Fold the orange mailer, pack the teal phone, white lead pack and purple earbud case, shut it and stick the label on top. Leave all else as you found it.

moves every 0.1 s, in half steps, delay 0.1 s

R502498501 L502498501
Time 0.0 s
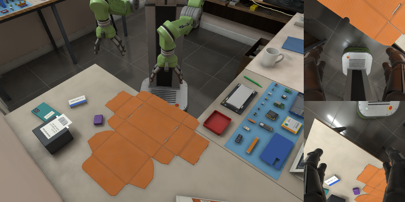C547 R439649481500600500599500488126t518426647i518574647m482574647r482426647e464614548 L513664440500600500401500512126t518574647i518426647m482426647r482574647e547617508

hold
hold
R501500503
hold
L501500503
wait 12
R505498496 L503496502500496500500t500499500i500501500m500501500r500499500
R522494464499504494500t500506500i500494500m500494500r500506500 L515492503501472498500t500494500i500506500m500506500r500494500
R546490434498508489500t500512500i500489500m500489500r500511500 L531486504502446497500t500488500i500512500m500512500r500488500
R574486436497510483500t500511500i500489500m500489500r500511500 L538482504503434495500t500489500i500511500m500511500r500489500
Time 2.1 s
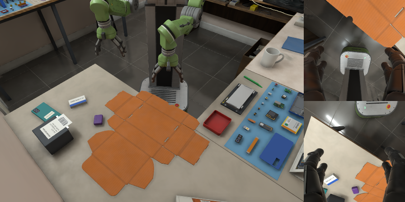C547 R441648476502600500599498486123t518430647i518570647m482570647r482430647e463614546 L515663441501600501400501499123t518570647i518431647m482431647r482570647e547617508

R599484460497510483500t500509499i500490499m500490499r500510499e504484483 L540482505503430495500t500491500i500511500m500511500r500489500e504498498
R611482488497510483500t500506500i500489500m500489500r500511500 L540482505503430495500t500494500i500511500m500511500r500489500e509494497
R614482509494510484500t500505500i500489500m500489500r500511500 L539480507505430496500t500495500i500511500m500511500r500489500e512484496
R609484531495510482500t500505500i500488500m500488500r500512500 L539482507507432497500t500495500i500511500m500511500r500489500
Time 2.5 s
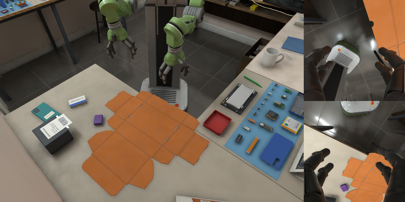C547 R461645469513599498597487479097t518442647i518555647m482555647r482445647e463611541 L523660441503600504412504452096t518557647i518445647m482445647r482555647e550617508

R597486545497508483500t500507500i500489497m500489497r500511497 L540482505505432496500t500493500i500511497m500511497r500489497
R561490535498506489500t500508500i500489492m500489492r500511492 L540484505507430497500t500492499i500511492m500511492r500489492
R525496517t500508500i500487486m500487486r500513486 L538482504507430497500t500492499i500512486m500512486r500488486
R504500505t500509497i500488487m500488487r500512487 L539482502507430500500t500491496i500512487m500512487r500488487
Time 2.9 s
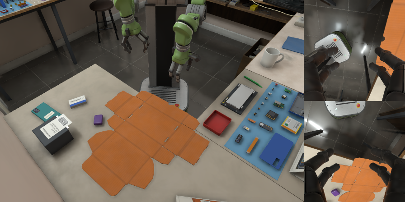C547 R477643475521598494594479475072t518451647i518539641m482539641r482461641e465615548 L531656442501600509446508416072t518548646i518461641m482461641r482539641e552614508

Rt500509493i500489492m500489492r500511492 L538482504507432500500t500491493i500511492m500511492r500489492
Rt500509490i500490497m500490497r500510497 L540482505507432500500t500491490i500511497m500511497r500489497
Rt500511487i500494499m500494499r500506499 L539480507504432501500t500488488i500506499m500506499r500494499
Rt500511491i500495500m500495500r500505500 L541480508505430503500t500490492i500506500m500506500r500494500
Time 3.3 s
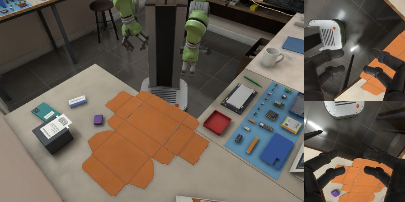C547 R477643475521598494594478475046t518464638i518525631m482525631r482475631e465615548 L539653443495599513492512401045t518536637i518475631m482475631r482525631e556611508

Rt500508495i500496500m500496500r500504500 L541482508505430503500t500492496i500504500m500504500r500496500
Rt500506499 L540482505505430503500t500494499
Rt500505500i500498500m500498500r500502500 L540482505505430503500t500495500
Rt500506500 L539482507504432505500t500497500
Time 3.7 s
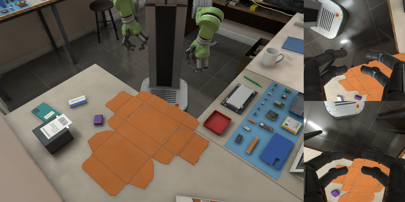C547 R477643475521598494594478475030t518475631i518521631m482521631r482479631e465615549 L547649444486598511540516410030t518525631i518479631m482479631r482521631e560608511

Rt500504498i500496498m500496498r500504498 L539484507504432505500t500496498i500504498m500504498r500496498
Rt500501500i500499500m500499500r500501500 L539482507504430505500t500498500i500501500m500501500r500499500
Rt500501499i500496499m500496499r500504499 L539482507502430504500t500498499i500503499m500503499r500497499
Rt500501501i500501501m500501501r500499501 L538482508501430506500t500499501i500498501m500498501r500501501
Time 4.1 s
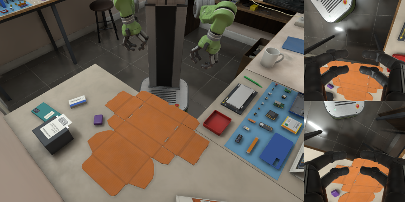C547 R477643475521598494594478475023t518479630i518519630m482519630r482481630e465615548 L554646444479598506574519435024t518521630i518481630m482481630r482519630e564609514

L536484507501436506500t500499500
L523490506501458503500
Lr500501500
Ri500501500m500501500r500499500 L501498503
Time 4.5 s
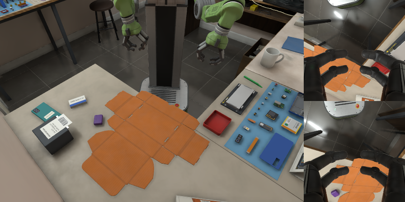C547 R477643475521598494594478475023t518480631i518519631m482519631r482481631e465615548 L561643445475597496593523472024t518520631i518480631m482480631r482519631e566612518

hold
hold
L499500502
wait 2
R501498503
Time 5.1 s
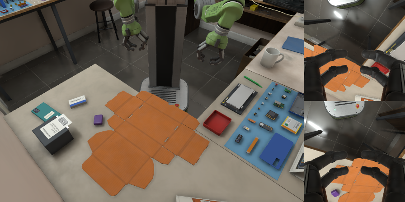C547 R477643475521598494594478475024t518480631i518520631m482520631r482480631e465615548 L561643445476597496594522472024t518520631i518480631m482480631r482520631e566612518

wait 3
B502502497
B508508490
B516518479
B525528468
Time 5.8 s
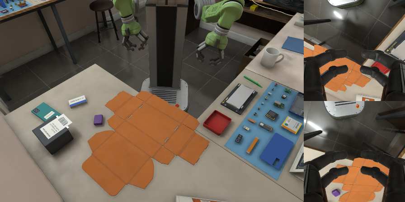C547 R477643475521597494594478474024t518480631i518520631m482520631r482480631e466615548 L560642444476597496593522471024t518520631i518480631m482480631r482520631e566612516

B533535458
B540541450
B545546445
B547548441
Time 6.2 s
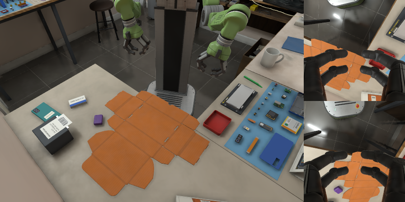C547 R479643466520598491590478464024t518480631i518520631m482520631r482480631e475615539 L558643426475597499589522461024t518520631i518480631m482480631r482520631e572612497

B547548441
B546546442
B543544446
B537538453
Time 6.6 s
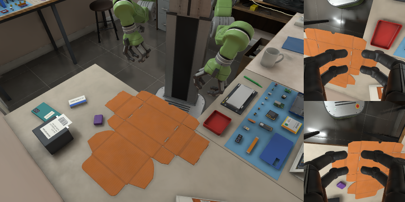C547 R480643449518598488582478447024t518480631i518520631m482520631r482480631e488615524 L550643395476597504581522445024t518520631i518480631m482480631r482520631e576612466

B530532462
R498498506498500499500 B522523473
B513514483
hold
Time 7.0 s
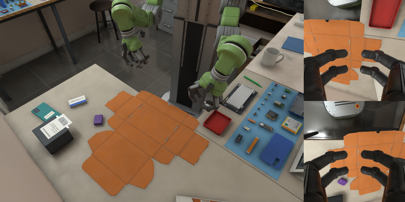C547 R478643440518598486576478439024t518480631i518520631m482520631r482480631e495615514 L543643379476597506575523438024t518520631i518480631m482480631r482520631e576611446

hold
hold
R501500503
hold
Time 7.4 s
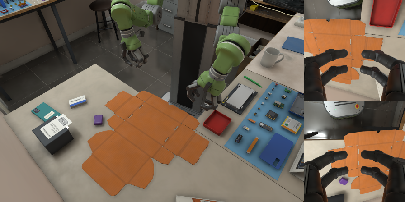C547 R478643441518597486576477439024t518480631i518520631m482520631r482480631e496615513 L542642380476597506574522437024t518520631i518480631m482480631r482520631e576612444

hold
hold
hold
hold
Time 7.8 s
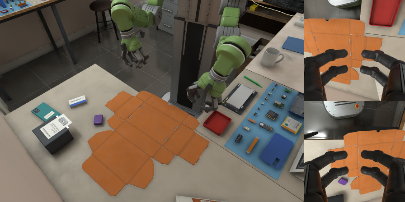C547 R478643440518597486576478439024t518480631i518520631m482520631r482480631e496615512 L542643379476597506574522437024t518520631i518480631m482480631r482520631e576612444

hold
hold
R500506500e498506499 L500506500e498506499
R500520500e500520500 L500520500e500520500
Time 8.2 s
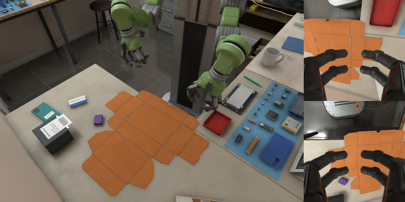C547 R478643440518597486576477439024t518480631i518520631m482520631r482480631e496615512 L542643379476597506574522437024t518520631i518480631m482480631r482520631e576612444

R502536501e500538500 L502536501e500538500
R501550503e500550500 L501548503e500550500
R501558503e500558500 L501558503e500558500
R501554503e500554500 L499554502e500554500
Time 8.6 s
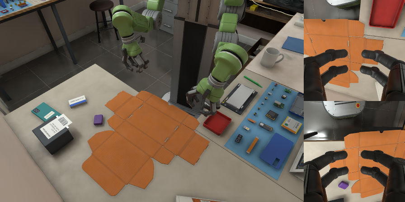C547 R478652440518597486576477439024t518480631i518520631m482520631r482480631e496622512 L542651379476597506574522437024t518520631i518480631m482480631r482520631e576618444

R501548503e500548500 L502546501e500548500
R500542500e500544500 L502542501e500544500
R502542501e498544499 L501542503e500544500
R502536501e498540499 L501538503e498540499
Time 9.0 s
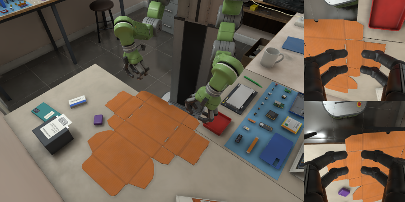C547 R478662440518597486576477439024t518480631i518520631m482520631r482480631e496632513 L542661379476597506574522437024t518520631i518480631m482480631r482520631e576629444

R501528503e501532498 L499526502e501532498
hold
hold
hold
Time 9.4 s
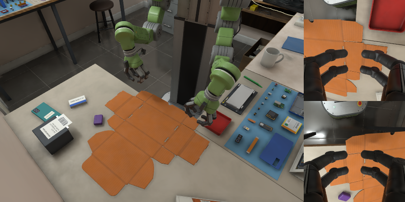C547 R478666440517597486576477439024t518480631i518520631m482520631r482480631e496639512 L542666379476597506575522437024t518520631i518480631m482480631r482520631e576635444

hold
hold
R512502460502500504500e489494469
R524504420506500506500e482486437
R533504400506500509500
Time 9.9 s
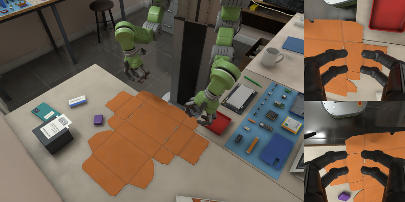C547 R478666440517597486576478439024t518480631i518520631m482520631r482480631e495638511 L542666379476597506574522437024t518520631i518480631m482480631r482520631e576635444

R534506398506500509500
R533506400506500509500
R531506403504500508500
R526522417503500509500
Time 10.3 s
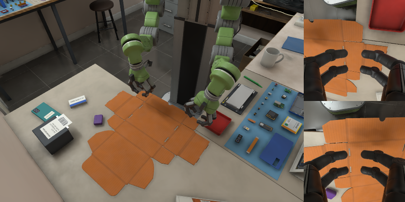C547 R485668417511599493577487438024t518480631i518520631m482520631r482480631e492635492 L542666379476597506574522437024t518520631i518480631m482480631r482520631e576635444

R523542433502500508500 L502506504
R517570456501500506500e508502474 L501546506495500504500e506536516
R510586473501502503500e505494496 L500588507490500508500e511562534
R508582488501502503500 L499602509490500508500
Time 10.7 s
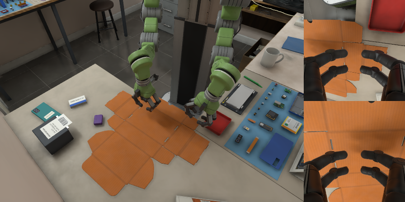C547 R489677402505600497578494438024t518480631i518520631m482520631r482480631e493635479 L542669379476597505574522437024t518520631i518480631m482480631r482520631e576637445

R503564495 L498588506492498509500
R501548498 L497562505494498506500
R499538502 L497540505
R499522502 L492518509
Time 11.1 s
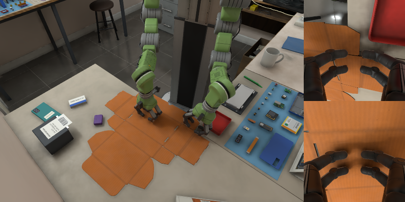C547 R490691400504600498578495437024t518480631i518520631m482520631r482480630e494637478 L541688380471596500573523436024t518520631i518480631m482480631r482520631e579647452

R499520504 L487506513
Rt500499502r500499502 L481502514
L481498514
Rt500498503r500499503 L482488512
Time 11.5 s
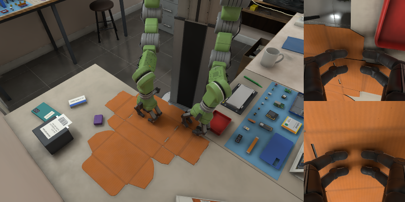C547 R490691400504600496578495437023t518481629i518520630m482520630r482481629e494637478 L540689382471596499574522436026t518522630i518480631m482480631r482520631e579648454

L486478510t500494500
Rt500499504 L483464511t500490498
Rr500499504 L477456516t500488496
L466454523t500485495
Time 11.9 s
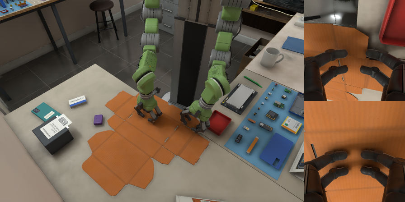C547 R490691400503600496578495437023t518480629i518520630m482520630r482480629e494637478 L539686383471596499574521436033t519529634i518480631m482480631r482520631e579647454

Rt500498504 L463458526t500492497
Rr500498504 L461464529t500501500
Rt500497505r500497504 L459476533t500504501
Rt500496505 L458496537506502499500
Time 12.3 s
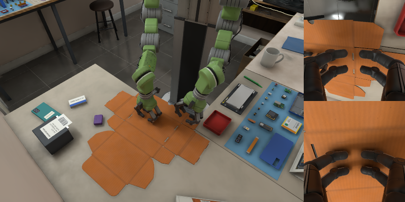C547 R490691400503600496578495437022t518481629i518520630m482520631r482481629e494637478 L531676389471596499574522436021t519516630i518480631m482480631r482520631e577646454

L461512541511502498500
Rt500496505r500496504 L467522546518502495500t500501500
L477526549522500493500
L487534542520500492500
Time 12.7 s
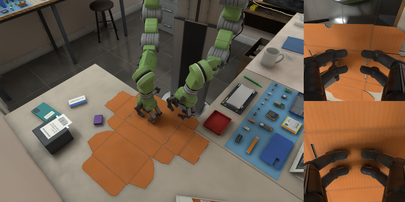C547 R490691400503600496578495437023t518481630i518520631m482520631r482481630e494637478 L524678397473596506574524437024t519520631i518480631m482480631r482520631e577646455

Rt500496505 L495540530514500493500
Rr500496504 L498540518509500497500
L501538510507500497500
Rt500495505 L501526503
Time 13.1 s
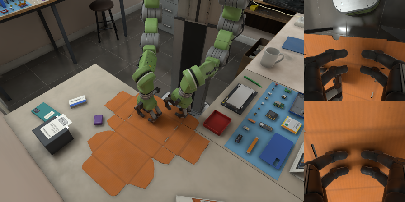C547 R490691400503600497578495437023t518481630i518520631m482520631r482481630e494637478 L522684404478596515575527439024t519520631i518480631m482480631r482520631e576647456

Rr500496504 L500506500
Re498522506 L508466491498500499500
Rr500496504 L521430483497500498500
L533414472496500495500
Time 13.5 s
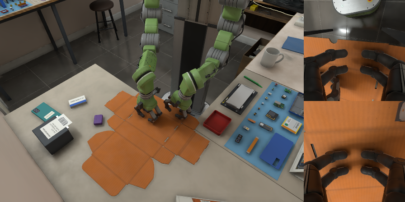C547 R490691400503600497578495437024t518480631i518520631m482520631r482480631e494638478 L522688405479596517575528440024t519520631i518480631m482480631r482520631e576647456

L539420466496500492500
Re500510507 L528450476e501432496
Rr500495503
L501498498
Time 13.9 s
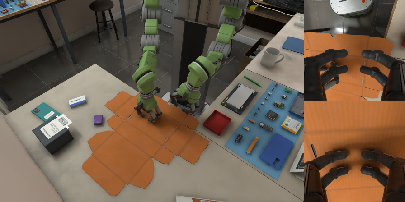C547 R490691400503600497578495437024t518480631i518520631m482520631r482480631e494639478 L530671399482597514576523439024t519520631i518480631m482480631r482520631e576635454

hold
hold
L519508467496500502500e501498491
L539514437491500506500e502502482
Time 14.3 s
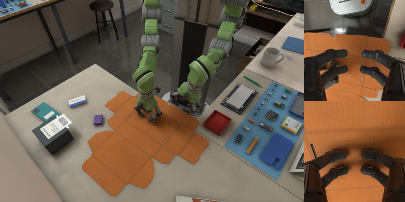C547 R490691400503600497578495437024t518480631i518520631m482520631r482480631e494639478 L530671399482597514576523439024t519520631i518480631m482480631r482520631e576633454

L550518421490500508500e503506473
L548520424490500508500
Rr500496503 L538536439487500508500
L523554462486500510500
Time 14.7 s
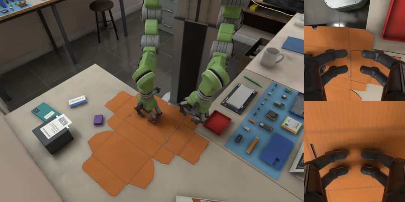C547 R490691400503600497578495437024t518480631i518520631m482520631r482480631e494639478 L539674385477597509575523438024t519520631i518480631m482480631r482520631e577634449

L510564485487500508500
L502560497488498507500
L498548503492498504500
L495534504
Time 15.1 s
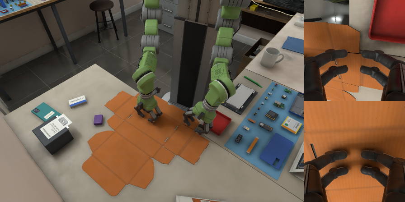C547 R490691400503600497578495437024t518480631i518520631m482520631r482480631e494639478 L542685380472596501573523436024t519520631i518480631m482480631r482520631e579641452

L491518506
Rt499496504 L486506510
L483504515
L481502514
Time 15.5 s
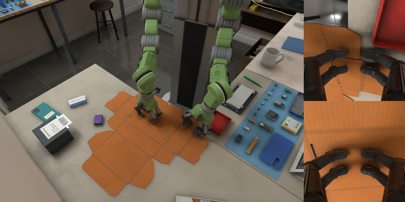C547 R490691400503600497578495437024t518480631i518520631m482520631r482480631e494639478 L541690381471596500573522436024t519519630i518480631m482480631r482520631e579643454

Rt500496504 L485504512t500499501
hold
Rt500497503 Lt500494500
hold
Rr500498502 L491506506t500492499
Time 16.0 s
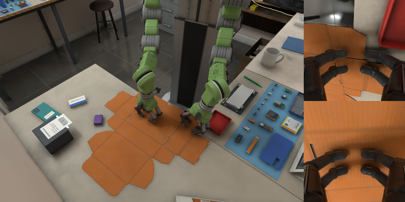C547 R491691400503600497578495437025t518479631i518520631m482520631r482479631e494639478 L539689382471596499574521436029t519525631i518480631m482480631r482520631e579643455

Rt500498503r500498503 L491502506
L490498508t500491499
L490494508t500490498
L488490507t500489497
L489484505t499488495
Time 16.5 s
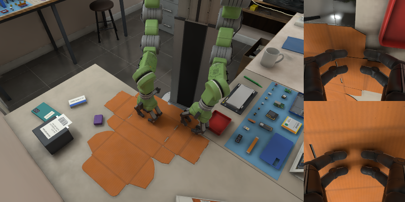C547 R490691400503600497578496437025t518479630i518520631m482520631r482479630e494639478 L539688383471596499573521436029t519524633i518480631m482480631r482520631e579643455

L488484507
Rt501499503 L488488507t500487494
Rr500498503 Lt500487494
Lt500487494
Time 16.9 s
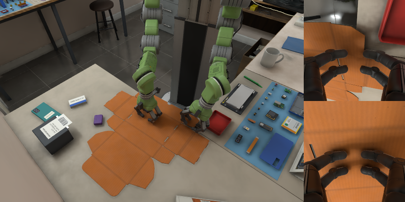C547 R490691400503600496578496437025t519479630i518520631m482520631r482479630e494639478 L539685383471596499573521436027t518523632i518480631m482480631r482520631e579642455

Lt500487494
hold
Rt500500503 Lt500487494
Rr500499503
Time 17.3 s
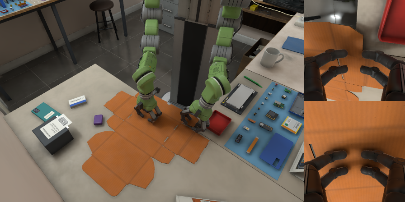C547 R490691400503600496578496437025t519479630i518520631m482520631r482479630e494639478 L539685383471596499573521435025t518520630i518480631m482480631r482520631e579642455

hold
Lt501489496
Rt499501502 Lt501490497
hold
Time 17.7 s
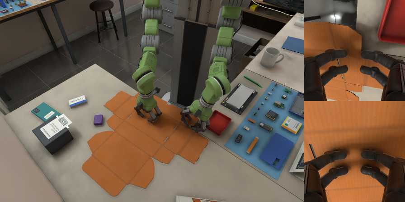C547 R490691400503600497578496437025t519479630i518520631m482520631r482479631e494639478 L539685383471596499573521435023t518519629i518480631m482480631r482520631e579642455

L487502508t500491498
L486490510
L481478514t500491498
Rr500500503 L475470519t500491498
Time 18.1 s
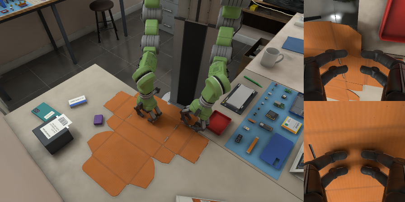C547 R490691400503600496578496437024t518480630i518520631m482520631r482479630e494639478 L538683383471596499573521435022t519518629i518480631m482480631r482520631e579642455

Rt500501502 L469470525
L463474531t500495500
L457480536t500498503
Rt501500502 L455490539t500502505
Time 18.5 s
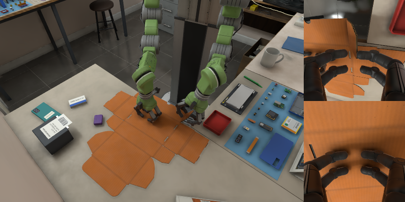C547 R490691400503600496578495437023t518481630i518520631m482520631r482480630e494639478 L532676387471596499573521435015t519511625i518480631m482480631r482520631e578640455

L456502541504500501500t500505506
L463518545511500498500t500508507
Rt500498503 L472532549517500497500t500511507
L480530549521500494500t500507503
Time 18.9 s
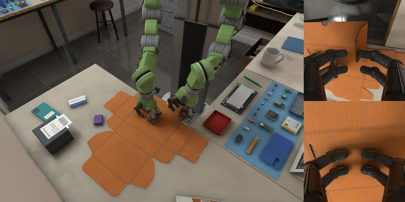C547 R490691400503600496578495437022t519482630i518520631m482520631r482480630e494639478 L524676396473596504574523436020t519516632i518480631m482480631r482520631e578640457

Rt500497503 L486530546522500493500t500505501
L492536533516500494500t500503500
Rr500499504 L498540518511500495500t500501499
L501538510t500500499
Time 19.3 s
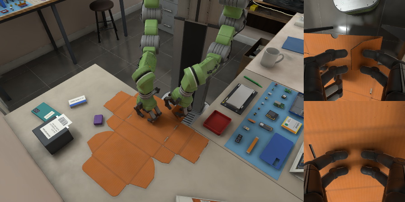C547 R490691400503600496578495437023t519481630i518520631m482520631r482480630e494639478 L522683404477596515575527440026t519522633i518480631m482480631r482520631e577641457

Rt500497503r500499504 L499528504503500499500t500499499
L501516503501500498500
Rt500496503 L505494496t500499499
L514456490498500499500
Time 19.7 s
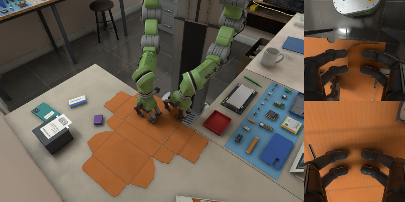C547 R490691400503600496578495437023t519481630i518520631m482520631r482480630e494639478 L522688405479596517575527440025t519521631i518480631m482480631r482520631e577642457

L522426481497500498500
Rt499496503 L534416470496500495500
L537430469496500492500
Re498508506 L526460479e500456493
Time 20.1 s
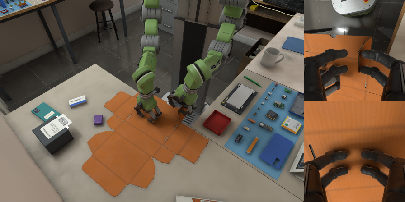C547 R490691400503600496578495437023t518481630i518520631m482520631r482479630e494639478 L528674401480597515576524440025t519520630i518480631m482480631r482520631e577637456

Rt500496503 L510486492
hold
hold
hold
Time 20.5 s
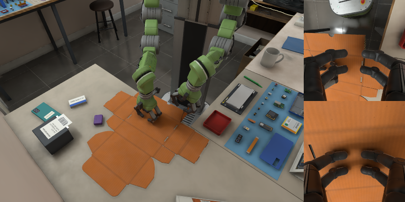C547 R490691400503600496577495437024t518480630i518520631m482520631r482479630e494639478 L530671399482597514576523439025t519520630i518480631m482480631r482520631e577631455

hold
hold
R499522509502496497500 L490494453
R496522509502494497500r500500504 L483490407500498500500
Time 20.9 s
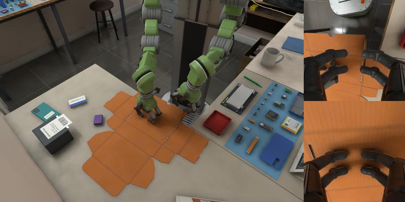C547 R490691400503600496578495437024t518480630i518520631m482520631r482479630e494639478 L530671399482597514576522439025t519520630i518480631m482480631r482520631e577631455

R494522508502494497500 L478486382
L478488382500496500500
L474496384
Rt501495503r500498504 L469508388
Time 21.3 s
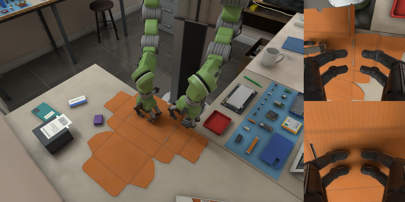C547 R489691400503600496579495439023t518481630i518520631m482520631r482481630e494639478 L526668376482597515577523441025t519520630i518480631m482480631r482520631e569627436

Rt501494504r500497505 L461520392
L457530395
Rt500494504 L461544407
Rr500496505 L467554423
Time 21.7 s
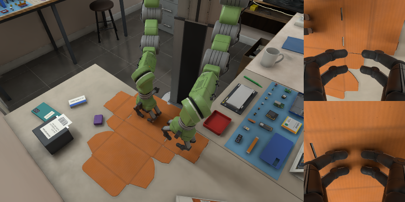C547 R489691400503600496579495439023t519481630i518520631m482520631r482482630e494639478 L518673354483597516577523441025t519520630i518480631m482480631r482520631e560622416

Rr500495505 L478570457
Rt500494504 L488576485
L496566502
Rt500494504r500494505 L495540504
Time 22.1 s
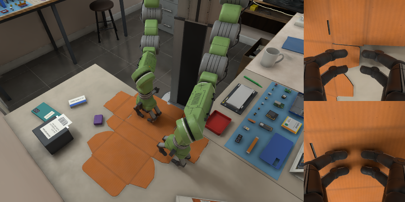C547 R489691400503600496579495439023t519481630i518520631m482520631r482481630e494639478 L514687346483597515577523441025t519520630i518480631m482480631r482520631e556621407

L490520508
L485508512
Rt499494504r500494505 L484498513
L484494513
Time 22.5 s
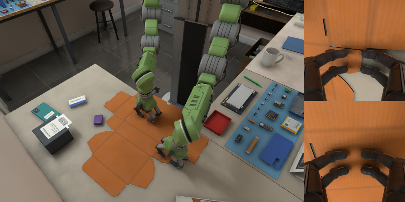C547 R489691400503600496579495439024t519480630i518520631m482520631r482481630e494639478 L512690347482597514577522441025t519521631i518480631m482480631r482521631e556623408

Rr500494505 L485484512t500498500
Rr500494505 L487474513t500496499
Rt500495504 L483464515i500501499m500501499r500496498
L478458519t500494497i500505498m500505498r500493496
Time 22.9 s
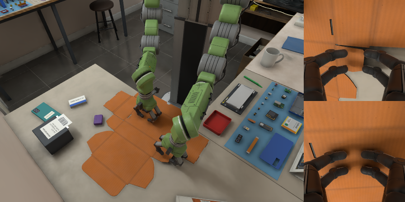C547 R490691400503600496579495439025t518479630i518520631m482520631r482480630e494639478 L511686348482598513578522441029t518525632i518480631m482480631r482524632e555623409

R499522509t500496504 L469456525t500492496i500508496m500508496r500490495
L469458525t500495497i500508496m500508496r500492496
L464468529t500502501i500496502m500496502r500502502
Rt500496504 L457478532
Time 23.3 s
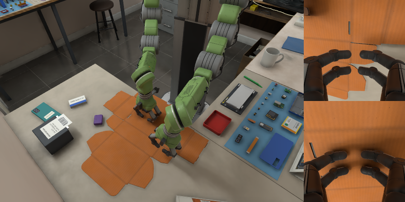C547 R489691400503600496579495439024t518479630i518520631m482520631r482480630e494639478 L505678353482597513577522441013t518516628i518487627m482487627r482515627e553622412

L455494532502500501500t500503502
L455510535503500502500
L455522535504500505500
L456526533504500505500
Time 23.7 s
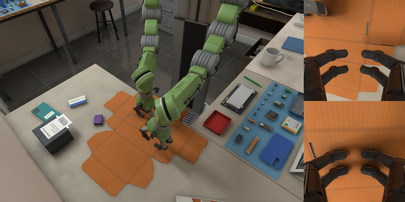C547 R489691400503600496579495439024t518480630i518520631m482520631r482480630e494639478 L496677360481597515577524441024t519520630i518480631m482480631r482520630e550623415

Rt501496504r500493505 L467534524504500505500
L480540516502500504500
Rt501497504 L490540508
Rt500497504 L495534504
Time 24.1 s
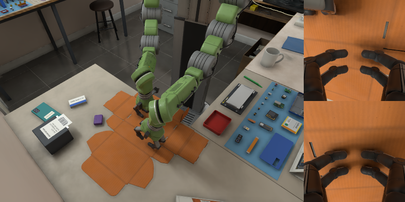C547 R489691400503600496580495440024t519480630i518520631m482520631r482480630e494639478 L490685364479596517577527442024t519520630i518480631m482480631r482520630e548625416

L499522502
L502506501
L510464492
L521428483497500498500
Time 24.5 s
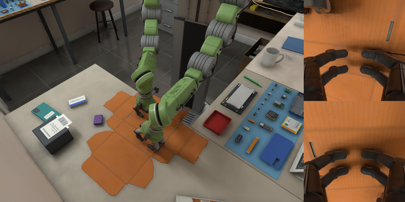C547 R489691400503600497580495440024t519480630i518520631m482520631r482480630e494639478 L490688365478596517576527442024t519520630i518480631m482480631r482520630e548627417

L534412474496500495500
Rt500497504 L542422470496500492500
L529450478
hold
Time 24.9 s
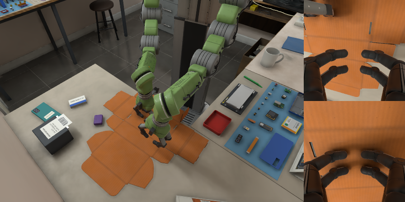C547 R489691400503600497580495440024t519480630i518520631m482520631r482480631e494639478 L497672359481597513577523441024t519520630i518480631m482480631r482520630e550622415

Re500510507 L501498498e499488497
hold
hold
R499522509t500498504r500492505 L530508477
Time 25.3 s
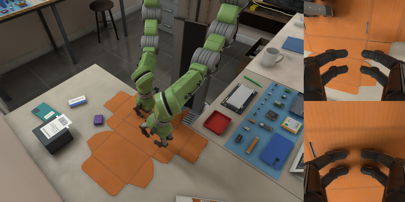C547 R489691400503600497580495440024t519480630i518520631m482520631r482480631e494639478 L497671359482597514577523441024t519520630i518480631m482480631r482520630e550620414

R496522509499502497500 L558516452
Rt499497503 L571520439
R499522509501502498500 L568524442498502499500
L545546461
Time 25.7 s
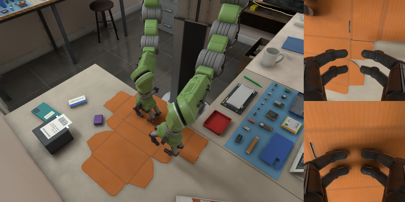C547 R489691400503600496579495439023t518481630i518520631m482520631r482481630e494640478 L508674350482597514577523441024t519520630i518480631m482480631r482520630e553619410

Rr500491505 L522568481
Rr500491505 L504568498
L499552502
Rr500490505 L495538504
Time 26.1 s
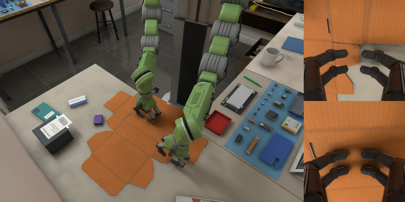C547 R489691400503600496579495439023t518480630i518520631m482520631r482481630e494640478 L513685345482597514577523440024t519520630i518480631m482480631r482520630e556620407

Rt500496504 L495528504
L490514508
Rr500490505 L485506512500500500500
Rt501496504 L483502515
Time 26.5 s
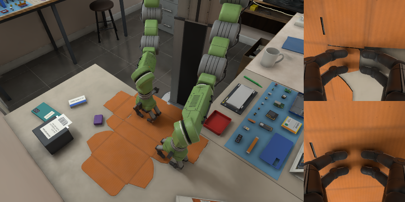C547 R489691400503600496579495439024t518480630i518520631m482520631r482481630e494640478 L512691346482597514577522440024t518520630i518480631m482480631r482519630e555622407

Rr500489505 L483502515
hold
L491504511
Rt500498503r500492505 L492500509t500496500
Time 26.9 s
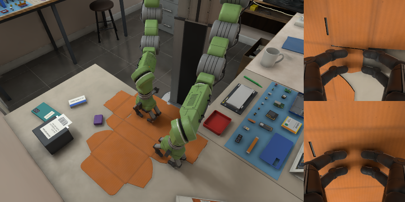C547 R489691400503600496579496439025t519479630i518520631m482520631r482479631e494640478 L510690347483598513577522440027t518523631i518480631m482480631r482522631e554623408

L492494509r500496499
L492490509t500495499
L492486509t500493498r500494498
Rt500499503r500493505 L492484509t500493497
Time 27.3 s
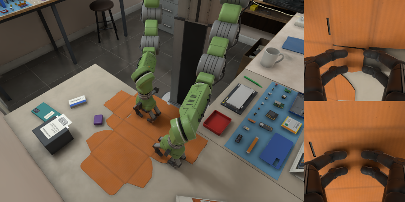C547 R489691400503600497579496439025t519479630i518520631m482520631r482479630e494640478 L510689347483598513577522440028t518524632i518480631m482480631r482523632e554623408

L491484511t500492497r500493498
Lt500492497
L493498510t500492497r500493497
Rr500494505 L493502510t500492496
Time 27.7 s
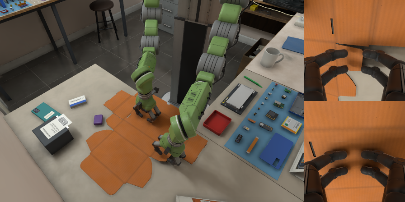C547 R489691400503600496579496439025t519479630i518520631m482520631r482479630e494640478 L509686348483598513577522440026t518522632i518480631m482480631r482522632e554622409

hold
Rt499500503 Lt500493497
Lt500493497
Rr500495505 L489498512
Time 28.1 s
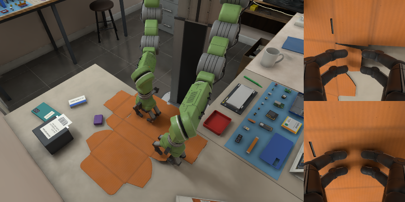C547 R489691400503600497579496439024t519480630i518520631m482520631r482479630e494640478 L510686347483598513577522440024t518520630i518480631m482480631r482520630e554622408

L487486516
L481474521
Rt500499503 L473468526
L465470532t500494499r500497500
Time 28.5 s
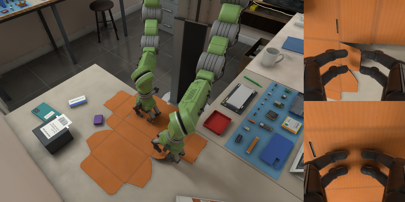C547 R489691400503600496579496439023t518481630i518520631m482520631r482479630e494640478 L508681349482598513577522440022t518518629i518480631m482480631r482518629e554621409

L458474537t500496500
L453486541t500498501r500501502
Rr500495506 L450500543t500500502r500503503
Rt500498503 L450516543503500502500t500502504r500505504
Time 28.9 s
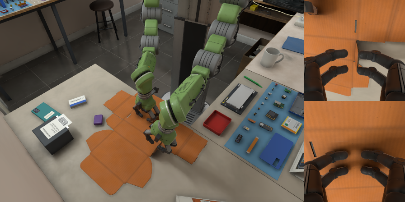C547 R489691400503600496579495439023t518481630i518520631m482520631r482480630e494640478 L500675355482598513577522440018t518514627i518480631m482480631r482513627e551621412

L451530542507500504500t500504505r500507505
Rt501497502r500494505 L458542534507500504500t500507506r500509506
Rt501496502 L465538524504500508500t500505502r500504501
L479542517t500504501
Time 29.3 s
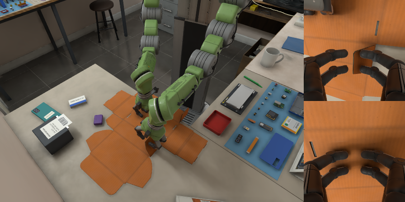C547 R488691400503600496579495439022t518482630i518520631m482520631r482480631e494640478 L491679362481597516576525440021t518517631i518480631m482480631r482519631e547623415

Rt500496503 L491544511r500500499
L494536506
Rt500496503 L498522503
L504492498t500501500
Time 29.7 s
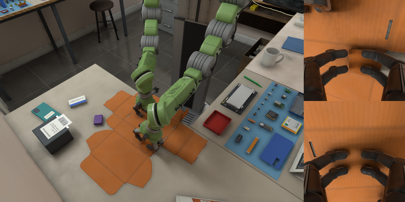C547 R489691400503600496579495439023t519481630i518520631m482520631r482479631e494640478 L488688365478596517576527441024t518520631i518480631m482480631r482520631e547626416

L514454490498500499500
L526422479498500496500
L539412471496500492500
L539430471t500499499
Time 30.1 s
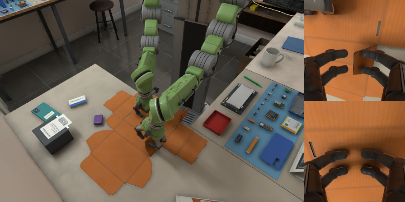C547 R489691400503600496579495438023t519481630i518520631m482520631r482479631e494640478 L492678362480597515576525440025t518521631i518480631m482480631r482520631e548624416

Rt499496503 L522462481498500496500
hold
Rt499495503r500496505
L499500502
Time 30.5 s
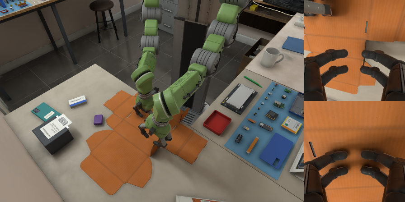C547 R489691400503600496579495438024t518480630i518520631m482520631r482479631e494640478 L496671358482597514577523440024t518520631i518480631m482480631r482520631e549620414

hold
hold
L507498497
R498526511502500497500 L542492487
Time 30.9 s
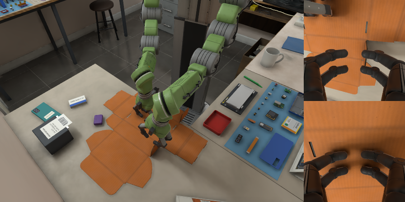C547 R489691400503600496579495438024t518480630i518520631m482520631r482479631e494640478 L496671359482597514577523440024t518520630i518480631m482480631r482520631e549620414

R497528512502502497500 L581486475
Rt500496504 L605482469500502500500
R499528512r500495506 L608484468
Rt501495504 L607498480
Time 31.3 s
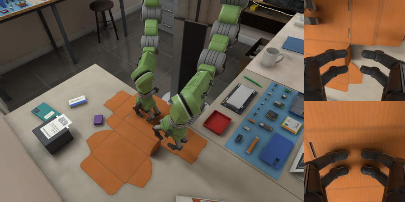C547 R488691400503600496578495437023t518481629i518520631m482520631r482481630e494640478 L510668354482597513576523440024t518520630i518480631m482480631r482520631e556621413

L610514494
Rr500494506 L610524504
Rt500494505 L607530506
Rr500493506 L583548505
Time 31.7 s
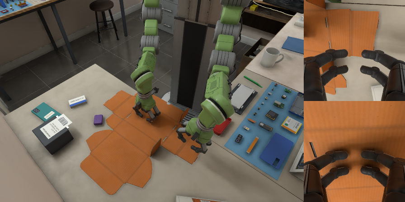C547 R488691400503600496578495438023t519481629i518520630m482520631r482481630e494640479 L535670352481597513576523439024t518520630i518480631m482480631r482520631e566623416

L553566504
L524578504
Rt500493505r500492506 L505576503
L495558504
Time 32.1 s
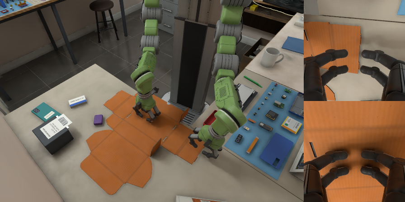C547 R488691400503600496578496438023t519481629i518520630m482520631r482481630e493640478 L545684353482597514576523439024t518520630i518480631m482480631r482520631e572629419

Rr500492507 L493536503
L490518508
Rr500492507 L485506512
L482502517
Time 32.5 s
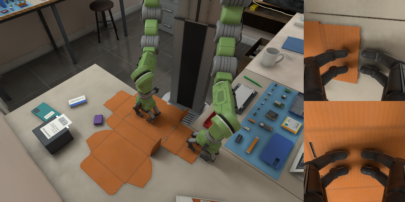C547 R488691400502600496578496438024t519481629i518520630m482520631r482481630e494640478 L544690354482597514576522439024t518520630i518480631m482480631r482520630e572632420

L483502515
Rr500491507 L485504512t500497500
Rt500493505 L489504509r500499500
L489500509t500493500
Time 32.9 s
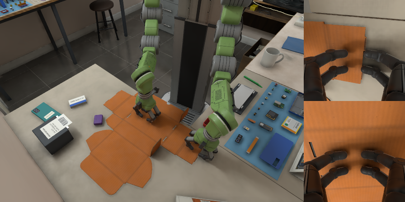C547 R488691400502600496578496438024t519480630i518520631m482520631r482480630e494640478 L543690355483598513576522439029t518525631i518480631m482480631r482522631e571633421

Rt500494505 L490496508t500492499r500497499
L490492508t500491498
L490488508503500502500t500490497
L489484509t500488495r500499500
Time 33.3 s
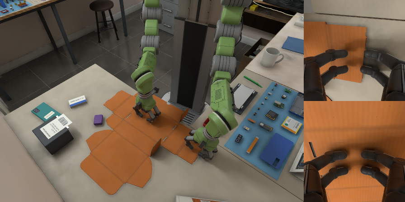C547 R488691400502600496578496438024t519480630i518520631m482520631r482480630e494640478 L542689355483598513576522439030t518526634i518480631m482480631r482520630e571633421

L489484509t500487494r500501500
Rt500495505 L489490509t500486493r500501500
Lt500485493
Lt500485493
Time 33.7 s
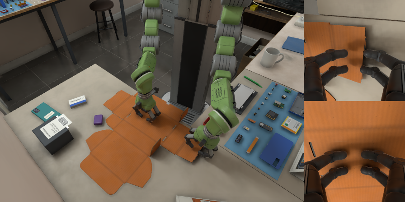C547 R488691400502600496578496438025t519479630i518520631m482520631r482479631e493640478 L542686355483598514576522438028t518525632i518480631m482480631r482520630e571632421

Lt500485493
Rt500496505r500493506 Lt500485493
hold
L486500510t500486494
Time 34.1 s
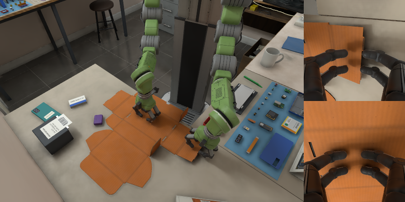C547 R488691400502600496578496438025t519479630i518520631m482520631r482479631e493640478 L542686355483598514576522438026t518522631i518480631m482480631r482520630e571631421

L485492512502498504500t500486494
Rt500497504 L481482514
Rr500494506 L476474518505498503500
L470472523505498503500t500488496
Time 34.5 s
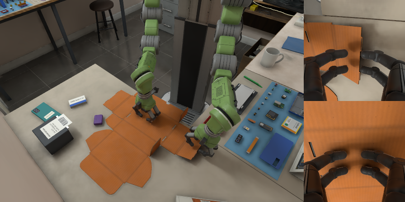C547 R488691400502600496578496438025t519479630i518520631m482520631r482479631e493640478 L542684355482597514575523438023t518519629i518480631m482480631r482520630e571631421

Rt500498504 L464472529505498503500t500490498
L469478525t500495502
L501500498500498500500t500501506
Rr500493506 L532524473498498496500t500505507
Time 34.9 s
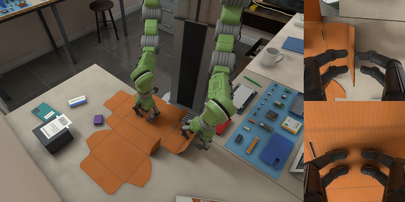C547 R488691401503600496578496438024t518481630i518520631m482520631r482481631e493640478 L537676359481597516575525439011t518507623i518480631m482480631r482520630e570629422

L541554467498498496500t500508507
Rr500492506 L531568475t500508506
L516556487t500507502
L504536498t500505500
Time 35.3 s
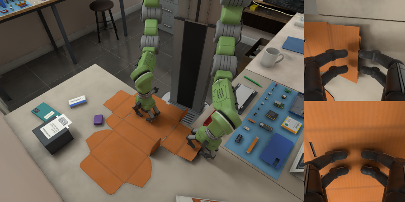C547 R488691400502600496578496438024t518480630i518520631m482520631r482480631e493640478 L544687354483597515576523439020t518516632i518480631m482480631r482520630e571631419

L490514508
Rt500497504 L480498516
L475480519
L475464519
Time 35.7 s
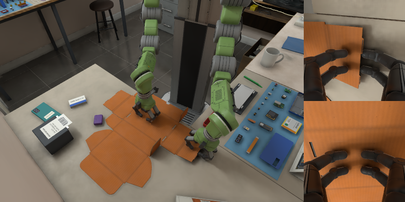C547 R488691400502600496578496438024t518480630i518520631m482520631r482480631e493640478 L542689356482597514576523439024t518520631i518480631m482480631r482520630e571633420

Rt500497503 L472448520502500501500
L470436521502500504500
L465432527
L460430531
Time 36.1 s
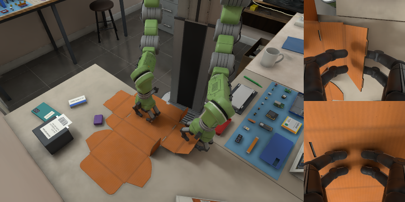C547 R488691400502600496578496438024t518480630i518520631m482520631r482480631e493640478 L536678360481597514576524440024t518520631i518480631m482480631r482521631e570631423

L452434536r500499500
L447442539
L442452543501502498500
Rt499498503 L440462547499500497500t500499499
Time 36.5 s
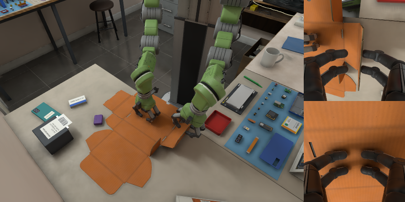C547 R488691400502600496578496438024t518480630i518520631m482520631r482480631e493640478 L527665367481597514576524439025t518521631i518480631m482480631r482521631e567626426

L435474551499500497500
L434488552
L435500551
L446506541
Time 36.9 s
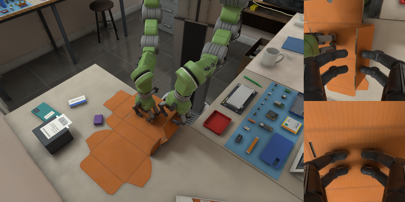C547 R488691400502600496578496438024t518480630i518520631m482520631r482480630e493640478 L514660378483598513576522439024t518520630i518480631m482480631r482520631e563625431

L481498514501500498500
Rr500492506 L518486483499500497500
Rt500498504 L538480468498500496500
L540476469496500495500
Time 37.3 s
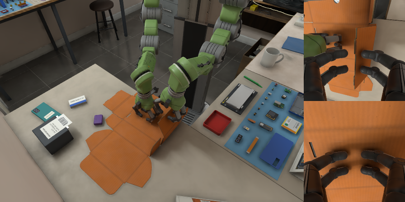C547 R488691400502600496578496438024t518480630i518520631m482520631r482480630e493640478 L512659379484598513577520439024t518520630i518480631m482480631r482520631e561624432

L533468472494500494500
R502522508t501498504 L520464484494500491500t500500501
R502500508 L483480515494500491500
R500474514501500496500 L452502547
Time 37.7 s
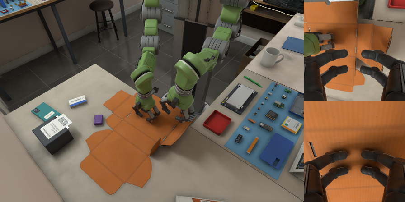C547 R488691400502600496578496438024t518480630i518520631m482520631r482480631e493640478 L518653375488599510577516439024t518520630i518480631m482480631r482520631e562618431

R489448531497500493500 L444530559496500495500
R479428546493500493500t500501498r500500499 L452548554496500495500
R472424556493500493500r500506495 L463568545494500494500
R471432562494500491500t499501497r500506495 L470580538494500494500
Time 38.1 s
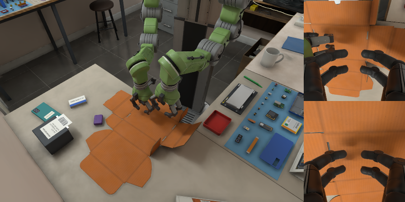C547 R485680407506600494578491438025t519479632i518520631m482520631r482474635e493639483 L507660385493600506578510438024t518520631i518480631m482480631r482520631e559623436

R472454575497500491500r500504497 L477588528495500497500
R475476589497500491500r500502499 L484592521497500498500
R476486597496500492500 L492594512
R478488598496500492500 L498588506
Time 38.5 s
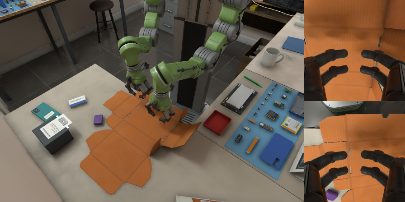C547 R481672420512599490577484438024t518480630i518520631m482520631r482479631e492638496 L503676390496600504578506438024t518520631i518480631m482480631r482520631e557636440

R478488598497500493500 L501570503
R480488588497500493500 L502548501
R490492555 L503538499
L503532499
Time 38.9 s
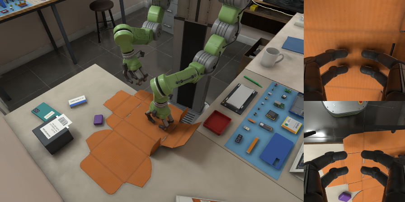C547 R476669440517597485576477439024t518480630i518520631m482520631r482480631e496638512 L503691390496600504578505438023t518519630i518480631m482480631r482519630e559642442

R499502502 L502530501
Lt500502502r500502502
Lt500502503r500502503
Lt500502504
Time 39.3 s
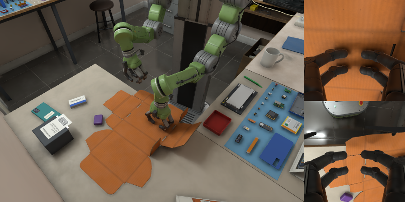C547 R476669442517597485576477439024t518480630i518520631m482520631r482480631e496637514 L503691390495600502578505438023t518519628i518480629m482480630r482519628e559643442

R499502497 Lt500502505r500503504
Li500500502
R498502496 Lt500503506r500503505
R496504492
Lt500503506i500499502m500500501r500504505
Lt500504506m500500501r500504505
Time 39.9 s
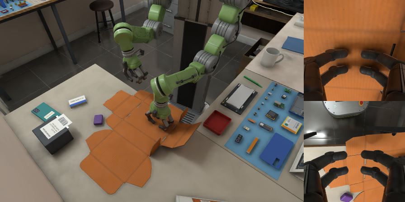C547 R476669442517597486576478439024t518480630i518520631m482520631r482480631e496637514 L503691390496600502578505438023t518519629i518480630m482480630r482519629e559643442

Li500499502r500505505
Lt500504506r500505505
R498512496 Lt500504506i500499502m500499501
R496550495 L501530503t500505507r500506505
R496586495e507536514
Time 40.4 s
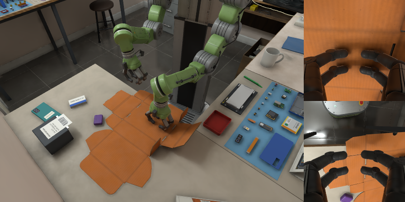C547 R476671441517597486576478439024t518480630i518520631m482520631r482480631e496638513 L503691390496600502578504438023t519519629i518481630m482480631r482519630e559643442

R498594496 L499530502i500498502r500506505
R499580494 L501530503504502501500
R499554494 Lt499505507
R502536494 Lr500506505
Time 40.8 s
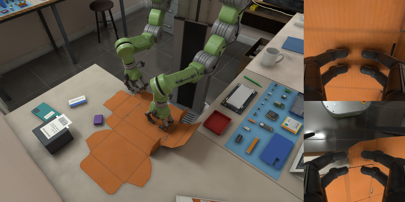C547 R476688441518597486576478439024t518480630i518520631m482520631r482480631e497645516 L503691390496600502578504438023t519520630i518481631m482480631r482520630e558643441

R507518490 Lm500500499
R511506488 Li500497501
R513502484 Lt500505507r500506505
R514504486
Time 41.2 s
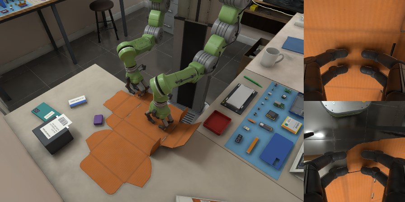C547 R477691440517598486576478439026t518478631i518520631m482520631r482478631e498646516 L502691390496600502578504438024t518520630i518480631m482480630r482520631e558643441

Rt501504500r500503500 Lt500505507
R509504489t501505499i500497499m500497499r500505498
R507500490t500508497i500493497m500493497r500510496 Lt500504506i500501499
R508496491t500511495i500489495m500489495r500514494
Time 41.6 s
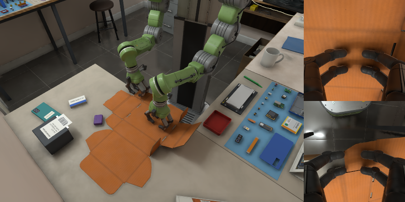C547 R478690439516598486576478439028t519475632i518519630m482519630r482475631e497646516 L502691390497600501578503438027t518521631i518478632m482480630r482521631e558643441

R507490490t500512495i500490495m500490495r500516493 Lt500503505
R508486488t500510496i500495498m500495498r500513495 Lr500504504
R509482487t500507497i500501501m500501501r500509496
R512484486t500504499i500505503m500505503r500506498 Lt500501504i500501500r500503503
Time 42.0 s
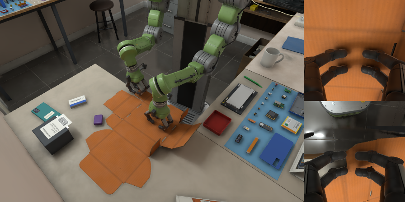C547 R478688439517598486576478439014t519479630i518509626m482509626r482479630e497646516 L502691390497600501578503438027t518522631i518479631m482480630r482522631e558643441

R509490487t500503499i500506503m500506503r500504499
Rt500503499i500506502m500506502r500504499 Lt500500504
Rt500503499r500504499 Lt500500504r500502503
Ri500503501m500503501r500504499 L504532505
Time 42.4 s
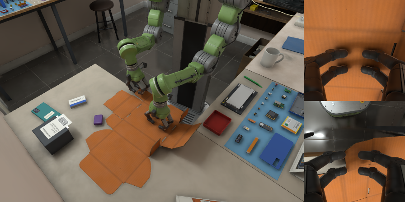C547 R478686439517598486576478439023t519477631i518515629m482515629r482477631e497645515 L502691390497600501578503438025t518521631i518480631m482480630r482521631e558643441

R507498490t500503499i500503501m500503501r500503499 Lt500500503
R509488487
R514476483 Lt500500503
R522466478t500507497i500497499m500497499r500508497
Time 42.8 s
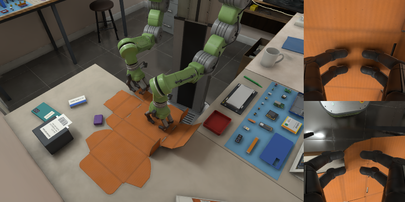C547 R479684438517598486576478439028t519474632i518518630m482518630r482474631e497645515 L502691390497600501578503438025t518521630i518480631m482480630r482521630e558643441

R528464473t500508497i500496499m500496499r500510497 Lt500499504
R538468465
R545478461 Lt500499503
R550496457499500497500 Lt500498503
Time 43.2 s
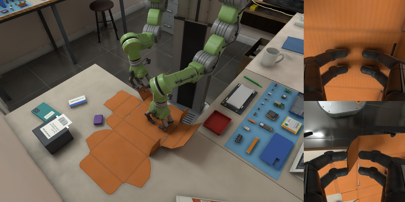C547 R485676434516598485576478439018t519481627i518515629m482515629r482482627e496642511 L502691390496600501578503438024t518521630i518480631m482480630r482520630e558643441

R548512457499500494500t500501502i500498499m500498499r500503501
R547526459497500493500t500500503i500497499 Lr500503504
R544534462496500492500i500499499m500500499r500498504
R535536468t500496502i500507502m500507502r500492505
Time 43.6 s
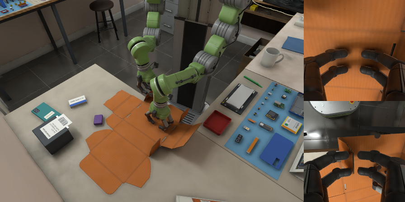C547 R495678426519597485576476439013t519484629i518513628m482513628r482486627e495644506 L503691390496600501578504438023t518519630i518480630m482480630r482519630e558643441

R523542479496500495500t500496502i500507503m500507503r500491505
R511544488r500491504 Lr500504504
R504540493
R501528496 Li500499500
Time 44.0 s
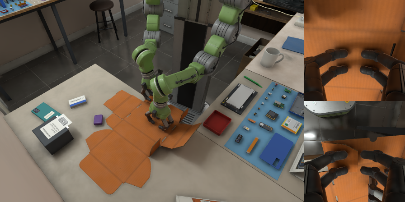C547 R499686422521596483575473440023t519480631i518519631m482520631r482478631e496647505 L503691390496600501578504438023t518519630i518480630m482480630r482519630e558643441

R497506501 Lt500500503r500505505
R488466507
R476432515503500502500r500499501
R462414525504498505500
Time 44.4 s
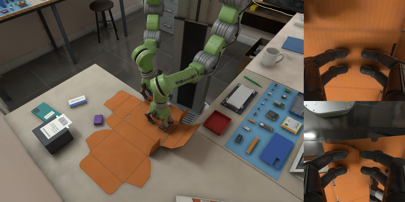C547 R499686422521596482575473440024t519480631i518520631m482520631r482477632e496648506 L503691390496600501578504438024t518519629i518480630m482480630r482519630e558643441

R458422530506500506500r500503499 Lr500506505
R471454519505500503500 Lt500500504i500500501
R487484506r500503499
Rr500502499
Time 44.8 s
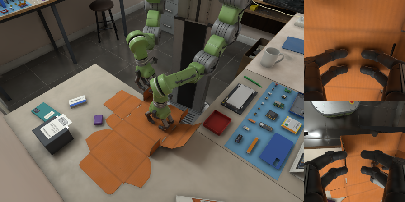C547 R492671428518597485576477439024t519480631i518520631m482520631r482479631e495642506 L502691390496600501578504438024t518520629i518480630m482480630r482520630e558643441

hold
Lr500506506
hold
Lr500507506
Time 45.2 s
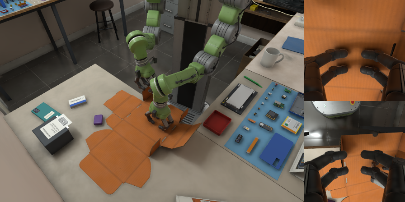C547 R492671428518597485576477439024t519480631i518520631m482520631r482480631e495641505 L502691390496600501578504438024t518520630i518480630m482480630r482520630e558643441

R497500501
hold
R497502498
hold
R497502498
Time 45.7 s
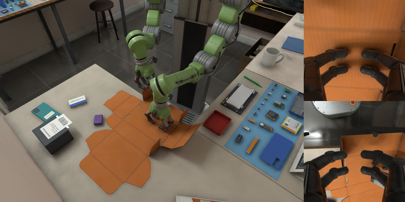C547 R492671428518597485576477439024t519480631i518520631m482520631r482480631e495641505 L502691390496600501578504438024t518520630i518480631m482480630r482520630e558643441

R472498488 L501530506504502501500
R434494473 L502530504
R405490459500502500500 L501530503504504501500
R396488455 Li500499501r500508506
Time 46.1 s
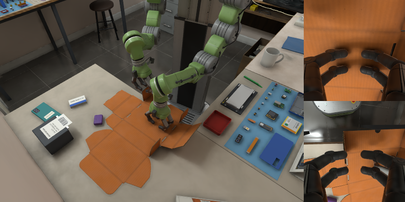C547 R486670426518597485576477439024t519480631i518520631m482520631r482480631e493640502 L502691390496600501578504437023t518520630i518480631m482480630r482520630e558643441

R396492455502502501500
R398500451503502499500 Lt499501503
R401516446507502497500
R405528444509500494500 Lt500502504
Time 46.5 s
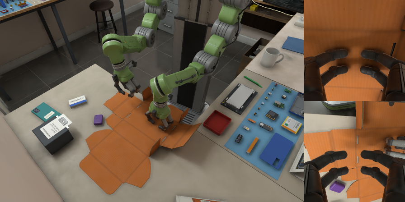C547 R465668417519597486575477438024t519480631i518520631m482520631r482480631e485635490 L502691390496600501577504436023t518519630i518480631m482480630r482520630e558643441

R417544447511500491500 L503530502t500502504
R432560455512500489500
R456570468513502492500e462482453
R481572482510502492500e478494471 Lt500503504e504502501
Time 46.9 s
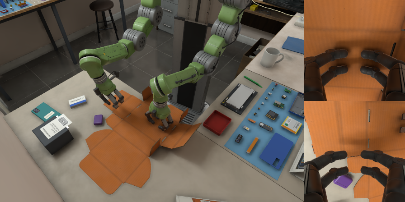C547 R450675408524597493574477436024t519480631i518520631m482520631r482480631e472630475 L502691390496600501577504436023t518519630i518480630m482480630r482520630e558643442

R498564492506500494500
R503548495
R507526493
R512514489
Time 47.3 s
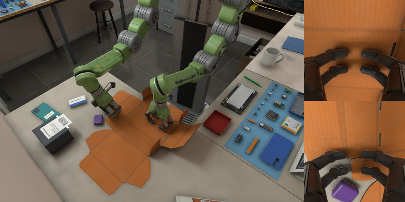C547 R447688405530595500572477435024t519480631i518520631m482520631r482480631e469630470 L502691390496600501577504436023t518519630i518480630m482480630r482520630e558642442

R514506486 Lt500504504r500508507
R517504485
R513504487 Li500498501
hold
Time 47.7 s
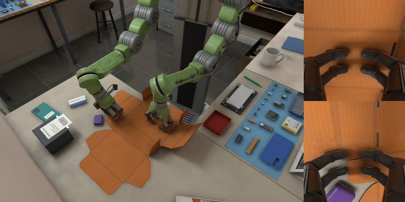C547 R449689404529596500572478435024t519480631i518520631m482520631r482477630e470630469 L502691390496600501577503436023t518519630i518480630m482480630r482520630e558642442

R506504494501500498500r500505500 Lt500504504
R506498494r500507500
R506494494r500508500 Lr500507507
R505490496r500509499
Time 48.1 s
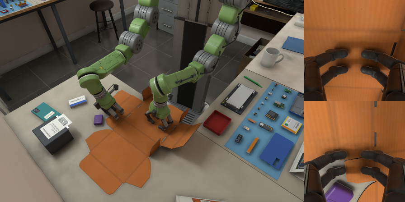C547 R449689403528596500572478434024t519480631i518520631m482520631r482474632e470630469 L502691390496600501577503436023t518519630i518480630m482480630r482521630e558642442

R507486497r500511497
R508484496r500512496
R509488494r500513495
Rr500514495
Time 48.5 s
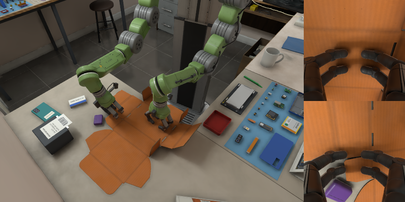C547 R450686403529596500572478434024t519480631i518520631m482520631r482474633e470629469 L502691390496600501577503436023t518519630i518480630m482480630r482521630e559643442

Rr500515494
Rr500515494 Lt500505504
Rr500516493
Rr500516493 Lr500506507
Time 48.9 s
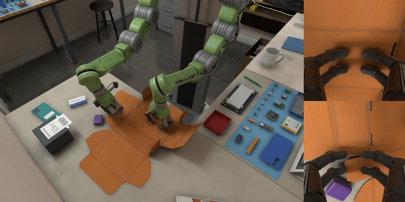C547 R450685403529596500572478434024t519480631i518520631m482520631r482475633e470629469 L502691390496600501577503436023t518519630i518480630m482480630r482521630e559643442

R507502493r500516493 Lt500505504
R511492491r500516493 Lt500504504
R515480488r500516493 Lt500504505i500498502
R523472484r500516494 Lr500505507
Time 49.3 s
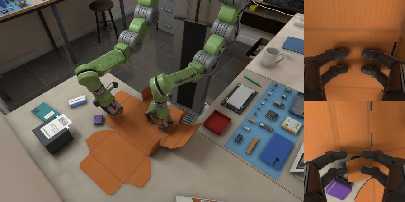C547 R449684403529596499572478434024t519480631i518520631m482520631r482478630e470629469 L502691390496600500577503437024t518520630i518480630m482480630r482521630e558643442

R529470478
R538472472r500512498
R542476466r500506501 Li500498501
R544484462r500500505 Lr500504506
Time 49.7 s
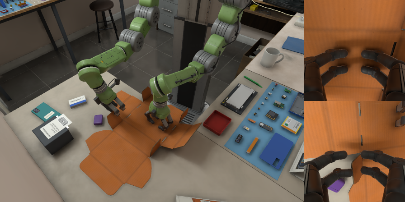C547 R454677400528596499572478434024t519480631i518520631m482520631r482491623e472626467 L502691389496600501577503436024t518520630i518480631m482480630r482521631e558642441

R543494461r500495507
R539510459494500501500r500492507
R534524456488500504500r500490507 Lt500506504
R527530453481500507500r500491504
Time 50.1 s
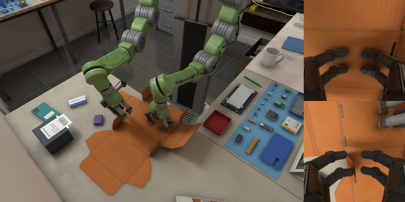C547 R462675392528596498572478435024t519480631i518520631m482520631r482490628e474625463 L502691389496600501577504437024t518519630i518479631m482480630r482520631e558642441

R520532451477500509500r500492502
R511538462481500507500 Li500500501
R504542476487500506500r500496500
R499540487 Lt501506504
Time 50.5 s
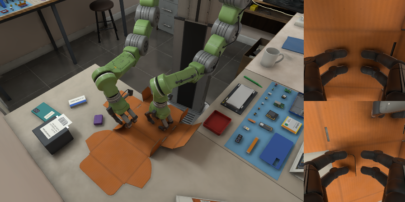C547 R466681384524596487574474438024t519480631i518520631m482520631r482480632e478630463 L502691389496600501577504437024t518519630i518479631m482480630r482521631e559642442

R500534493495500504500
R499520494r500499500 Lt500507504
R498504499
R489468505r500500499
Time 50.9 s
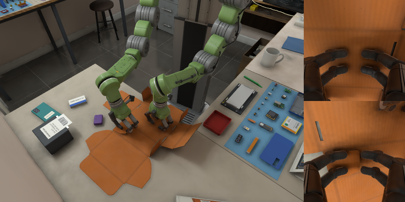C547 R467688381521596483574473439024t519480631i518520631m482520631r482478631e479632464 L502691389496600501577504437024t519520630i518480631m482480630r482521631e558642442

R480434516502500501500
R466418526504500505500r500501500 Lt500506504
R460424531507500507500
R470452523r500501500 Lr500504506
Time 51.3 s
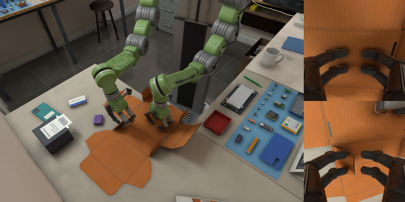C547 R463677384519597483575474439024t519480631i518520631m482520631r482479631e478630465 L502691389496600501577504437024t519520630i518480631m482480630r482521631e558642442

R487480508r500501500
hold
Li500499500
hold
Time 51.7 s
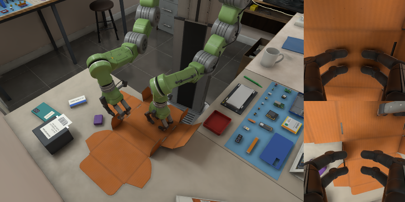C547 R459671388517597485575477438024t519480631i518520631m482520631r482480631e476628465 L502691389496600501577504437024t519520630i518480631m482480630r482521631e558642442

hold
Li500500501
R501502498 Lr500504506
hold
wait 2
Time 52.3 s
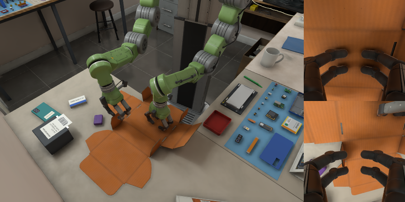C547 R459671388517597485575477438024t519480631i518520631m482520631r482480631e476628465 L502691389496600501577504437024t519520630i518480631m482480630r482521630e558643442

R476494537 L505530503507500500500
R453486574 L506530502t499506504r500503506
R439482596 L506530502506500499500
R440484597
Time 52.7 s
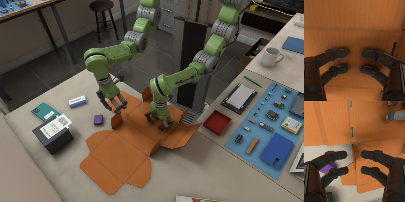C547 R453669397517597485575477438024t519480631i518520631m482520631r482480631e476630470 L502691389496600501578504437024t518520630i518480631m482480630r482520630e558642441

R454500599503498499500 L505530503t500506505
R467516603
R477526607
R480530602 Lr500505507
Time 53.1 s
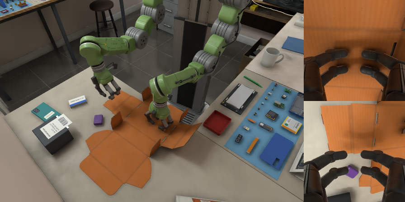C547 R445669418517597485576477439024t519480631i518520631m482520631r482480631e476633484 L502691389496600501578504438024t518520630i518480631m482480630r482520630e558642441

R486550582
R491570554
R496582524
R499578504e512524515
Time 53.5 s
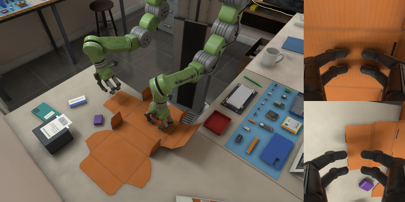C547 R442680434518597485576477439024t519480631i518520631m482520631r482480631e480638496 L502691389496600501578504438024t518520630i518480631m482480630r482520630e558642441

R502560497
R506538494
R508520491
R512508486 Lr500505506
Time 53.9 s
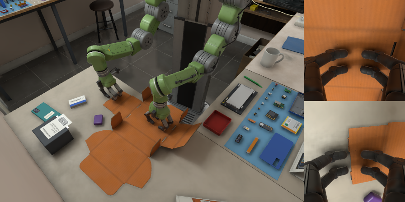C547 R443691433518597486576477439024t519480631i518520631m482520631r482480631e482642498 L502691389496600501578504438024t518520630i518480631m482480630r482520630e558642441

R516504484
R517504485 Lt501505504
R513504487t500503500 Lr500505506
Rt500506500
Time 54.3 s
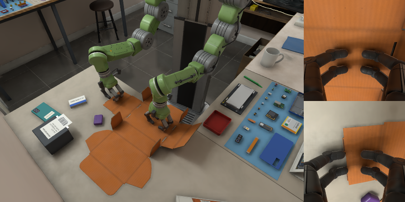C547 R444690432517598486576478439028t519476631i518520631m482520631r482479631e483643498 L502691389496600501578503437024t518521630i518480631m482480630r482520631e558642441

R511502491
R511498491t499508499r500502499 Lt500503504
R510492492t499510498r500503499
R508488491497500498500t500512497r500505498 Li500499500
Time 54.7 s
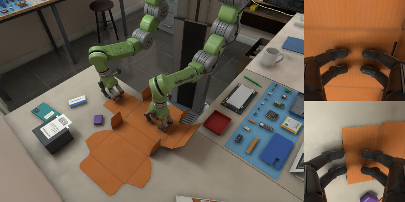C547 R445690432517598487576478439030t518474633i518520631m482520631r482477632e483642498 L502691389496600501578503437024t519521630i518480631m482480630r482521631e558642441

R509484489t500513496r500503499
R509484489t500515494r500501500 Li500499500
Rt500516493r500499500
Rt501518492 Lt500503504
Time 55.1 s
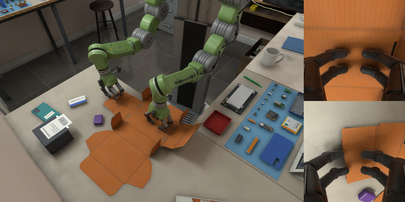C547 R445687431517597485576478439031t518473634i518520631m482520631r482481630e483642498 L502691389496600501578503437025t519520630i518480630m482480630r482520630e558642441

Rt501518491
Rt500518491
Rt500518491 Lt499502504
Rt500518491
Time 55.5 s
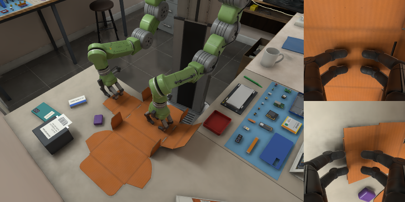C547 R445686431517597485577478440027t518477632i518520631m482520631r482480630e482641498 L502691389497600500578503437025t519521630i518480630m482480630r482521631e558642441

R514500490t500518491
R515494488 Li500501500
R519484486499502494500t500517492
R524476482 Lt500501504
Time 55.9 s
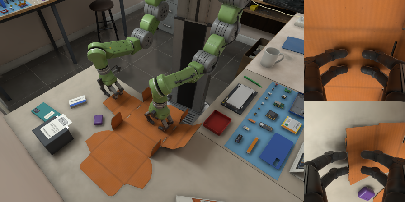C547 R445685431517597485577478440023t518480629i518520631m482520631r482480630e482641497 L502691389497600500578503437025t518521630i518480630m482480630r482521631e558642441

R529474478499504494500t500514495
R535474473498504496500
R534476474498502496500t500503503 L506532506506500502500
R504494498500502500500t500497507
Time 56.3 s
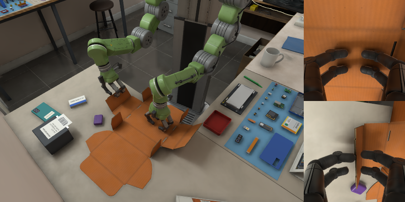C547 R450678428520597484576475440008t518495619i518520631m482520631r482480630e482639496 L502691389496600501578503437023t518520630i518480630m482480630r482520631e558642441

R469518525504502505500t499493509 L504530508
R456548533t499491509 Lt501502504
R465568527t499490508 Lt501503504
R481562514t500492505
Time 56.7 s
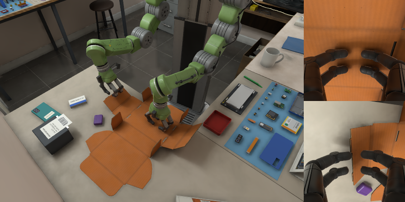C547 R444683432518597485576477439017t518486629i518520631m482520631r482480630e482640497 L502691389496600501578503437023t518519630i518480630m482480630r482520631e558642441

R495542504t501494502
R508518491t501497499
R517502485502500501500
R522482481i500501500 Lr500506505
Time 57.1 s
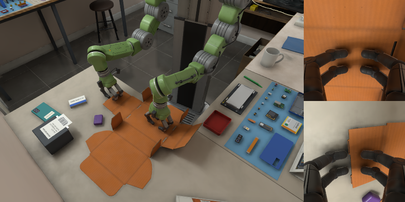C547 R444690432518597485576477439024t518480632i518519631m482520631r482480630e482643498 L502691388496600501578503437023t519520630i518480630m482480630r482520631e558642441

R523468479
R524452478498500499500 Lt500502503
R528438476
R532432473499500497500
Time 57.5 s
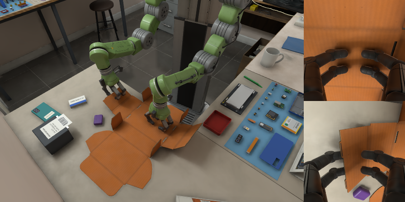C547 R449682428518597485576477439025t519479631i518520631m482520631r482480630e483641497 L502691389496600501578503437023t519520630i518480630m482480630r482520630e558642441

R538432468499500497500 Lt499502504
R543436461 Li500499500
R548440457t500501499e506460477 Lr500506506e507510504
R554450454502500501500r500501500e508454477 Le507512504
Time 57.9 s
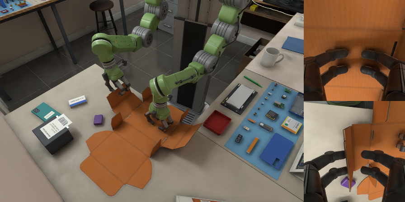C547 R457668422519597485575476439025t519479631i518520631m482520631r482480631e483636493 L502691389496600501578503437023t518520630i518480630m482480630r482520630e558642441

R558460452e512462474 Le507512504
R562474450502500501500
R564484447 Lt500503504
R564496447t500501500
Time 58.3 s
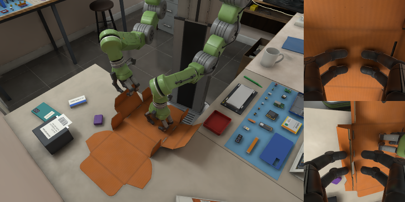C547 R469661412517598486576478439025t519480630i518520631m482520631r482480630e485629488 L502691389496600501578503437024t518520630i518480630m482480630r482520630e558643441

R556504451
R523500479500500500500
R486488510502500501500
R462480528502500504500
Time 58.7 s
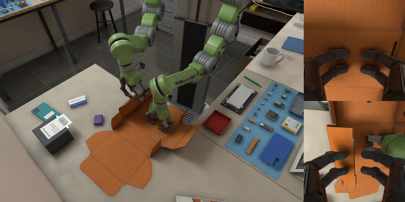C547 R477660405517598486576479438024t519480630i518520631m482520631r482480630e487629482 L502691389496600501578504437024t518519630i518480630m482480630r482520630e558643441

R458478530502500504500e494468520 Le505510503
R463472526506500506500
R473464526509500508500 Lt501503504
R508482534506500506500e513474530 Le507510504
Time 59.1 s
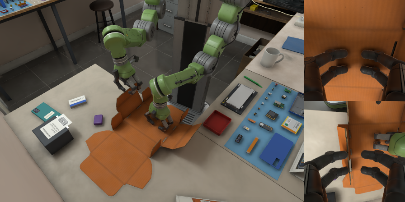C547 R470655412513598489577483438024t519480631i518520631m482520631r482480630e486623485 L502691389496600501578503437024t518520630i518480630m482480630r482521630e558643441

R544508546500500500500
R566526556498500496500
R571526556497500493500
R572528558497498493500
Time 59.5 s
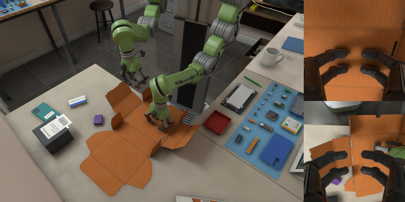C547 R479656421513598488576483438024t519480630i518520631m482520631r482480630e490623494 L502691388496600501578504437024t519520630i518480630m482480630r482520630e558644441

R572528558497498493500
R571528556497500493500 Lt500504504
R572528558497500493500
R572528558497500493500
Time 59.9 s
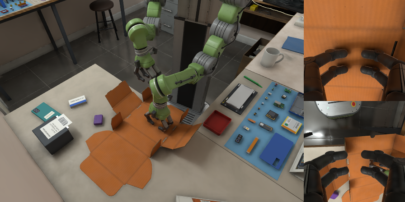C547 R492660432516598486576478439024t519480630i518520631m482520631r482480630e496630509 L502691388496600501578504437024t519520630i518480630m482480630r482520630e558644441

R570526554497500493500 Lt499503504
R546518535499500494500 Lt499503504
Lt499503504
Lt500503504
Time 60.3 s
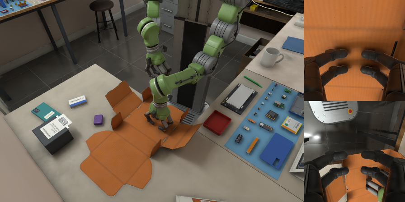C547 R505665443519597483575474439024t519480630i518520631m482520631r482480630e497636522 L502691389496600501578504437024t518520630i518480630m482480630r482521630e558644441

Lt500503505r500506507
hold
Lr500506507
R499516497 L506532509
R498548492 L504536508r500506506
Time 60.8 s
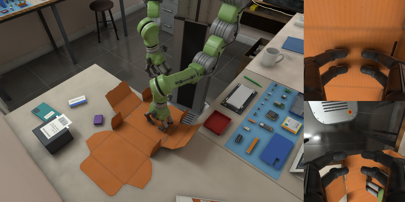C547 R505665442520597483575474439024t519480630i518520631m482520631r482480630e498636522 L502691389496600501578503437024t518519630i518480630m482480630r482520631e558644441

R498570489 L504538508t500504504
R497570491
R496562492
R493558493
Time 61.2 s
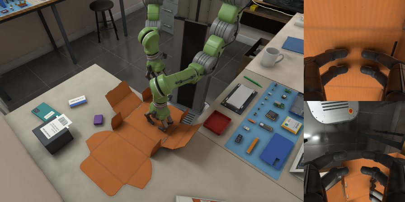C547 R505676441520597484575474439024t519480630i518520631m482520631r482480630e498641523 L502691389496600500578503437024t518520630i518480630m482480630r482520630e558644441

R491546489
R486524481 Li500500501
R482498476
R484474473
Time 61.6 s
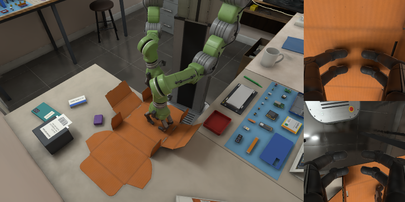C547 R503685439520597484575474439024t519480630i518520631m482520631r482480630e498644523 L502691389496600500578503437024t518520630i518480630m482480630r482520630e558644441

R486458471 Lt501504505
R481452463
R473454453
R466462446
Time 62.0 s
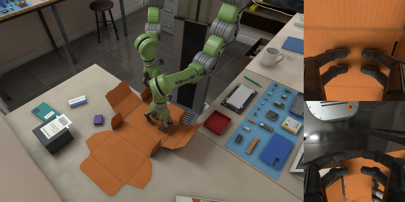C547 R501678435520597484575474439024t519480630i518520631m482520631r482480631e497642516 L502691389496600500578503437024t519520630i518480630m482480630r482521630e558644441

R461472443r500499500 Lt500504505
R458484443
R457492445
R459494446
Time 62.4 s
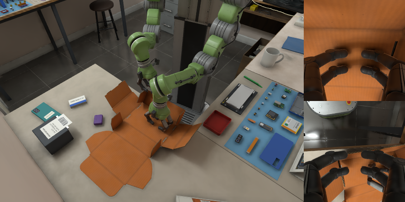C547 R494672425520597484575474439024t519480630i518520631m482520631r482481630e495639504 L502691389496600500578503437024t519520630i518480630m482480630r482521630e558644441

R461498450r500498502
R465502455
R469508460
R472512462
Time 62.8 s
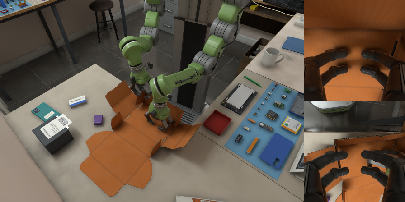C547 R486670415520597484575474439024t519481630i518520631m482520631r482481630e492637494 L502691389496600500578503437024t519520630i518480630m482480630r482521630e558644441

R474516466t500499501
R477518473t500498501 Li500500501
R483518479r500501500
R491514489t500497502r500501499
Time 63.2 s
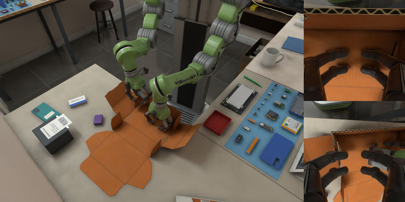C547 R482672409520597484575475439023t519482629i518520631m482520631r482479631e489636488 L502691389496600500578503437024t519520630i518480630m482480630r482521630e558644441

R495496497 Lt499504505
R491466499 Lr500505506
R479448488
R463456468496500502500
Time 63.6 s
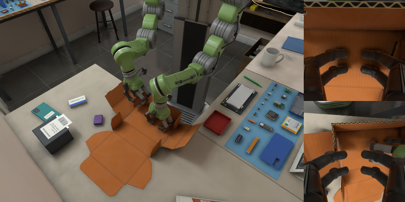C547 R480671408520597484575475439025t519480631i518520631m482520631r482480630e488635487 L502691389496600500578503438024t518520630i518480630m482480630r482521630e558644441

R451472448495500504500t500501500
R444486432494500506500t500501499 Li500499501
R439494426494500506500e468474443
R439506426492500504500e471474450 Lt500505505
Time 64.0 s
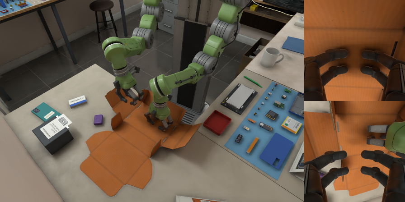C547 R471663399518597481576474440025t519480631i518520631m482520631r482480630e484630478 L502691389496600500578503438023t518520630i518480630m482480630r482521630e558644441

R439516426492500504500e472476452
R439524426492500504500e471482450 Le507510504
R441528427494500506500 Li500499502r500504507
R442528425494502506500
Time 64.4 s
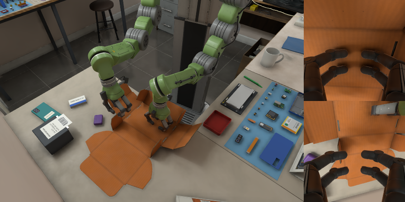C547 R459665384515596478577474441025t519480630i518520631m482520631r482480630e477625466 L502691389496600500578503438024t518520630i518480630m482480630r482521630e558644441

R448532434492502504500
R462538453
R479546474495500504500
R492550490
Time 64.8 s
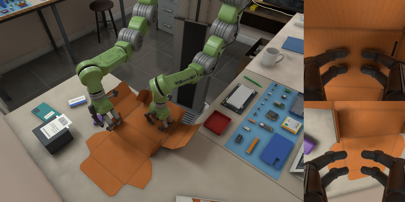C547 R448671371513596475577474442025t519480630i518520631m482520631r482480630e471619457 L502691389496600500578503438023t518520630i518480631m482480630r482521630e558644441

R501554498
R503556502 Lt501505506
R506546506
R513524513 Lt501505505
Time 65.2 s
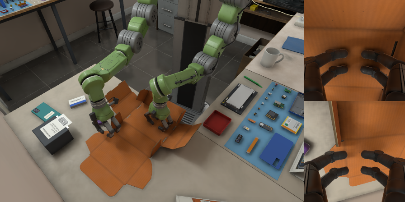C547 R448681371512596474578475442025t519480630i518520631m482520631r482480630e471622457 L502691389496600500578504438023t518520630i518480631m482480630r482521630e558644441

R518498517
R518478517 Lt500505505
R522466517499500502500 Li500498501
R529462522495500504500
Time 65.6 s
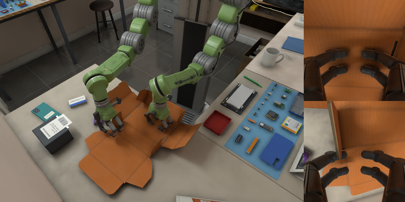C547 R450682373511596473578474443025t518480631i518520631m482520631r482480630e473625461 L502691388496600501578504438023t519520630i518480631m482480630r482520630e558644441

R534462528491502506500t500501500
R537466534486502510500
R538472540484502513500 Lt500506505
R541480544484500513500 Lr500506506
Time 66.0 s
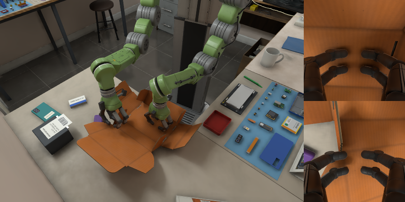C547 R456673378506594466579475444024t518480631i518520631m482520631r482480630e479631469 L502691388496600500578503438023t519519630i518480630m482480630r482520630e558644441

R541490547483500515500
R543498548481500514500 Li500498502r500506507
R542506549481502514500 Lt499506505
R540516548480502516500
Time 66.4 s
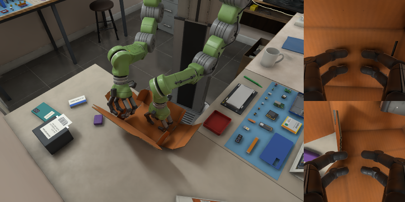C547 R463669387496588453582477448024t518481630i518520631m482520631r482480630e488640485 L502691389496600500578503438023t519520630i518480630m482480630r482520630e558644441

R532522538484500513500
R518526519491500506500 Li500497502
R505522503t500499501
hold
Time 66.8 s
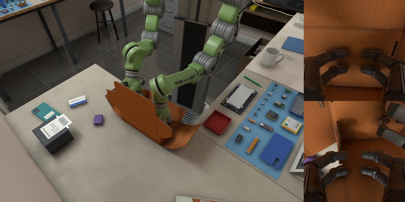C547 R470671394488582444584478450023t518482630i518520631m482520631r482480630e493645499 L502691389496600500578503437023t518520630i518481630m482480630r482520630e558644441

Rt500496503
R498514496
Rt500495503 Lt500505505
Rt500494504 L508524506
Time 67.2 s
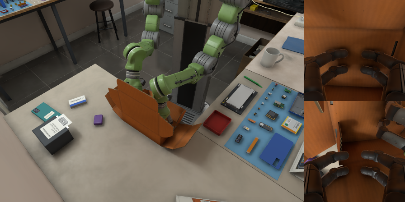C547 R470671395488582444584479450022t518483629i518520631m482520631r482480630e493645500 L502691389496600500578504437023t518520630i518480630m482480630r482520630e558644441

L509494504i500496502
Rt500494505 L513460502508500503500t501505505r500506506
Rt500493505 L517426497509500508500i500501499
Rt500492506 L525404495511500512500t500497497r500498497
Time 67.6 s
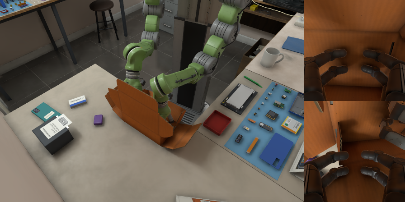C547 R470671394488582444584479450022t518483628i518520631m482520631r482480630e493645500 L503688389496600503578505437031t518524634i518477632m482480630r482524636e558643441

L540404498513500513500t500496496i500503499r500495495
Rt501492506 L557416504514500514500t500496496r500495494
L573436513515500517500r500498497
Re501506506 L573466517515500517500e554446534
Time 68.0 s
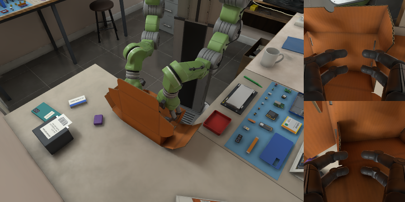C547 R470671394488582445584479450023t519481630i518520631m482520631r482480630e493645500 L510669389486599510577517438025t519521631i518480631m482480630r482521632e562636439

Rt500492505 L553502514511500512500e539470528
L526524508508500506500e519496515
Re502500511 L508532503e507512504
L494520491e498506496
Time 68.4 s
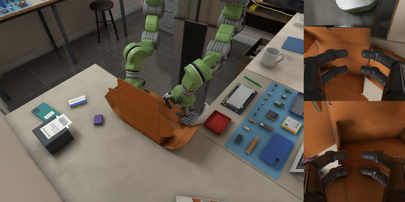C547 R470671394487582444584479450024t519480631i518520631m482520631r482480630e493646499 L521667392477596518575529440024t519520630i518480631m482480630r482520631e571631445

L482510481
Rt500493504 L473506472
L468508469t500502502
L469514467t499503503
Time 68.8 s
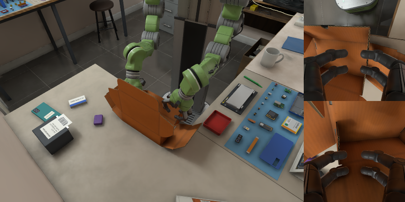C547 R470671394487582444584479450025t519480631i518520631m482520631r482480630e493645499 L519670389478596518575529440022t519518629i518480631m482480630r482520631e569631441

L471518468
R497516501t500494504 L471522471t499504504
L472528474
L477528480t500505504
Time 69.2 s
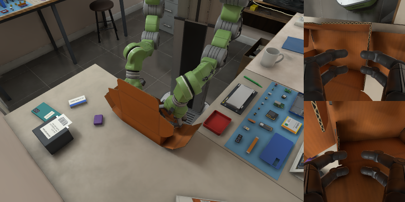C547 R470671394487582444584479450025t519479631i518520631m482520631r482480630e493645499 L512672382478596519575529440022t518518629i518480631m482480630r482520631e564630434

L489526491
R499506502 L498520499t500505504
R503484507 Lt500506504
R501462517503500499500 L502516504501500503500
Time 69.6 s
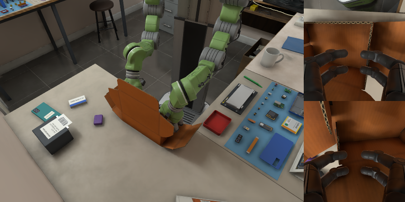C547 R470671394487582445584479450026t518478631i518520631m482520631r482480630e493645499 L509674379478596518575528440022t518518629i518480631m482480630r482519630e562631432

R494446534511504498500t500501500
R486444553521506497500t500505497 Lt501507505
R481444564528508497500t500505496 Lr500504503
R473452569531508497500t500504497
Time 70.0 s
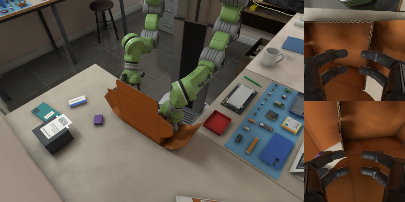C547 R469662401487586451582481447028t519476633i518520631m482520631r482480630e493643499 L509675379478596517575528440023t518519630i518480631m482480630r482517629e562631432

R464466565530508498500 Lt500507505r500505504
R450484561527506499500
R436502556524504499500 Lr500506504
R429512553523504498500 Lr500506504
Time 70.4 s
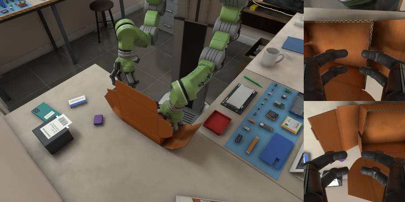C547 R461655415487594468579491440024t519480630i518520631m482520631r482480630e491636497 L509674379478596517575528439024t519520631i518480631m482480630r482518629e562631432

R427516552523504498500
R440514544517504499500e486474503 Lr500506504e505510503
R467508524
Lr500507504
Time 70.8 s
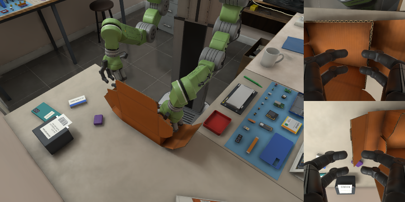C547 R449657425488597481578498438024t519480630i518520631m482520631r482480630e488631497 L509674379478596517575528439024t518520631i518480631m482480630r482518630e562631432

R503500499502500501500
hold
Lr500507504
R487506508499500502500
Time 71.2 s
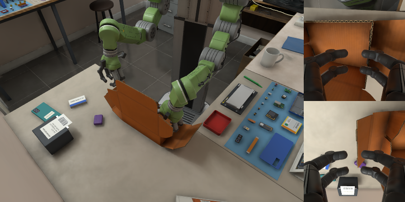C547 R446658427487598484578500437024t519480630i518520631m482520631r482480630e487630498 L509674379478596517575528439024t518520631i518480631m482480630r482519630e562631432

R459522526498498503500 Lt500505503
R438542538495498504500 Lr500507504
R438560543495500504500
R453570534495500504500
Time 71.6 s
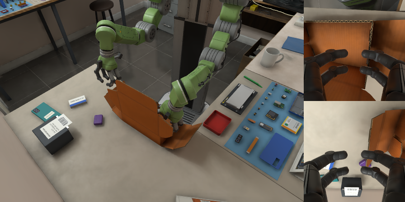C547 R439662431486597482579500438024t519480630i518520631m482520631r482480630e487633500 L509674379478596516575528440024t518520631i518480631m482480630r482519630e562632432

R478574519
R504558498497500505500 Lr500507505
R526528479493502510500
R539502466488502514500
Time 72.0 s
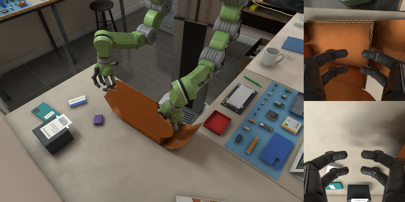C547 R433676435484597479579499438024t519480630i518520631m482520631r482480630e489640505 L509674379478596516575528440025t518521631i518480631m482480630r482520630e562632432

R547488462487504516500 Lr500508504
R549478463486508514500 Lt500504502
R549474463483512515500
R548474464480516516500
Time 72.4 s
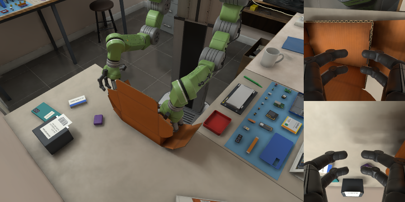C547 R441675428474592472576502435024t519480630i518520631m482520631r482480630e493642508 L509674379478596516575528440025t518521631i518480631m482480630r482520631e562632432

R549478466477520516500
R550480468474524514500 Lt500503503
R546484471471524507500
R540488472470524502500i500499500 Lr500506504
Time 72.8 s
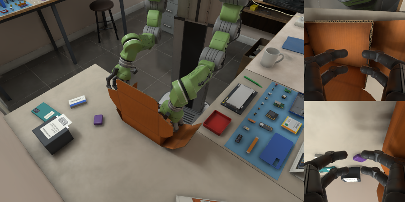C547 R451669421460584463566499425024t519480630i518520631m482520631r482480630e496644513 L509674379478596516575528440025t518521630i518480631m482480630r482521631e562632432

R534490474469524499500
R533494476469524496500
R532500481469524489500
R531506482472524484500i500501500
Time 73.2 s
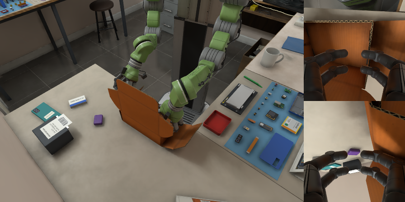C547 R458667415452575454553482417023t519480630i518519631m482520631r482480630e497646516 L509674379478596516575528440024t518520630i518480631m482480630r482520631e562632432

R528508483475522483500 Lt501504503
R529510481481516489500
R534512477488508497500
R530518477498498506500i500502501 Lr500505503
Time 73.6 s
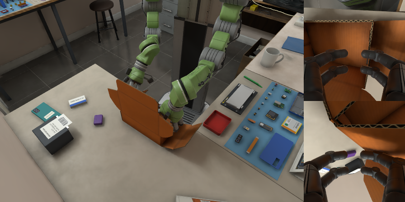C547 R464668412452571448537463415022t519480630i518519630m482520631r482480630e497648517 L509674379478596516575528440024t519520630i518480631m482480630r482521631e562632432

R518522483509486516500i500504502
R508526488517478525500
R503526492520476528500i500506504 Lt500504504
R500524493520474528500i500505504
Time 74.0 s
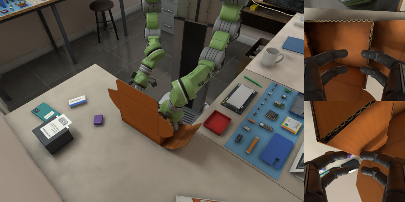C547 R468670408449567446546469417022t519480630i518518628m482520631r482480630e497648515 L509674379478596516575528439024t519520630i518480631m482480630r482521631e562632432

R497520493520474528500 Lt500505504
R499520494521472523500i500501502
R501520496522472510500i500499501 Lt500506504
R501522496528474497500i500498501 Lr500505503
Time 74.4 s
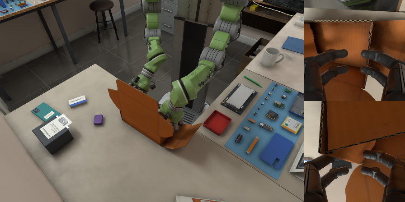C547 R468674406447565446564489424028t519480630i518524632m482520631r482480630e497648515 L509674379478596516575528440023t519519630i518480631m482480630r482520631e562632432

R501522496531476489500i500496500
R502522497532478485500i500495499
R504524498532484481500i500495498
R504524501532492478500i500495498
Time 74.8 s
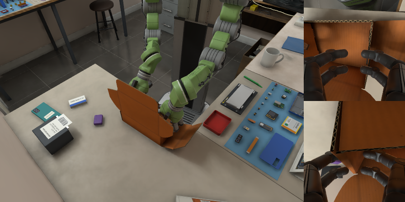C547 R469678406460578452576499435027t519480630i518524633m482520631r482480630e497647511 L509674379478596516575528440023t519520630i518480631m482480630r482520631e562632432

R503524502533496476500i500495498
R503520502526498479500i500495498 Lt499506504r500504503
R502512501515500488500i500495498
hold
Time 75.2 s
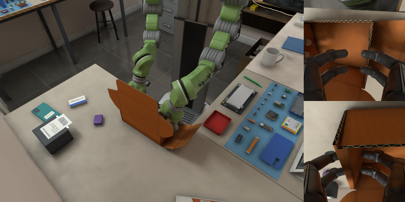C547 R471683406475591468579500438025t519480630i518521631m482520631r482480630e495645500 L509674379478596516575528440024t518520630i518480631m482480630r482520631e562632432

Lt500506504
hold
Rt500504500i500499500m500495500r500505500
R496502502
R495502504t500499500m500495500r500502500
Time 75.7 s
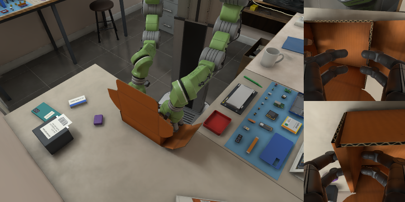C547 R471684406477593470578500438023t519481630i518520631m482519631r482481630e495644499 L509674379478596517575528440024t518520631i518480631m482480630r482519631e562632432

R495502504i500499500m500495500r500498500 Lr500505504
R495504504t500504498i500491496m500492496r500508496 Lt501506504
Rt500511494i500482490m500483489r500517490
Rt500516491i500475484m500475483r500524485 Lr500506503
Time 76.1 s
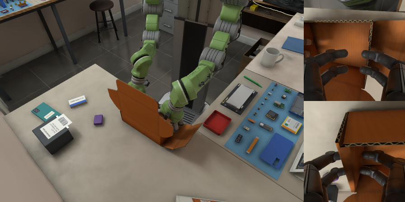C547 R470684407477593470579500438023t519482630i518521631m482517631r482483630e495644499 L509674379478596517575528440024t518520631i518480631m482480630r482519631e562631432

Rr500522486
Rt500511494i500479487m500478486 Lr500507503
Rt500510496i500485493m500482490r500519490 Lt500505503
Ri500485492r500519489 Lt500504503
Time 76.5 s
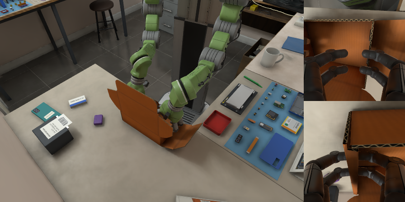C547 R469685407477593470578500438005t519489627i518510626m482510627r482489627e495645500 L509674379478596516575528439025t519521631i518480631m482480630r482519630e562631432

Rt500510495i500484491m500481489 Lr500507504
Ri500484489r500520487
Rt500506497i500490495m500489494r500512494
Rt500501500i500499500m500499500r500502500
R498502499t500499500i500501500m500501500r500499500 Lt500503503r500507504
R498504499t500498500i500502500m500502500
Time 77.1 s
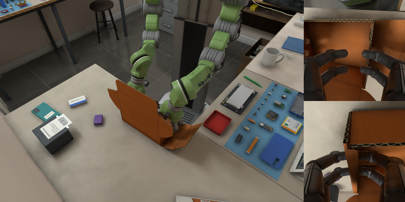C547 R470684408477593470578500438005t519489629i518510628m482510629r482489629e495644500 L509674379478596516575528439025t519521631i518480631m482480630r482520630e562631432

Rt500498500i500502500r500498500
Rt500497500i500502500m500502500r500497500
R500496500495500504500t500494501i500507501m500507500r500493501
R500488500482500512500t500494501i500507502m500508500
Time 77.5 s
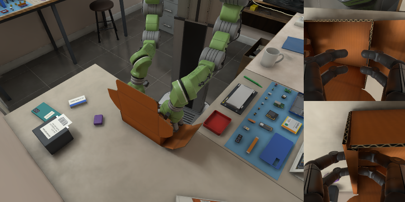C547 R469685407476593470578500438010t519487629i518513628m482513630r482487629e495645500 L509674379478596516575528439024t518520631i518480631m482480630r482520630e562632432

R501480498474500521500t500496501i500505502m500506501r500495501
R501478498469500525500t500498501m500502501
R498476499468500527500i500501501
R497478498466500526500 Lt500504502
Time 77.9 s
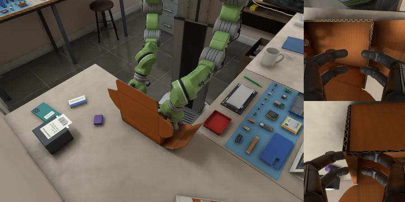C547 R469681407466583457578500438023t519481630i518519630m482520630r482481630e496647508 L509674379478596516575528440024t518520631i518480631m482480630r482520630e562632432

R498478496466500526500
R498480496466500526500
R498482499474500521500 Lr500507505
R500490500485500512500 Lt500504503
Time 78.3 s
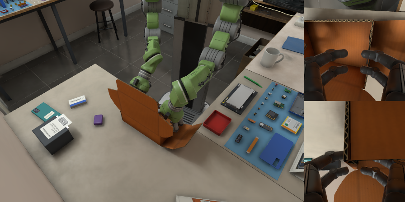C547 R468676406452564440578500438024t519480630i518520630m482520631r482480630e497649519 L509674379478596516575528440024t518520630i518480631m482480630r482520630e562632432

hold
hold
hold
Rt500505500i500495500m500495500r500504500
R501502498 Lr500507504
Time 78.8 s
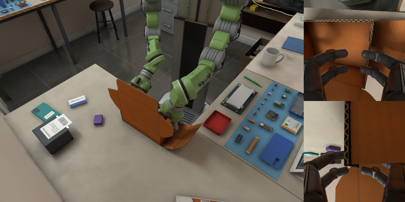C547 R468674406449557436578500438024t519480630i518520630m482520631r482480630e497649522 L509674379478596516575528440024t518520630i518480631m482480630r482520631e562632432

Rt500505500i500495500m500495500r500505500
Rt500503500i500495500m500495500r500505500
Rt500502500i500495500m500495500r500504500
Rt500503500i500495500m500495500r500505500 Lt501504503
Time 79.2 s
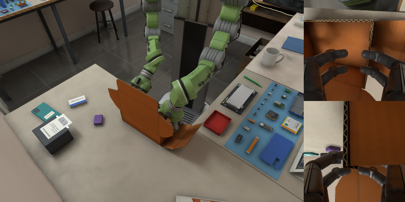C547 R468674406449557436578500438012t519486630i518514630m482514631r482486630e497649522 L509674379478596516575528440024t518520630i518480631m482480630r482520631e562632432

Rt500503500i500495500m500495500r500505500
Rt500504500i500501500m500495500r500505500
Rt500499500m500495500r500505501
Ri500501499m500496500r500505500 Lt500504503r500506503
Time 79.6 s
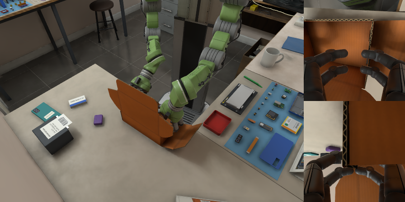C547 R468674406449557436578500438007t519488631i518511631m482508631r482491630e497649522 L509674379478596516575528440024t519520630i518480631m482480630r482520631e562632432

Rt500505496i500490495m500493495r500507495
Rt500512492i500481489m500485488r500514488
Rt500516490i500476484m500479482r500520483
Rm500480484 Lt500504503
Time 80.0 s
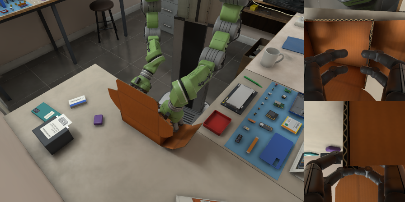C547 R468674405449557436578500438005t519489630i518510630m482505630r482494629e497649522 L509674379478596516575528440024t519520630i518480631m482480630r482520631e562632432

Ri500477484m500480485
Rr500520486
hold
R500502500
R498504499504500498500
R498512499513500492500
R498518499520500484500
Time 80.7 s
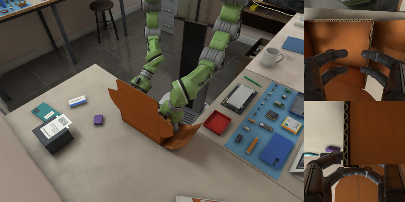C547 R468674405450559436579500438004t519490630i518510630m482505629r482495629e497649521 L509674379478596516575528440024t519520630i518480631m482480630r482520631e562632432

R500524500524500482500
R501530503524500482500
R501534503524500482500 Lt500504503
R499538504523502484500 Lr500505503
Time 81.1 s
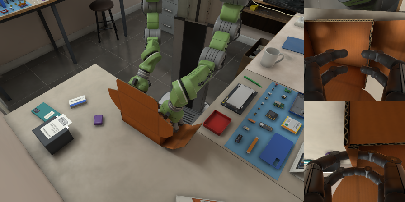C547 R468675405457572445579500439004t519490630i518510631m482505628r482495628e497648515 L509674379478596516575528439024t518520630i518480631m482480630r482521631e562631432

hold
Lr500504503
R501536506508500496500
hold
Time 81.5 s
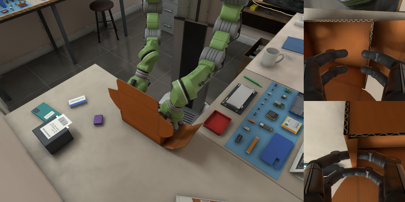C547 R468676405460576449579499438004t519490630i518510631m482506627r482495627e497647511 L509674379478596516574528439024t518520630i518480631m482480630r482521631e562631432

hold
L502494504
L505468503503500499500r500503502
L514446493493498496500r500501500
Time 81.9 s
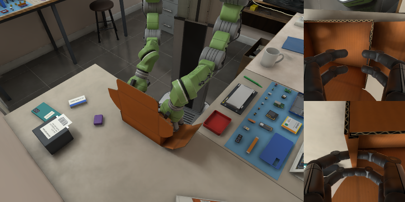C547 R468676405461577449579499439004t519490630i518510631m482506627r482495626e497647511 L510673380478596517575528440026t518522632i518480631m482480630r482524633e562631432

L522436481482498491500t500498499r500497498
L531436475476498486500t500497498r500497498
L534440470472498484500t500497498r500497498
L548462457476498489500
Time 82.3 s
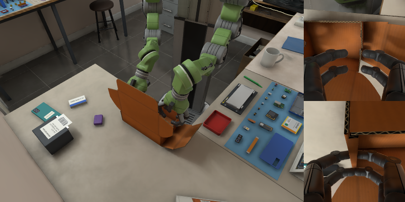C547 R468676405461577449579499439004t519490630i518510631m482506627r482495626e497647511 L514662376483598507576517438026t518522632i518480631m482480630r482522632e563626433

L559488443482498495500
L568504437487498498500
Re499504502 L569504436486498500500e524504489
L568504437486498500500
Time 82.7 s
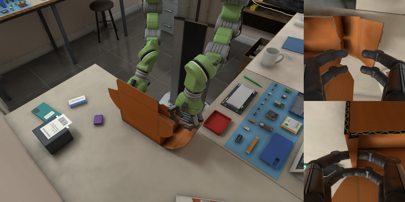C547 R468676405461577449579499439004t519490630i518510631m482506627r482494626e497647511 L528657364487599491578505438024t518520631i518480631m482480630r482520631e566626433

L563504441487498501500
L540502462491500499500
hold
L499500497
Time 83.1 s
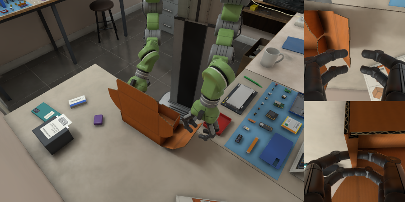C547 R468676405461577449579500439004t519489630i518510631m482506627r482494626e497647511 L538658355487598485578501438024t518520631i518480631m482480630r482520631e570626431

hold
hold
hold
L498502496
hold
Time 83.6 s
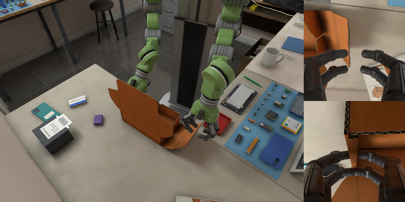C547 R468676405461577449579500439004t519489630i518510631m482506627r482494626e497647511 L538657354487598484578500438024t518520631i518480631m482480630r482520631e570627431

L497502498
L497502498
hold
hold
L523516477499500502500
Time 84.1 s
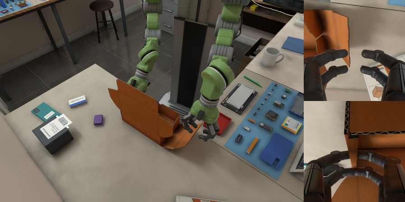C547 R468676405461577449579499439004t519489630i518510631m482506627r482494626e497647511 L538658354487598484578500438024t518520631i518480631m482480630r482520631e570627431

L544532455495500504500
L554554447494500506500
L550568454
L530576472496500502500
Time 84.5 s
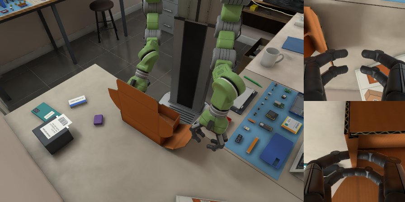C547 R468676405461577449579500439004t519489630i518510631m482506627r482494626e497647511 L546665346485597481578500438024t518520631i518480631m482480630r482520631e572629428

L508570491496500502500
L482544512492500504500
L465516524487498506500
L452496533483496508500
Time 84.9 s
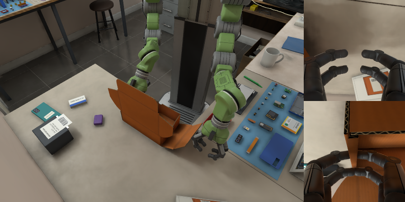C547 R468676405461577449579500439004t519489630i518510631m482506627r482494626e497647511 L547676345482596478578500438024t518520631i518480631m482480630r482520631e574635430

L450488536482494509500
L450482539481490511500
L453478538478486514500
L453478538479482517500m500500501
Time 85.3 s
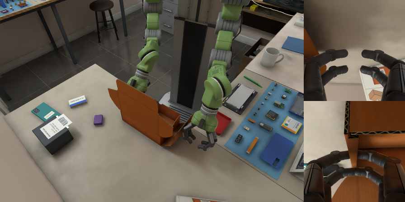C547 R468676405461577449579500439004t519489630i518510631m482506627r482494626e497647511 L537673352477591464582498443024t518520631i518480631m482480630r482520631e575640442

L456480538481478521500
L460484536483476525500i500499499
L463490531488476528500
L465492527495476530500
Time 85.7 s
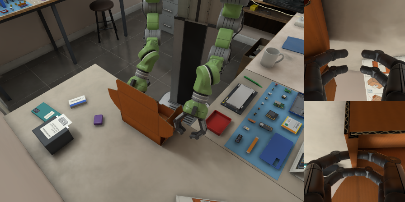C547 R468676405461577449579500439004t519490630i518510631m482506627r482494626e497647511 L529668360471581449590504456024t518520631i518480630m482480631r482520631e577644455

L467494524496476531500m500500499
L472500524502476530500
L475506524506476530500
L477510523509478530500
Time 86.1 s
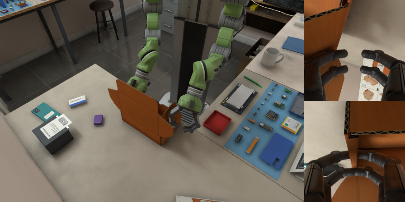C547 R468676405461577449579500439004t519490630i518510631m482506627r482495626e497647511 L523667364465574443593521470024t518520631i518480630m482480630r482520631e581646463

L476510522507482526500i500500501
L470512523503488517500i500499501
L467518524498498506500
L474522514490508493500i500498501
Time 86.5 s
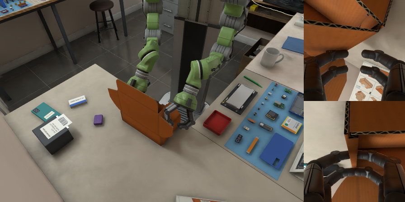C547 R468676405461577449579500439004t519489630i518510631m482506627r482494626e497647511 L518668370460569440591539484022t518520631i518482629m482480630r482520631e584647467

L484528506483518482500i500495503
L489528502479524474500i500494504
L491526499477526473500
L492524494476526475500i500496504
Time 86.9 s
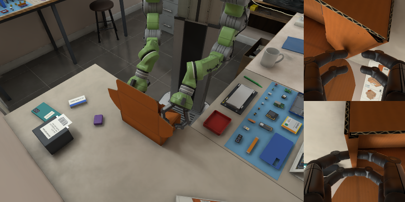C547 R468676405461577449579499439004t519490630i518510631m482506627r482495626e497647511 L514671371460567437591526469025t518520631i518479630m482480630r482520631e585648469

L494522494481528475500
L496524495492528476500i500500502
L495524497505526474500i500502501
L494524498513524473500i500504500
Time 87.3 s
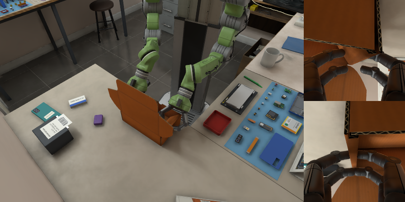C547 R468676405461577449579499439004t519490630i518510631m482506627r482495626e497648511 L513675371459567439586507450030t518520631i518475633m482480630r482520631e586648469

L493524500520524473500i500505499
L494524501525518473500i500506498
L497524501529512474500i500506498
L499526502532506473500i500506497
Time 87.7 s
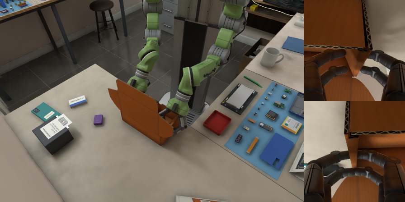C547 R468676405461577449579499439004t519490630i518510631m482506627r482495626e497647511 L512680373465582455579501439027t518520631i518477633m482480630r482520631e580647462

L500524500531502475500
L500516500519500482500i500505498
L501508498i500504498
hold
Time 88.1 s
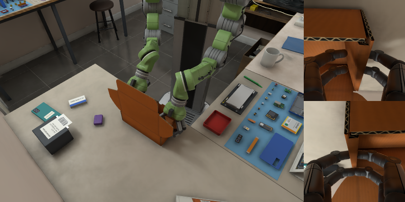C547 R468676405461577449579499439004t519490630i518510631m482506627r482495626e497647511 L513684374477593470578500438025t518520631i518480631m482480630r482520631e572644452

hold
L503504495t500495500i500501500m500505501r500495500
Lm500505500
L504504493t500496500i500501500m500505500r500495500
L504504493t500502500i500501500m500501500r500498500
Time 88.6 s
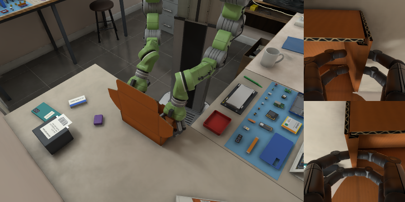C547 R468676405461577449579499439004t519490630i518510631m482506627r482495626e497647511 L513684374477593471578500438022t518517631i518478631m482483631r482517631e572644451

L504504493500500500500t500497497i500511495m500510495r500492495
Lt500490494i500520490m500519489r500483490
Lt500486491i500526484m500526483r500478485
Lm500525484
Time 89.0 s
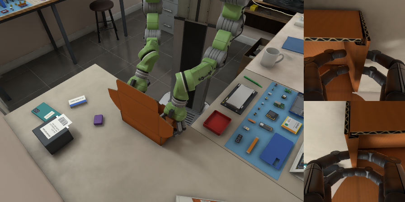C547 R468676405461577449579499439004t519490630i518510631m482506627r482495626e497647511 L513684373476593471578500438020t518515629i518478631m482483631r482515630e572644451

Lt500489493i500521487m500522486
Lt500490496i500513495m500518490r500481489
Lt500490495r500480488
Lm500519488
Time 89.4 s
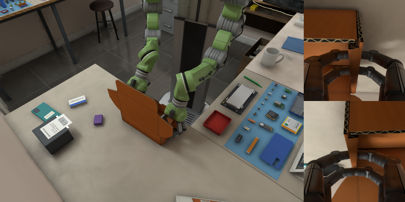C547 R468676405461577449579500439004t519489630i518510631m482506627r482495626e497647511 L514684373477593471578500438005t519510627i518489626m482490628r482511628e572644451

Lt500492495i500510495m500515491r500484490
L497504498t500498498i500504498m500506497r500494497
Lt500501500i500500499m500500499r500500499
L498506499t500502500i500499500m500499500r500501500
L498504499499500502500t500502500i500498500m500498500r500502500
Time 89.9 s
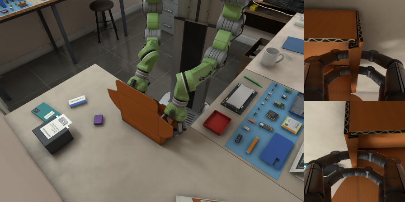C547 R468676405461577449579500439004t519489630i518510631m482506627r482495626e497647511 L514684373477593471578500438006t519511628i518489627m482489629r482511629e572644451

L497496498489500509500t500502500i500497500m500498500r500502500
L498486496476500518500t500506502i500494501m500493500r500506500
L498478496469500525500t500507502i500494502m500493501r500508501
L498478496468500527500i500496502r500506501
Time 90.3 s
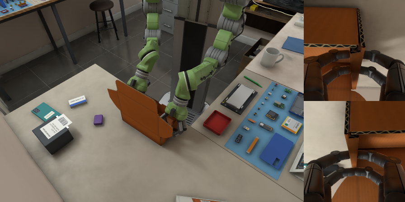C547 R468676405461577449579500439004t519490630i518510631m482506627r482495626e497647511 L513683372471589464578500438013t519514629i518485628m482486629r482514629e575645455

L497478498468500527500i500498502
L497478498466500526500i500499501
L496480495466498523500i500499501
L495482497468496519500
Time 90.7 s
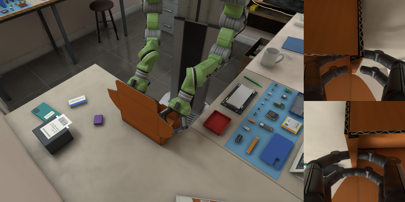C547 R468676405461577449579499439004t519490630i518510631m482506627r482495626e497647511 L513677371456571445578500438023t519520630i518481630m482481630r482520630e583648467

L497488498479496513500
hold
hold
hold
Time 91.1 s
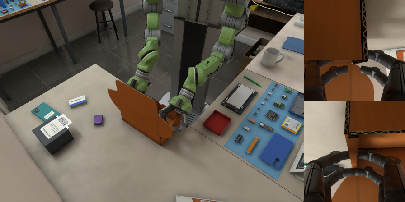C547 R468676405461577449579499439004t519490630i518510631m482506627r482495626e497647511 L512674371452558434580498440023t519520630i518481631m482481630r482520630e588649472

hold
Lt500497500i500503500m500502500r500498500
Lt500495500i500505500m500504500r500496500
L497504498t500495500i500505500m500505500
Li500505500m500505500r500496500
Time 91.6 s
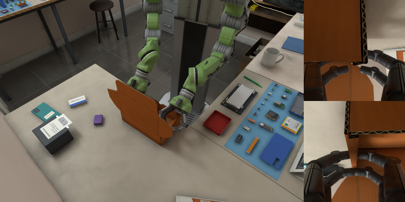C547 R468676405461577449579499439004t519490630i518510631m482506627r482495626e497647511 L512674371452558434580498440018t519517630i518483631m482482630r482518630e588649473

Lt500497500i500505500m500505500r500496500
Li500505500m500505500r500496500
Lt500497500i500505500m500505500r500496500
Lt500501500i500501500m500505500r500496500
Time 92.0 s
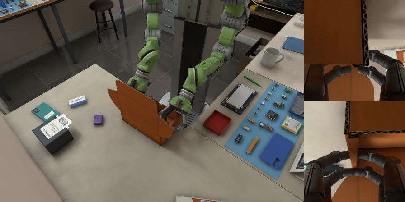C547 R468676405461577449579499439004t519490630i518510631m482506627r482495626e497647511 L512674371452558434580498440009t519513631i518489631m482488630r482514630e588649472

Lt500502500m500505500r500496500
Li500500499m500505500r500496500
Lr500496500
Lr500496500
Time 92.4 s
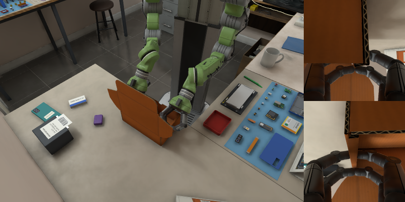C547 R468676405461577449579499439004t519490630i518510631m482506627r482495626e497647511 L512674371452558434580498440010t519514631i518489631m482494630r482509630e588649472

Lt500496499i500505498m500504498r500496498
Lt500490495i500513492m500513491r500488492
Lt500485491i500521486m500520484r500481485
Lt500485490i500522484m500522483r500479484
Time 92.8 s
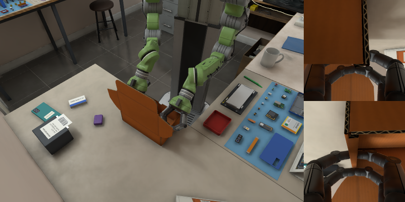C547 R468676405461577449579499439004t519490630i518510631m482506627r482495626e497647511 L512674371452558434580498440005t519512630i518491630m482496630r482507630e588649472

Lt500485490i500523483m500522483r500478484
Li500523484
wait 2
L499504497501500498500
L499510497509502494500
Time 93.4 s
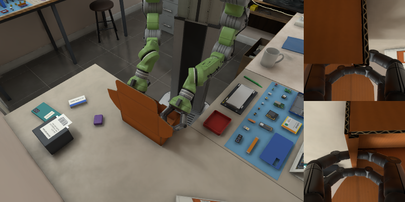C547 R468676405461577449579499439004t519490630i518510631m482506627r482495626e497647511 L512674371452558435580498439004t519511630i518491630m482496629r482506629e588649472

L499516497518504491500
L501522498523502487500
L503528499525502483500
L502534501525500481500
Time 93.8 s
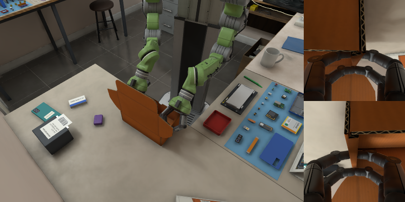C547 R468676405461577449579499439004t519490630i518510631m482506627r482495626e497647511 L512675371453566441578500438004t519511630i518490630m482496629r482507629e585648469

L502540501524500482500i500524482m500522484r500479485
L502540501519500486500
hold
hold
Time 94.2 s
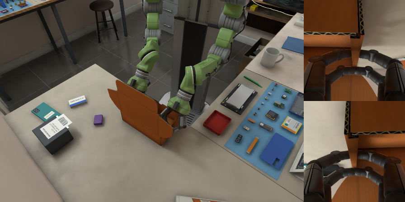C547 R468676405461577449579499439004t519490630i518510631m482506627r482495626e497647511 L512676371459576450578500437004t519511630i518491632m482496627r482507627e580647462

hold
R501534506t500508495i500487492m500489495r500510495 L503536502t500492495i500513492m500512494r500488495
R501532506t500500501i500499500m500499500r500501500 L503534502t500500501i500501500m500501500r500499500
R501530506t500499500i500501500m500501500r500500501 L503532502t500501500i500499500m500500501r500500501
R501526506t500498500i500502500r500499501 L503528502t500502500i500499500m500499501r500501501
R501524506t500498499m500502501r500498501 L503526502t500502499i500498499m500498501r500502501
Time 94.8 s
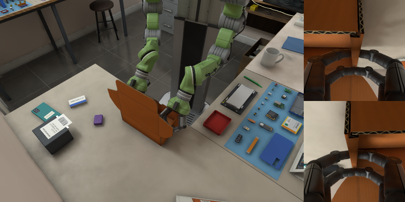C547 R468676405461577450579499438006t519489631i518511632m482506626r482494625e497647510 L512676371460577450578500437006t519512631i518489632m482495626r482507626e580647462

R501520506t500497500i500502500m500502502r500497502 L503522502t500503500i500498500m500497502r500503502
R501516506t500492500i500509499m500511504r500488504 L502520504t500508500i500490499m500487504r500510504
R501510503506500499500t500490501i500513499m500519506r500480506 L502512504505500496500t500510502i500487499m500479506r500514505
R502482504513502492500i500509500m500522507r500478507 L504486505512500489500t500507501i500491499m500476506r500516506
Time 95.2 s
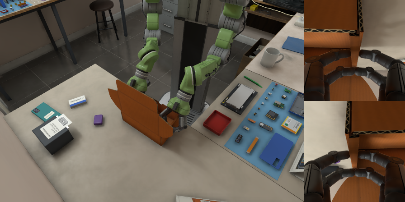C547 R468676406462578450579499438012t519486630i518513631m482507625r482494624e497647510 L512676370461578451578500437012t519515630i518487632m482494625r482508625e580647461

R505452503523502484500i500504500m500523508r500490503 L503456507521500483500m500476507
R506432502526500479500m500506502r500499501 L499430504526500479500m500495501r500504501
R507438507531500475500t500500499m500497500r500503500 L503436509531500475500t500500499m500504500
R509444508534500474500m500493499 L504442512532500473500m500507499
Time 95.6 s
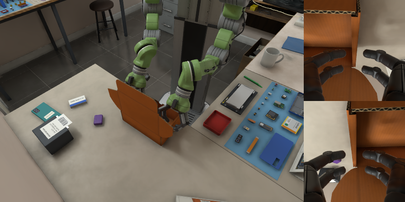C547 R469669406469587461578500438031t519476631i518523631m482530632r482474631e496644502 L513670372469587461578500437031t519523631i518477631m482470631r482523631e574643454

R510450507531500475500 L502448511531500475500
R507468504520500484500 L500468507520500484500
Re496468485 L499486504509500494500
hold
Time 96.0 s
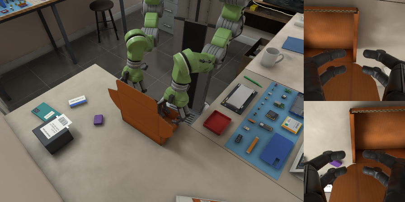C547 R471660408483596478578500438030t519477630i518523631m482523631r482477631e493634489 L514660374483596479578500437031t519523630i518477631m482476630r482523631e566634443

R502500504501500498500
hold
hold
hold
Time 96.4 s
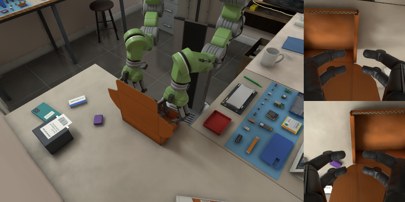C547 R471660408484597480578500438030t519477630i518523631m482523631r482477631e493633489 L514660374484597480578500437031t519523630i518477631m482477630r482523631e566633443

hold
R502498504 L502498504
L504498505
L504498505
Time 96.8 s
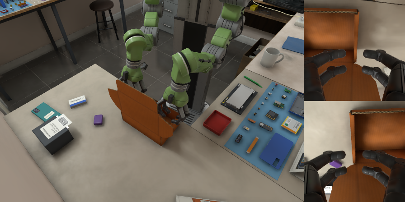C547 R471660408484597480578500438030t519477630i518523631m482523631r482477631e493633489 L514660374484597480578500437031t519523630i518477631m482477630r482523631e566633443

R501498503
hold
hold
Lt500501502i500499502m500499502r500501502
Lt500510510i500489510m500489510r500511510
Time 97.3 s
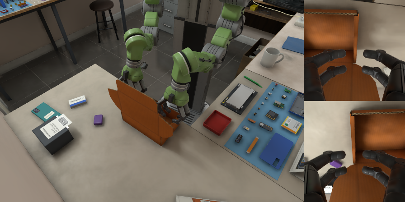C547 R471660408484597480578500438030t519477630i518523631m482523631r482477631e493633489 L514660374484597480578500437031t519523630i518477631m482477630r482523631e566633443

Lt500529516i500471516m500471516r500529516
Lt499538513i500458513m500458513r500542513
Lt499534505i500463505m500463505r500537505
Lt500521500m500478500r500522500
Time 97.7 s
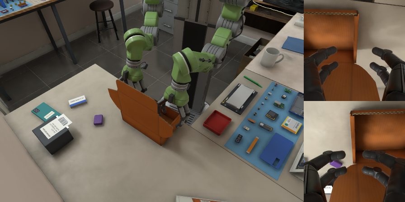C547 R471660408484597480578500438030t519477630i518523631m482523631r482477631e493633489 L514660375484597480578500437087t519551647i518448647m482448647r482552647e566633443

Lt500511499m500491499r500509499
Lt500505499
Lt500503500i500499500
Lt500501500
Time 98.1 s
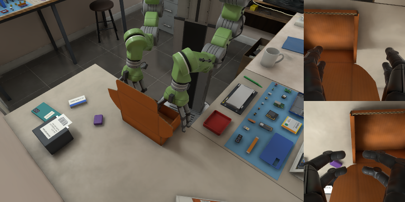C547 R471660408484597480578500438030t519477630i518523631m482523631r482477631e493633489 L514660374484597480578500437126t518573647i518426647m482426647r482574647e566633443

Rt500498503i500502502m500502502r500498502
Rt500488510i500512510m500512510r500488510
Rt500472516i500531516m500531516r500469516
Rt500461513i500538513m500538513r500462513
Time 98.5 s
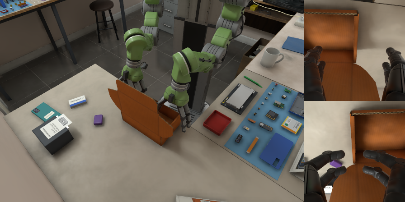C547 R471660408484597480578500438038t519473635i518527635m482527635r482473635e493633489 L514660375484597480578500437126t518574647i518426647m482426647r482574647e566633443

Rt500465505i500533505m500533505r500468505
Rt500479500i500521500m500521500r500479500
Rt499490499i500511499m500512499r500489499
Rm500505499r500495499
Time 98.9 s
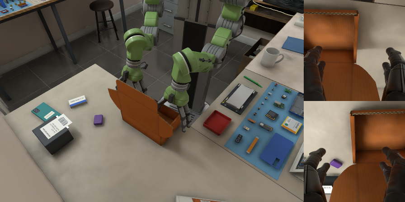C547 R471660408484597480578500438123t519430647i518569647m482569647r482431647e493633489 L514660375484597480578500437126t518574647i518426647m482426647r482574647e566633443

hold
R482500502503486499500t500509500i500494500m500494500r500505500 L527496496501508498500t500494500i500506500m500506500r500494500
R448500506504462498500t500512500i500488500m500489500r500511500 L571490487505526496500t500488500i500512500m500512500r500489500
R421500507508442496500t500511499i500489500m500489500r500511500 L605486479506538494500i500511500m500511500r500489500
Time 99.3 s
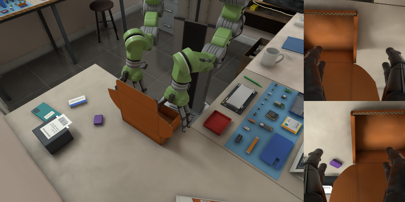C547 R470660408485597480580500440126t518428647i518572647m482572647r482428647e492633489 L516660374484597480577500436126t518572647i518428647m482428647r482572647e567633443

R411500508509434497500t500508499i500490499m500490499r500510499 L618484478506542492500t500491499i500510499m500510499r500490499
R411500508509434497500t500506500i500496500m500496500r500504500 L618486478506542492500t500494499i500511499m500511499r500490499
R411500508510434499500t500502500i500501500m500501500r500499500 L621486477506544492500t500495500i500511500m500511500r500489500
R411500508509434501500t500501501i500489501m500488501r500512501 L621486477504544491500t500494500i500512500m500512500r500488500
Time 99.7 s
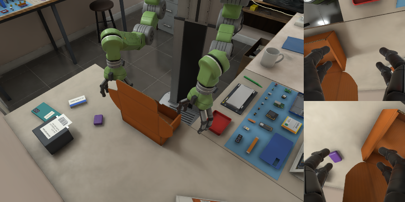C547 R453660410497598482598500480100t518442647i518558647m482559647r482441647e484628486 L538657370483598489556500417100t518559647i518443647m482443647r482557647e574628442

R412500506511432502500t500496500i500498500m500498500r500502500 L620486479505544489500t500493500i500513500m500513500r500488500
R413498507509432504500t501500500i500499500m500498500r500501500 L620484479503542488500t500492500i500512500m500512500r500488500
R413498507508434506500t500501499i500504499m500504499r500496499e472478481 L618484478502542489500t500492500i500512500m500512500r500488500e525462473
R412500509508434506500e474494485 L621484477501544488500t500491500i500512500m500512500r500488500e525470469
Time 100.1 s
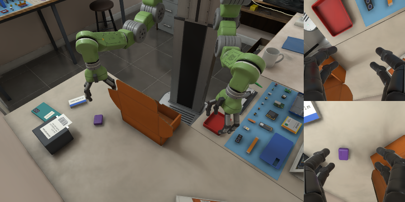C547 R435660411504599490596499527098t518441647i518555647m482555647r482445647e473620479 L563654365487599497528500404077t518551647i518458646m482458646r482543647e579619439

R413500507510434507500e470496480 L621484477501544488500t500491500i500512500m500512500r500488500e528474466
R413498505510434507500e471492478 L620484479501544488500t500491500i500512500m500512500r500488500e529474467
R413498505509434508500 L618484478499542490500t500488500i500512500m500512500r500488500
R432498505506448506500 L618484478498542489500t500488500i500512500m500512500r500488500e534478467
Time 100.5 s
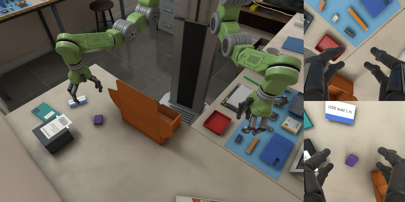C547 R417661413503600497574500568098t518443646i518557647m482557646r482443647e463616473 L587651360492600501498500400051t518539647i518472647m482472647r482528647e585613433

R466498504502472504500 L619484480496544488500t500488500i500510500m500507500r500489500e535482468
R492498504 L594488485497534491500t500488500i500505500m500505500r500495500
L552492494499518494500t500488500i500503500m500504500r500496500
Lt500497499i500506498m500506498r500494498
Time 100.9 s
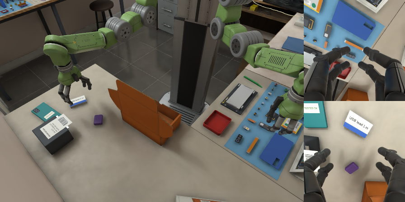C547 R408661413501600500555499583098t518443646i518557647m482557646r482443647e458612470 L610649356499600501470500405023t518524647i518484647m482483647r482516647e592608427

Lt500491496i500518493m500518493r500482493
Re506456506 Lt500496500i500500501m500500501r500500501
Re506456506 Lt500492498i500506497m500507497r500493497
Re506456506 Lt500503502i500491503m500493502r500507502
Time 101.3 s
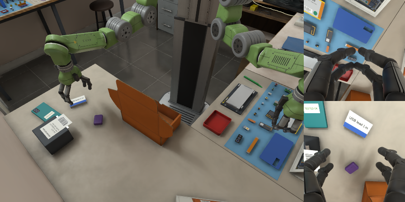C547 R408661413501600500556500583098t518443646i518557647m482557646r482443647e458612470 L612648355500600501467500405003t518514645i518495643m482493644r482507644e593608426

L499498502t500501502
Lt500502502
Lr500503501
Lm500499501
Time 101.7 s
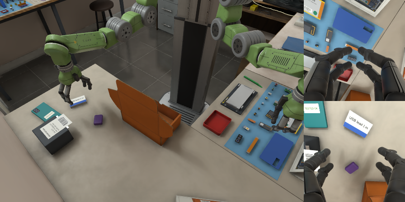C547 R408661413500600500556500583098t518443646i518557647m482557646r482443647e458612470 L611648355500600501468500405011t518514647i518487646m482487646r482513646e592608426

hold
L501498503
B505494500
B513483500
B522470500
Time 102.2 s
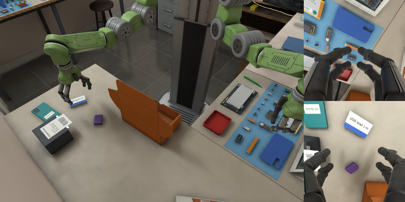C547 R407660413500600500556500583098t518443646i518557647m482557646r482443647e457612470 L611649355499600500468500405012t518514647i518486646m482486647r482514646e592608426

B529460500
B534453500
R494504501500500500500 B536450501
B536450501
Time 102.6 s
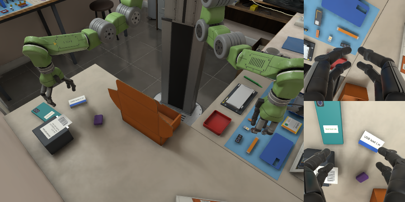C547 R385661411501600500556500583098t518443646i518557647m482557646r482443647e438612468 L589648353500600501468501405012t518514647i518486646m482486647r482514646e573608425

B533455501
B527463500
B520473500
B511485500
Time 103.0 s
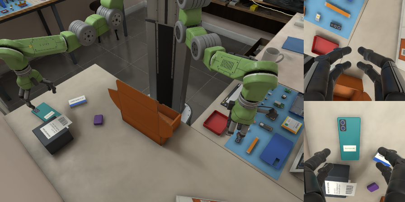C547 R364661409500600500555500583098t518443646i518557647m482557646r482443647e416612466 L567648351500600501468501405012t518514647i518486646m482486647r482514646e551608423

hold
hold
hold
hold
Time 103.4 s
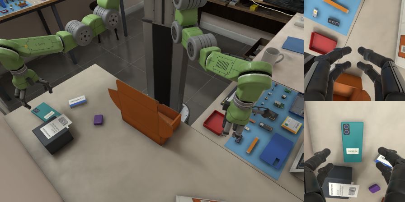C547 R362660408500600500555500583098t518443646i518557647m482557646r482443647e412612466 L566648351500600500468500405012t518514647i518486646m482486647r482514646e546608422

hold
hold
hold
hold
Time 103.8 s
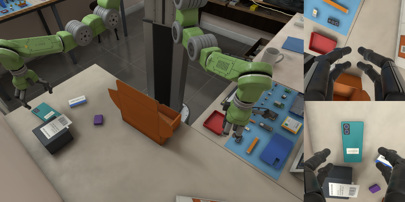C547 R362661408500600500555500583098t518443646i518557647m482557646r482443647e412612466 L565648351500600501468501405012t518514647i518486646m482486647r482514646e546608422

hold
hold
R497534498500504500500
R492570494500506500500e496540495
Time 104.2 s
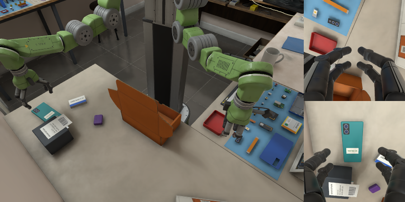C547 R362661408500600500556500583098t518443646i518557647m482557646r482443647e412612466 L566648351500600500468500405012t518514647i518486646m482486647r482514646e546608422

R495592497
R497586501
R501550503
R502520504
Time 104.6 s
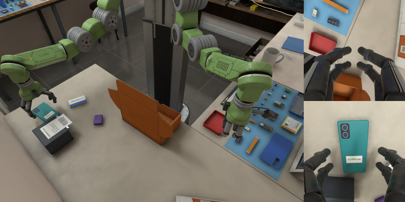C547 R361678407500600501557499582098t518443646i518557646m482557646r482443646e411620465 L565648351500600500468500405012t518514647i518486646m482486647r482514646e546609422

hold
hold
R499516502
R498534503500502500500
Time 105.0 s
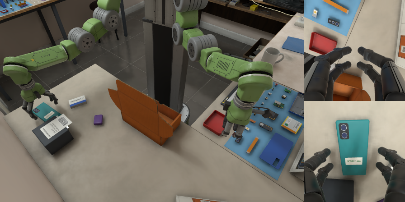C547 R361679407500600500558500582098t518443646i518557646m482557646r482443646e412622466 L565648351500600500468500405012t518514647i518486646m482486647r482514646e546609422

R498540503
R498532503
R501518503
hold
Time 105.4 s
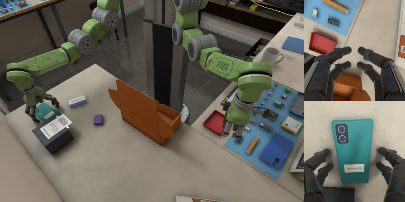C547 R361687407500600501558499581098t518443646i518557646m482557646r482443646e411624466 L565648351500600501468500405012t518514647i518486646m482486647r482514646e546609422

hold
hold
R499500502
hold
Rt500508500i500494500m500494500r500506500
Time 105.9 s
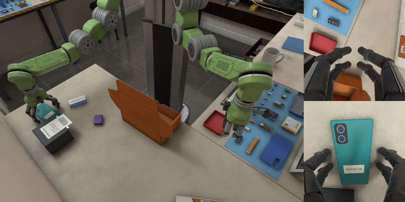C547 R361687407500600500558500581098t518443646i518557646m482557646r482443646e412624466 L565648351500600501468500405012t518514647i518486646m482486647r482514646e546609422

R501498503t500513500i500488500m500488500r500512500
Rt500512500i500488500m500487500r500512500
Ri500488500m500488500r500512500
Rt500494500i500497500m500497500r500503500
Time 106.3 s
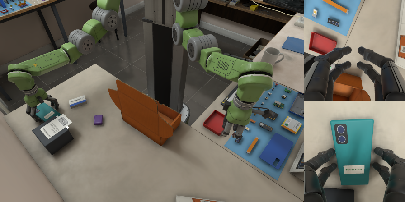C547 R361687407500600500558500581077t518454646i518547646m482547646r482453646e412624466 L565648351500600501468500405012t518514647i518486646m482486647r482514646e546609422

Rt500503500i500485499m500485499r500515499
Rt500516499i500469495m500469495r500531495
Rt500526497i500460490m500460490r500541490
Rr500542490
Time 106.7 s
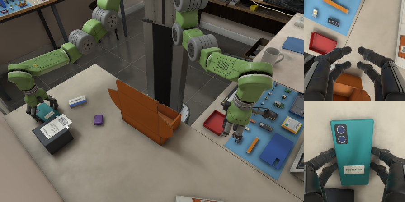C547 R361687407500600500558500581071t518454647i518541647m482542647r482455646e412624466 L565648351500600501468500405012t518514647i518486646m482486647r482514646e546609422

Ri500463490m500463490r500542489
R501486503
R501466503
R502434501
R502404501
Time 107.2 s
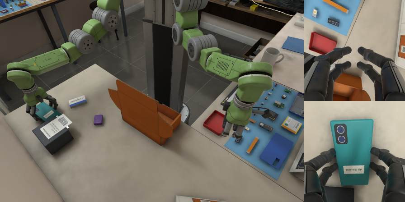C547 R361685407500600500558500581070t518455647i518541647m482541647r482455646e412624466 L565648351500600501468501405012t518514647i518486646m482486647r482514646e546609422

R517390504
R540394505
R572422507
R600454509
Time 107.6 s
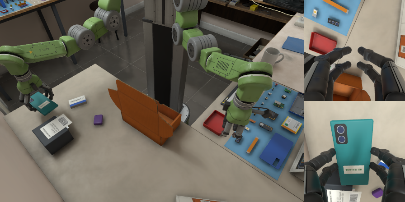C547 R363668408499600500558501581070t518455647i518541647m482541647r482455646e413617466 L565648351500600501468501405012t518514647i518486646m482486647r482514646e546609422

R618482511
R622494511501502498500
R622498511
R621500513
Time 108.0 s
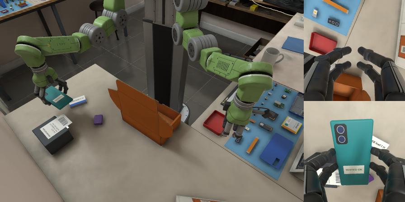C547 R386659409499600499559501581070t518455647i518541647m482541647r482455646e426620472 L565648351500600501468501405012t518514647i518486646m482486647r482514646e546609422

R620502518
R620502525
R617500537502502497500
R610498551
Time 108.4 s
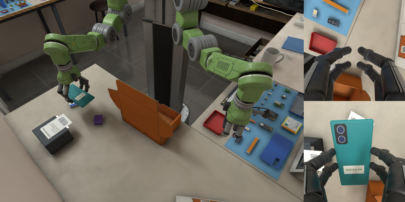C547 R410659412499600499559501581070t518455647i518541647m482541647r482455646e438623480 L565648351500600501468501405012t518514647i518486646m482486647r482514646e546609422

R601500565
R597500574e537500582
R598500573e530500578
R604500560501502498500e522502565
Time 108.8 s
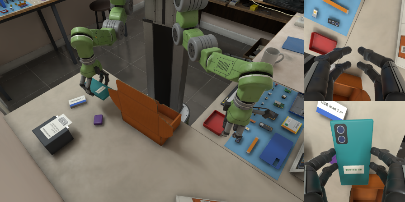C547 R429659422499600499560501580070t518455647i518541647m482541647r482455646e447624495 L565648351500600501468501405012t518514647i518486646m482486647r482514646e546608422

R607502528e514502529
R608502485e512498482
R604500452e515494445
R599500434e521492425
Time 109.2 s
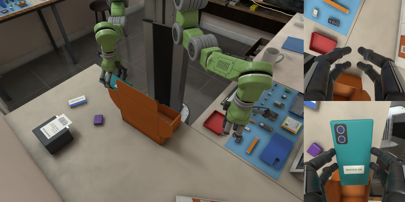C547 R453659430499600499561501579070t518455647i518541647m482541647r482455646e451625502 L565648351500600500468500405012t518514647i518486646m482486647r482514646e546609422

R598498428501502498500e527490420
R596498427e533486418
R596496427e539480420
R596496427e542474422
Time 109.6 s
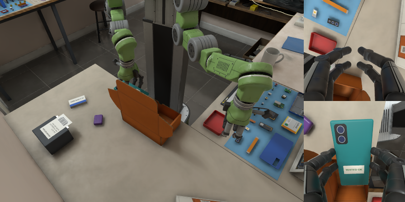C547 R473660415499600501561500579070t518455647i518541647m482541647r482455646e456622486 L565648351500600501468501405012t518514647i518486646m482486647r482514646e546609422

R595496426497502498500e546474423
R595496426
R576496443
R540496472
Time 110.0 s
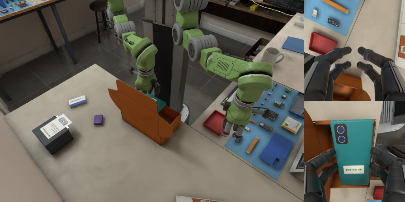C547 R492660400499600502562500578070t518455647i518541647m482541647r482455646e466617469 L565648351500600500468500405012t518514647i518486646m482486647r482514646e546609422

hold
hold
hold
R499496502498500499500
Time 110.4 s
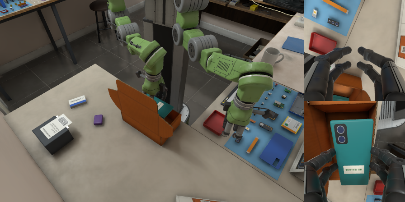C547 R497660396499600500562500578070t518455647i518541647m482541647r482455646e469616465 L565648351500600501468500405012t518514647i518486646m482486647r482514646e546609422

R498502499
R489522491
R479544481
R479558484
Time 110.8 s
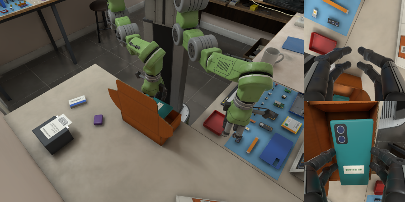C547 R496661395500600500562500578070t518455647i518541647m482541647r482455646e469617465 L566648351500600501468500405012t518514647i518486646m482486647r482514646e546609422

R487564491
R494566498
R497566501
R499558504
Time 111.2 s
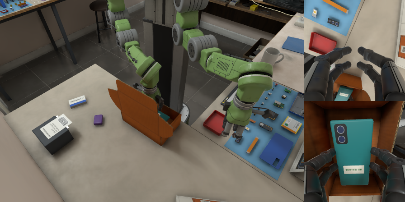C547 R493675392500600500562500578070t518455647i518541647m482541647r482455646e467624464 L565648351500600501468500405012t518514647i518486646m482486647r482514646e546609422

R499544504
R501532503
R501524503
R501512503
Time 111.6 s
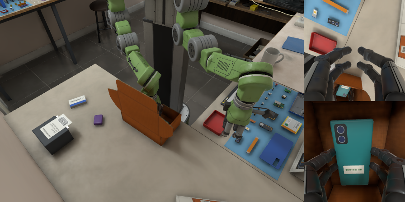C547 R493685392500600500562500578070t518455647i518541647m482541647r482455646e467628465 L565648351500600501468500405012t518514647i518486646m482486647r482514646e546609422

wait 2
R498500503t500517498i500472494m500471494r500532494
Rt500506500i500490499m500490499r500511500
Rt500499500i500501500m500501500r500499500
Rt500499500i500501500m500501500r500499500
Rt500498500i500501500m500501500r500499500
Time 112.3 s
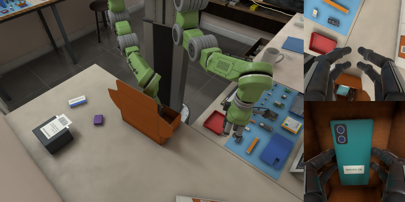C547 R493687392500600500562500578074t518453647i518543647m482543647r482453647e467629465 L565648351500600501468500405012t518514647i518486646m482486647r482514646e546609422

Rt500498500i500502500m500502500r500498500
Rt500496500i500506500m500506500r500496500
Ri500509500m500508500
Rt500499500i500509500m500508500r500499500
Rt500501500i500507500m500506500
Rm500504500
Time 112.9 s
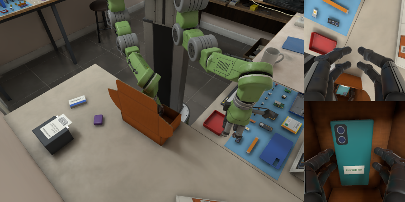C547 R493687392500600500562500578085t518449647i518550647m482550647r482450647e467629465 L565648351500600501468500405012t518514647i518486646m482486647r482514646e546609422

hold
R501492503i500501500m500501500
R503452507i500499500
R505408511500502500500i500497500m500498500
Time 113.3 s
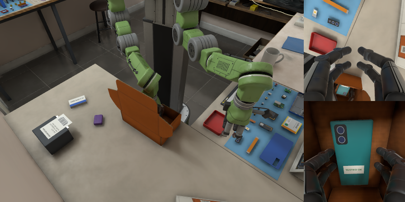C547 R493686392500600500562500578087t518450647i518554647m482553647r482450647e467629465 L565648351500600501468500405012t518514647i518486646m482486647r482514646e546609422

R507386519500508500500i500497500m500497500
R502390533500516500500i500498500
R473416552502534501500
R440446568503548499500
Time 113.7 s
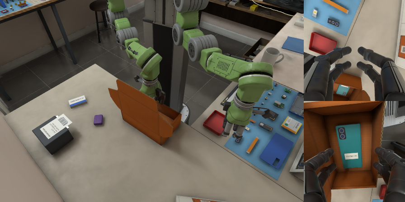C547 R494664397500600499568501573084t518450647i518551647m482551647r482450647e467622467 L566648351500600501468501405012t518514647i518486646m482486647r482514646e546609422

R417474577503558499500
R409490576502558501500
R405498574503560502500e458498578 Le501502498
R406500572503558502500
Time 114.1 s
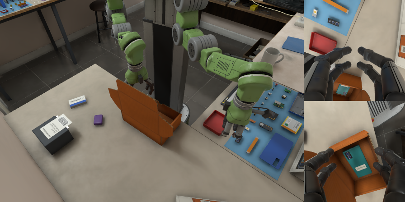C547 R477660412500600499591500541084t518450647i518550647m482550647r482450647e459623480 L565648351500600501468501405012t518514647i518486646m482486647r482514646e546609422

R401500569502560501500
R395504560502558501500
R390506542502560501500
R384510526503558502500
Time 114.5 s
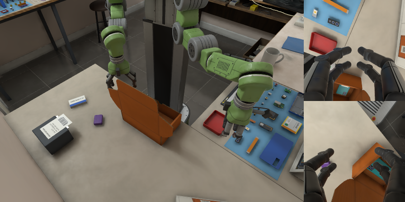C547 R457660424500600499600500501084t518450647i518550647m482550647r482450647e452624496 L565648351500600501468500405012t518514647i518486646m482486647r482514646e546609422

R381512512503558502500
R381512505502558501500
R382512501502560501500
R379512501501560503500
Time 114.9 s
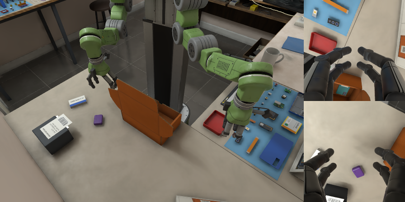C547 R434662426501600500592499461084t518450647i518550647m482550647r482450647e448626498 L565648351500600501468500405012t518514647i518486646m482486647r482514646e546609422

R379512501501560503500
R379514501499558502500
R380518500499558502500
R389530501499556502500
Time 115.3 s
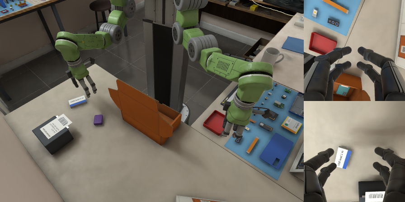C547 R410665426501600500569499427084t518450647i518550647m482550647r482450647e442629492 L565648351500600500468500405012t518514647i518486646m482486647r482514646e546609422

R417558502501542503500
R450580503501526503500
R477562502
R492524502
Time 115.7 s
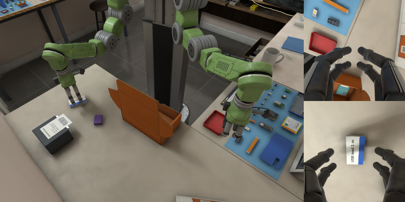C547 R396676426501600501549501413084t518450647i518550647m482550647r482450647e435637487 L565648351500600500468500405012t518514647i518486646m482486647r482514646e546609422

Re511450517
hold
hold
hold
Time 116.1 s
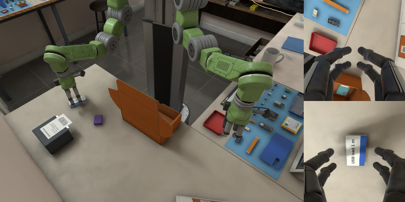C547 R395679426500600501547501412084t518450647i518550647m482550647r482450647e435639487 L565648351500600500468500405012t518514647i518486646m482486647r482514646e546609422

hold
R498498503
hold
hold
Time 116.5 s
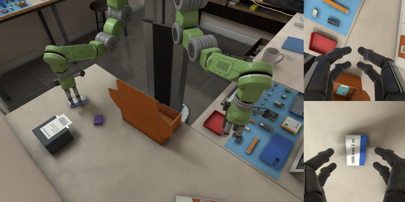C547 R395679426500600501547501412084t518450647i518550647m482550647r482450647e435639487 L565648351500600501468500405012t518514647i518486646m482486647r482514646e546609422

hold
R506516499500504500500t500504500i500495500m500495500r500505500
R512532496500508500500
R511540498i500495500m500495500r500505500
R504534501497502501500t500502500m500497500e504526505
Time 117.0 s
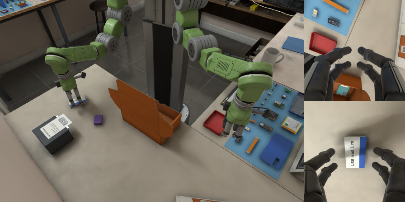C547 R395681426500600501546501411080t518452647i518548647m482548647r482452647e436641487 L565648351500600501468500405012t518514647i518486646m482486647r482514646e546609422

R501520503t500502500
Rt500498500i500498500m500498500r500502500
R499498502t500504500i500490500m500490500r500510500
Rt500501500i500499500m500499500r500501500
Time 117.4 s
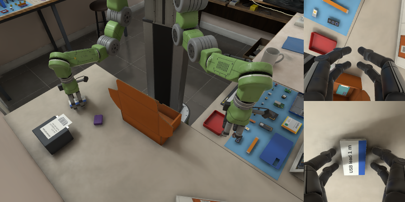C547 R396687425500600500544500410074t518455647i518544647m482544647r482456647e436645488 L565648351500600500468500405012t518514647i518486646m482486647r482514646e546609422

Rt500502500i500499500m500499500r500501500
Rt500505500i500496500m500496500r500504500
Rt500511500i500489500m500489500r500511500
Rt500512500i500489500m500489500r500511500
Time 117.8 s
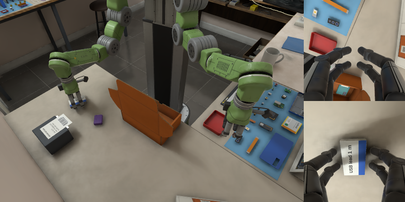C547 R396687425500600500544500410066t518458647i518540647m482540647r482460647e436645488 L565648351500600501468500405012t518514647i518486646m482486647r482514646e546609422

Rt500505500i500495500m500495500r500505500
Rt500505500i500497500m500499500r500501500
Rt500509498i500487497m500487497r500514497
Rt500518495i500474492m500473492r500527492
R499496502t500522493i500468488m500467488r500532488
R499478502t500518495i500473491m500472491r500528491
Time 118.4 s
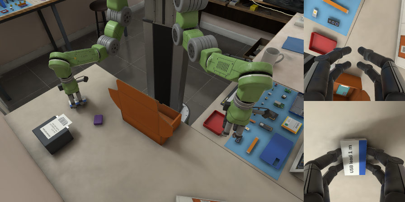C547 R396687425500600500544500410044t518470647i518530646m482530646r482470647e436645488 L565648351500600501468500405012t518514647i518486646m482486647r482514646e546609422

R501452503t500515496i500477493m500477493r500523493
R502422501t500513496i500480494m500480494r500520494
R506402502500498500500t500511497i500482495m500482495r500518495
R528396502501484498500i500483496m500483496r500517496
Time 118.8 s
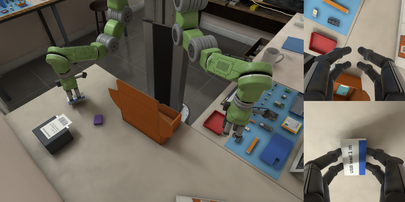C547 R396678425500600500544500410044t518470646i518529646m482530646r482470646e436641487 L565648351500600501468500405012t518514647i518486646m482486647r482514646e546609422

R555406500503466499500t500510498i500484496
R585436499503452499500t500511497i500483495r500518495
R608470497500446500500m500482495
R619492498501442498500
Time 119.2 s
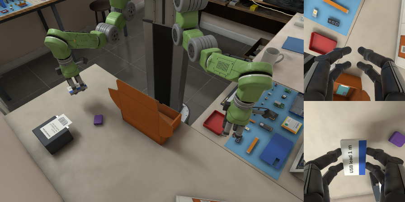C547 R406660425499600500561500421044t518469646i518529646m482530646r482470646e439626489 L565648351500600501468501405012t518514647i518486646m482486647r482514646e546609422

R621498499501440498500
R621500499501440498500t500512497i500482495m500481495r500520494
R621500499501442498500t500513497i500481495e527490518 Le500502500
R621500499501442498500
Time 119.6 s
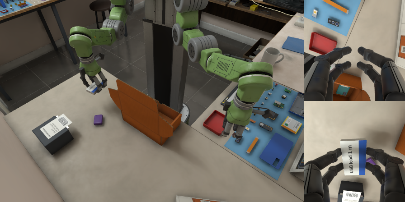C547 R430659424499600500588501452044t518469646i518529646m482530646r482470646e447625494 L565648351500600501468501405012t518514647i518486646m482486647r482514646e546609421

R620500496499440497500
R620502486499440497500
R616500474499442497500
R609500455501442498500
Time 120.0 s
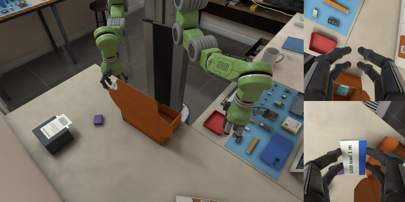C547 R455659422499600500600501491044t518469646i518529646m482530646r482470646e451623494 L565648351500600500468500405012t518514647i518486646m482486647r482514646e546609421

R604500442501440498500
R599498431499440497500
R594498428498442496500
R593496425498442496500
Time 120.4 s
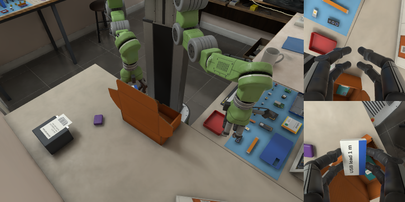C547 R476660411499600501595501532044t518469646i518529646m482530646r482470646e458621481 L565648351500600500468500405012t518514647i518486646m482486647r482514646e546609421

R595496426497442498500
R595496426497440498500
R587498431497444498500
R556496456497464498500
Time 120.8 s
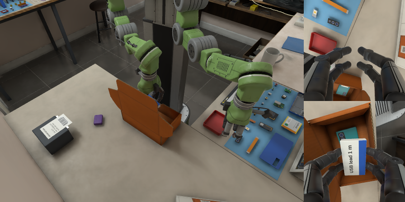C547 R495660395499600501574500567044t518469646i518529646m482530646r482470646e469616464 L565648351500600500468500405012t518514647i518486646m482486647r482514646e546609422

R523496484
R502498501
hold
hold
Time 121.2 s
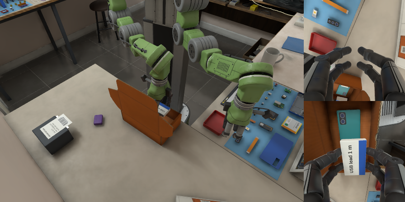C547 R503660389499600501563500578044t518469646i518529646m482530646r482470646e473613459 L566648351500600501468500405012t518514647i518486646m482486647r482514646e546609422

hold
hold
R500498500
hold
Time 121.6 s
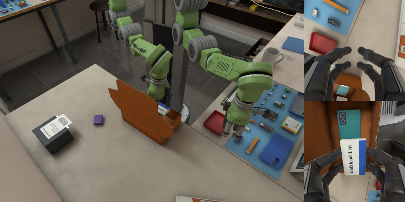C547 R503660389500600500563500578044t518469646i518529646m482530646r482470646e473613459 L565648351500600501468500405012t518514647i518486646m482486647r482514646e546609422

hold
hold
hold
R491526492t500512497i500482495r500519495
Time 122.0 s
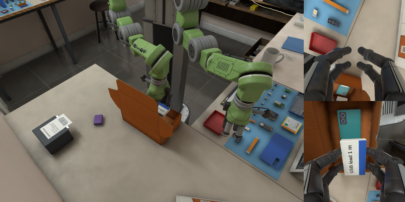C547 R503660389500600500563500578044t518469646i518529646m482530646r482470646e473613458 L565648351500600501468500405012t518514647i518486646m482486647r482514646e546609422

R483554482
R484574484
R491576492
R497570501
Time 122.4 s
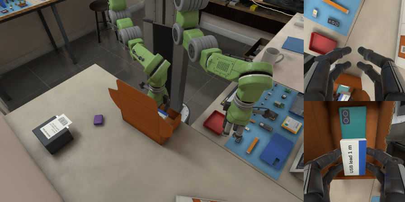C547 R500669386499600500563500578044t518469646i518529646m482530646r482470646e472617457 L565648351500600501468500405012t518514647i518486646m482486647r482514646e546609422

R498558503
R499542504
R499530504
R499516502
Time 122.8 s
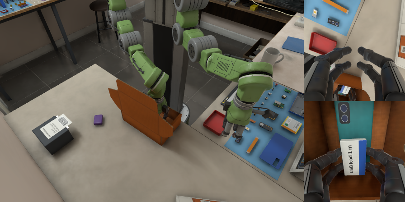C547 R500681386499600500563500578044t518469646i518529646m482530646r482470646e472623457 L565648351500600500468500405012t518514647i518486646m482486647r482514646e546609422

hold
R499498502
hold
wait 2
R499498504
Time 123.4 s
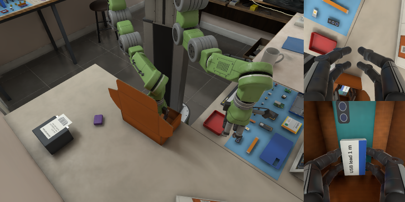C547 R500683386500600500563500578044t518469646i518529646m482530646r482470646e472624458 L565648351500600501468500405012t518514647i518486646m482486647r482514646e546609422

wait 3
Rt500506499i500491498m500490498r500510498
Rt500499500i500499500m500499500r500501500
Ri500501500m500501500r500499500
Rt500499500i500501500m500501500r500499500
Rt500499500i500502500m500502500r500499500
Rt500498500i500502500m500502500r500498500
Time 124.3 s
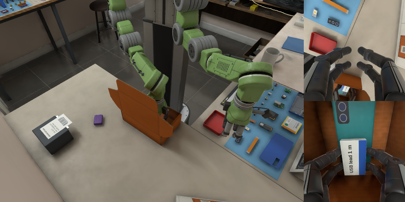C547 R500683386500600500563500578048t518467646i518531646m482532647r482468647e471624458 L565648351500600501468500405012t518514647i518486646m482486647r482514646e546609422

Rt500493500i500508500m500508500r500492500
Rt500494500r500493500
hold
Rm500502500
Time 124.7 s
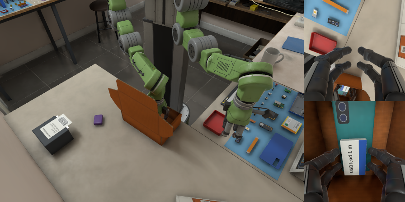C547 R500683386500600500563500578060t518461647i518537647m482538647r482462647e471624458 L565648351500600501468500405012t518514647i518486646m482486647r482514646e546609422

hold
hold
R501472506
R505426511
R503394521500502500500
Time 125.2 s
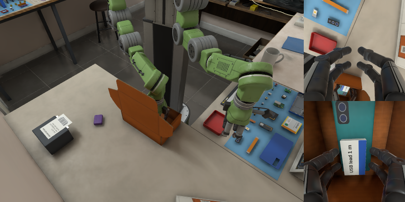C547 R500683386500600500563500578063t518460646i518539646m482540647r482460647e471623458 L565648351500600501468500405012t518514647i518486646m482486647r482514646e546609422

R496390538500508500500
R473416559502514501500
R440450573502520501500
R414480579503524499500
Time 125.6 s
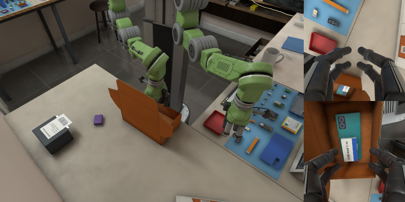C547 R499662393500600499566501575063t518460646i518540646m482540647r482460647e470618463 L566648351500600501468501405012t518514647i518486646m482486647r482514646e546609422

R405494581503524499500
R404500580503524502500
R403500582503524502500
R402500579503526502500
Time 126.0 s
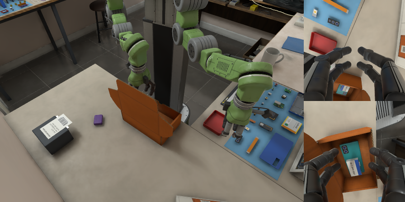C547 R481659409501600498578500563063t518460646i518540646m482540647r482460647e460622480 L565648351500600501468501405012t518514647i518486646m482486647r482514646e546609421

R400500575503526502500
R394502559503524502500
R385500532503524502500
R385500496503524502500
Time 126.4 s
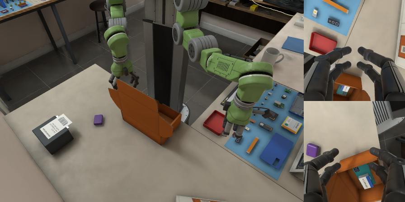C547 R461659423501600499588500548063t518460646i518540646m482540647r482460647e452623496 L565648351500600501468500405012t518514647i518486646m482486647r482514646e546609421

R388502462502526501500
R397504439502524501500
R406508425501524503500
R427520415499524502500
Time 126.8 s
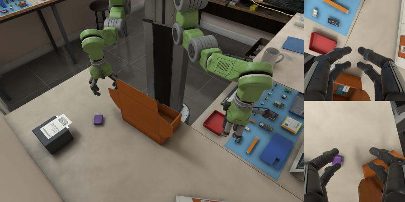C547 R439660417501600500595499533063t518460646i518540646m482540647r482460647e448622489 L565648351500600500468500405012t518514647i518486646m482486647r482514646e546609421

R457540406499526502500e477514412
R482566418498522503500
R497592447496514502500
R501584477
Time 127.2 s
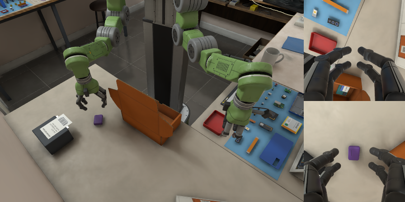C547 R428668399500600502599499516063t518460646i518540646m482540647r482460647e443624472 L565649351500600501468501405012t518514647i518486646m482486647r482514646e546610422

R501546496496504499500
hold
hold
hold
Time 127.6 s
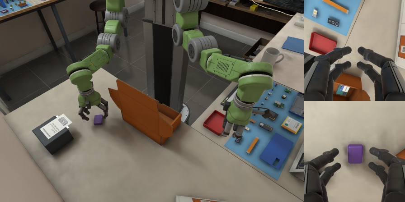C547 R429679396500600500599500513063t518460646i518540646m482540647r482460647e443630470 L565648351500600500468500405012t518514647i518486646m482486647r482514646e546610422

R504518498499502502500
R506532494500506500500
R504538498
R500532500
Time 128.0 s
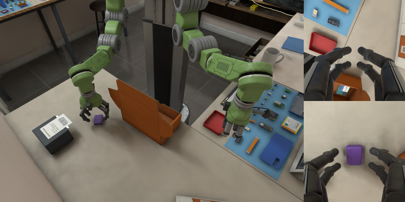C547 R429681395500600500599500512063t518460646i518540646m482540647r482460647e443632470 L565648351500600501468501405012t518514647i518486646m482486647r482514646e546610421

R499520504
R501506503
R499498502499500502500
hold
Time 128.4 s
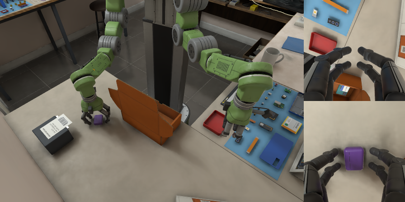C547 R429687395500600500599500510063t518460646i518540646m482540647r482460647e443634470 L565648351500600501468500405012t518514647i518486646m482486647r482514646e546610421

hold
Rt500503500i500497500m500497500r500503500
Rt500508500i500492500m500492500r500508500
Rt500512500i500488500m500488500r500512500
Rt500511500i500488500m500488500r500512500
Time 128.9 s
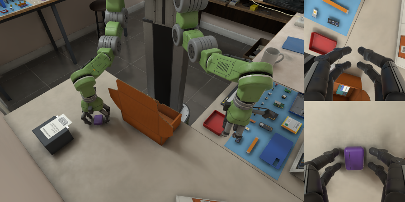C547 R429687395500600500599500510057t518464647i518537646m482537647r482463647e443634470 L565648351500600501468500405012t518514647i518486646m482486647r482514646e546610421

Rt500507499i500490498m500489498r500511498
Rt500501500i500499500m500498500r500502500
Rt500507498i500491498m500491498r500509498
Rt500515496i500479494m500479494r500521494
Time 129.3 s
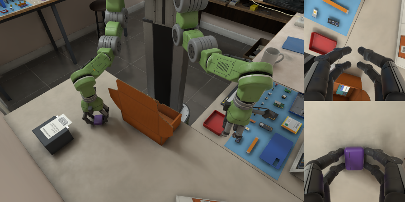C547 R429687395500600500599500510040t518472647i518528646m482528647r482472647e443634470 L565648351500600501468500405012t518514647i518486646m482486647r482514646e546610421

Rt500523492i500468488m500468487r500532487
Rt500521492i500471488m500470488r500530488
R501494503t500518493i500474490m500474490r500526490
R501476503t500516495i500477492m500477492r500523492
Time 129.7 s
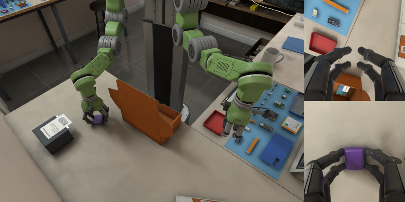C547 R429687395500600500599500510036t518474646i518526646m482526646r482474646e443634470 L565648351500600501468500405012t518514647i518486646m482486647r482514646e546610421

R501450503t500514496i500479493m500478493r500521493
R499416502m500479493
R499394509500498500500i500480494m500480494r500520494
R495390533500490500500t500514496i500481494
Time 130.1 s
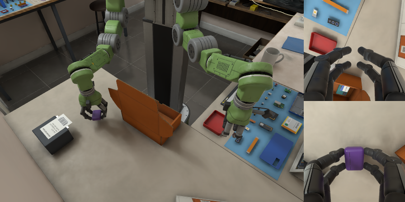C547 R429675395500600500599501510036t518474646i518526646m482526646r482474646e443630470 L565648351500600501468501405012t518514647i518486646m482486647r482514646e546610421

R498408561501480498500t500513496m500481494r500519494
R513446588503472499500
R538478602503468499500i500482494m500482494
R569498599503466499500
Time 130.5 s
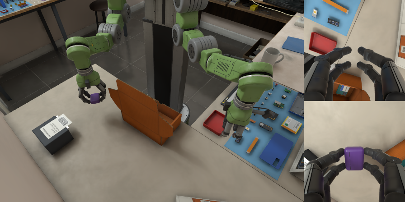C547 R431659408500600499597501525036t518474646i518526646m482526646r482474646e444622478 L565648351500600501468501405012t518514647i518486646m482486647r482514646e546609421

R592500582503466499500e528506577
R609502563503466499500e526508555
R614502542503466499500e522504532
R613500503503466499500e521500490 Le500498500
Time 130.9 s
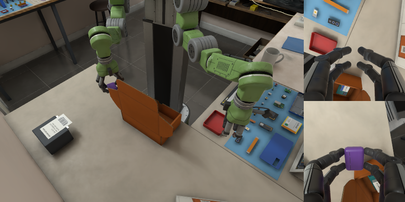C547 R447659422500600499590501544036t518474646i518527646m482526646r482474646e450623495 L566648351500600501468501405012t518514647i518486646m482486647r482514646e546610421

R610500465503466499500
R605500435501466498500
R601500423501468498500e536484416
R598498421499468497500e541472417
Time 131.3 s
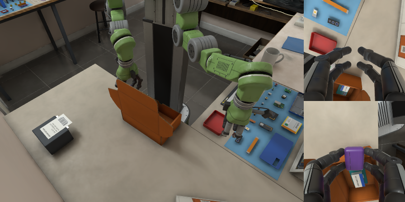C547 R472659415499600500575500566036t518474646i518527646m482526646r482474646e455623488 L565648351500600500468500405012t518514647i518486646m482486647r482514646e546609421

R592498427499468497500e542472422
R559498455497480498500
R523496484
R502496501497498498500
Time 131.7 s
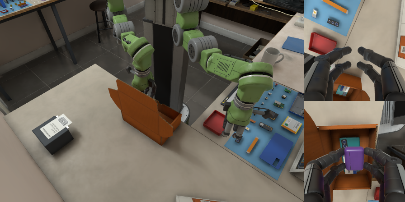C547 R487659402499600501563500578036t518474646i518527646m482526646r482474646e463618472 L566649351500600501468500405012t518514647i518486646m482486647r482514646e546609422

R498498503
R499500502498500499500
hold
hold
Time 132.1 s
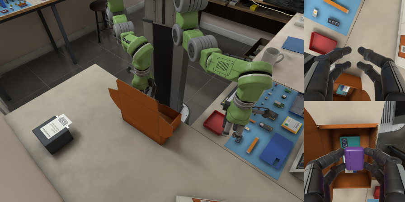C547 R487659402500600500562500578036t518474646i518527646m482526646r482474646e463618472 L565648351500600500468500405012t518514647i518486646m482486647r482514646e546609422

hold
hold
R488526492
R482554481
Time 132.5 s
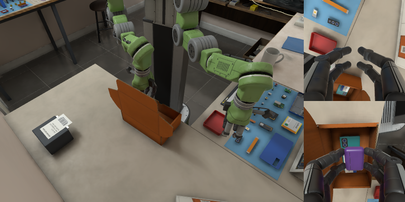C547 R487660402500600500562500578036t518474646i518527646m482526646r482474646e463618472 L565648351500600501468500405012t518514647i518486646m482486647r482514646e546609422

R483572482
R492572490
R496570499
R498558503
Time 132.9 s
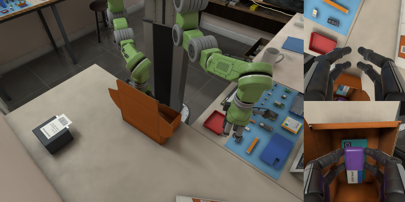C547 R484674399500600501562499578036t518474646i518527646m482526646r482474646e462625471 L565648351500600501468501405012t518514647i518486646m482486647r482514646e546609422

R498542503
R499528502
R499514502
hold
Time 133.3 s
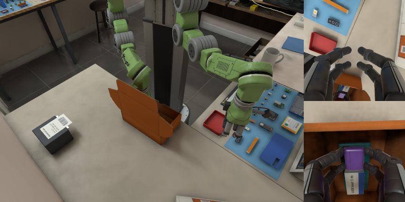C547 R484682399500600500562500578036t518474646i518527646m482526646r482474646e462630472 L565648351500600500468500405012t518514647i518486646m482486647r482514646e546609422

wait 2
Rt500510497i500486496m500486496r500514496
Rt500503499i500495499m500495499r500505499
Rt500499500i500501500m500501500r500499500
Rt500499500i500501500m500501500r500499500
Rt500498500i500502500m500502500r500499500
Rt500498500i500502500m500502500r500498500
Rt500495500i500505500m500505500r500494500
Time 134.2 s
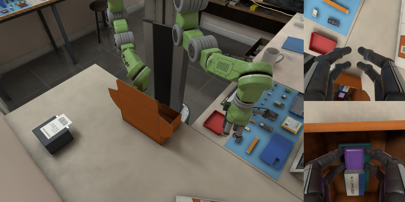C547 R484683399500600500562500578042t518471646i518529646m482529647r482472647e462631472 L565648351500600501468500405012t518514647i518486646m482486647r482514646e546609422

Rt500494500i500505500m500506500r500494500
R501500503i500504500
hold
R501492503m500501500
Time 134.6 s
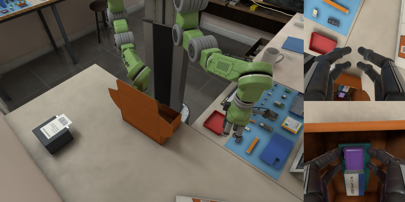C547 R484683399500600500562500578052t518466646i518534646m482534647r482466647e462631472 L565648351500600501468500405012t518514647i518486646m482486647r482514646e546609422

R501460506r500499500
R503424509
R509406518
R512406532
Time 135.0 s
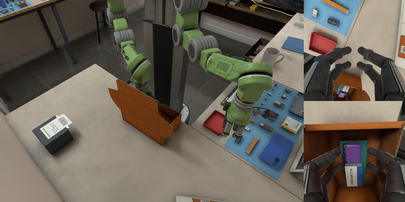C547 R485673400500600500563500578053t518465646i518534646m482535647r482465647e462628472 L565648351500600501468501405012t518514647i518486646m482486647r482514646e546609422

R500412543
R485422548
R484452535
R492480516
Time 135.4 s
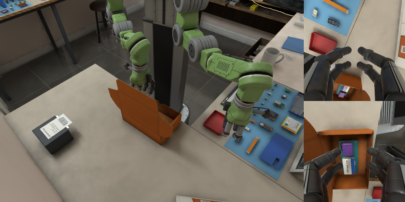C547 R485658407500600499563501578053t518465646i518534646m482535647r482465647e461619477 L566648351500600501468501405012t518514647i518486646m482486647r482514646e546609422

hold
hold
hold
hold
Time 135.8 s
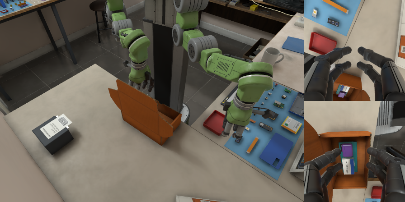C547 R484656408500600500563500578053t518465646i518534646m482535647r482465647e461618478 L565649351500600501468501405012t518514647i518486646m482486647r482514646e546609421

B498503500
B492510502
B483521504
B475533506
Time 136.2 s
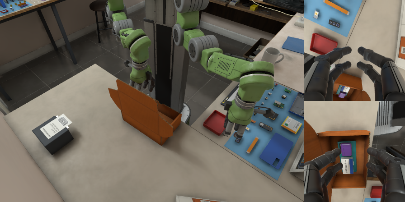C547 R486656409500600500562500578053t518465646i518534646m482535647r482465647e463617478 L568648351501600501468501405012t518514647i518486646m482486647r482514646e548609422

B468542507
B463548509
B460551509
B461550509
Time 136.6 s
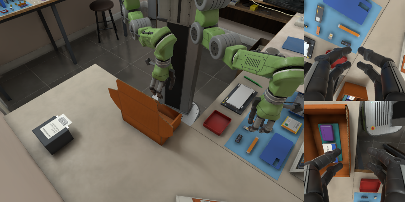C547 R511655411500600500560500580053t518465646i518534646m482535647r482465647e483617480 L595648356500600500470500405012t518514647i518486646m482486647r482514646e569609426

B465546508
B470539507
B477531505
B485519504
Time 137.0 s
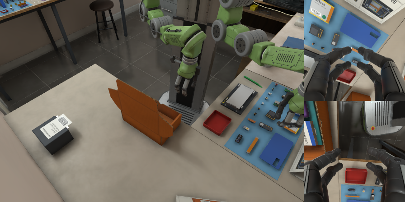C547 R536656414499600500559500581053t518465646i518534646m482535647r482465647e508617482 L620648361500600500472500404012t518514647i518486646m482486647r482514646e595609430

hold
hold
hold
hold
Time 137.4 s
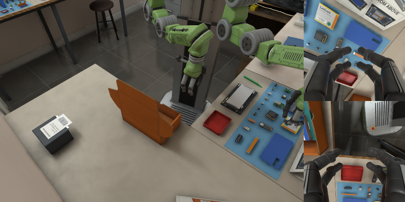C547 R540655415500600500558500581053t518465646i518534646m482535647r482465647e514617483 L625648362500600500473500404012t518514647i518486646m482486647r482514646e602609432

hold
hold
hold
hold
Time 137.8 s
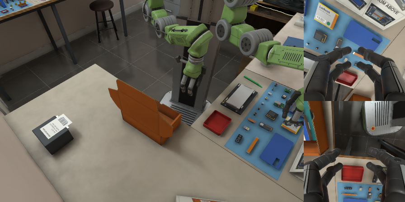C547 R540656415500600500558500581053t518465646i518534646m482535647r482465647e514617483 L625649362500600501473500404012t518514647i518486646m482486647r482514646e602609431

hold
R452492507496502502500t500503500i500497500m500497500r500503500 L457490478500504500500t500502500i500498500m500498500r500502500
R411486511492504504500t500509500i500491500m500491500r500509500 L418484457501508503500
R386482513491504506500t500512500i500488500m500488500r500512500e461510537 L392478452501512503500
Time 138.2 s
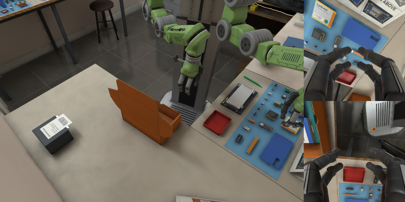C547 R534655415499600498559502581050t518467646i518533646m482533647r482467647e513617484 L620648359499600501471501404014t518515647i518485646m482485647r482514646e601609430

R383482514490504508500t500512500i500488500m500488500r500512500e466514533 L389474465501512503500
R386482513492506509500t500511500i500489500m500488500r500512500e471514529 L386472477501512503500
R386480513492506509500t500506498i500490497m500490497r500510497 L385470489501510503500
R387476511492504509500t500501500i500499500m500498500r500502500 L384470495499510504500
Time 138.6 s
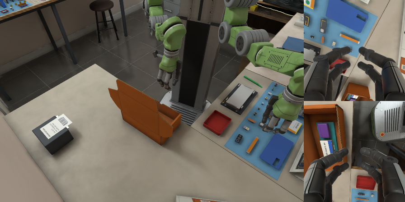C547 R511651417495600492562510578021t518482646i518519646m482519647r482481647e505620492 L597643352498600502463502407016t518516647i518484646m482484647r482515646e594605424

R388470510491502511500t500502499i500497499m500497499r500503499 L385470496499512504500
R390466506491500511500t500511496i500485494m500485494r500516494 L385470496501512503500
R391462505489500509500t500500501i500500501m500500501r500500501 L385472496502512504500
R391458502489500509500t500502500i500496499m500496499r500504499 L385470496502510504500
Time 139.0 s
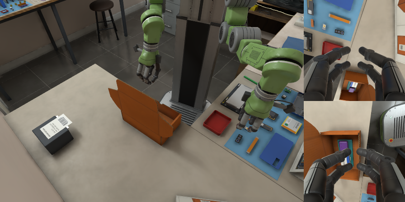C547 R489645418489598485561519577004t518489644i518509643m482509643r482492643e501620495 L573637350497600503456501410016t518516647i518484646m482484647r482515646e585601421

R395454500491500511500t500495503i500507504m500507504r500492504 L385470496501510503500e452470478
R407442489492500509500m500505502r500495502 L384470497499510504500
R417432474491500506500e469478446 L385470500499512504500
R426430456494500501500e459466427 L386470506501512503500e468492486
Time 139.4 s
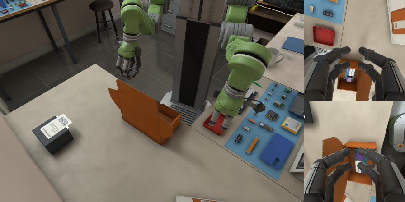C547 R468635416484596478560527575014t518484647i518514646m482515646r482485646e496618493 L549631349495600505449502414016t518516647i518484646m482484647r482515646e574594417

R433436446502500494500i500501500 L391470509501510503500
R448452449511500483500 L408474511502508504500
R464470457518500473500 L430480516501508503500
R475478462521498468500 L444482516501506503500
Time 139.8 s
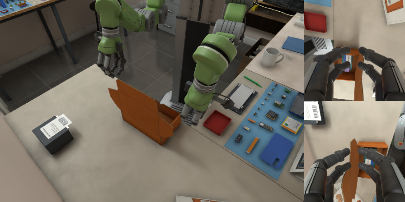C547 R455624406492598483562519576016t518484647i518516647m482516647r482484647e487606479 L528626351494600507443502418016t518516647i518484646m482484647r482515646e564590413

R482480469521498468500 L440480518501506503500
R491486482513500480500 L422474520501508503500
R498494496503500492500 L411474522501510503500
L439480520
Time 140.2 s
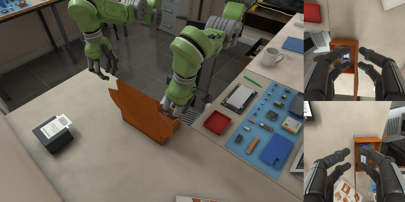C547 R452621400510599496563497578016t518484647i518516647m482516647r482484647e478587468 L514622354494600507439502421016t518516647i518484646m482484647r482515646e556586413

R504498505
hold
hold
hold
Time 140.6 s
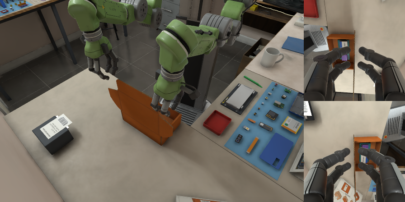C547 R452621401510599494563499578016t518484647i518516647m482516647r482484647e478587469 L508620356493599507437502422016t518516647i518484646m482484647r482515646e552584412

hold
R502500501 L502500501
R503500502
L503498502
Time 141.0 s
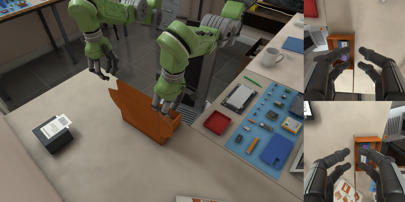C547 R452621400510599494563498578016t518484647i518516647m482516647r482484647e478587469 L508621355493599508437502422016t518516647i518484646m482484647r482515646e552585412

hold
L503498502
hold
R502504501e499504494 L503504502e499504494
R502518501e499518494 L503518502e499516494
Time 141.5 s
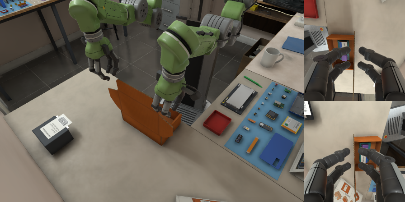C547 R453621400510599494563498578016t518484647i518516647m482516647r482484647e479588469 L509621355493599507437502422016t518516647i518484646m482484647r482515646e552585412

R501534503e499532497 L502532504e498530496
R501540503e499540497 L501540503e498538496
R501530503e498534496 L501532503e497534493
R501516503e497522493 L501518503e497522493
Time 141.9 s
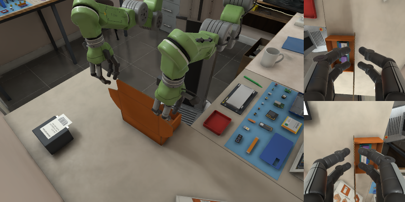C547 R453627400510599494563498578016t518484647i518516647m482516647r482484647e479593469 L509627355493599508437502422016t518516647i518484646m482484647r482515646e552590412

Re498506496
Re499502494 Le499500494
hold
hold
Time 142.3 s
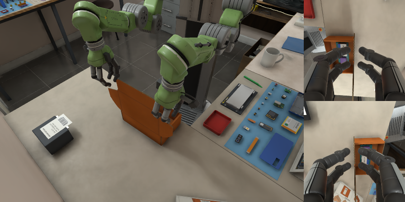C547 R453629400510599494563498578016t518484647i518516647m482516647r482484647e479595469 L508629355493599507437502422016t518516647i518484646m482484647r482515646e552592412

R507524500503500499500 L508524503503500499500
R510548499 L512550503504500498500
R510558499503498499500 L511562502e504540501
R506554502 L506554502
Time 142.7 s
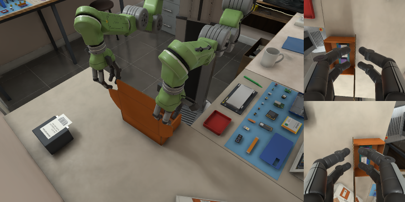C547 R453632400510599496563497578016t518484647i518516647m482516647r482484647e479599468 L509632356493599509437503422016t518516647i518484646m482484647r482515646e553596412

R502552504e501538503 L504552505e500524500
R501546506e501528506 L504546505
R502530504 L501530506
R503512502 L502512504
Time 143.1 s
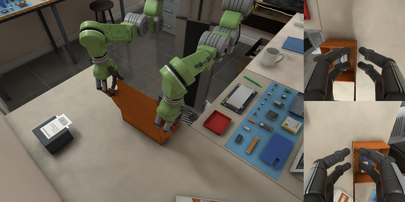C547 R454645400510599496562497578016t518484647i518516647m482516647r482484647e480607469 L510645356494599510437504422016t518516647i518484646m482484647r482515646e554602413

hold
R501500503
hold
hold
R501498503 L501498503
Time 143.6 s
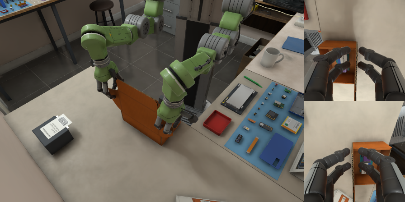C547 R454647400510599496562497578016t518484647i518516647m482516647r482484647e480608469 L510647356494599509437504422016t518516647i518484646m482484647r482515646e554604414

R501496503
L501496503
hold
L502498504
hold
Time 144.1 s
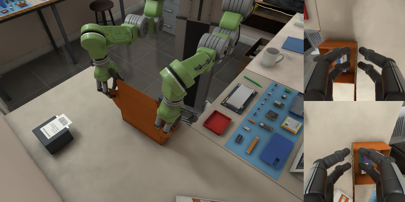C547 R454646400510599496562497578016t518484647i518516647m482516647r482484647e480608469 L510646356494599509437504422016t518516647i518484646m482484647r482515646e554603414

Rt500506500i500495500m500495500r500505500 Lt500494500i500505500m500505500r500496500
hold
Rt500506500i500495500m500495500r500505500 Lt500494500m500506500r500496500
Rt500506500i500495500m500495500r500505500 Lt500494500i500505500m500506500r500496500
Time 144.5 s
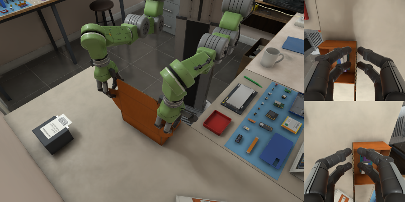C547 R454646400510599496562497578008t518488647i518513647m482513647r482487647e480608469 L510646356494599509437504422009t518512647i518487647m482487647r482513646e554604414

Rt500506500i500495500m500495500r500505500 Lt500494499i500505500m500506499r500496500
Ri500495500m500495500r500505500 Li500505500m500506499r500496500
R504498508497512501500t500504498i500495498m500495498r500504498 L504498508499488502500t500500499i500501500m500501500r500495500
R512500515495532504500t500510494i500485492m500486493r500513493 L511498517495468504500t500496498i500505498m500504498r500496498
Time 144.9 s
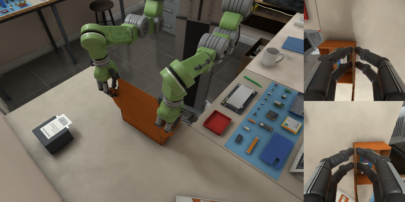C547 R454646400510599496562497578000t518493648i518509647m482509647r482492647e480608469 L510646356494599509437504422000t518507647i518491647m482492647r482509647e554604414

R520500520494546506500t500516491i500477487m500478487r500521488e510520514 L515498524494454506500t500489495i500514493m500513493r500488494e522534532
R523498523492552504500t500518490i500476486m500476486r500522487e513510513 L517500528493448507500t500483492i500521489m500522488r500480489e525528538
R524498521489552505500i500477487m500477487r500521488e511504517 L514500529493448507500t500481490i500523487m500525486r500478488e524524540
R526502519489552505500e516506520 L513502528494448508500m500524487e521532538
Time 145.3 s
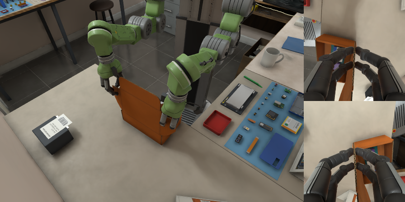C547 R457646403505599490581501558000t518494647i518507646m482508646r482494645e483612475 L512646359489599503461498408000t518507647i518493646m482493646r482507646e558609420

R525502517489552505500i500478488r500520489 L508502527494448508500i500522488
R525504517488552504500 L507504526496448509500
R526506515489552502500 L506504528496448509500
R526504512490552501500 L506504528498448511500
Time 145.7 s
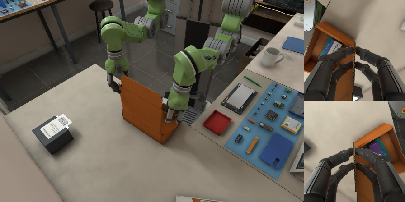C547 R461647406497598482596508525000t518494646i518507646m482507646r482494646e489618483 L514647364483598493498492400000t518507646i518493646m482493646r482507646e563617428

R525504509488552499500 L504504527498448511500
R526506508487552498500 L501504527498448513500
R526506505487552498500 L499506526498448513500
R526506505487552498500 L498506525498450513500
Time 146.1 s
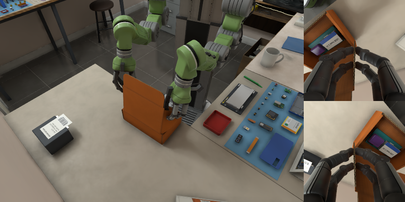C547 R466648408489597477599509488000t518494646i518507646m482507646r482494646e493625487 L515648369480597484534491407000t518506646i518493646m482494646r482507646e565626435

R524506504485552497500 L496506524500450514500
R523506501485550497500 L496506524499450516500
R522508503481546499500 L498508525497454519500
R523512508476538503500 L502512526491462521500
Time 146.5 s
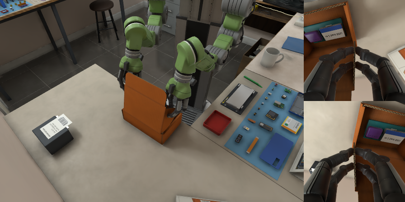C547 R470649408481594473588504453000t518494646i518507646m482507646r482494646e496632489 L514649374477594475566496425000t518506646i518493646m482494646r482507646e567634440

R525522517470528513500 L509522530482472527500
R527532525463514523500 L518532531470486531500
R525540531458506530500 L522540532462496532500
R522544529457502532500 L522544529459498533500
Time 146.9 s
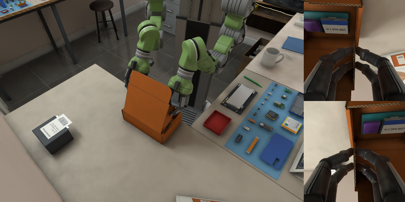C547 R475653411467585459577499436000t518494646i518507646m482507646r482494646e500644499 L515653378468585459580501440000t518506646i518493646m482494646r482507646e574648451

R518546524459500533500 L519548525458500534500
R516550520458500534500 L517550521458500534500
R513540516465500527500 L512540518467500528500
R508520510481498514500 L508522510482500517500
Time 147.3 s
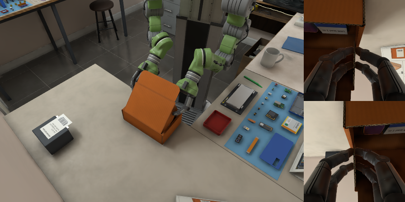C547 R478662415449560438576498435000t518494646i518507646m482507646r482494646e500656523 L519662383451560437580502440000t518506646i518493646m482493646r482507646e593661474

hold
hold
hold
L500500500
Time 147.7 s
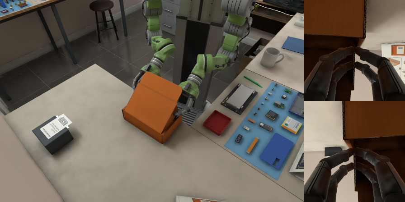C547 R479664416447552433577498436000t518494646i518507646m482507646r482494646e499657529 L520664384447552433579503439000t518506646i518493646m482493646r482507646e598662481

hold
R501500498
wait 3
Lt500491496i500511495m500513494r500489495
L501498503t500499500i500501500m500501500r500499500
L502496504t500501500i500499500m500499500r500501500
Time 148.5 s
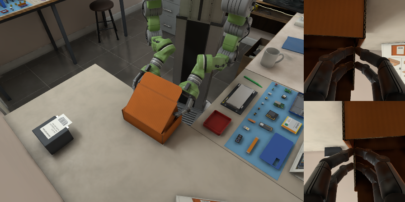C547 R479664416447552433577498436000t518494646i518507646m482507646r482494646e499658529 L520664384447552433580503439000t518506646i518493646m482493646r482507646e598662480

L506492506t500501500i500499500m500499500r500501500
L516480520t500501499i500498499m500498499r500501499
L528466533t500502499i500497499m500498499r500502499
L545462530t500504499i500495500m500495500r500505500
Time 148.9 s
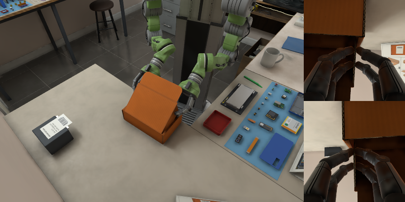C547 R479664416447552433577498436000t518494646i518507646m482507646r482494646e499657529 L521662386447552433580503439003t518510647i518492646m482491647r482509646e599661482

L553466514501502498500t500504499
L555472493505508489500t500502500i500497501
L551476481508516477500r500501500
Re499510497 L540478479514526464500
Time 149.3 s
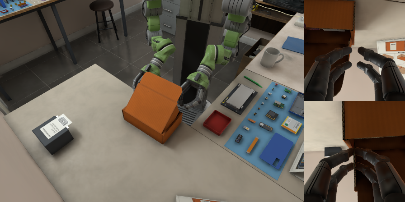C547 R479664416447552433577498436000t518494646i518507646m482507646r482494646e499658529 L531656389447554435578502438011t518514646i518487646m482487647r482514646e600659487

L529476486518534459500
L519470496514538457500
L512466508506538458500
L500460522496540459500
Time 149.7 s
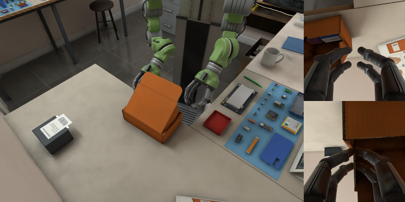C547 R479664416447552433577498436000t518494646i518507646m482507646r482494646e499659528 L538651387451573452562490422011t518514646i518486647m482486647r482514646e590655472

Re500498500 L495458530489544462500e478476454
L491458535487546462500
L488458536484544466500
L477466542478544468500
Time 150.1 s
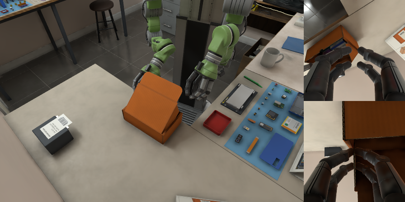C547 R479664416447552433577498436000t518494646i518507646m482507646r482494646e499658528 L538643392459582460531471409011t518514646i518486647m482486647r482514646e586649463

L463472548472544474500
L456476552468544476500
L455476554468544479500
L449482552467542481500
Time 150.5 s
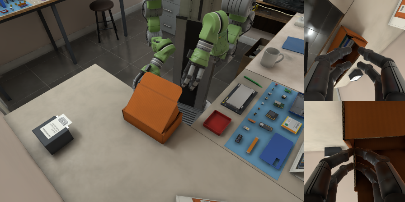C547 R479664416447552433577498436000t518494646i518507646m482507646r482494646e499658528 L531637401464582457495452413011t518514646i518486647m482486647r482514646e587644467

L441488552466542482500
Rm500477487r500520490 L429498553464540486500
L425504551467538488500
L449504533478524493500
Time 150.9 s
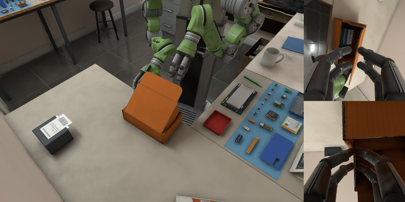C547 R479664416447552433577498436000t518494646i518507646m482507646r482494646e499658528 L519635412460576448464435433011t518514646i518486647m482486647r482514646e588645469

L478500514
L496500502499502502500
hold
L503500499
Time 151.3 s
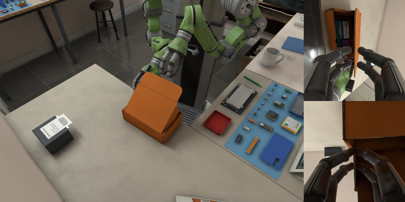C547 R479664416447552433577498436000t518494646i518507646m482507646r482494646e499658528 L512635416457572446455431444011t518514646i518486647m482486647r482514646e588646469

L500500500t500498500i500503500m500503500r500498500
L498506496t500495500i500505500m500505500r500496500
L494512491i500505500m500505500
L492516490500498500500t500495500i500505500m500505500r500496500
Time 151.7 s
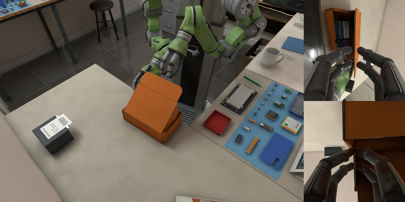C547 R479664416447552433577498436000t518494646i518507646m482507646r482494646e499658528 L512635416457572446455431444009t518513646i518488647m482488647r482513646e588647469

L492514490t500495500i500505500m500505500r500496500
L494510494t500495500i500505500m500505500r500496500
Lt500499500r500496500
Lt500496498i500508496m500508496r500493497
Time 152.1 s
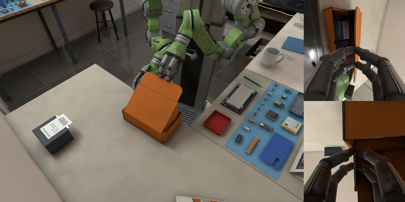C547 R479664416447552433577498436000t518494646i518507646m482507646r482494646e499658528 L510638414457572445456431443000t518506647i518493647m482494647r482508647e587648468

Lt500495497i500509495m500509495r500493496
Rt500514493i500483491m500482491r500515493 Lt500493497i500509496m500508496r500493497
R502498501t500505498i500494498m500494498r500505498 Lm500508497r500493497
R503496502t500499500i500501500m500501500r500499500
R503496502498498499500t500499500i500501500r500499500
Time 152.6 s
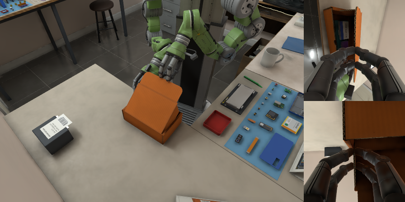C547 R479664416446552433577498436000t518493647i518508646m482508647r482493646e499658528 L510638414457572445456431443000t518506646i518495646m482496646r482507646e587648468

R506494506t500499499i500502499m500501499r500499499
R516480520t500499499m500502499r500499499 Lt500493497i500510495m500510495r500490496
R526466534t500495499i500506500m500506500r500495500 Lt500494497i500509496m500509496r500492496
R517464547t500488499i500511501m500511500r500488500
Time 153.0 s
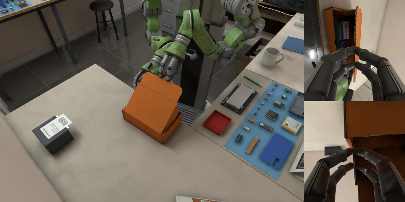C547 R481661418447552432578497437004t518489647i518510646m482510646r482491646e498658530 L510638414457572445456431443000t518505646i518496646m482495646r482507646e587648468

R496468553t500483499i500516501m500515501r500484500
R467478557504500498500t500483500i500518500m500518500r500482500 Lr500492497
R446486553509500494500t500485500i500519500m500519500r500482500
R444492537518498488500t500489500r500486500
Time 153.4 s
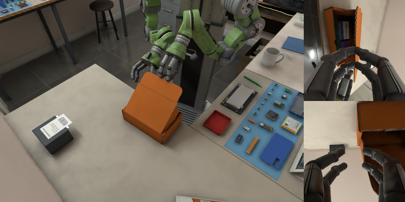C547 R479656429448553433578497437041t518470646i518527647m482528646r482473646e496655538 L510638414457572445456431443000t518506646i518496646m482497646r482506646e587648468

R452492521527496482500 Lt500492497i500510496m500509496r500491497
R457492510532494478500 Lt500493497i500509496m500508496r500492496
R459494504530494477500 Lr500492496
R458494487527494474500 Lt500493497i500509496m500509496r500490496
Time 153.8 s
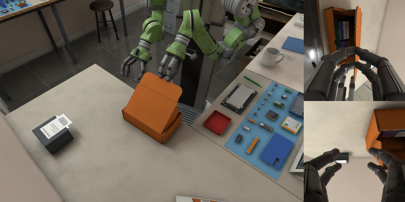C547 R470655434457569441579498439059t518462646i518537647m482538646r482462646e504653536 L510638414457572445456431443000t519505646i518496646m482496646r482507646e587648468

R461490469524492471500 Lt500494497i500509496m500508496r500492496
R462490456521492468500 Lt500493497m500509496r500491496
R464490450521492468500 Li500509496
R466494443521492468500 Lt500493497i500510495m500510495r500490496
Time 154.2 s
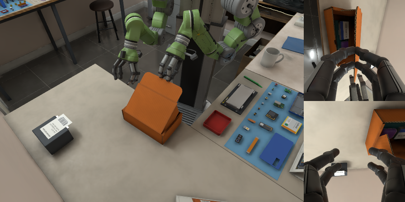C547 R462654428478586454582490443060t518462646i518538647m482538646r482462646e501648515 L510638414457572445456431443000t519505646i518495647m482496646r482507646e587648468

R469496438521494468500 Lt500494497i500509496m500508496r500492497
R474506430521496468500 Lt500494497i500509496m500510496r500491496
R479512423523498469500 Lt500493497r500490496
R482514418523498469500 Lt500494497i500509496m500508496r500491496
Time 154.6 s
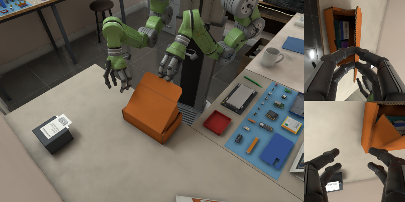C547 R456655415501595468580480444060t518462646i518538647m482538646r482462646e490637494 L510638414457572445456431443000t519505646i518496646m482496646r482507646e587648469

R486516416522498471500 Lt500494498
R504524411520500477500
R525532408517500485500 Lr500492497
R539538406515500488500 Lt500493497i500509496m500509497r500492497
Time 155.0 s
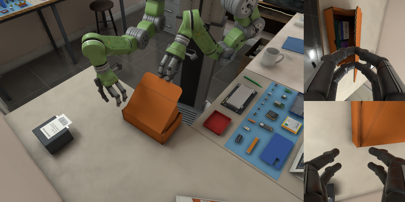C547 R455658397520597484577474441060t518462646i518538647m482538646r482462646e478626473 L510638414457572445456431443000t519505647i518496646m482496646r482506646e587648469

R545542407512500489500 Lt500494497i500508496m500508497r500492497
R555554421506502494500 Li500509496
R562564443
R557562473 Lt500492497i500511495m500509496r500491496
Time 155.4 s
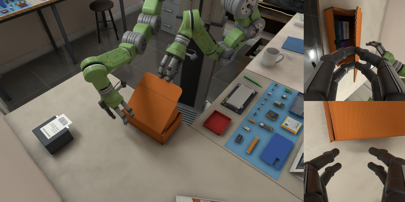C547 R464668380526596492575475439060t518462646i518538647m482538646r482462646e476622456 L510638413457572445456431443000t519506647i518494647m482496646r482506646e587648469

R541548496 Lt500493497i500510495m500508496r500492496
R524532507 Li500510496r500492497
R512514508
R504502505500500500500 L498508499496500502500t500492497i500511495m500509496r500491496
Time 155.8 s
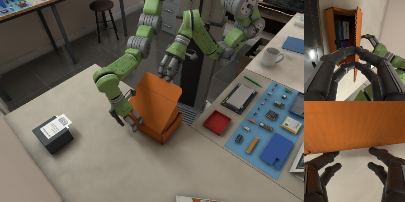C547 R472676378525596491575474439060t518462646i518538647m482538646r482462646e481628456 L510638414457572445456431443000t519506647i518494647m482496646r482506646e587648469

L498516496491500506500t500491496i500513494m500511495r500489495
Rt501500501 L493520493486500510500t500494497i500509496m500508496r500492496
Rt501501501 L487522487483500515500r500493497
L485532483480500516500
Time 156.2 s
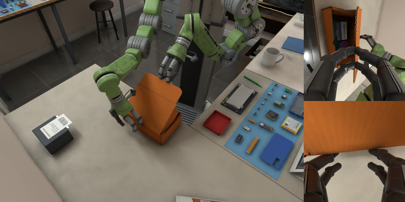C547 R471675378525596491575475439060t518461647i518538647m482538646r482462646e481628456 L510640413454566440459424448000t519504646i518496646m482496646r482506646e590651470

L483548482481498514500
L484554484485500512500t500495498
Rt501501500i500501500 L488550489489500509500
L489546488
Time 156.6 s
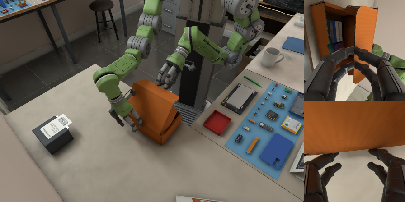C547 R471676378525596491575475439060t518462647i518538647m482538646r482462646e481628456 L507648409448554434467416458000t519504646i518496646m482496646r482506645e599657473

L486542486
L481532478500500500500t500494497i500509495m500509496r500492496
L477522473503500499500t500492497i500511495m500511496r500490496
L484508480t500491496i500513493m500513494r500489495
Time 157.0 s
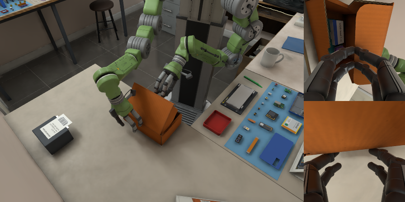C547 R471676379525596491575475439060t518462647i518538647m482538646r482462646e481628456 L504656405448552433468415459000t519505646i518495647m482495646r482506646e600659474

Rt501502499 L494502491i500515493m500514494r500487495
Lt500490495i500516492m500515493r500486494
Lt500489495i500518491m500516492r500484493
R503496502 L502498501t500488494i500519490m500518491r500483492
R497464498500502500500t500501500 L506492506500502500500t500487493i500520489m500519490r500482491
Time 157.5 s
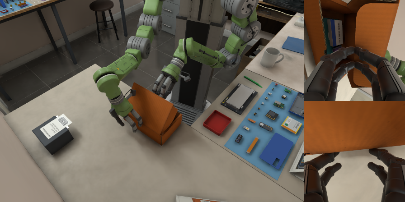C547 R471676379525596491575474439060t519462646i518538647m482538646r482462646e481628456 L503656404448553433468415458000t519505646i518494647m482496647r482506646e597659473

R492430494502506501500 L511486509500506500500t500486493i500521488m500520489r500481490
R501412503504504512500 L512484511i500523487m500521488r500480489
R516418516509502523500t500499500 L511486509t500485492i500524487m500522487r500479488
R528422526512500532500e544440503 L508488510t500484492i500525486m500523487r500478488e499498502
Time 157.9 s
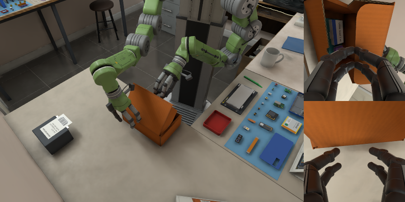C547 R470667378524597491574475437059t519463646i518538647m482538646r482462646e481623454 L504655405446553435467415459000t519505646i518494647m482496646r482506646e599659474

R534428532514498533500t499499500e529458503 L508490510t500483491i500526485m500524486r500477487e506494502
R537454539512498525500 Lt500482490i500527484m500525485r500475486
R537486539507500514500 L504502505i500528483m500526484r500474485
R531506537 L502512504t500481489i500529482m500528483r500473484
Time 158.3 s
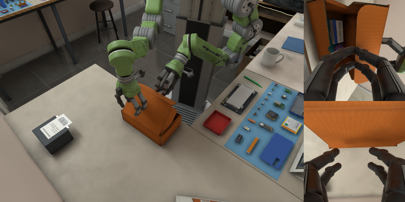C547 R476651384503600498577497436060t518462646i518538647m482538646r482462646e489615456 L506652407446553435467415459000t519504646i518494647m482496646r482506646e600658474

R524514533 L501522506t500480489i500530481m500529482r500472483
R519514525 L501532506t500479488i500531480m500529481r500471482
R514514519i500499500 L501538503t500479487i500532479m500530480r500470481
R512516515 L498540499t500478487i500533478m500532479r500469480
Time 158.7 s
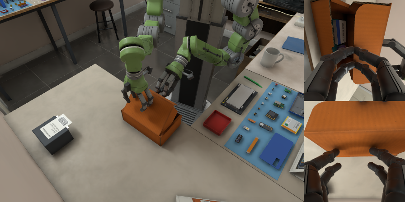C547 R481652390500600499577500436061t518462646i518539646m482538646r482462646e493618462 L506657407446553435467415459000t519504646i518494647m482496646r482506646e603658475

R512518515 L496540495t500477486i500534476m500533477r500468479
R513520516 L497534498t500479487i500533478m500531479r500470481
R514524519 L500524500t500479487r500469480
R516532520 L506514509t500478486i500535476m500532477r500468479
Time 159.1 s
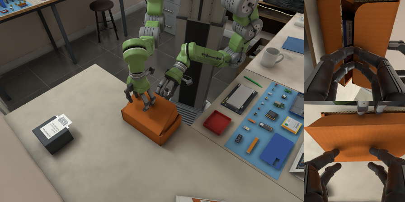C547 R483655393500600499577500436060t518462646i518538646m482538646r482462646e494621464 L506664407446553435467415459000t519503646i518494647m482496646r482506646e605659476

R517536521 L510502514t500477486m500533477r500467478
R517536521 L516490523t500476485i500536474m500534475r500467477
R514532522 L521484526t500476484i500537473m500535474r500466476
R513532521i500500501 L523478527
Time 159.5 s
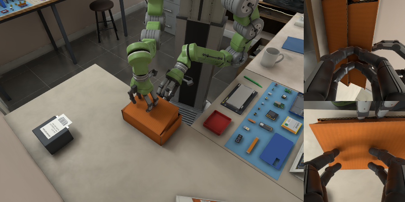C547 R486661396500600499577499436060t518462646i518538646m482538646r482462646e495626468 L508666409446553435467415459000t519503646i518494647m482496646r482506646e609658477

R514532519 L518476524
R512530515 L512478518
R508526513 L508484510
R504516508
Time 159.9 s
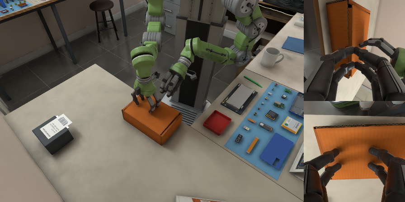C547 R489667399500600500577500436059t518462646i518537647m482538646r482462646e497631472 L511662413446553435467415459000t519503646i518494647m482496646r482506646e613657477

Lt500482489i500530481m500528482r500473483
Lt500489493i500521488m500518489r500482490
Lt500496497i500510495m500508495r500492496
Ri500501500 Lt500500499i500504498m500502498r500499499
Rr500500501 Li500503498
L499498502m500503498
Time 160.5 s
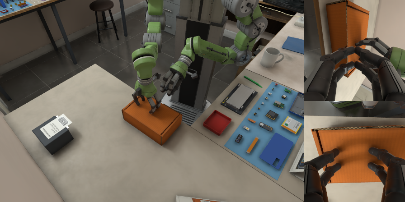C547 R489669400500600500577500436060t518462646i518538647m482538646r482462646e497633472 L512660414446553435467415459000t519506646i518494647m482495646r482507646e613657477

hold
Lt500498499
L499500502m500503499
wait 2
R488464514500494500500t500505500i500495500m500495500r500505500e497468512 Lt500500499i500501499m500501499r500500499e500502500
R471432526496484502500 Lt500509500i500492500m500492500r500508500
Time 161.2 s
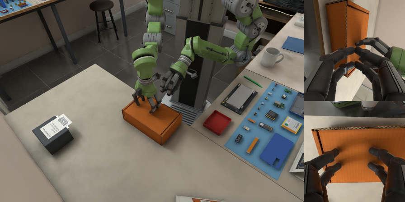C547 R489669400499600500577500437060t518462646i518538647m482538646r482462647e497633472 L512661414446553435467415459000t519507646i518494646m482494646r482508646e613657477

R443436546489472505500t500505500i500495500m500495500r500505500 Lt500518501i500482501m500482501r500517501
R418472566487460506500t500504500i500495500m500495500r500505500 L493498503498500499500t500519501i500480501m500480501r500518501
R404492576486454507500t500504500i500495500m500495500r500505500 L453494495497502501500t500511501
R402498574486452507500t500504500i500495500m500495500r500505500 L409490485496502502500t500504500i500494500r500505500
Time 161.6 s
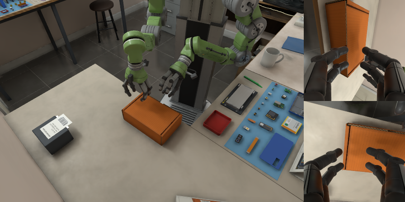C547 R477659410497600492589499455047t518469646i518532647m482532646r482468647e495627482 L510660414446553435466415459033t519525646i518477647m482477647r482524646e612657477

R402502574484452506500t500504500i500495500m500496500r500505500 L382486479495502504500m500498500
R401502573485452504500t500504500i500494500m500496500r500505500 L380486478495502504500t500499500
R402502574483452503500t500504500i500494500m500496500r500505500 L382486479494502506500i500501500m500501500
R404500576484452502500t500504500i500494500m500496500r500505500e483512537 L383486480494504506500r500499500
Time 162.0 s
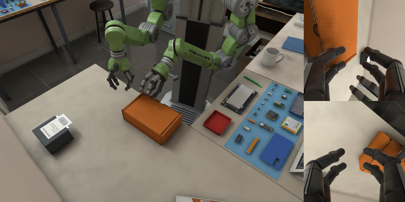C547 R459659423498598481599498483037t518473646i518526647m482527646r482474647e492632496 L490658410444550434468413462037t519527647i518474647m482473647r482526646e592660470

R404500576483452501500t500504500i500494500m500496500r500505500e478508526 L382486482494504506500
R405502574484454499500t500504500i500494500m500496500r500505500e467498517 L382486482494504506500t500499500m500501500e400484474
R404502573485454497500t500504500i500494500m500496500r500505500e456488509 L382486479494504506500e401472475
R411502568485456497500t500504501i500494500m500496501r500505500e449480505 L382486479494504506500e403468476
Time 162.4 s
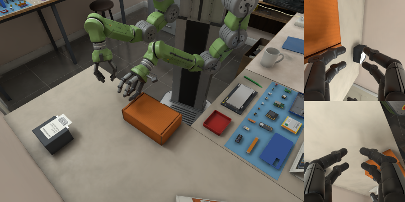C547 R437659440509594469598498521023t518479646i518518647m482522646r482480647e487633502 L463655405441544433470410467035t519525647i518474647m482475646r482526646e570659465

R444500544491470499500t500504501i500494500m500496501r500505500 L383488480e403468476
R481498518t500505500i500494500m500495500r500505500 L383486480496504507500e405460477
R501498503t500506500i500494500m500494500r500505500 L386486480496504507500
Rt500506500i500494500m500494500r500505500 L395486481496504507500
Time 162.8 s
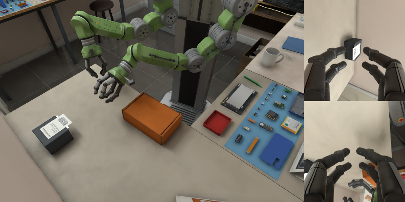C547 R427660447517592465592498538012t518484647i518512647m482518647r482485647e480630503 L441653401439541432472409470035t519525647i518474647m482475646r482525646e550652460

Rt500505500i500494500m500494500r500505500 L433490489
Rt500506500m500494500r500506500 L473496497499502502500
Rt500506500m500494500r500506500
Rt500505500m500494500
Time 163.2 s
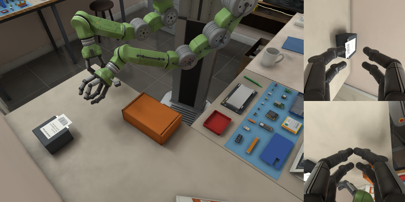C547 R427660447516593466593498538000t518491647i518506647m482511647r482491647e480630503 L425651398437538432474407472035t519525647i518474647m482475646r482525646e538645458

Rt500505497i500493496m500493497r500506497
Rt500505498i500493497
R502498501i500493497m500494497r500506497 L503500499
Rt500505498i500493497r500506498 L506500499
Rm500494498
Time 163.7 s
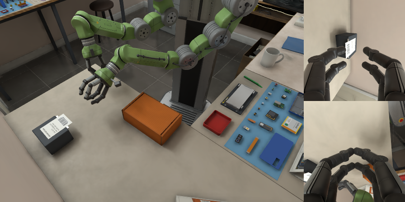C547 R427660447516593466593498538000t518494647i518506647m482507647r482494646e480630503 L426651398437538432474407472035t519525647i518474647m482475646r482525646e539645458

Ri500493497
Ri500494497
Rt500504498
B502496500
B507486500
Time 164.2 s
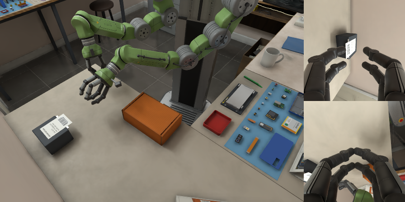C547 R427660447516593466593498538000t518494647i518506647m482507647r482494647e480630503 L426652398437538432474407472035t519525647i518474647m482475646r482525646e539645458

Rt500503498m500495497 B513474500
B517467499
Ri500495497 B515471499
Ri500495498m500495498r500505498 B509483499
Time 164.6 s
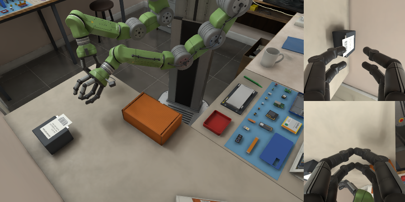C547 R421659447515593466593499538000t518493647i518506647m482507647r482495647e470630503 L420651398437538432475407472035t519525647i518474647m482475646r482525646e529645458

hold
hold
hold
Ri500495498
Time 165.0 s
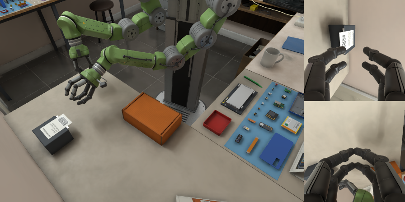C547 R412659447516593466593498538000t518493646i518506647m482507647r482495647e466630504 L411652399437538432474407472035t519525647i518474647m482475646r482525646e525646458

Rr500504498
Rm500495498
hold
Rt500503499i500496498
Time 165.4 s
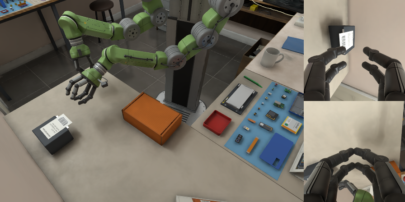C547 R412660447516593466593498538000t518493646i518506647m482507647r482495647e466630503 L411652398437538432474408472035t519525647i518474647m482475646r482525646e524645458

Rr500504498
Rt500502498
L496512495
L487546484
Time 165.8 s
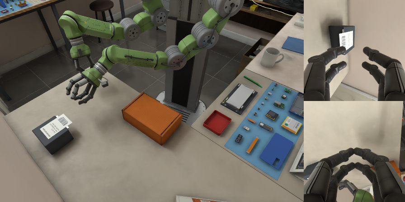C547 R413659447516593466593498538000t518493646i518506647m482507647r482495646e466630504 L412651399437538432474407472035t519525647i518474647m482475646r482525646e525645458

Rm500496498 L479578474
L476590467499500502500
L480576472
L492542487
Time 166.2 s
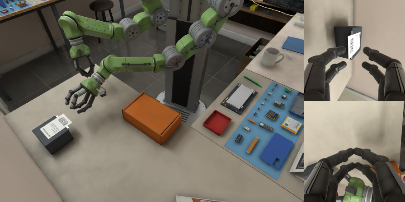C547 R413660447516593466593498538000t518493646i518506646m482507646r482495646e466630503 L408662395437538432474407472035t519525647i518474647m482475646r482525646e522644456

L499512497
Rr500503498
hold
hold
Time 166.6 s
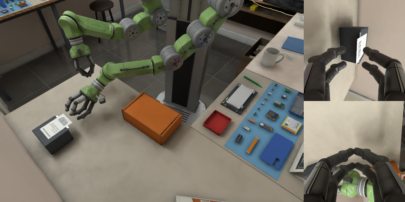C547 R413660447516593466593498538000t518493646i518505646m482507646r482495646e466630504 L406671392437537432475407473035t519525647i518474647m482475646r482525646e520643455

hold
L502496501
hold
L502496501
hold
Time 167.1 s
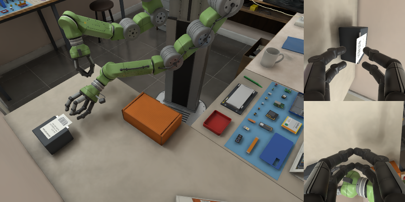C547 R413660447516593466593498538000t518493646i518505646m482507646r482494646e466630503 L406670392437537432475407473035t519525647i518474647m482475646r482525646e520643455

hold
L492500490t500495500i500505500m500504500r500496500
L480502480i500506500m500505500r500495500
L475502476t500495500i500506500m500505500
L478502478t500495500i500506500m500505500r500495500
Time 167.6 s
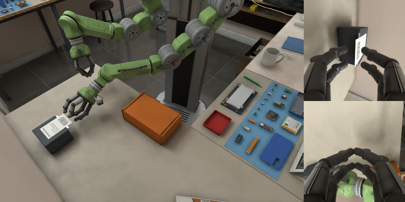C547 R413660447516593466593498538000t518493646i518505646m482507646r482494646e466630504 L403671389437537432475407473026t519521647i518479647m482478646r482522646e517641453

L483500482t500495500i500506500m500505500r500495500
L488498485t500495500i500506500m500505500r500495500
L494496491t500495500i500506500m500505500r500495500
Lt500495500i500506499m500505500r500495500
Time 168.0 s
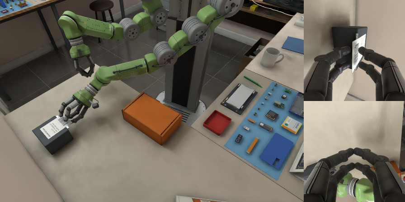C547 R413660447516593466593498538000t518493646i518505646m482507646r482494646e466630504 L399671386437537432475407473014t519515647i518485647m482483647r482517646e512635450

Lt500495500i500506499m500505500r500495500
Lt500495500i500506500m500505500r500495500
Lt500495500i500505500m500505500r500495500
Lt500495500i500504500m500505500r500495500
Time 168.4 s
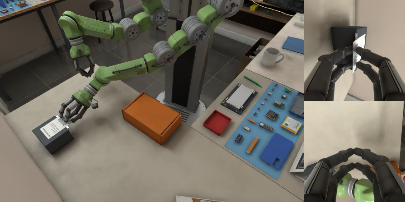C547 R413660447516593466593498538000t518493646i518505646m482507646r482494646e466630504 L399671385437537432475407473000t519508647i518492647m482490647r482511647e511634450

Lt500500499m500505500r500495500
Lt500497499i500504498m500502499r500498499
Ri500497498 L503492499t500493497i500510495m500508496r500492496
L504482501t500488495i500515493m500514493r500487493
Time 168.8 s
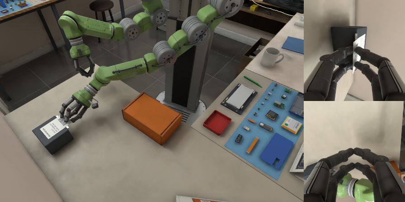C547 R413660447516593466593498538000t518493646i518505646m482507646r482494646e466630504 L399671385437537432475407473000t519507647i518493647m482493647r482508647e511634450

L505474503t500487494i500517492m500515492r500485492
L507466507
L511460509i500516492
L514454512
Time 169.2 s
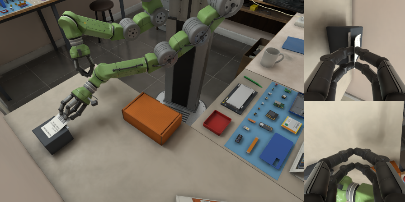C547 R413660447516593466593498538000t518493646i518506646m482507646r482494646e466630504 L399666386437537432475407473000t519506647i518494646m482495646r482506646e513635451

L522444522
Rm500497498 L531434533
L537428539
L541430537
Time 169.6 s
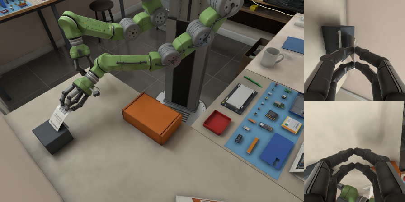C547 R413660447516593466593498538000t518493646i518506646m482507646r482494646e466630504 L404654391437537432475407473000t519506647i518494646m482495645r482506646e517639453

L555442529500498500500
R508498496 L572462522
R534494470503492502500 L592482513
R565490442505484503500e513504480 L609496505500496500500
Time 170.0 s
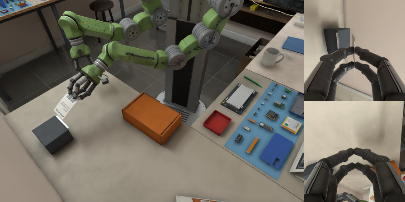C547 R413659447516593466593498538000t518493646i518506646m482508646r482495646e466630503 L416644396437538432475407472000t519506647i518494646m482495645r482506646e525644457

R583486426505480503500e513504473 L620504500
R586486425505480503500e513504470 L620506500
R585488427505480503500e510498466 L619506502
R582490427505480503500e510496463 L619508502498496499500
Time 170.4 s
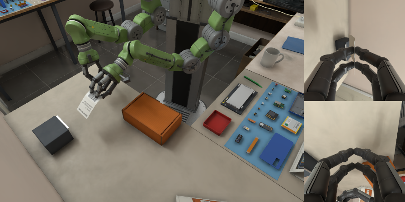C547 R429657432518595473586499550000t518493646i518506646m482508646r482495646e469630499 L439645397437538432475407472000t519506647i518494646m482495645r482506646e543653460

R583486426504480505500e511488462 L619506502e555510515
R583488426504482505500e513484458 L619506502500496500500
R585488427504482505500 L621506501499496502500t500488494m500512494
R583486426504480505500 L620506500
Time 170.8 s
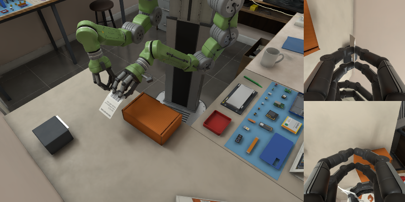C547 R446656417518596479579499561000t518493646i518506646m482508646r482495646e471628491 L463646398439538431475408471000t519506647i518494646m482495645r482506646e562659465

R583486426502480504500 L619506502
R582486427502480504500 L619506502500496500500
R582486427502480504500 L618506504
R577488431501482506500 L610506504500496500500
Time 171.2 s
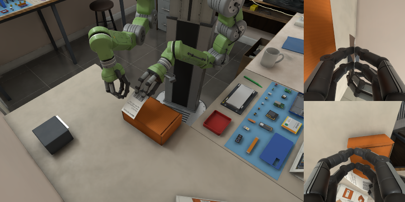C547 R463653402517597485569499572000t518493646i518506646m482508646r482495646e474624479 L487647398440538430476407471000t519506647i518494646m482495646r482506645e583659474

R549492456499488504500e517472468 L571504502e544492539
R520496484499496502500 L529500500e517498518
Le501500503
L499502502
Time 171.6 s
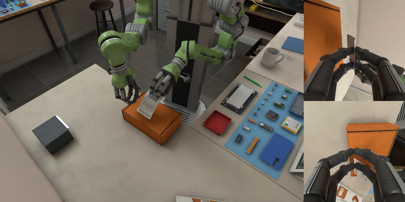C547 R472652394515598487564500577000t518493646i518506646m482508646r482495646e477619472 L499648398440538429476407471000t519506647i518494646m482495646r482506645e593658482

Ri500497499
R499498502
hold
R499498502
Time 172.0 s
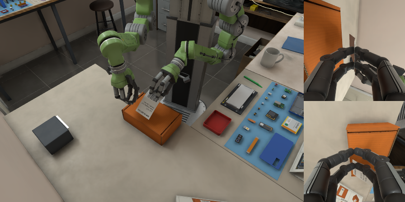C547 R471652394516598487564500577000t518493646i518506646m482508646r482495646e477619472 L499648398441538429476407471000t519506647i518494646m482495646r482506645e593657483

R498498503 L501500503
hold
hold
hold
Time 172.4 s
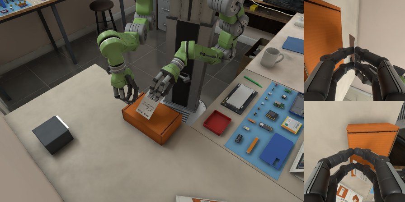C547 R471652394516598487564500577000t518493646i518506646m482508646r482495646e477619472 L499648398441538429476407471000t519506647i518494646m482495646r482506645e594657483

R528508480507500507500 L499522504i500517491r500487494
R555516460515500517500 L498542506
R574522446519500522500 L502548508
R572524449517500521500m500496499 L506538509
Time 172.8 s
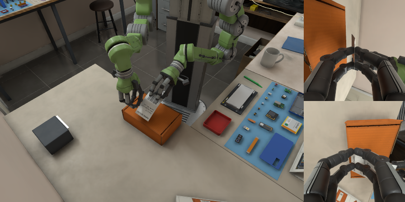C547 R478654389509599494564499577000t518493646i518506646m482508646r482495646e480618467 L499654399441538429476407471000t519506647i518495646m482495646r482506646e595657484

R550532471510500514500 L509532511
R528540494i500496499 L508528513
R512544508499500502500 L506526516
R505540511 L504522515
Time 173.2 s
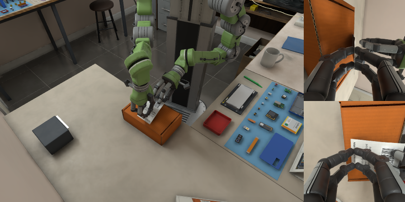C547 R487662384500600501564499577000t518493646i518506646m482507646r482495646e487616458 L501661400441538429476407471000t519506647i518495646m482495646r482506646e600657486

R502534508 L504514508
R502526504 L502504504
R502522504
R502520504
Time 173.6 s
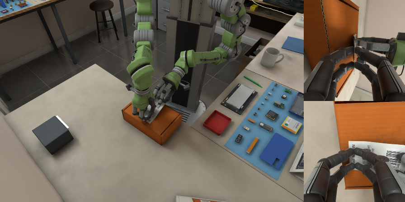C547 R487668385500600500564500577000t518493646i518506646m482507646r482495646e487621460 L501663402441538429476407471000t519506647i518495646m482495646r482506646e602656487

hold
R499514504t500505498i500494497m500494497r500506497
Rt500510496i500488494m500487494r500513494
Rt500512495i500484492m500484492r500516492
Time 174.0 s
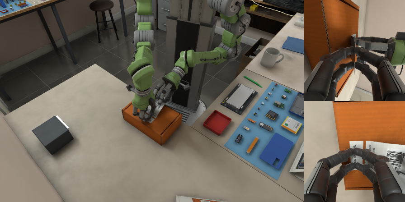C547 R487669385500600500564500577000t518493645i518505646m482507646r482495645e487622460 L501663402441538429476407471000t519506647i518495646m482495646r482506646e602656487

Rm500484493r500516493 Lt500504499i500501500m500501500r500503500
Lm500501500
Rt500512496i500483493 Lt500504499i500499500r500503500
Rm500483493 Lt500504499i500500499r500503500
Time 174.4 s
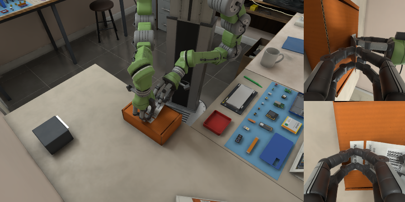C547 R487669384500600500564501577000t518494645i518505645m482507645r482496645e487622460 L501663402441538429476407471000t519509646i518495647m482494646r482510646e602656487

Lt500506500m500501500r500503500
Rt500512495i500482492r500517492 Lt500507501i500501500r500503500
Rm500483492 Lt500509502i500501500r500503500
Lt500509501r500503499
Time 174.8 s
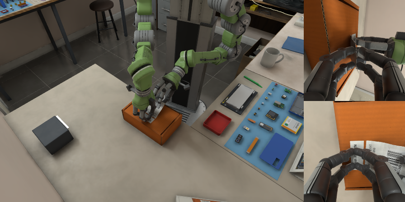C547 R487669384499600500564501577000t518495646i518505646m482506646r482496646e487622460 L501663402440538429476407471007t519517646i518494646m482495646r482513646e602656487

Lt500508501r500503500
Lt500508501r500503500
Lt500505500r500504500
Lr500504500
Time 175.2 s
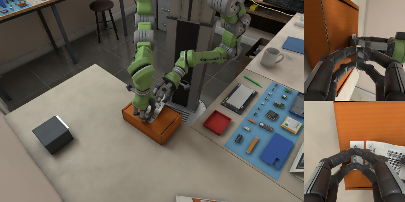C547 R487669384499600500564501577000t518495646i518505646m482506646r482496646e487622460 L501663402441538429476407471017t519527648i518494647m482495646r482516646e602656487

Lr500504500
Lr500504500
Lr500505500
Lr500505500
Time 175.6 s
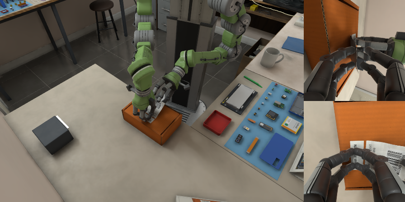C547 R487669384499600500564501577000t518495646i518505646m482506646r482496646e487622460 L501663402441538429476407471019t519529647i518494647m482495646r482521646e602656487

L497500501r500505500
Lr500505500
Lr500504500
hold
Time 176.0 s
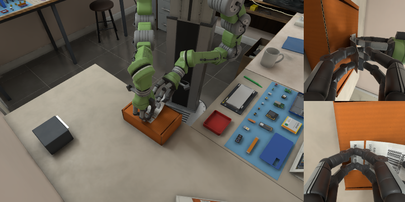C547 R487669384499600500564501577000t518495646i518505646m482506646r482496646e487622460 L501663402441538429476407471018t519529647i518495646m482495646r482527646e602656487

hold
L492498490
L485498483
L486498486
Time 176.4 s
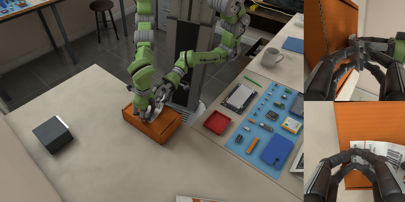C547 R487669384499600500564501577000t518495646i518505646m482506646r482496646e487622460 L500663400440538429476407471018t519529647i518495646m482495646r482529646e601656486

L495500497
L506500509
L514500519
L518500524
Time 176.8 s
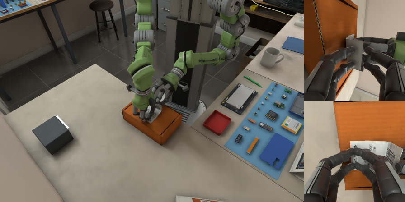C547 R487669384499600500564501577000t518495646i518505646m482506646r482496646e487622460 L500663400441538429476407471018t519529647i518495646m482495646r482529646e599657486

L519500522
L518500524t500501500r500501501
L518500524t500502500
L512500515r500502501
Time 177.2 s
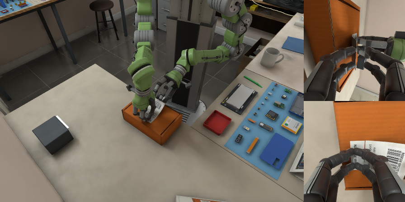C547 R487669384499600500564501577000t518495646i518505646m482506646r482496646e487622460 L504663405441538429476407471019t519529647i518494646m482495646r482530646e605655488

Lr500501500
hold
hold
R499508504 L516496520
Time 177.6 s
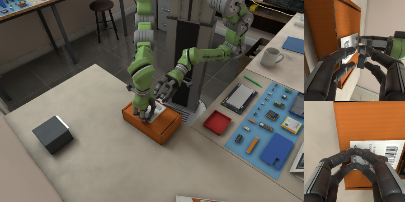C547 R487669384499600500564501577000t518495646i518505646m482506646r482496646e487622460 L505663406441538429476407471020t519531647i518494646m482495646r482531647e608653488

R503504507 L533492541
R511504517 L544486549497500501500
R522504529 L549480545496500502500
R528504538 L553474540495500504500
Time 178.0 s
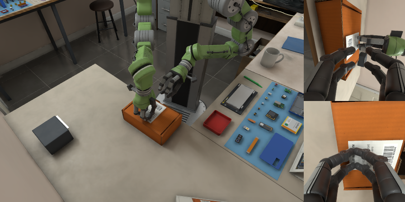C547 R489669386500600500564500577000t518494646i518505647m482506646r482496646e488622461 L512661413440537429476407472020t519531647i518494646m482495646r482531647e617649489

R528504538 L552472534495500504500
R528502538 L532480521
R527502535 L512492508m500499500
R527502535i500483491
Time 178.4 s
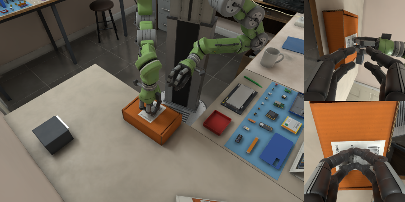C547 R494669393500600500564500577000t518494647i518504647m482506646r482496646e490625467 L520656419439534428478406474020t519531647i518494646m482495646r482531647e631639488

R526502534
R527502535
R526502534
R516504523
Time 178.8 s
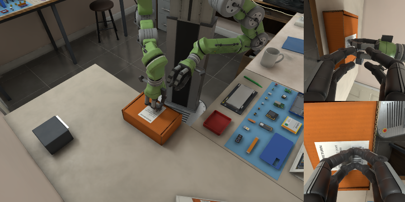C547 R499669399500600500564500577000t518494647i518505647m482506646r482496646e492627473 L520657419440534428478406474020t519531647i518494646m482494646r482531647e631639488

R505508511
R499508502
R499508502
hold
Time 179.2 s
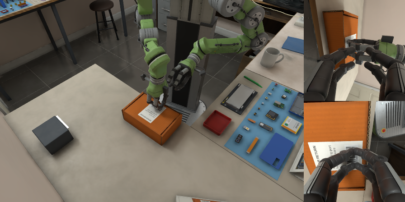C547 R501669401500600500564500577000t518494646i518505647m482506646r482496646e492628475 L520656419440534428478406474020t519531647i518494646m482494646r482531647e631639488

hold
R499480502t500509495i500486492m500487493r500513493 Lt500497500i500478500m500478501r500497500
R495454504498500499500t500495499i500503498m500502498r500496498 Lt500502500i500473500m500473501r500502500
R475438512492502502500t500483500i500521500m500520500r500478500e491464521 Li500477500m500477500e500502500
R451444530487506506500t500478501i500528501m500526501r500472501e487480542
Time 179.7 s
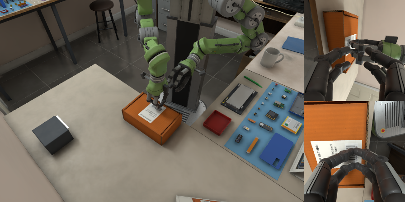C547 R501665401500600500564500577000t518493646i518505646m482507646r482495646e492625475 L520657418440534428478406474035t519530647i518479647m482479647r482530647e631639488

R428450543483508508500t500479500e479502560
R412456552479508510500t500488500e478528565 Le500502500
R406460555478508512500e478540565 Le500498500
R403462556478510512500e482540563 Le500494500
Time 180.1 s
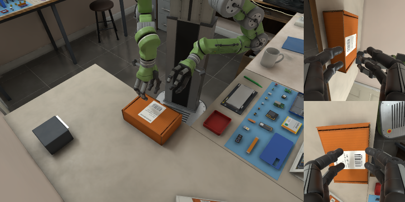C547 R488655408495599487567513573047t518468646i518532647m482531647r482469647e488625486 L520657419440534428478406474049t519533647i518468647m482467647r482532647e631640488

R404464554478510512500
R404462554477510513500
R404462554477510513500
R410464553478510512500
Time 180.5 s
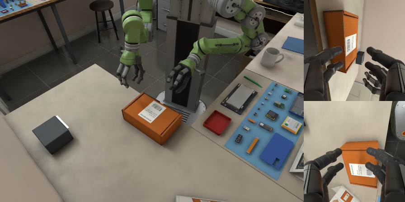C547 R469647419486595471570530565050t518467647i518533647m482533647r482467647e485633499 L520657419440534428478406474049t519533647i518467647m482467647r482532647e631639488

R441478535486506507500
hold
R496500499
hold
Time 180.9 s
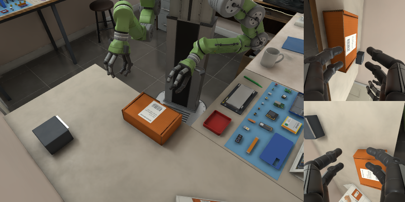C547 R456642426480590461571540558050t518467647i518533647m482533647r482467647e484636505 L520656419440534428478406474049t519533647i518467647m482467647r482532647e631639488

hold
hold
hold
R499500502
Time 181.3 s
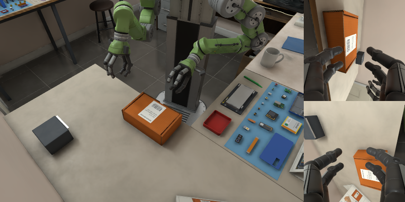C547 R456642425480590462571540558050t518467647i518533647m482533647r482467647e484636505 L520657419440534428478406474049t519533647i518467647m482467647r482532647e631639488

hold
hold
hold
hold
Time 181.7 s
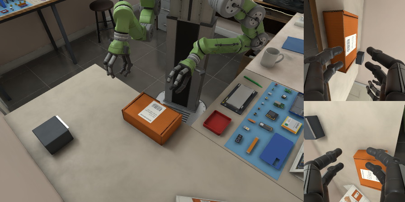C547 R456642425480590462571540558050t518467647i518533647m482533647r482467647e484636505 L520657419440534428478406474049t519533647i518467647m482467647r482532647e631639488

hold
hold
hold
hold
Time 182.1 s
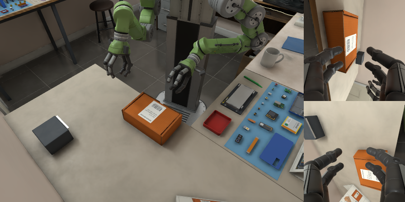C547 R456642425480590462571540558050t518467647i518533647m482533647r482467647e484636505 L520657419440534428478406474049t519533647i518467647m482467647r482532647e631639488

done
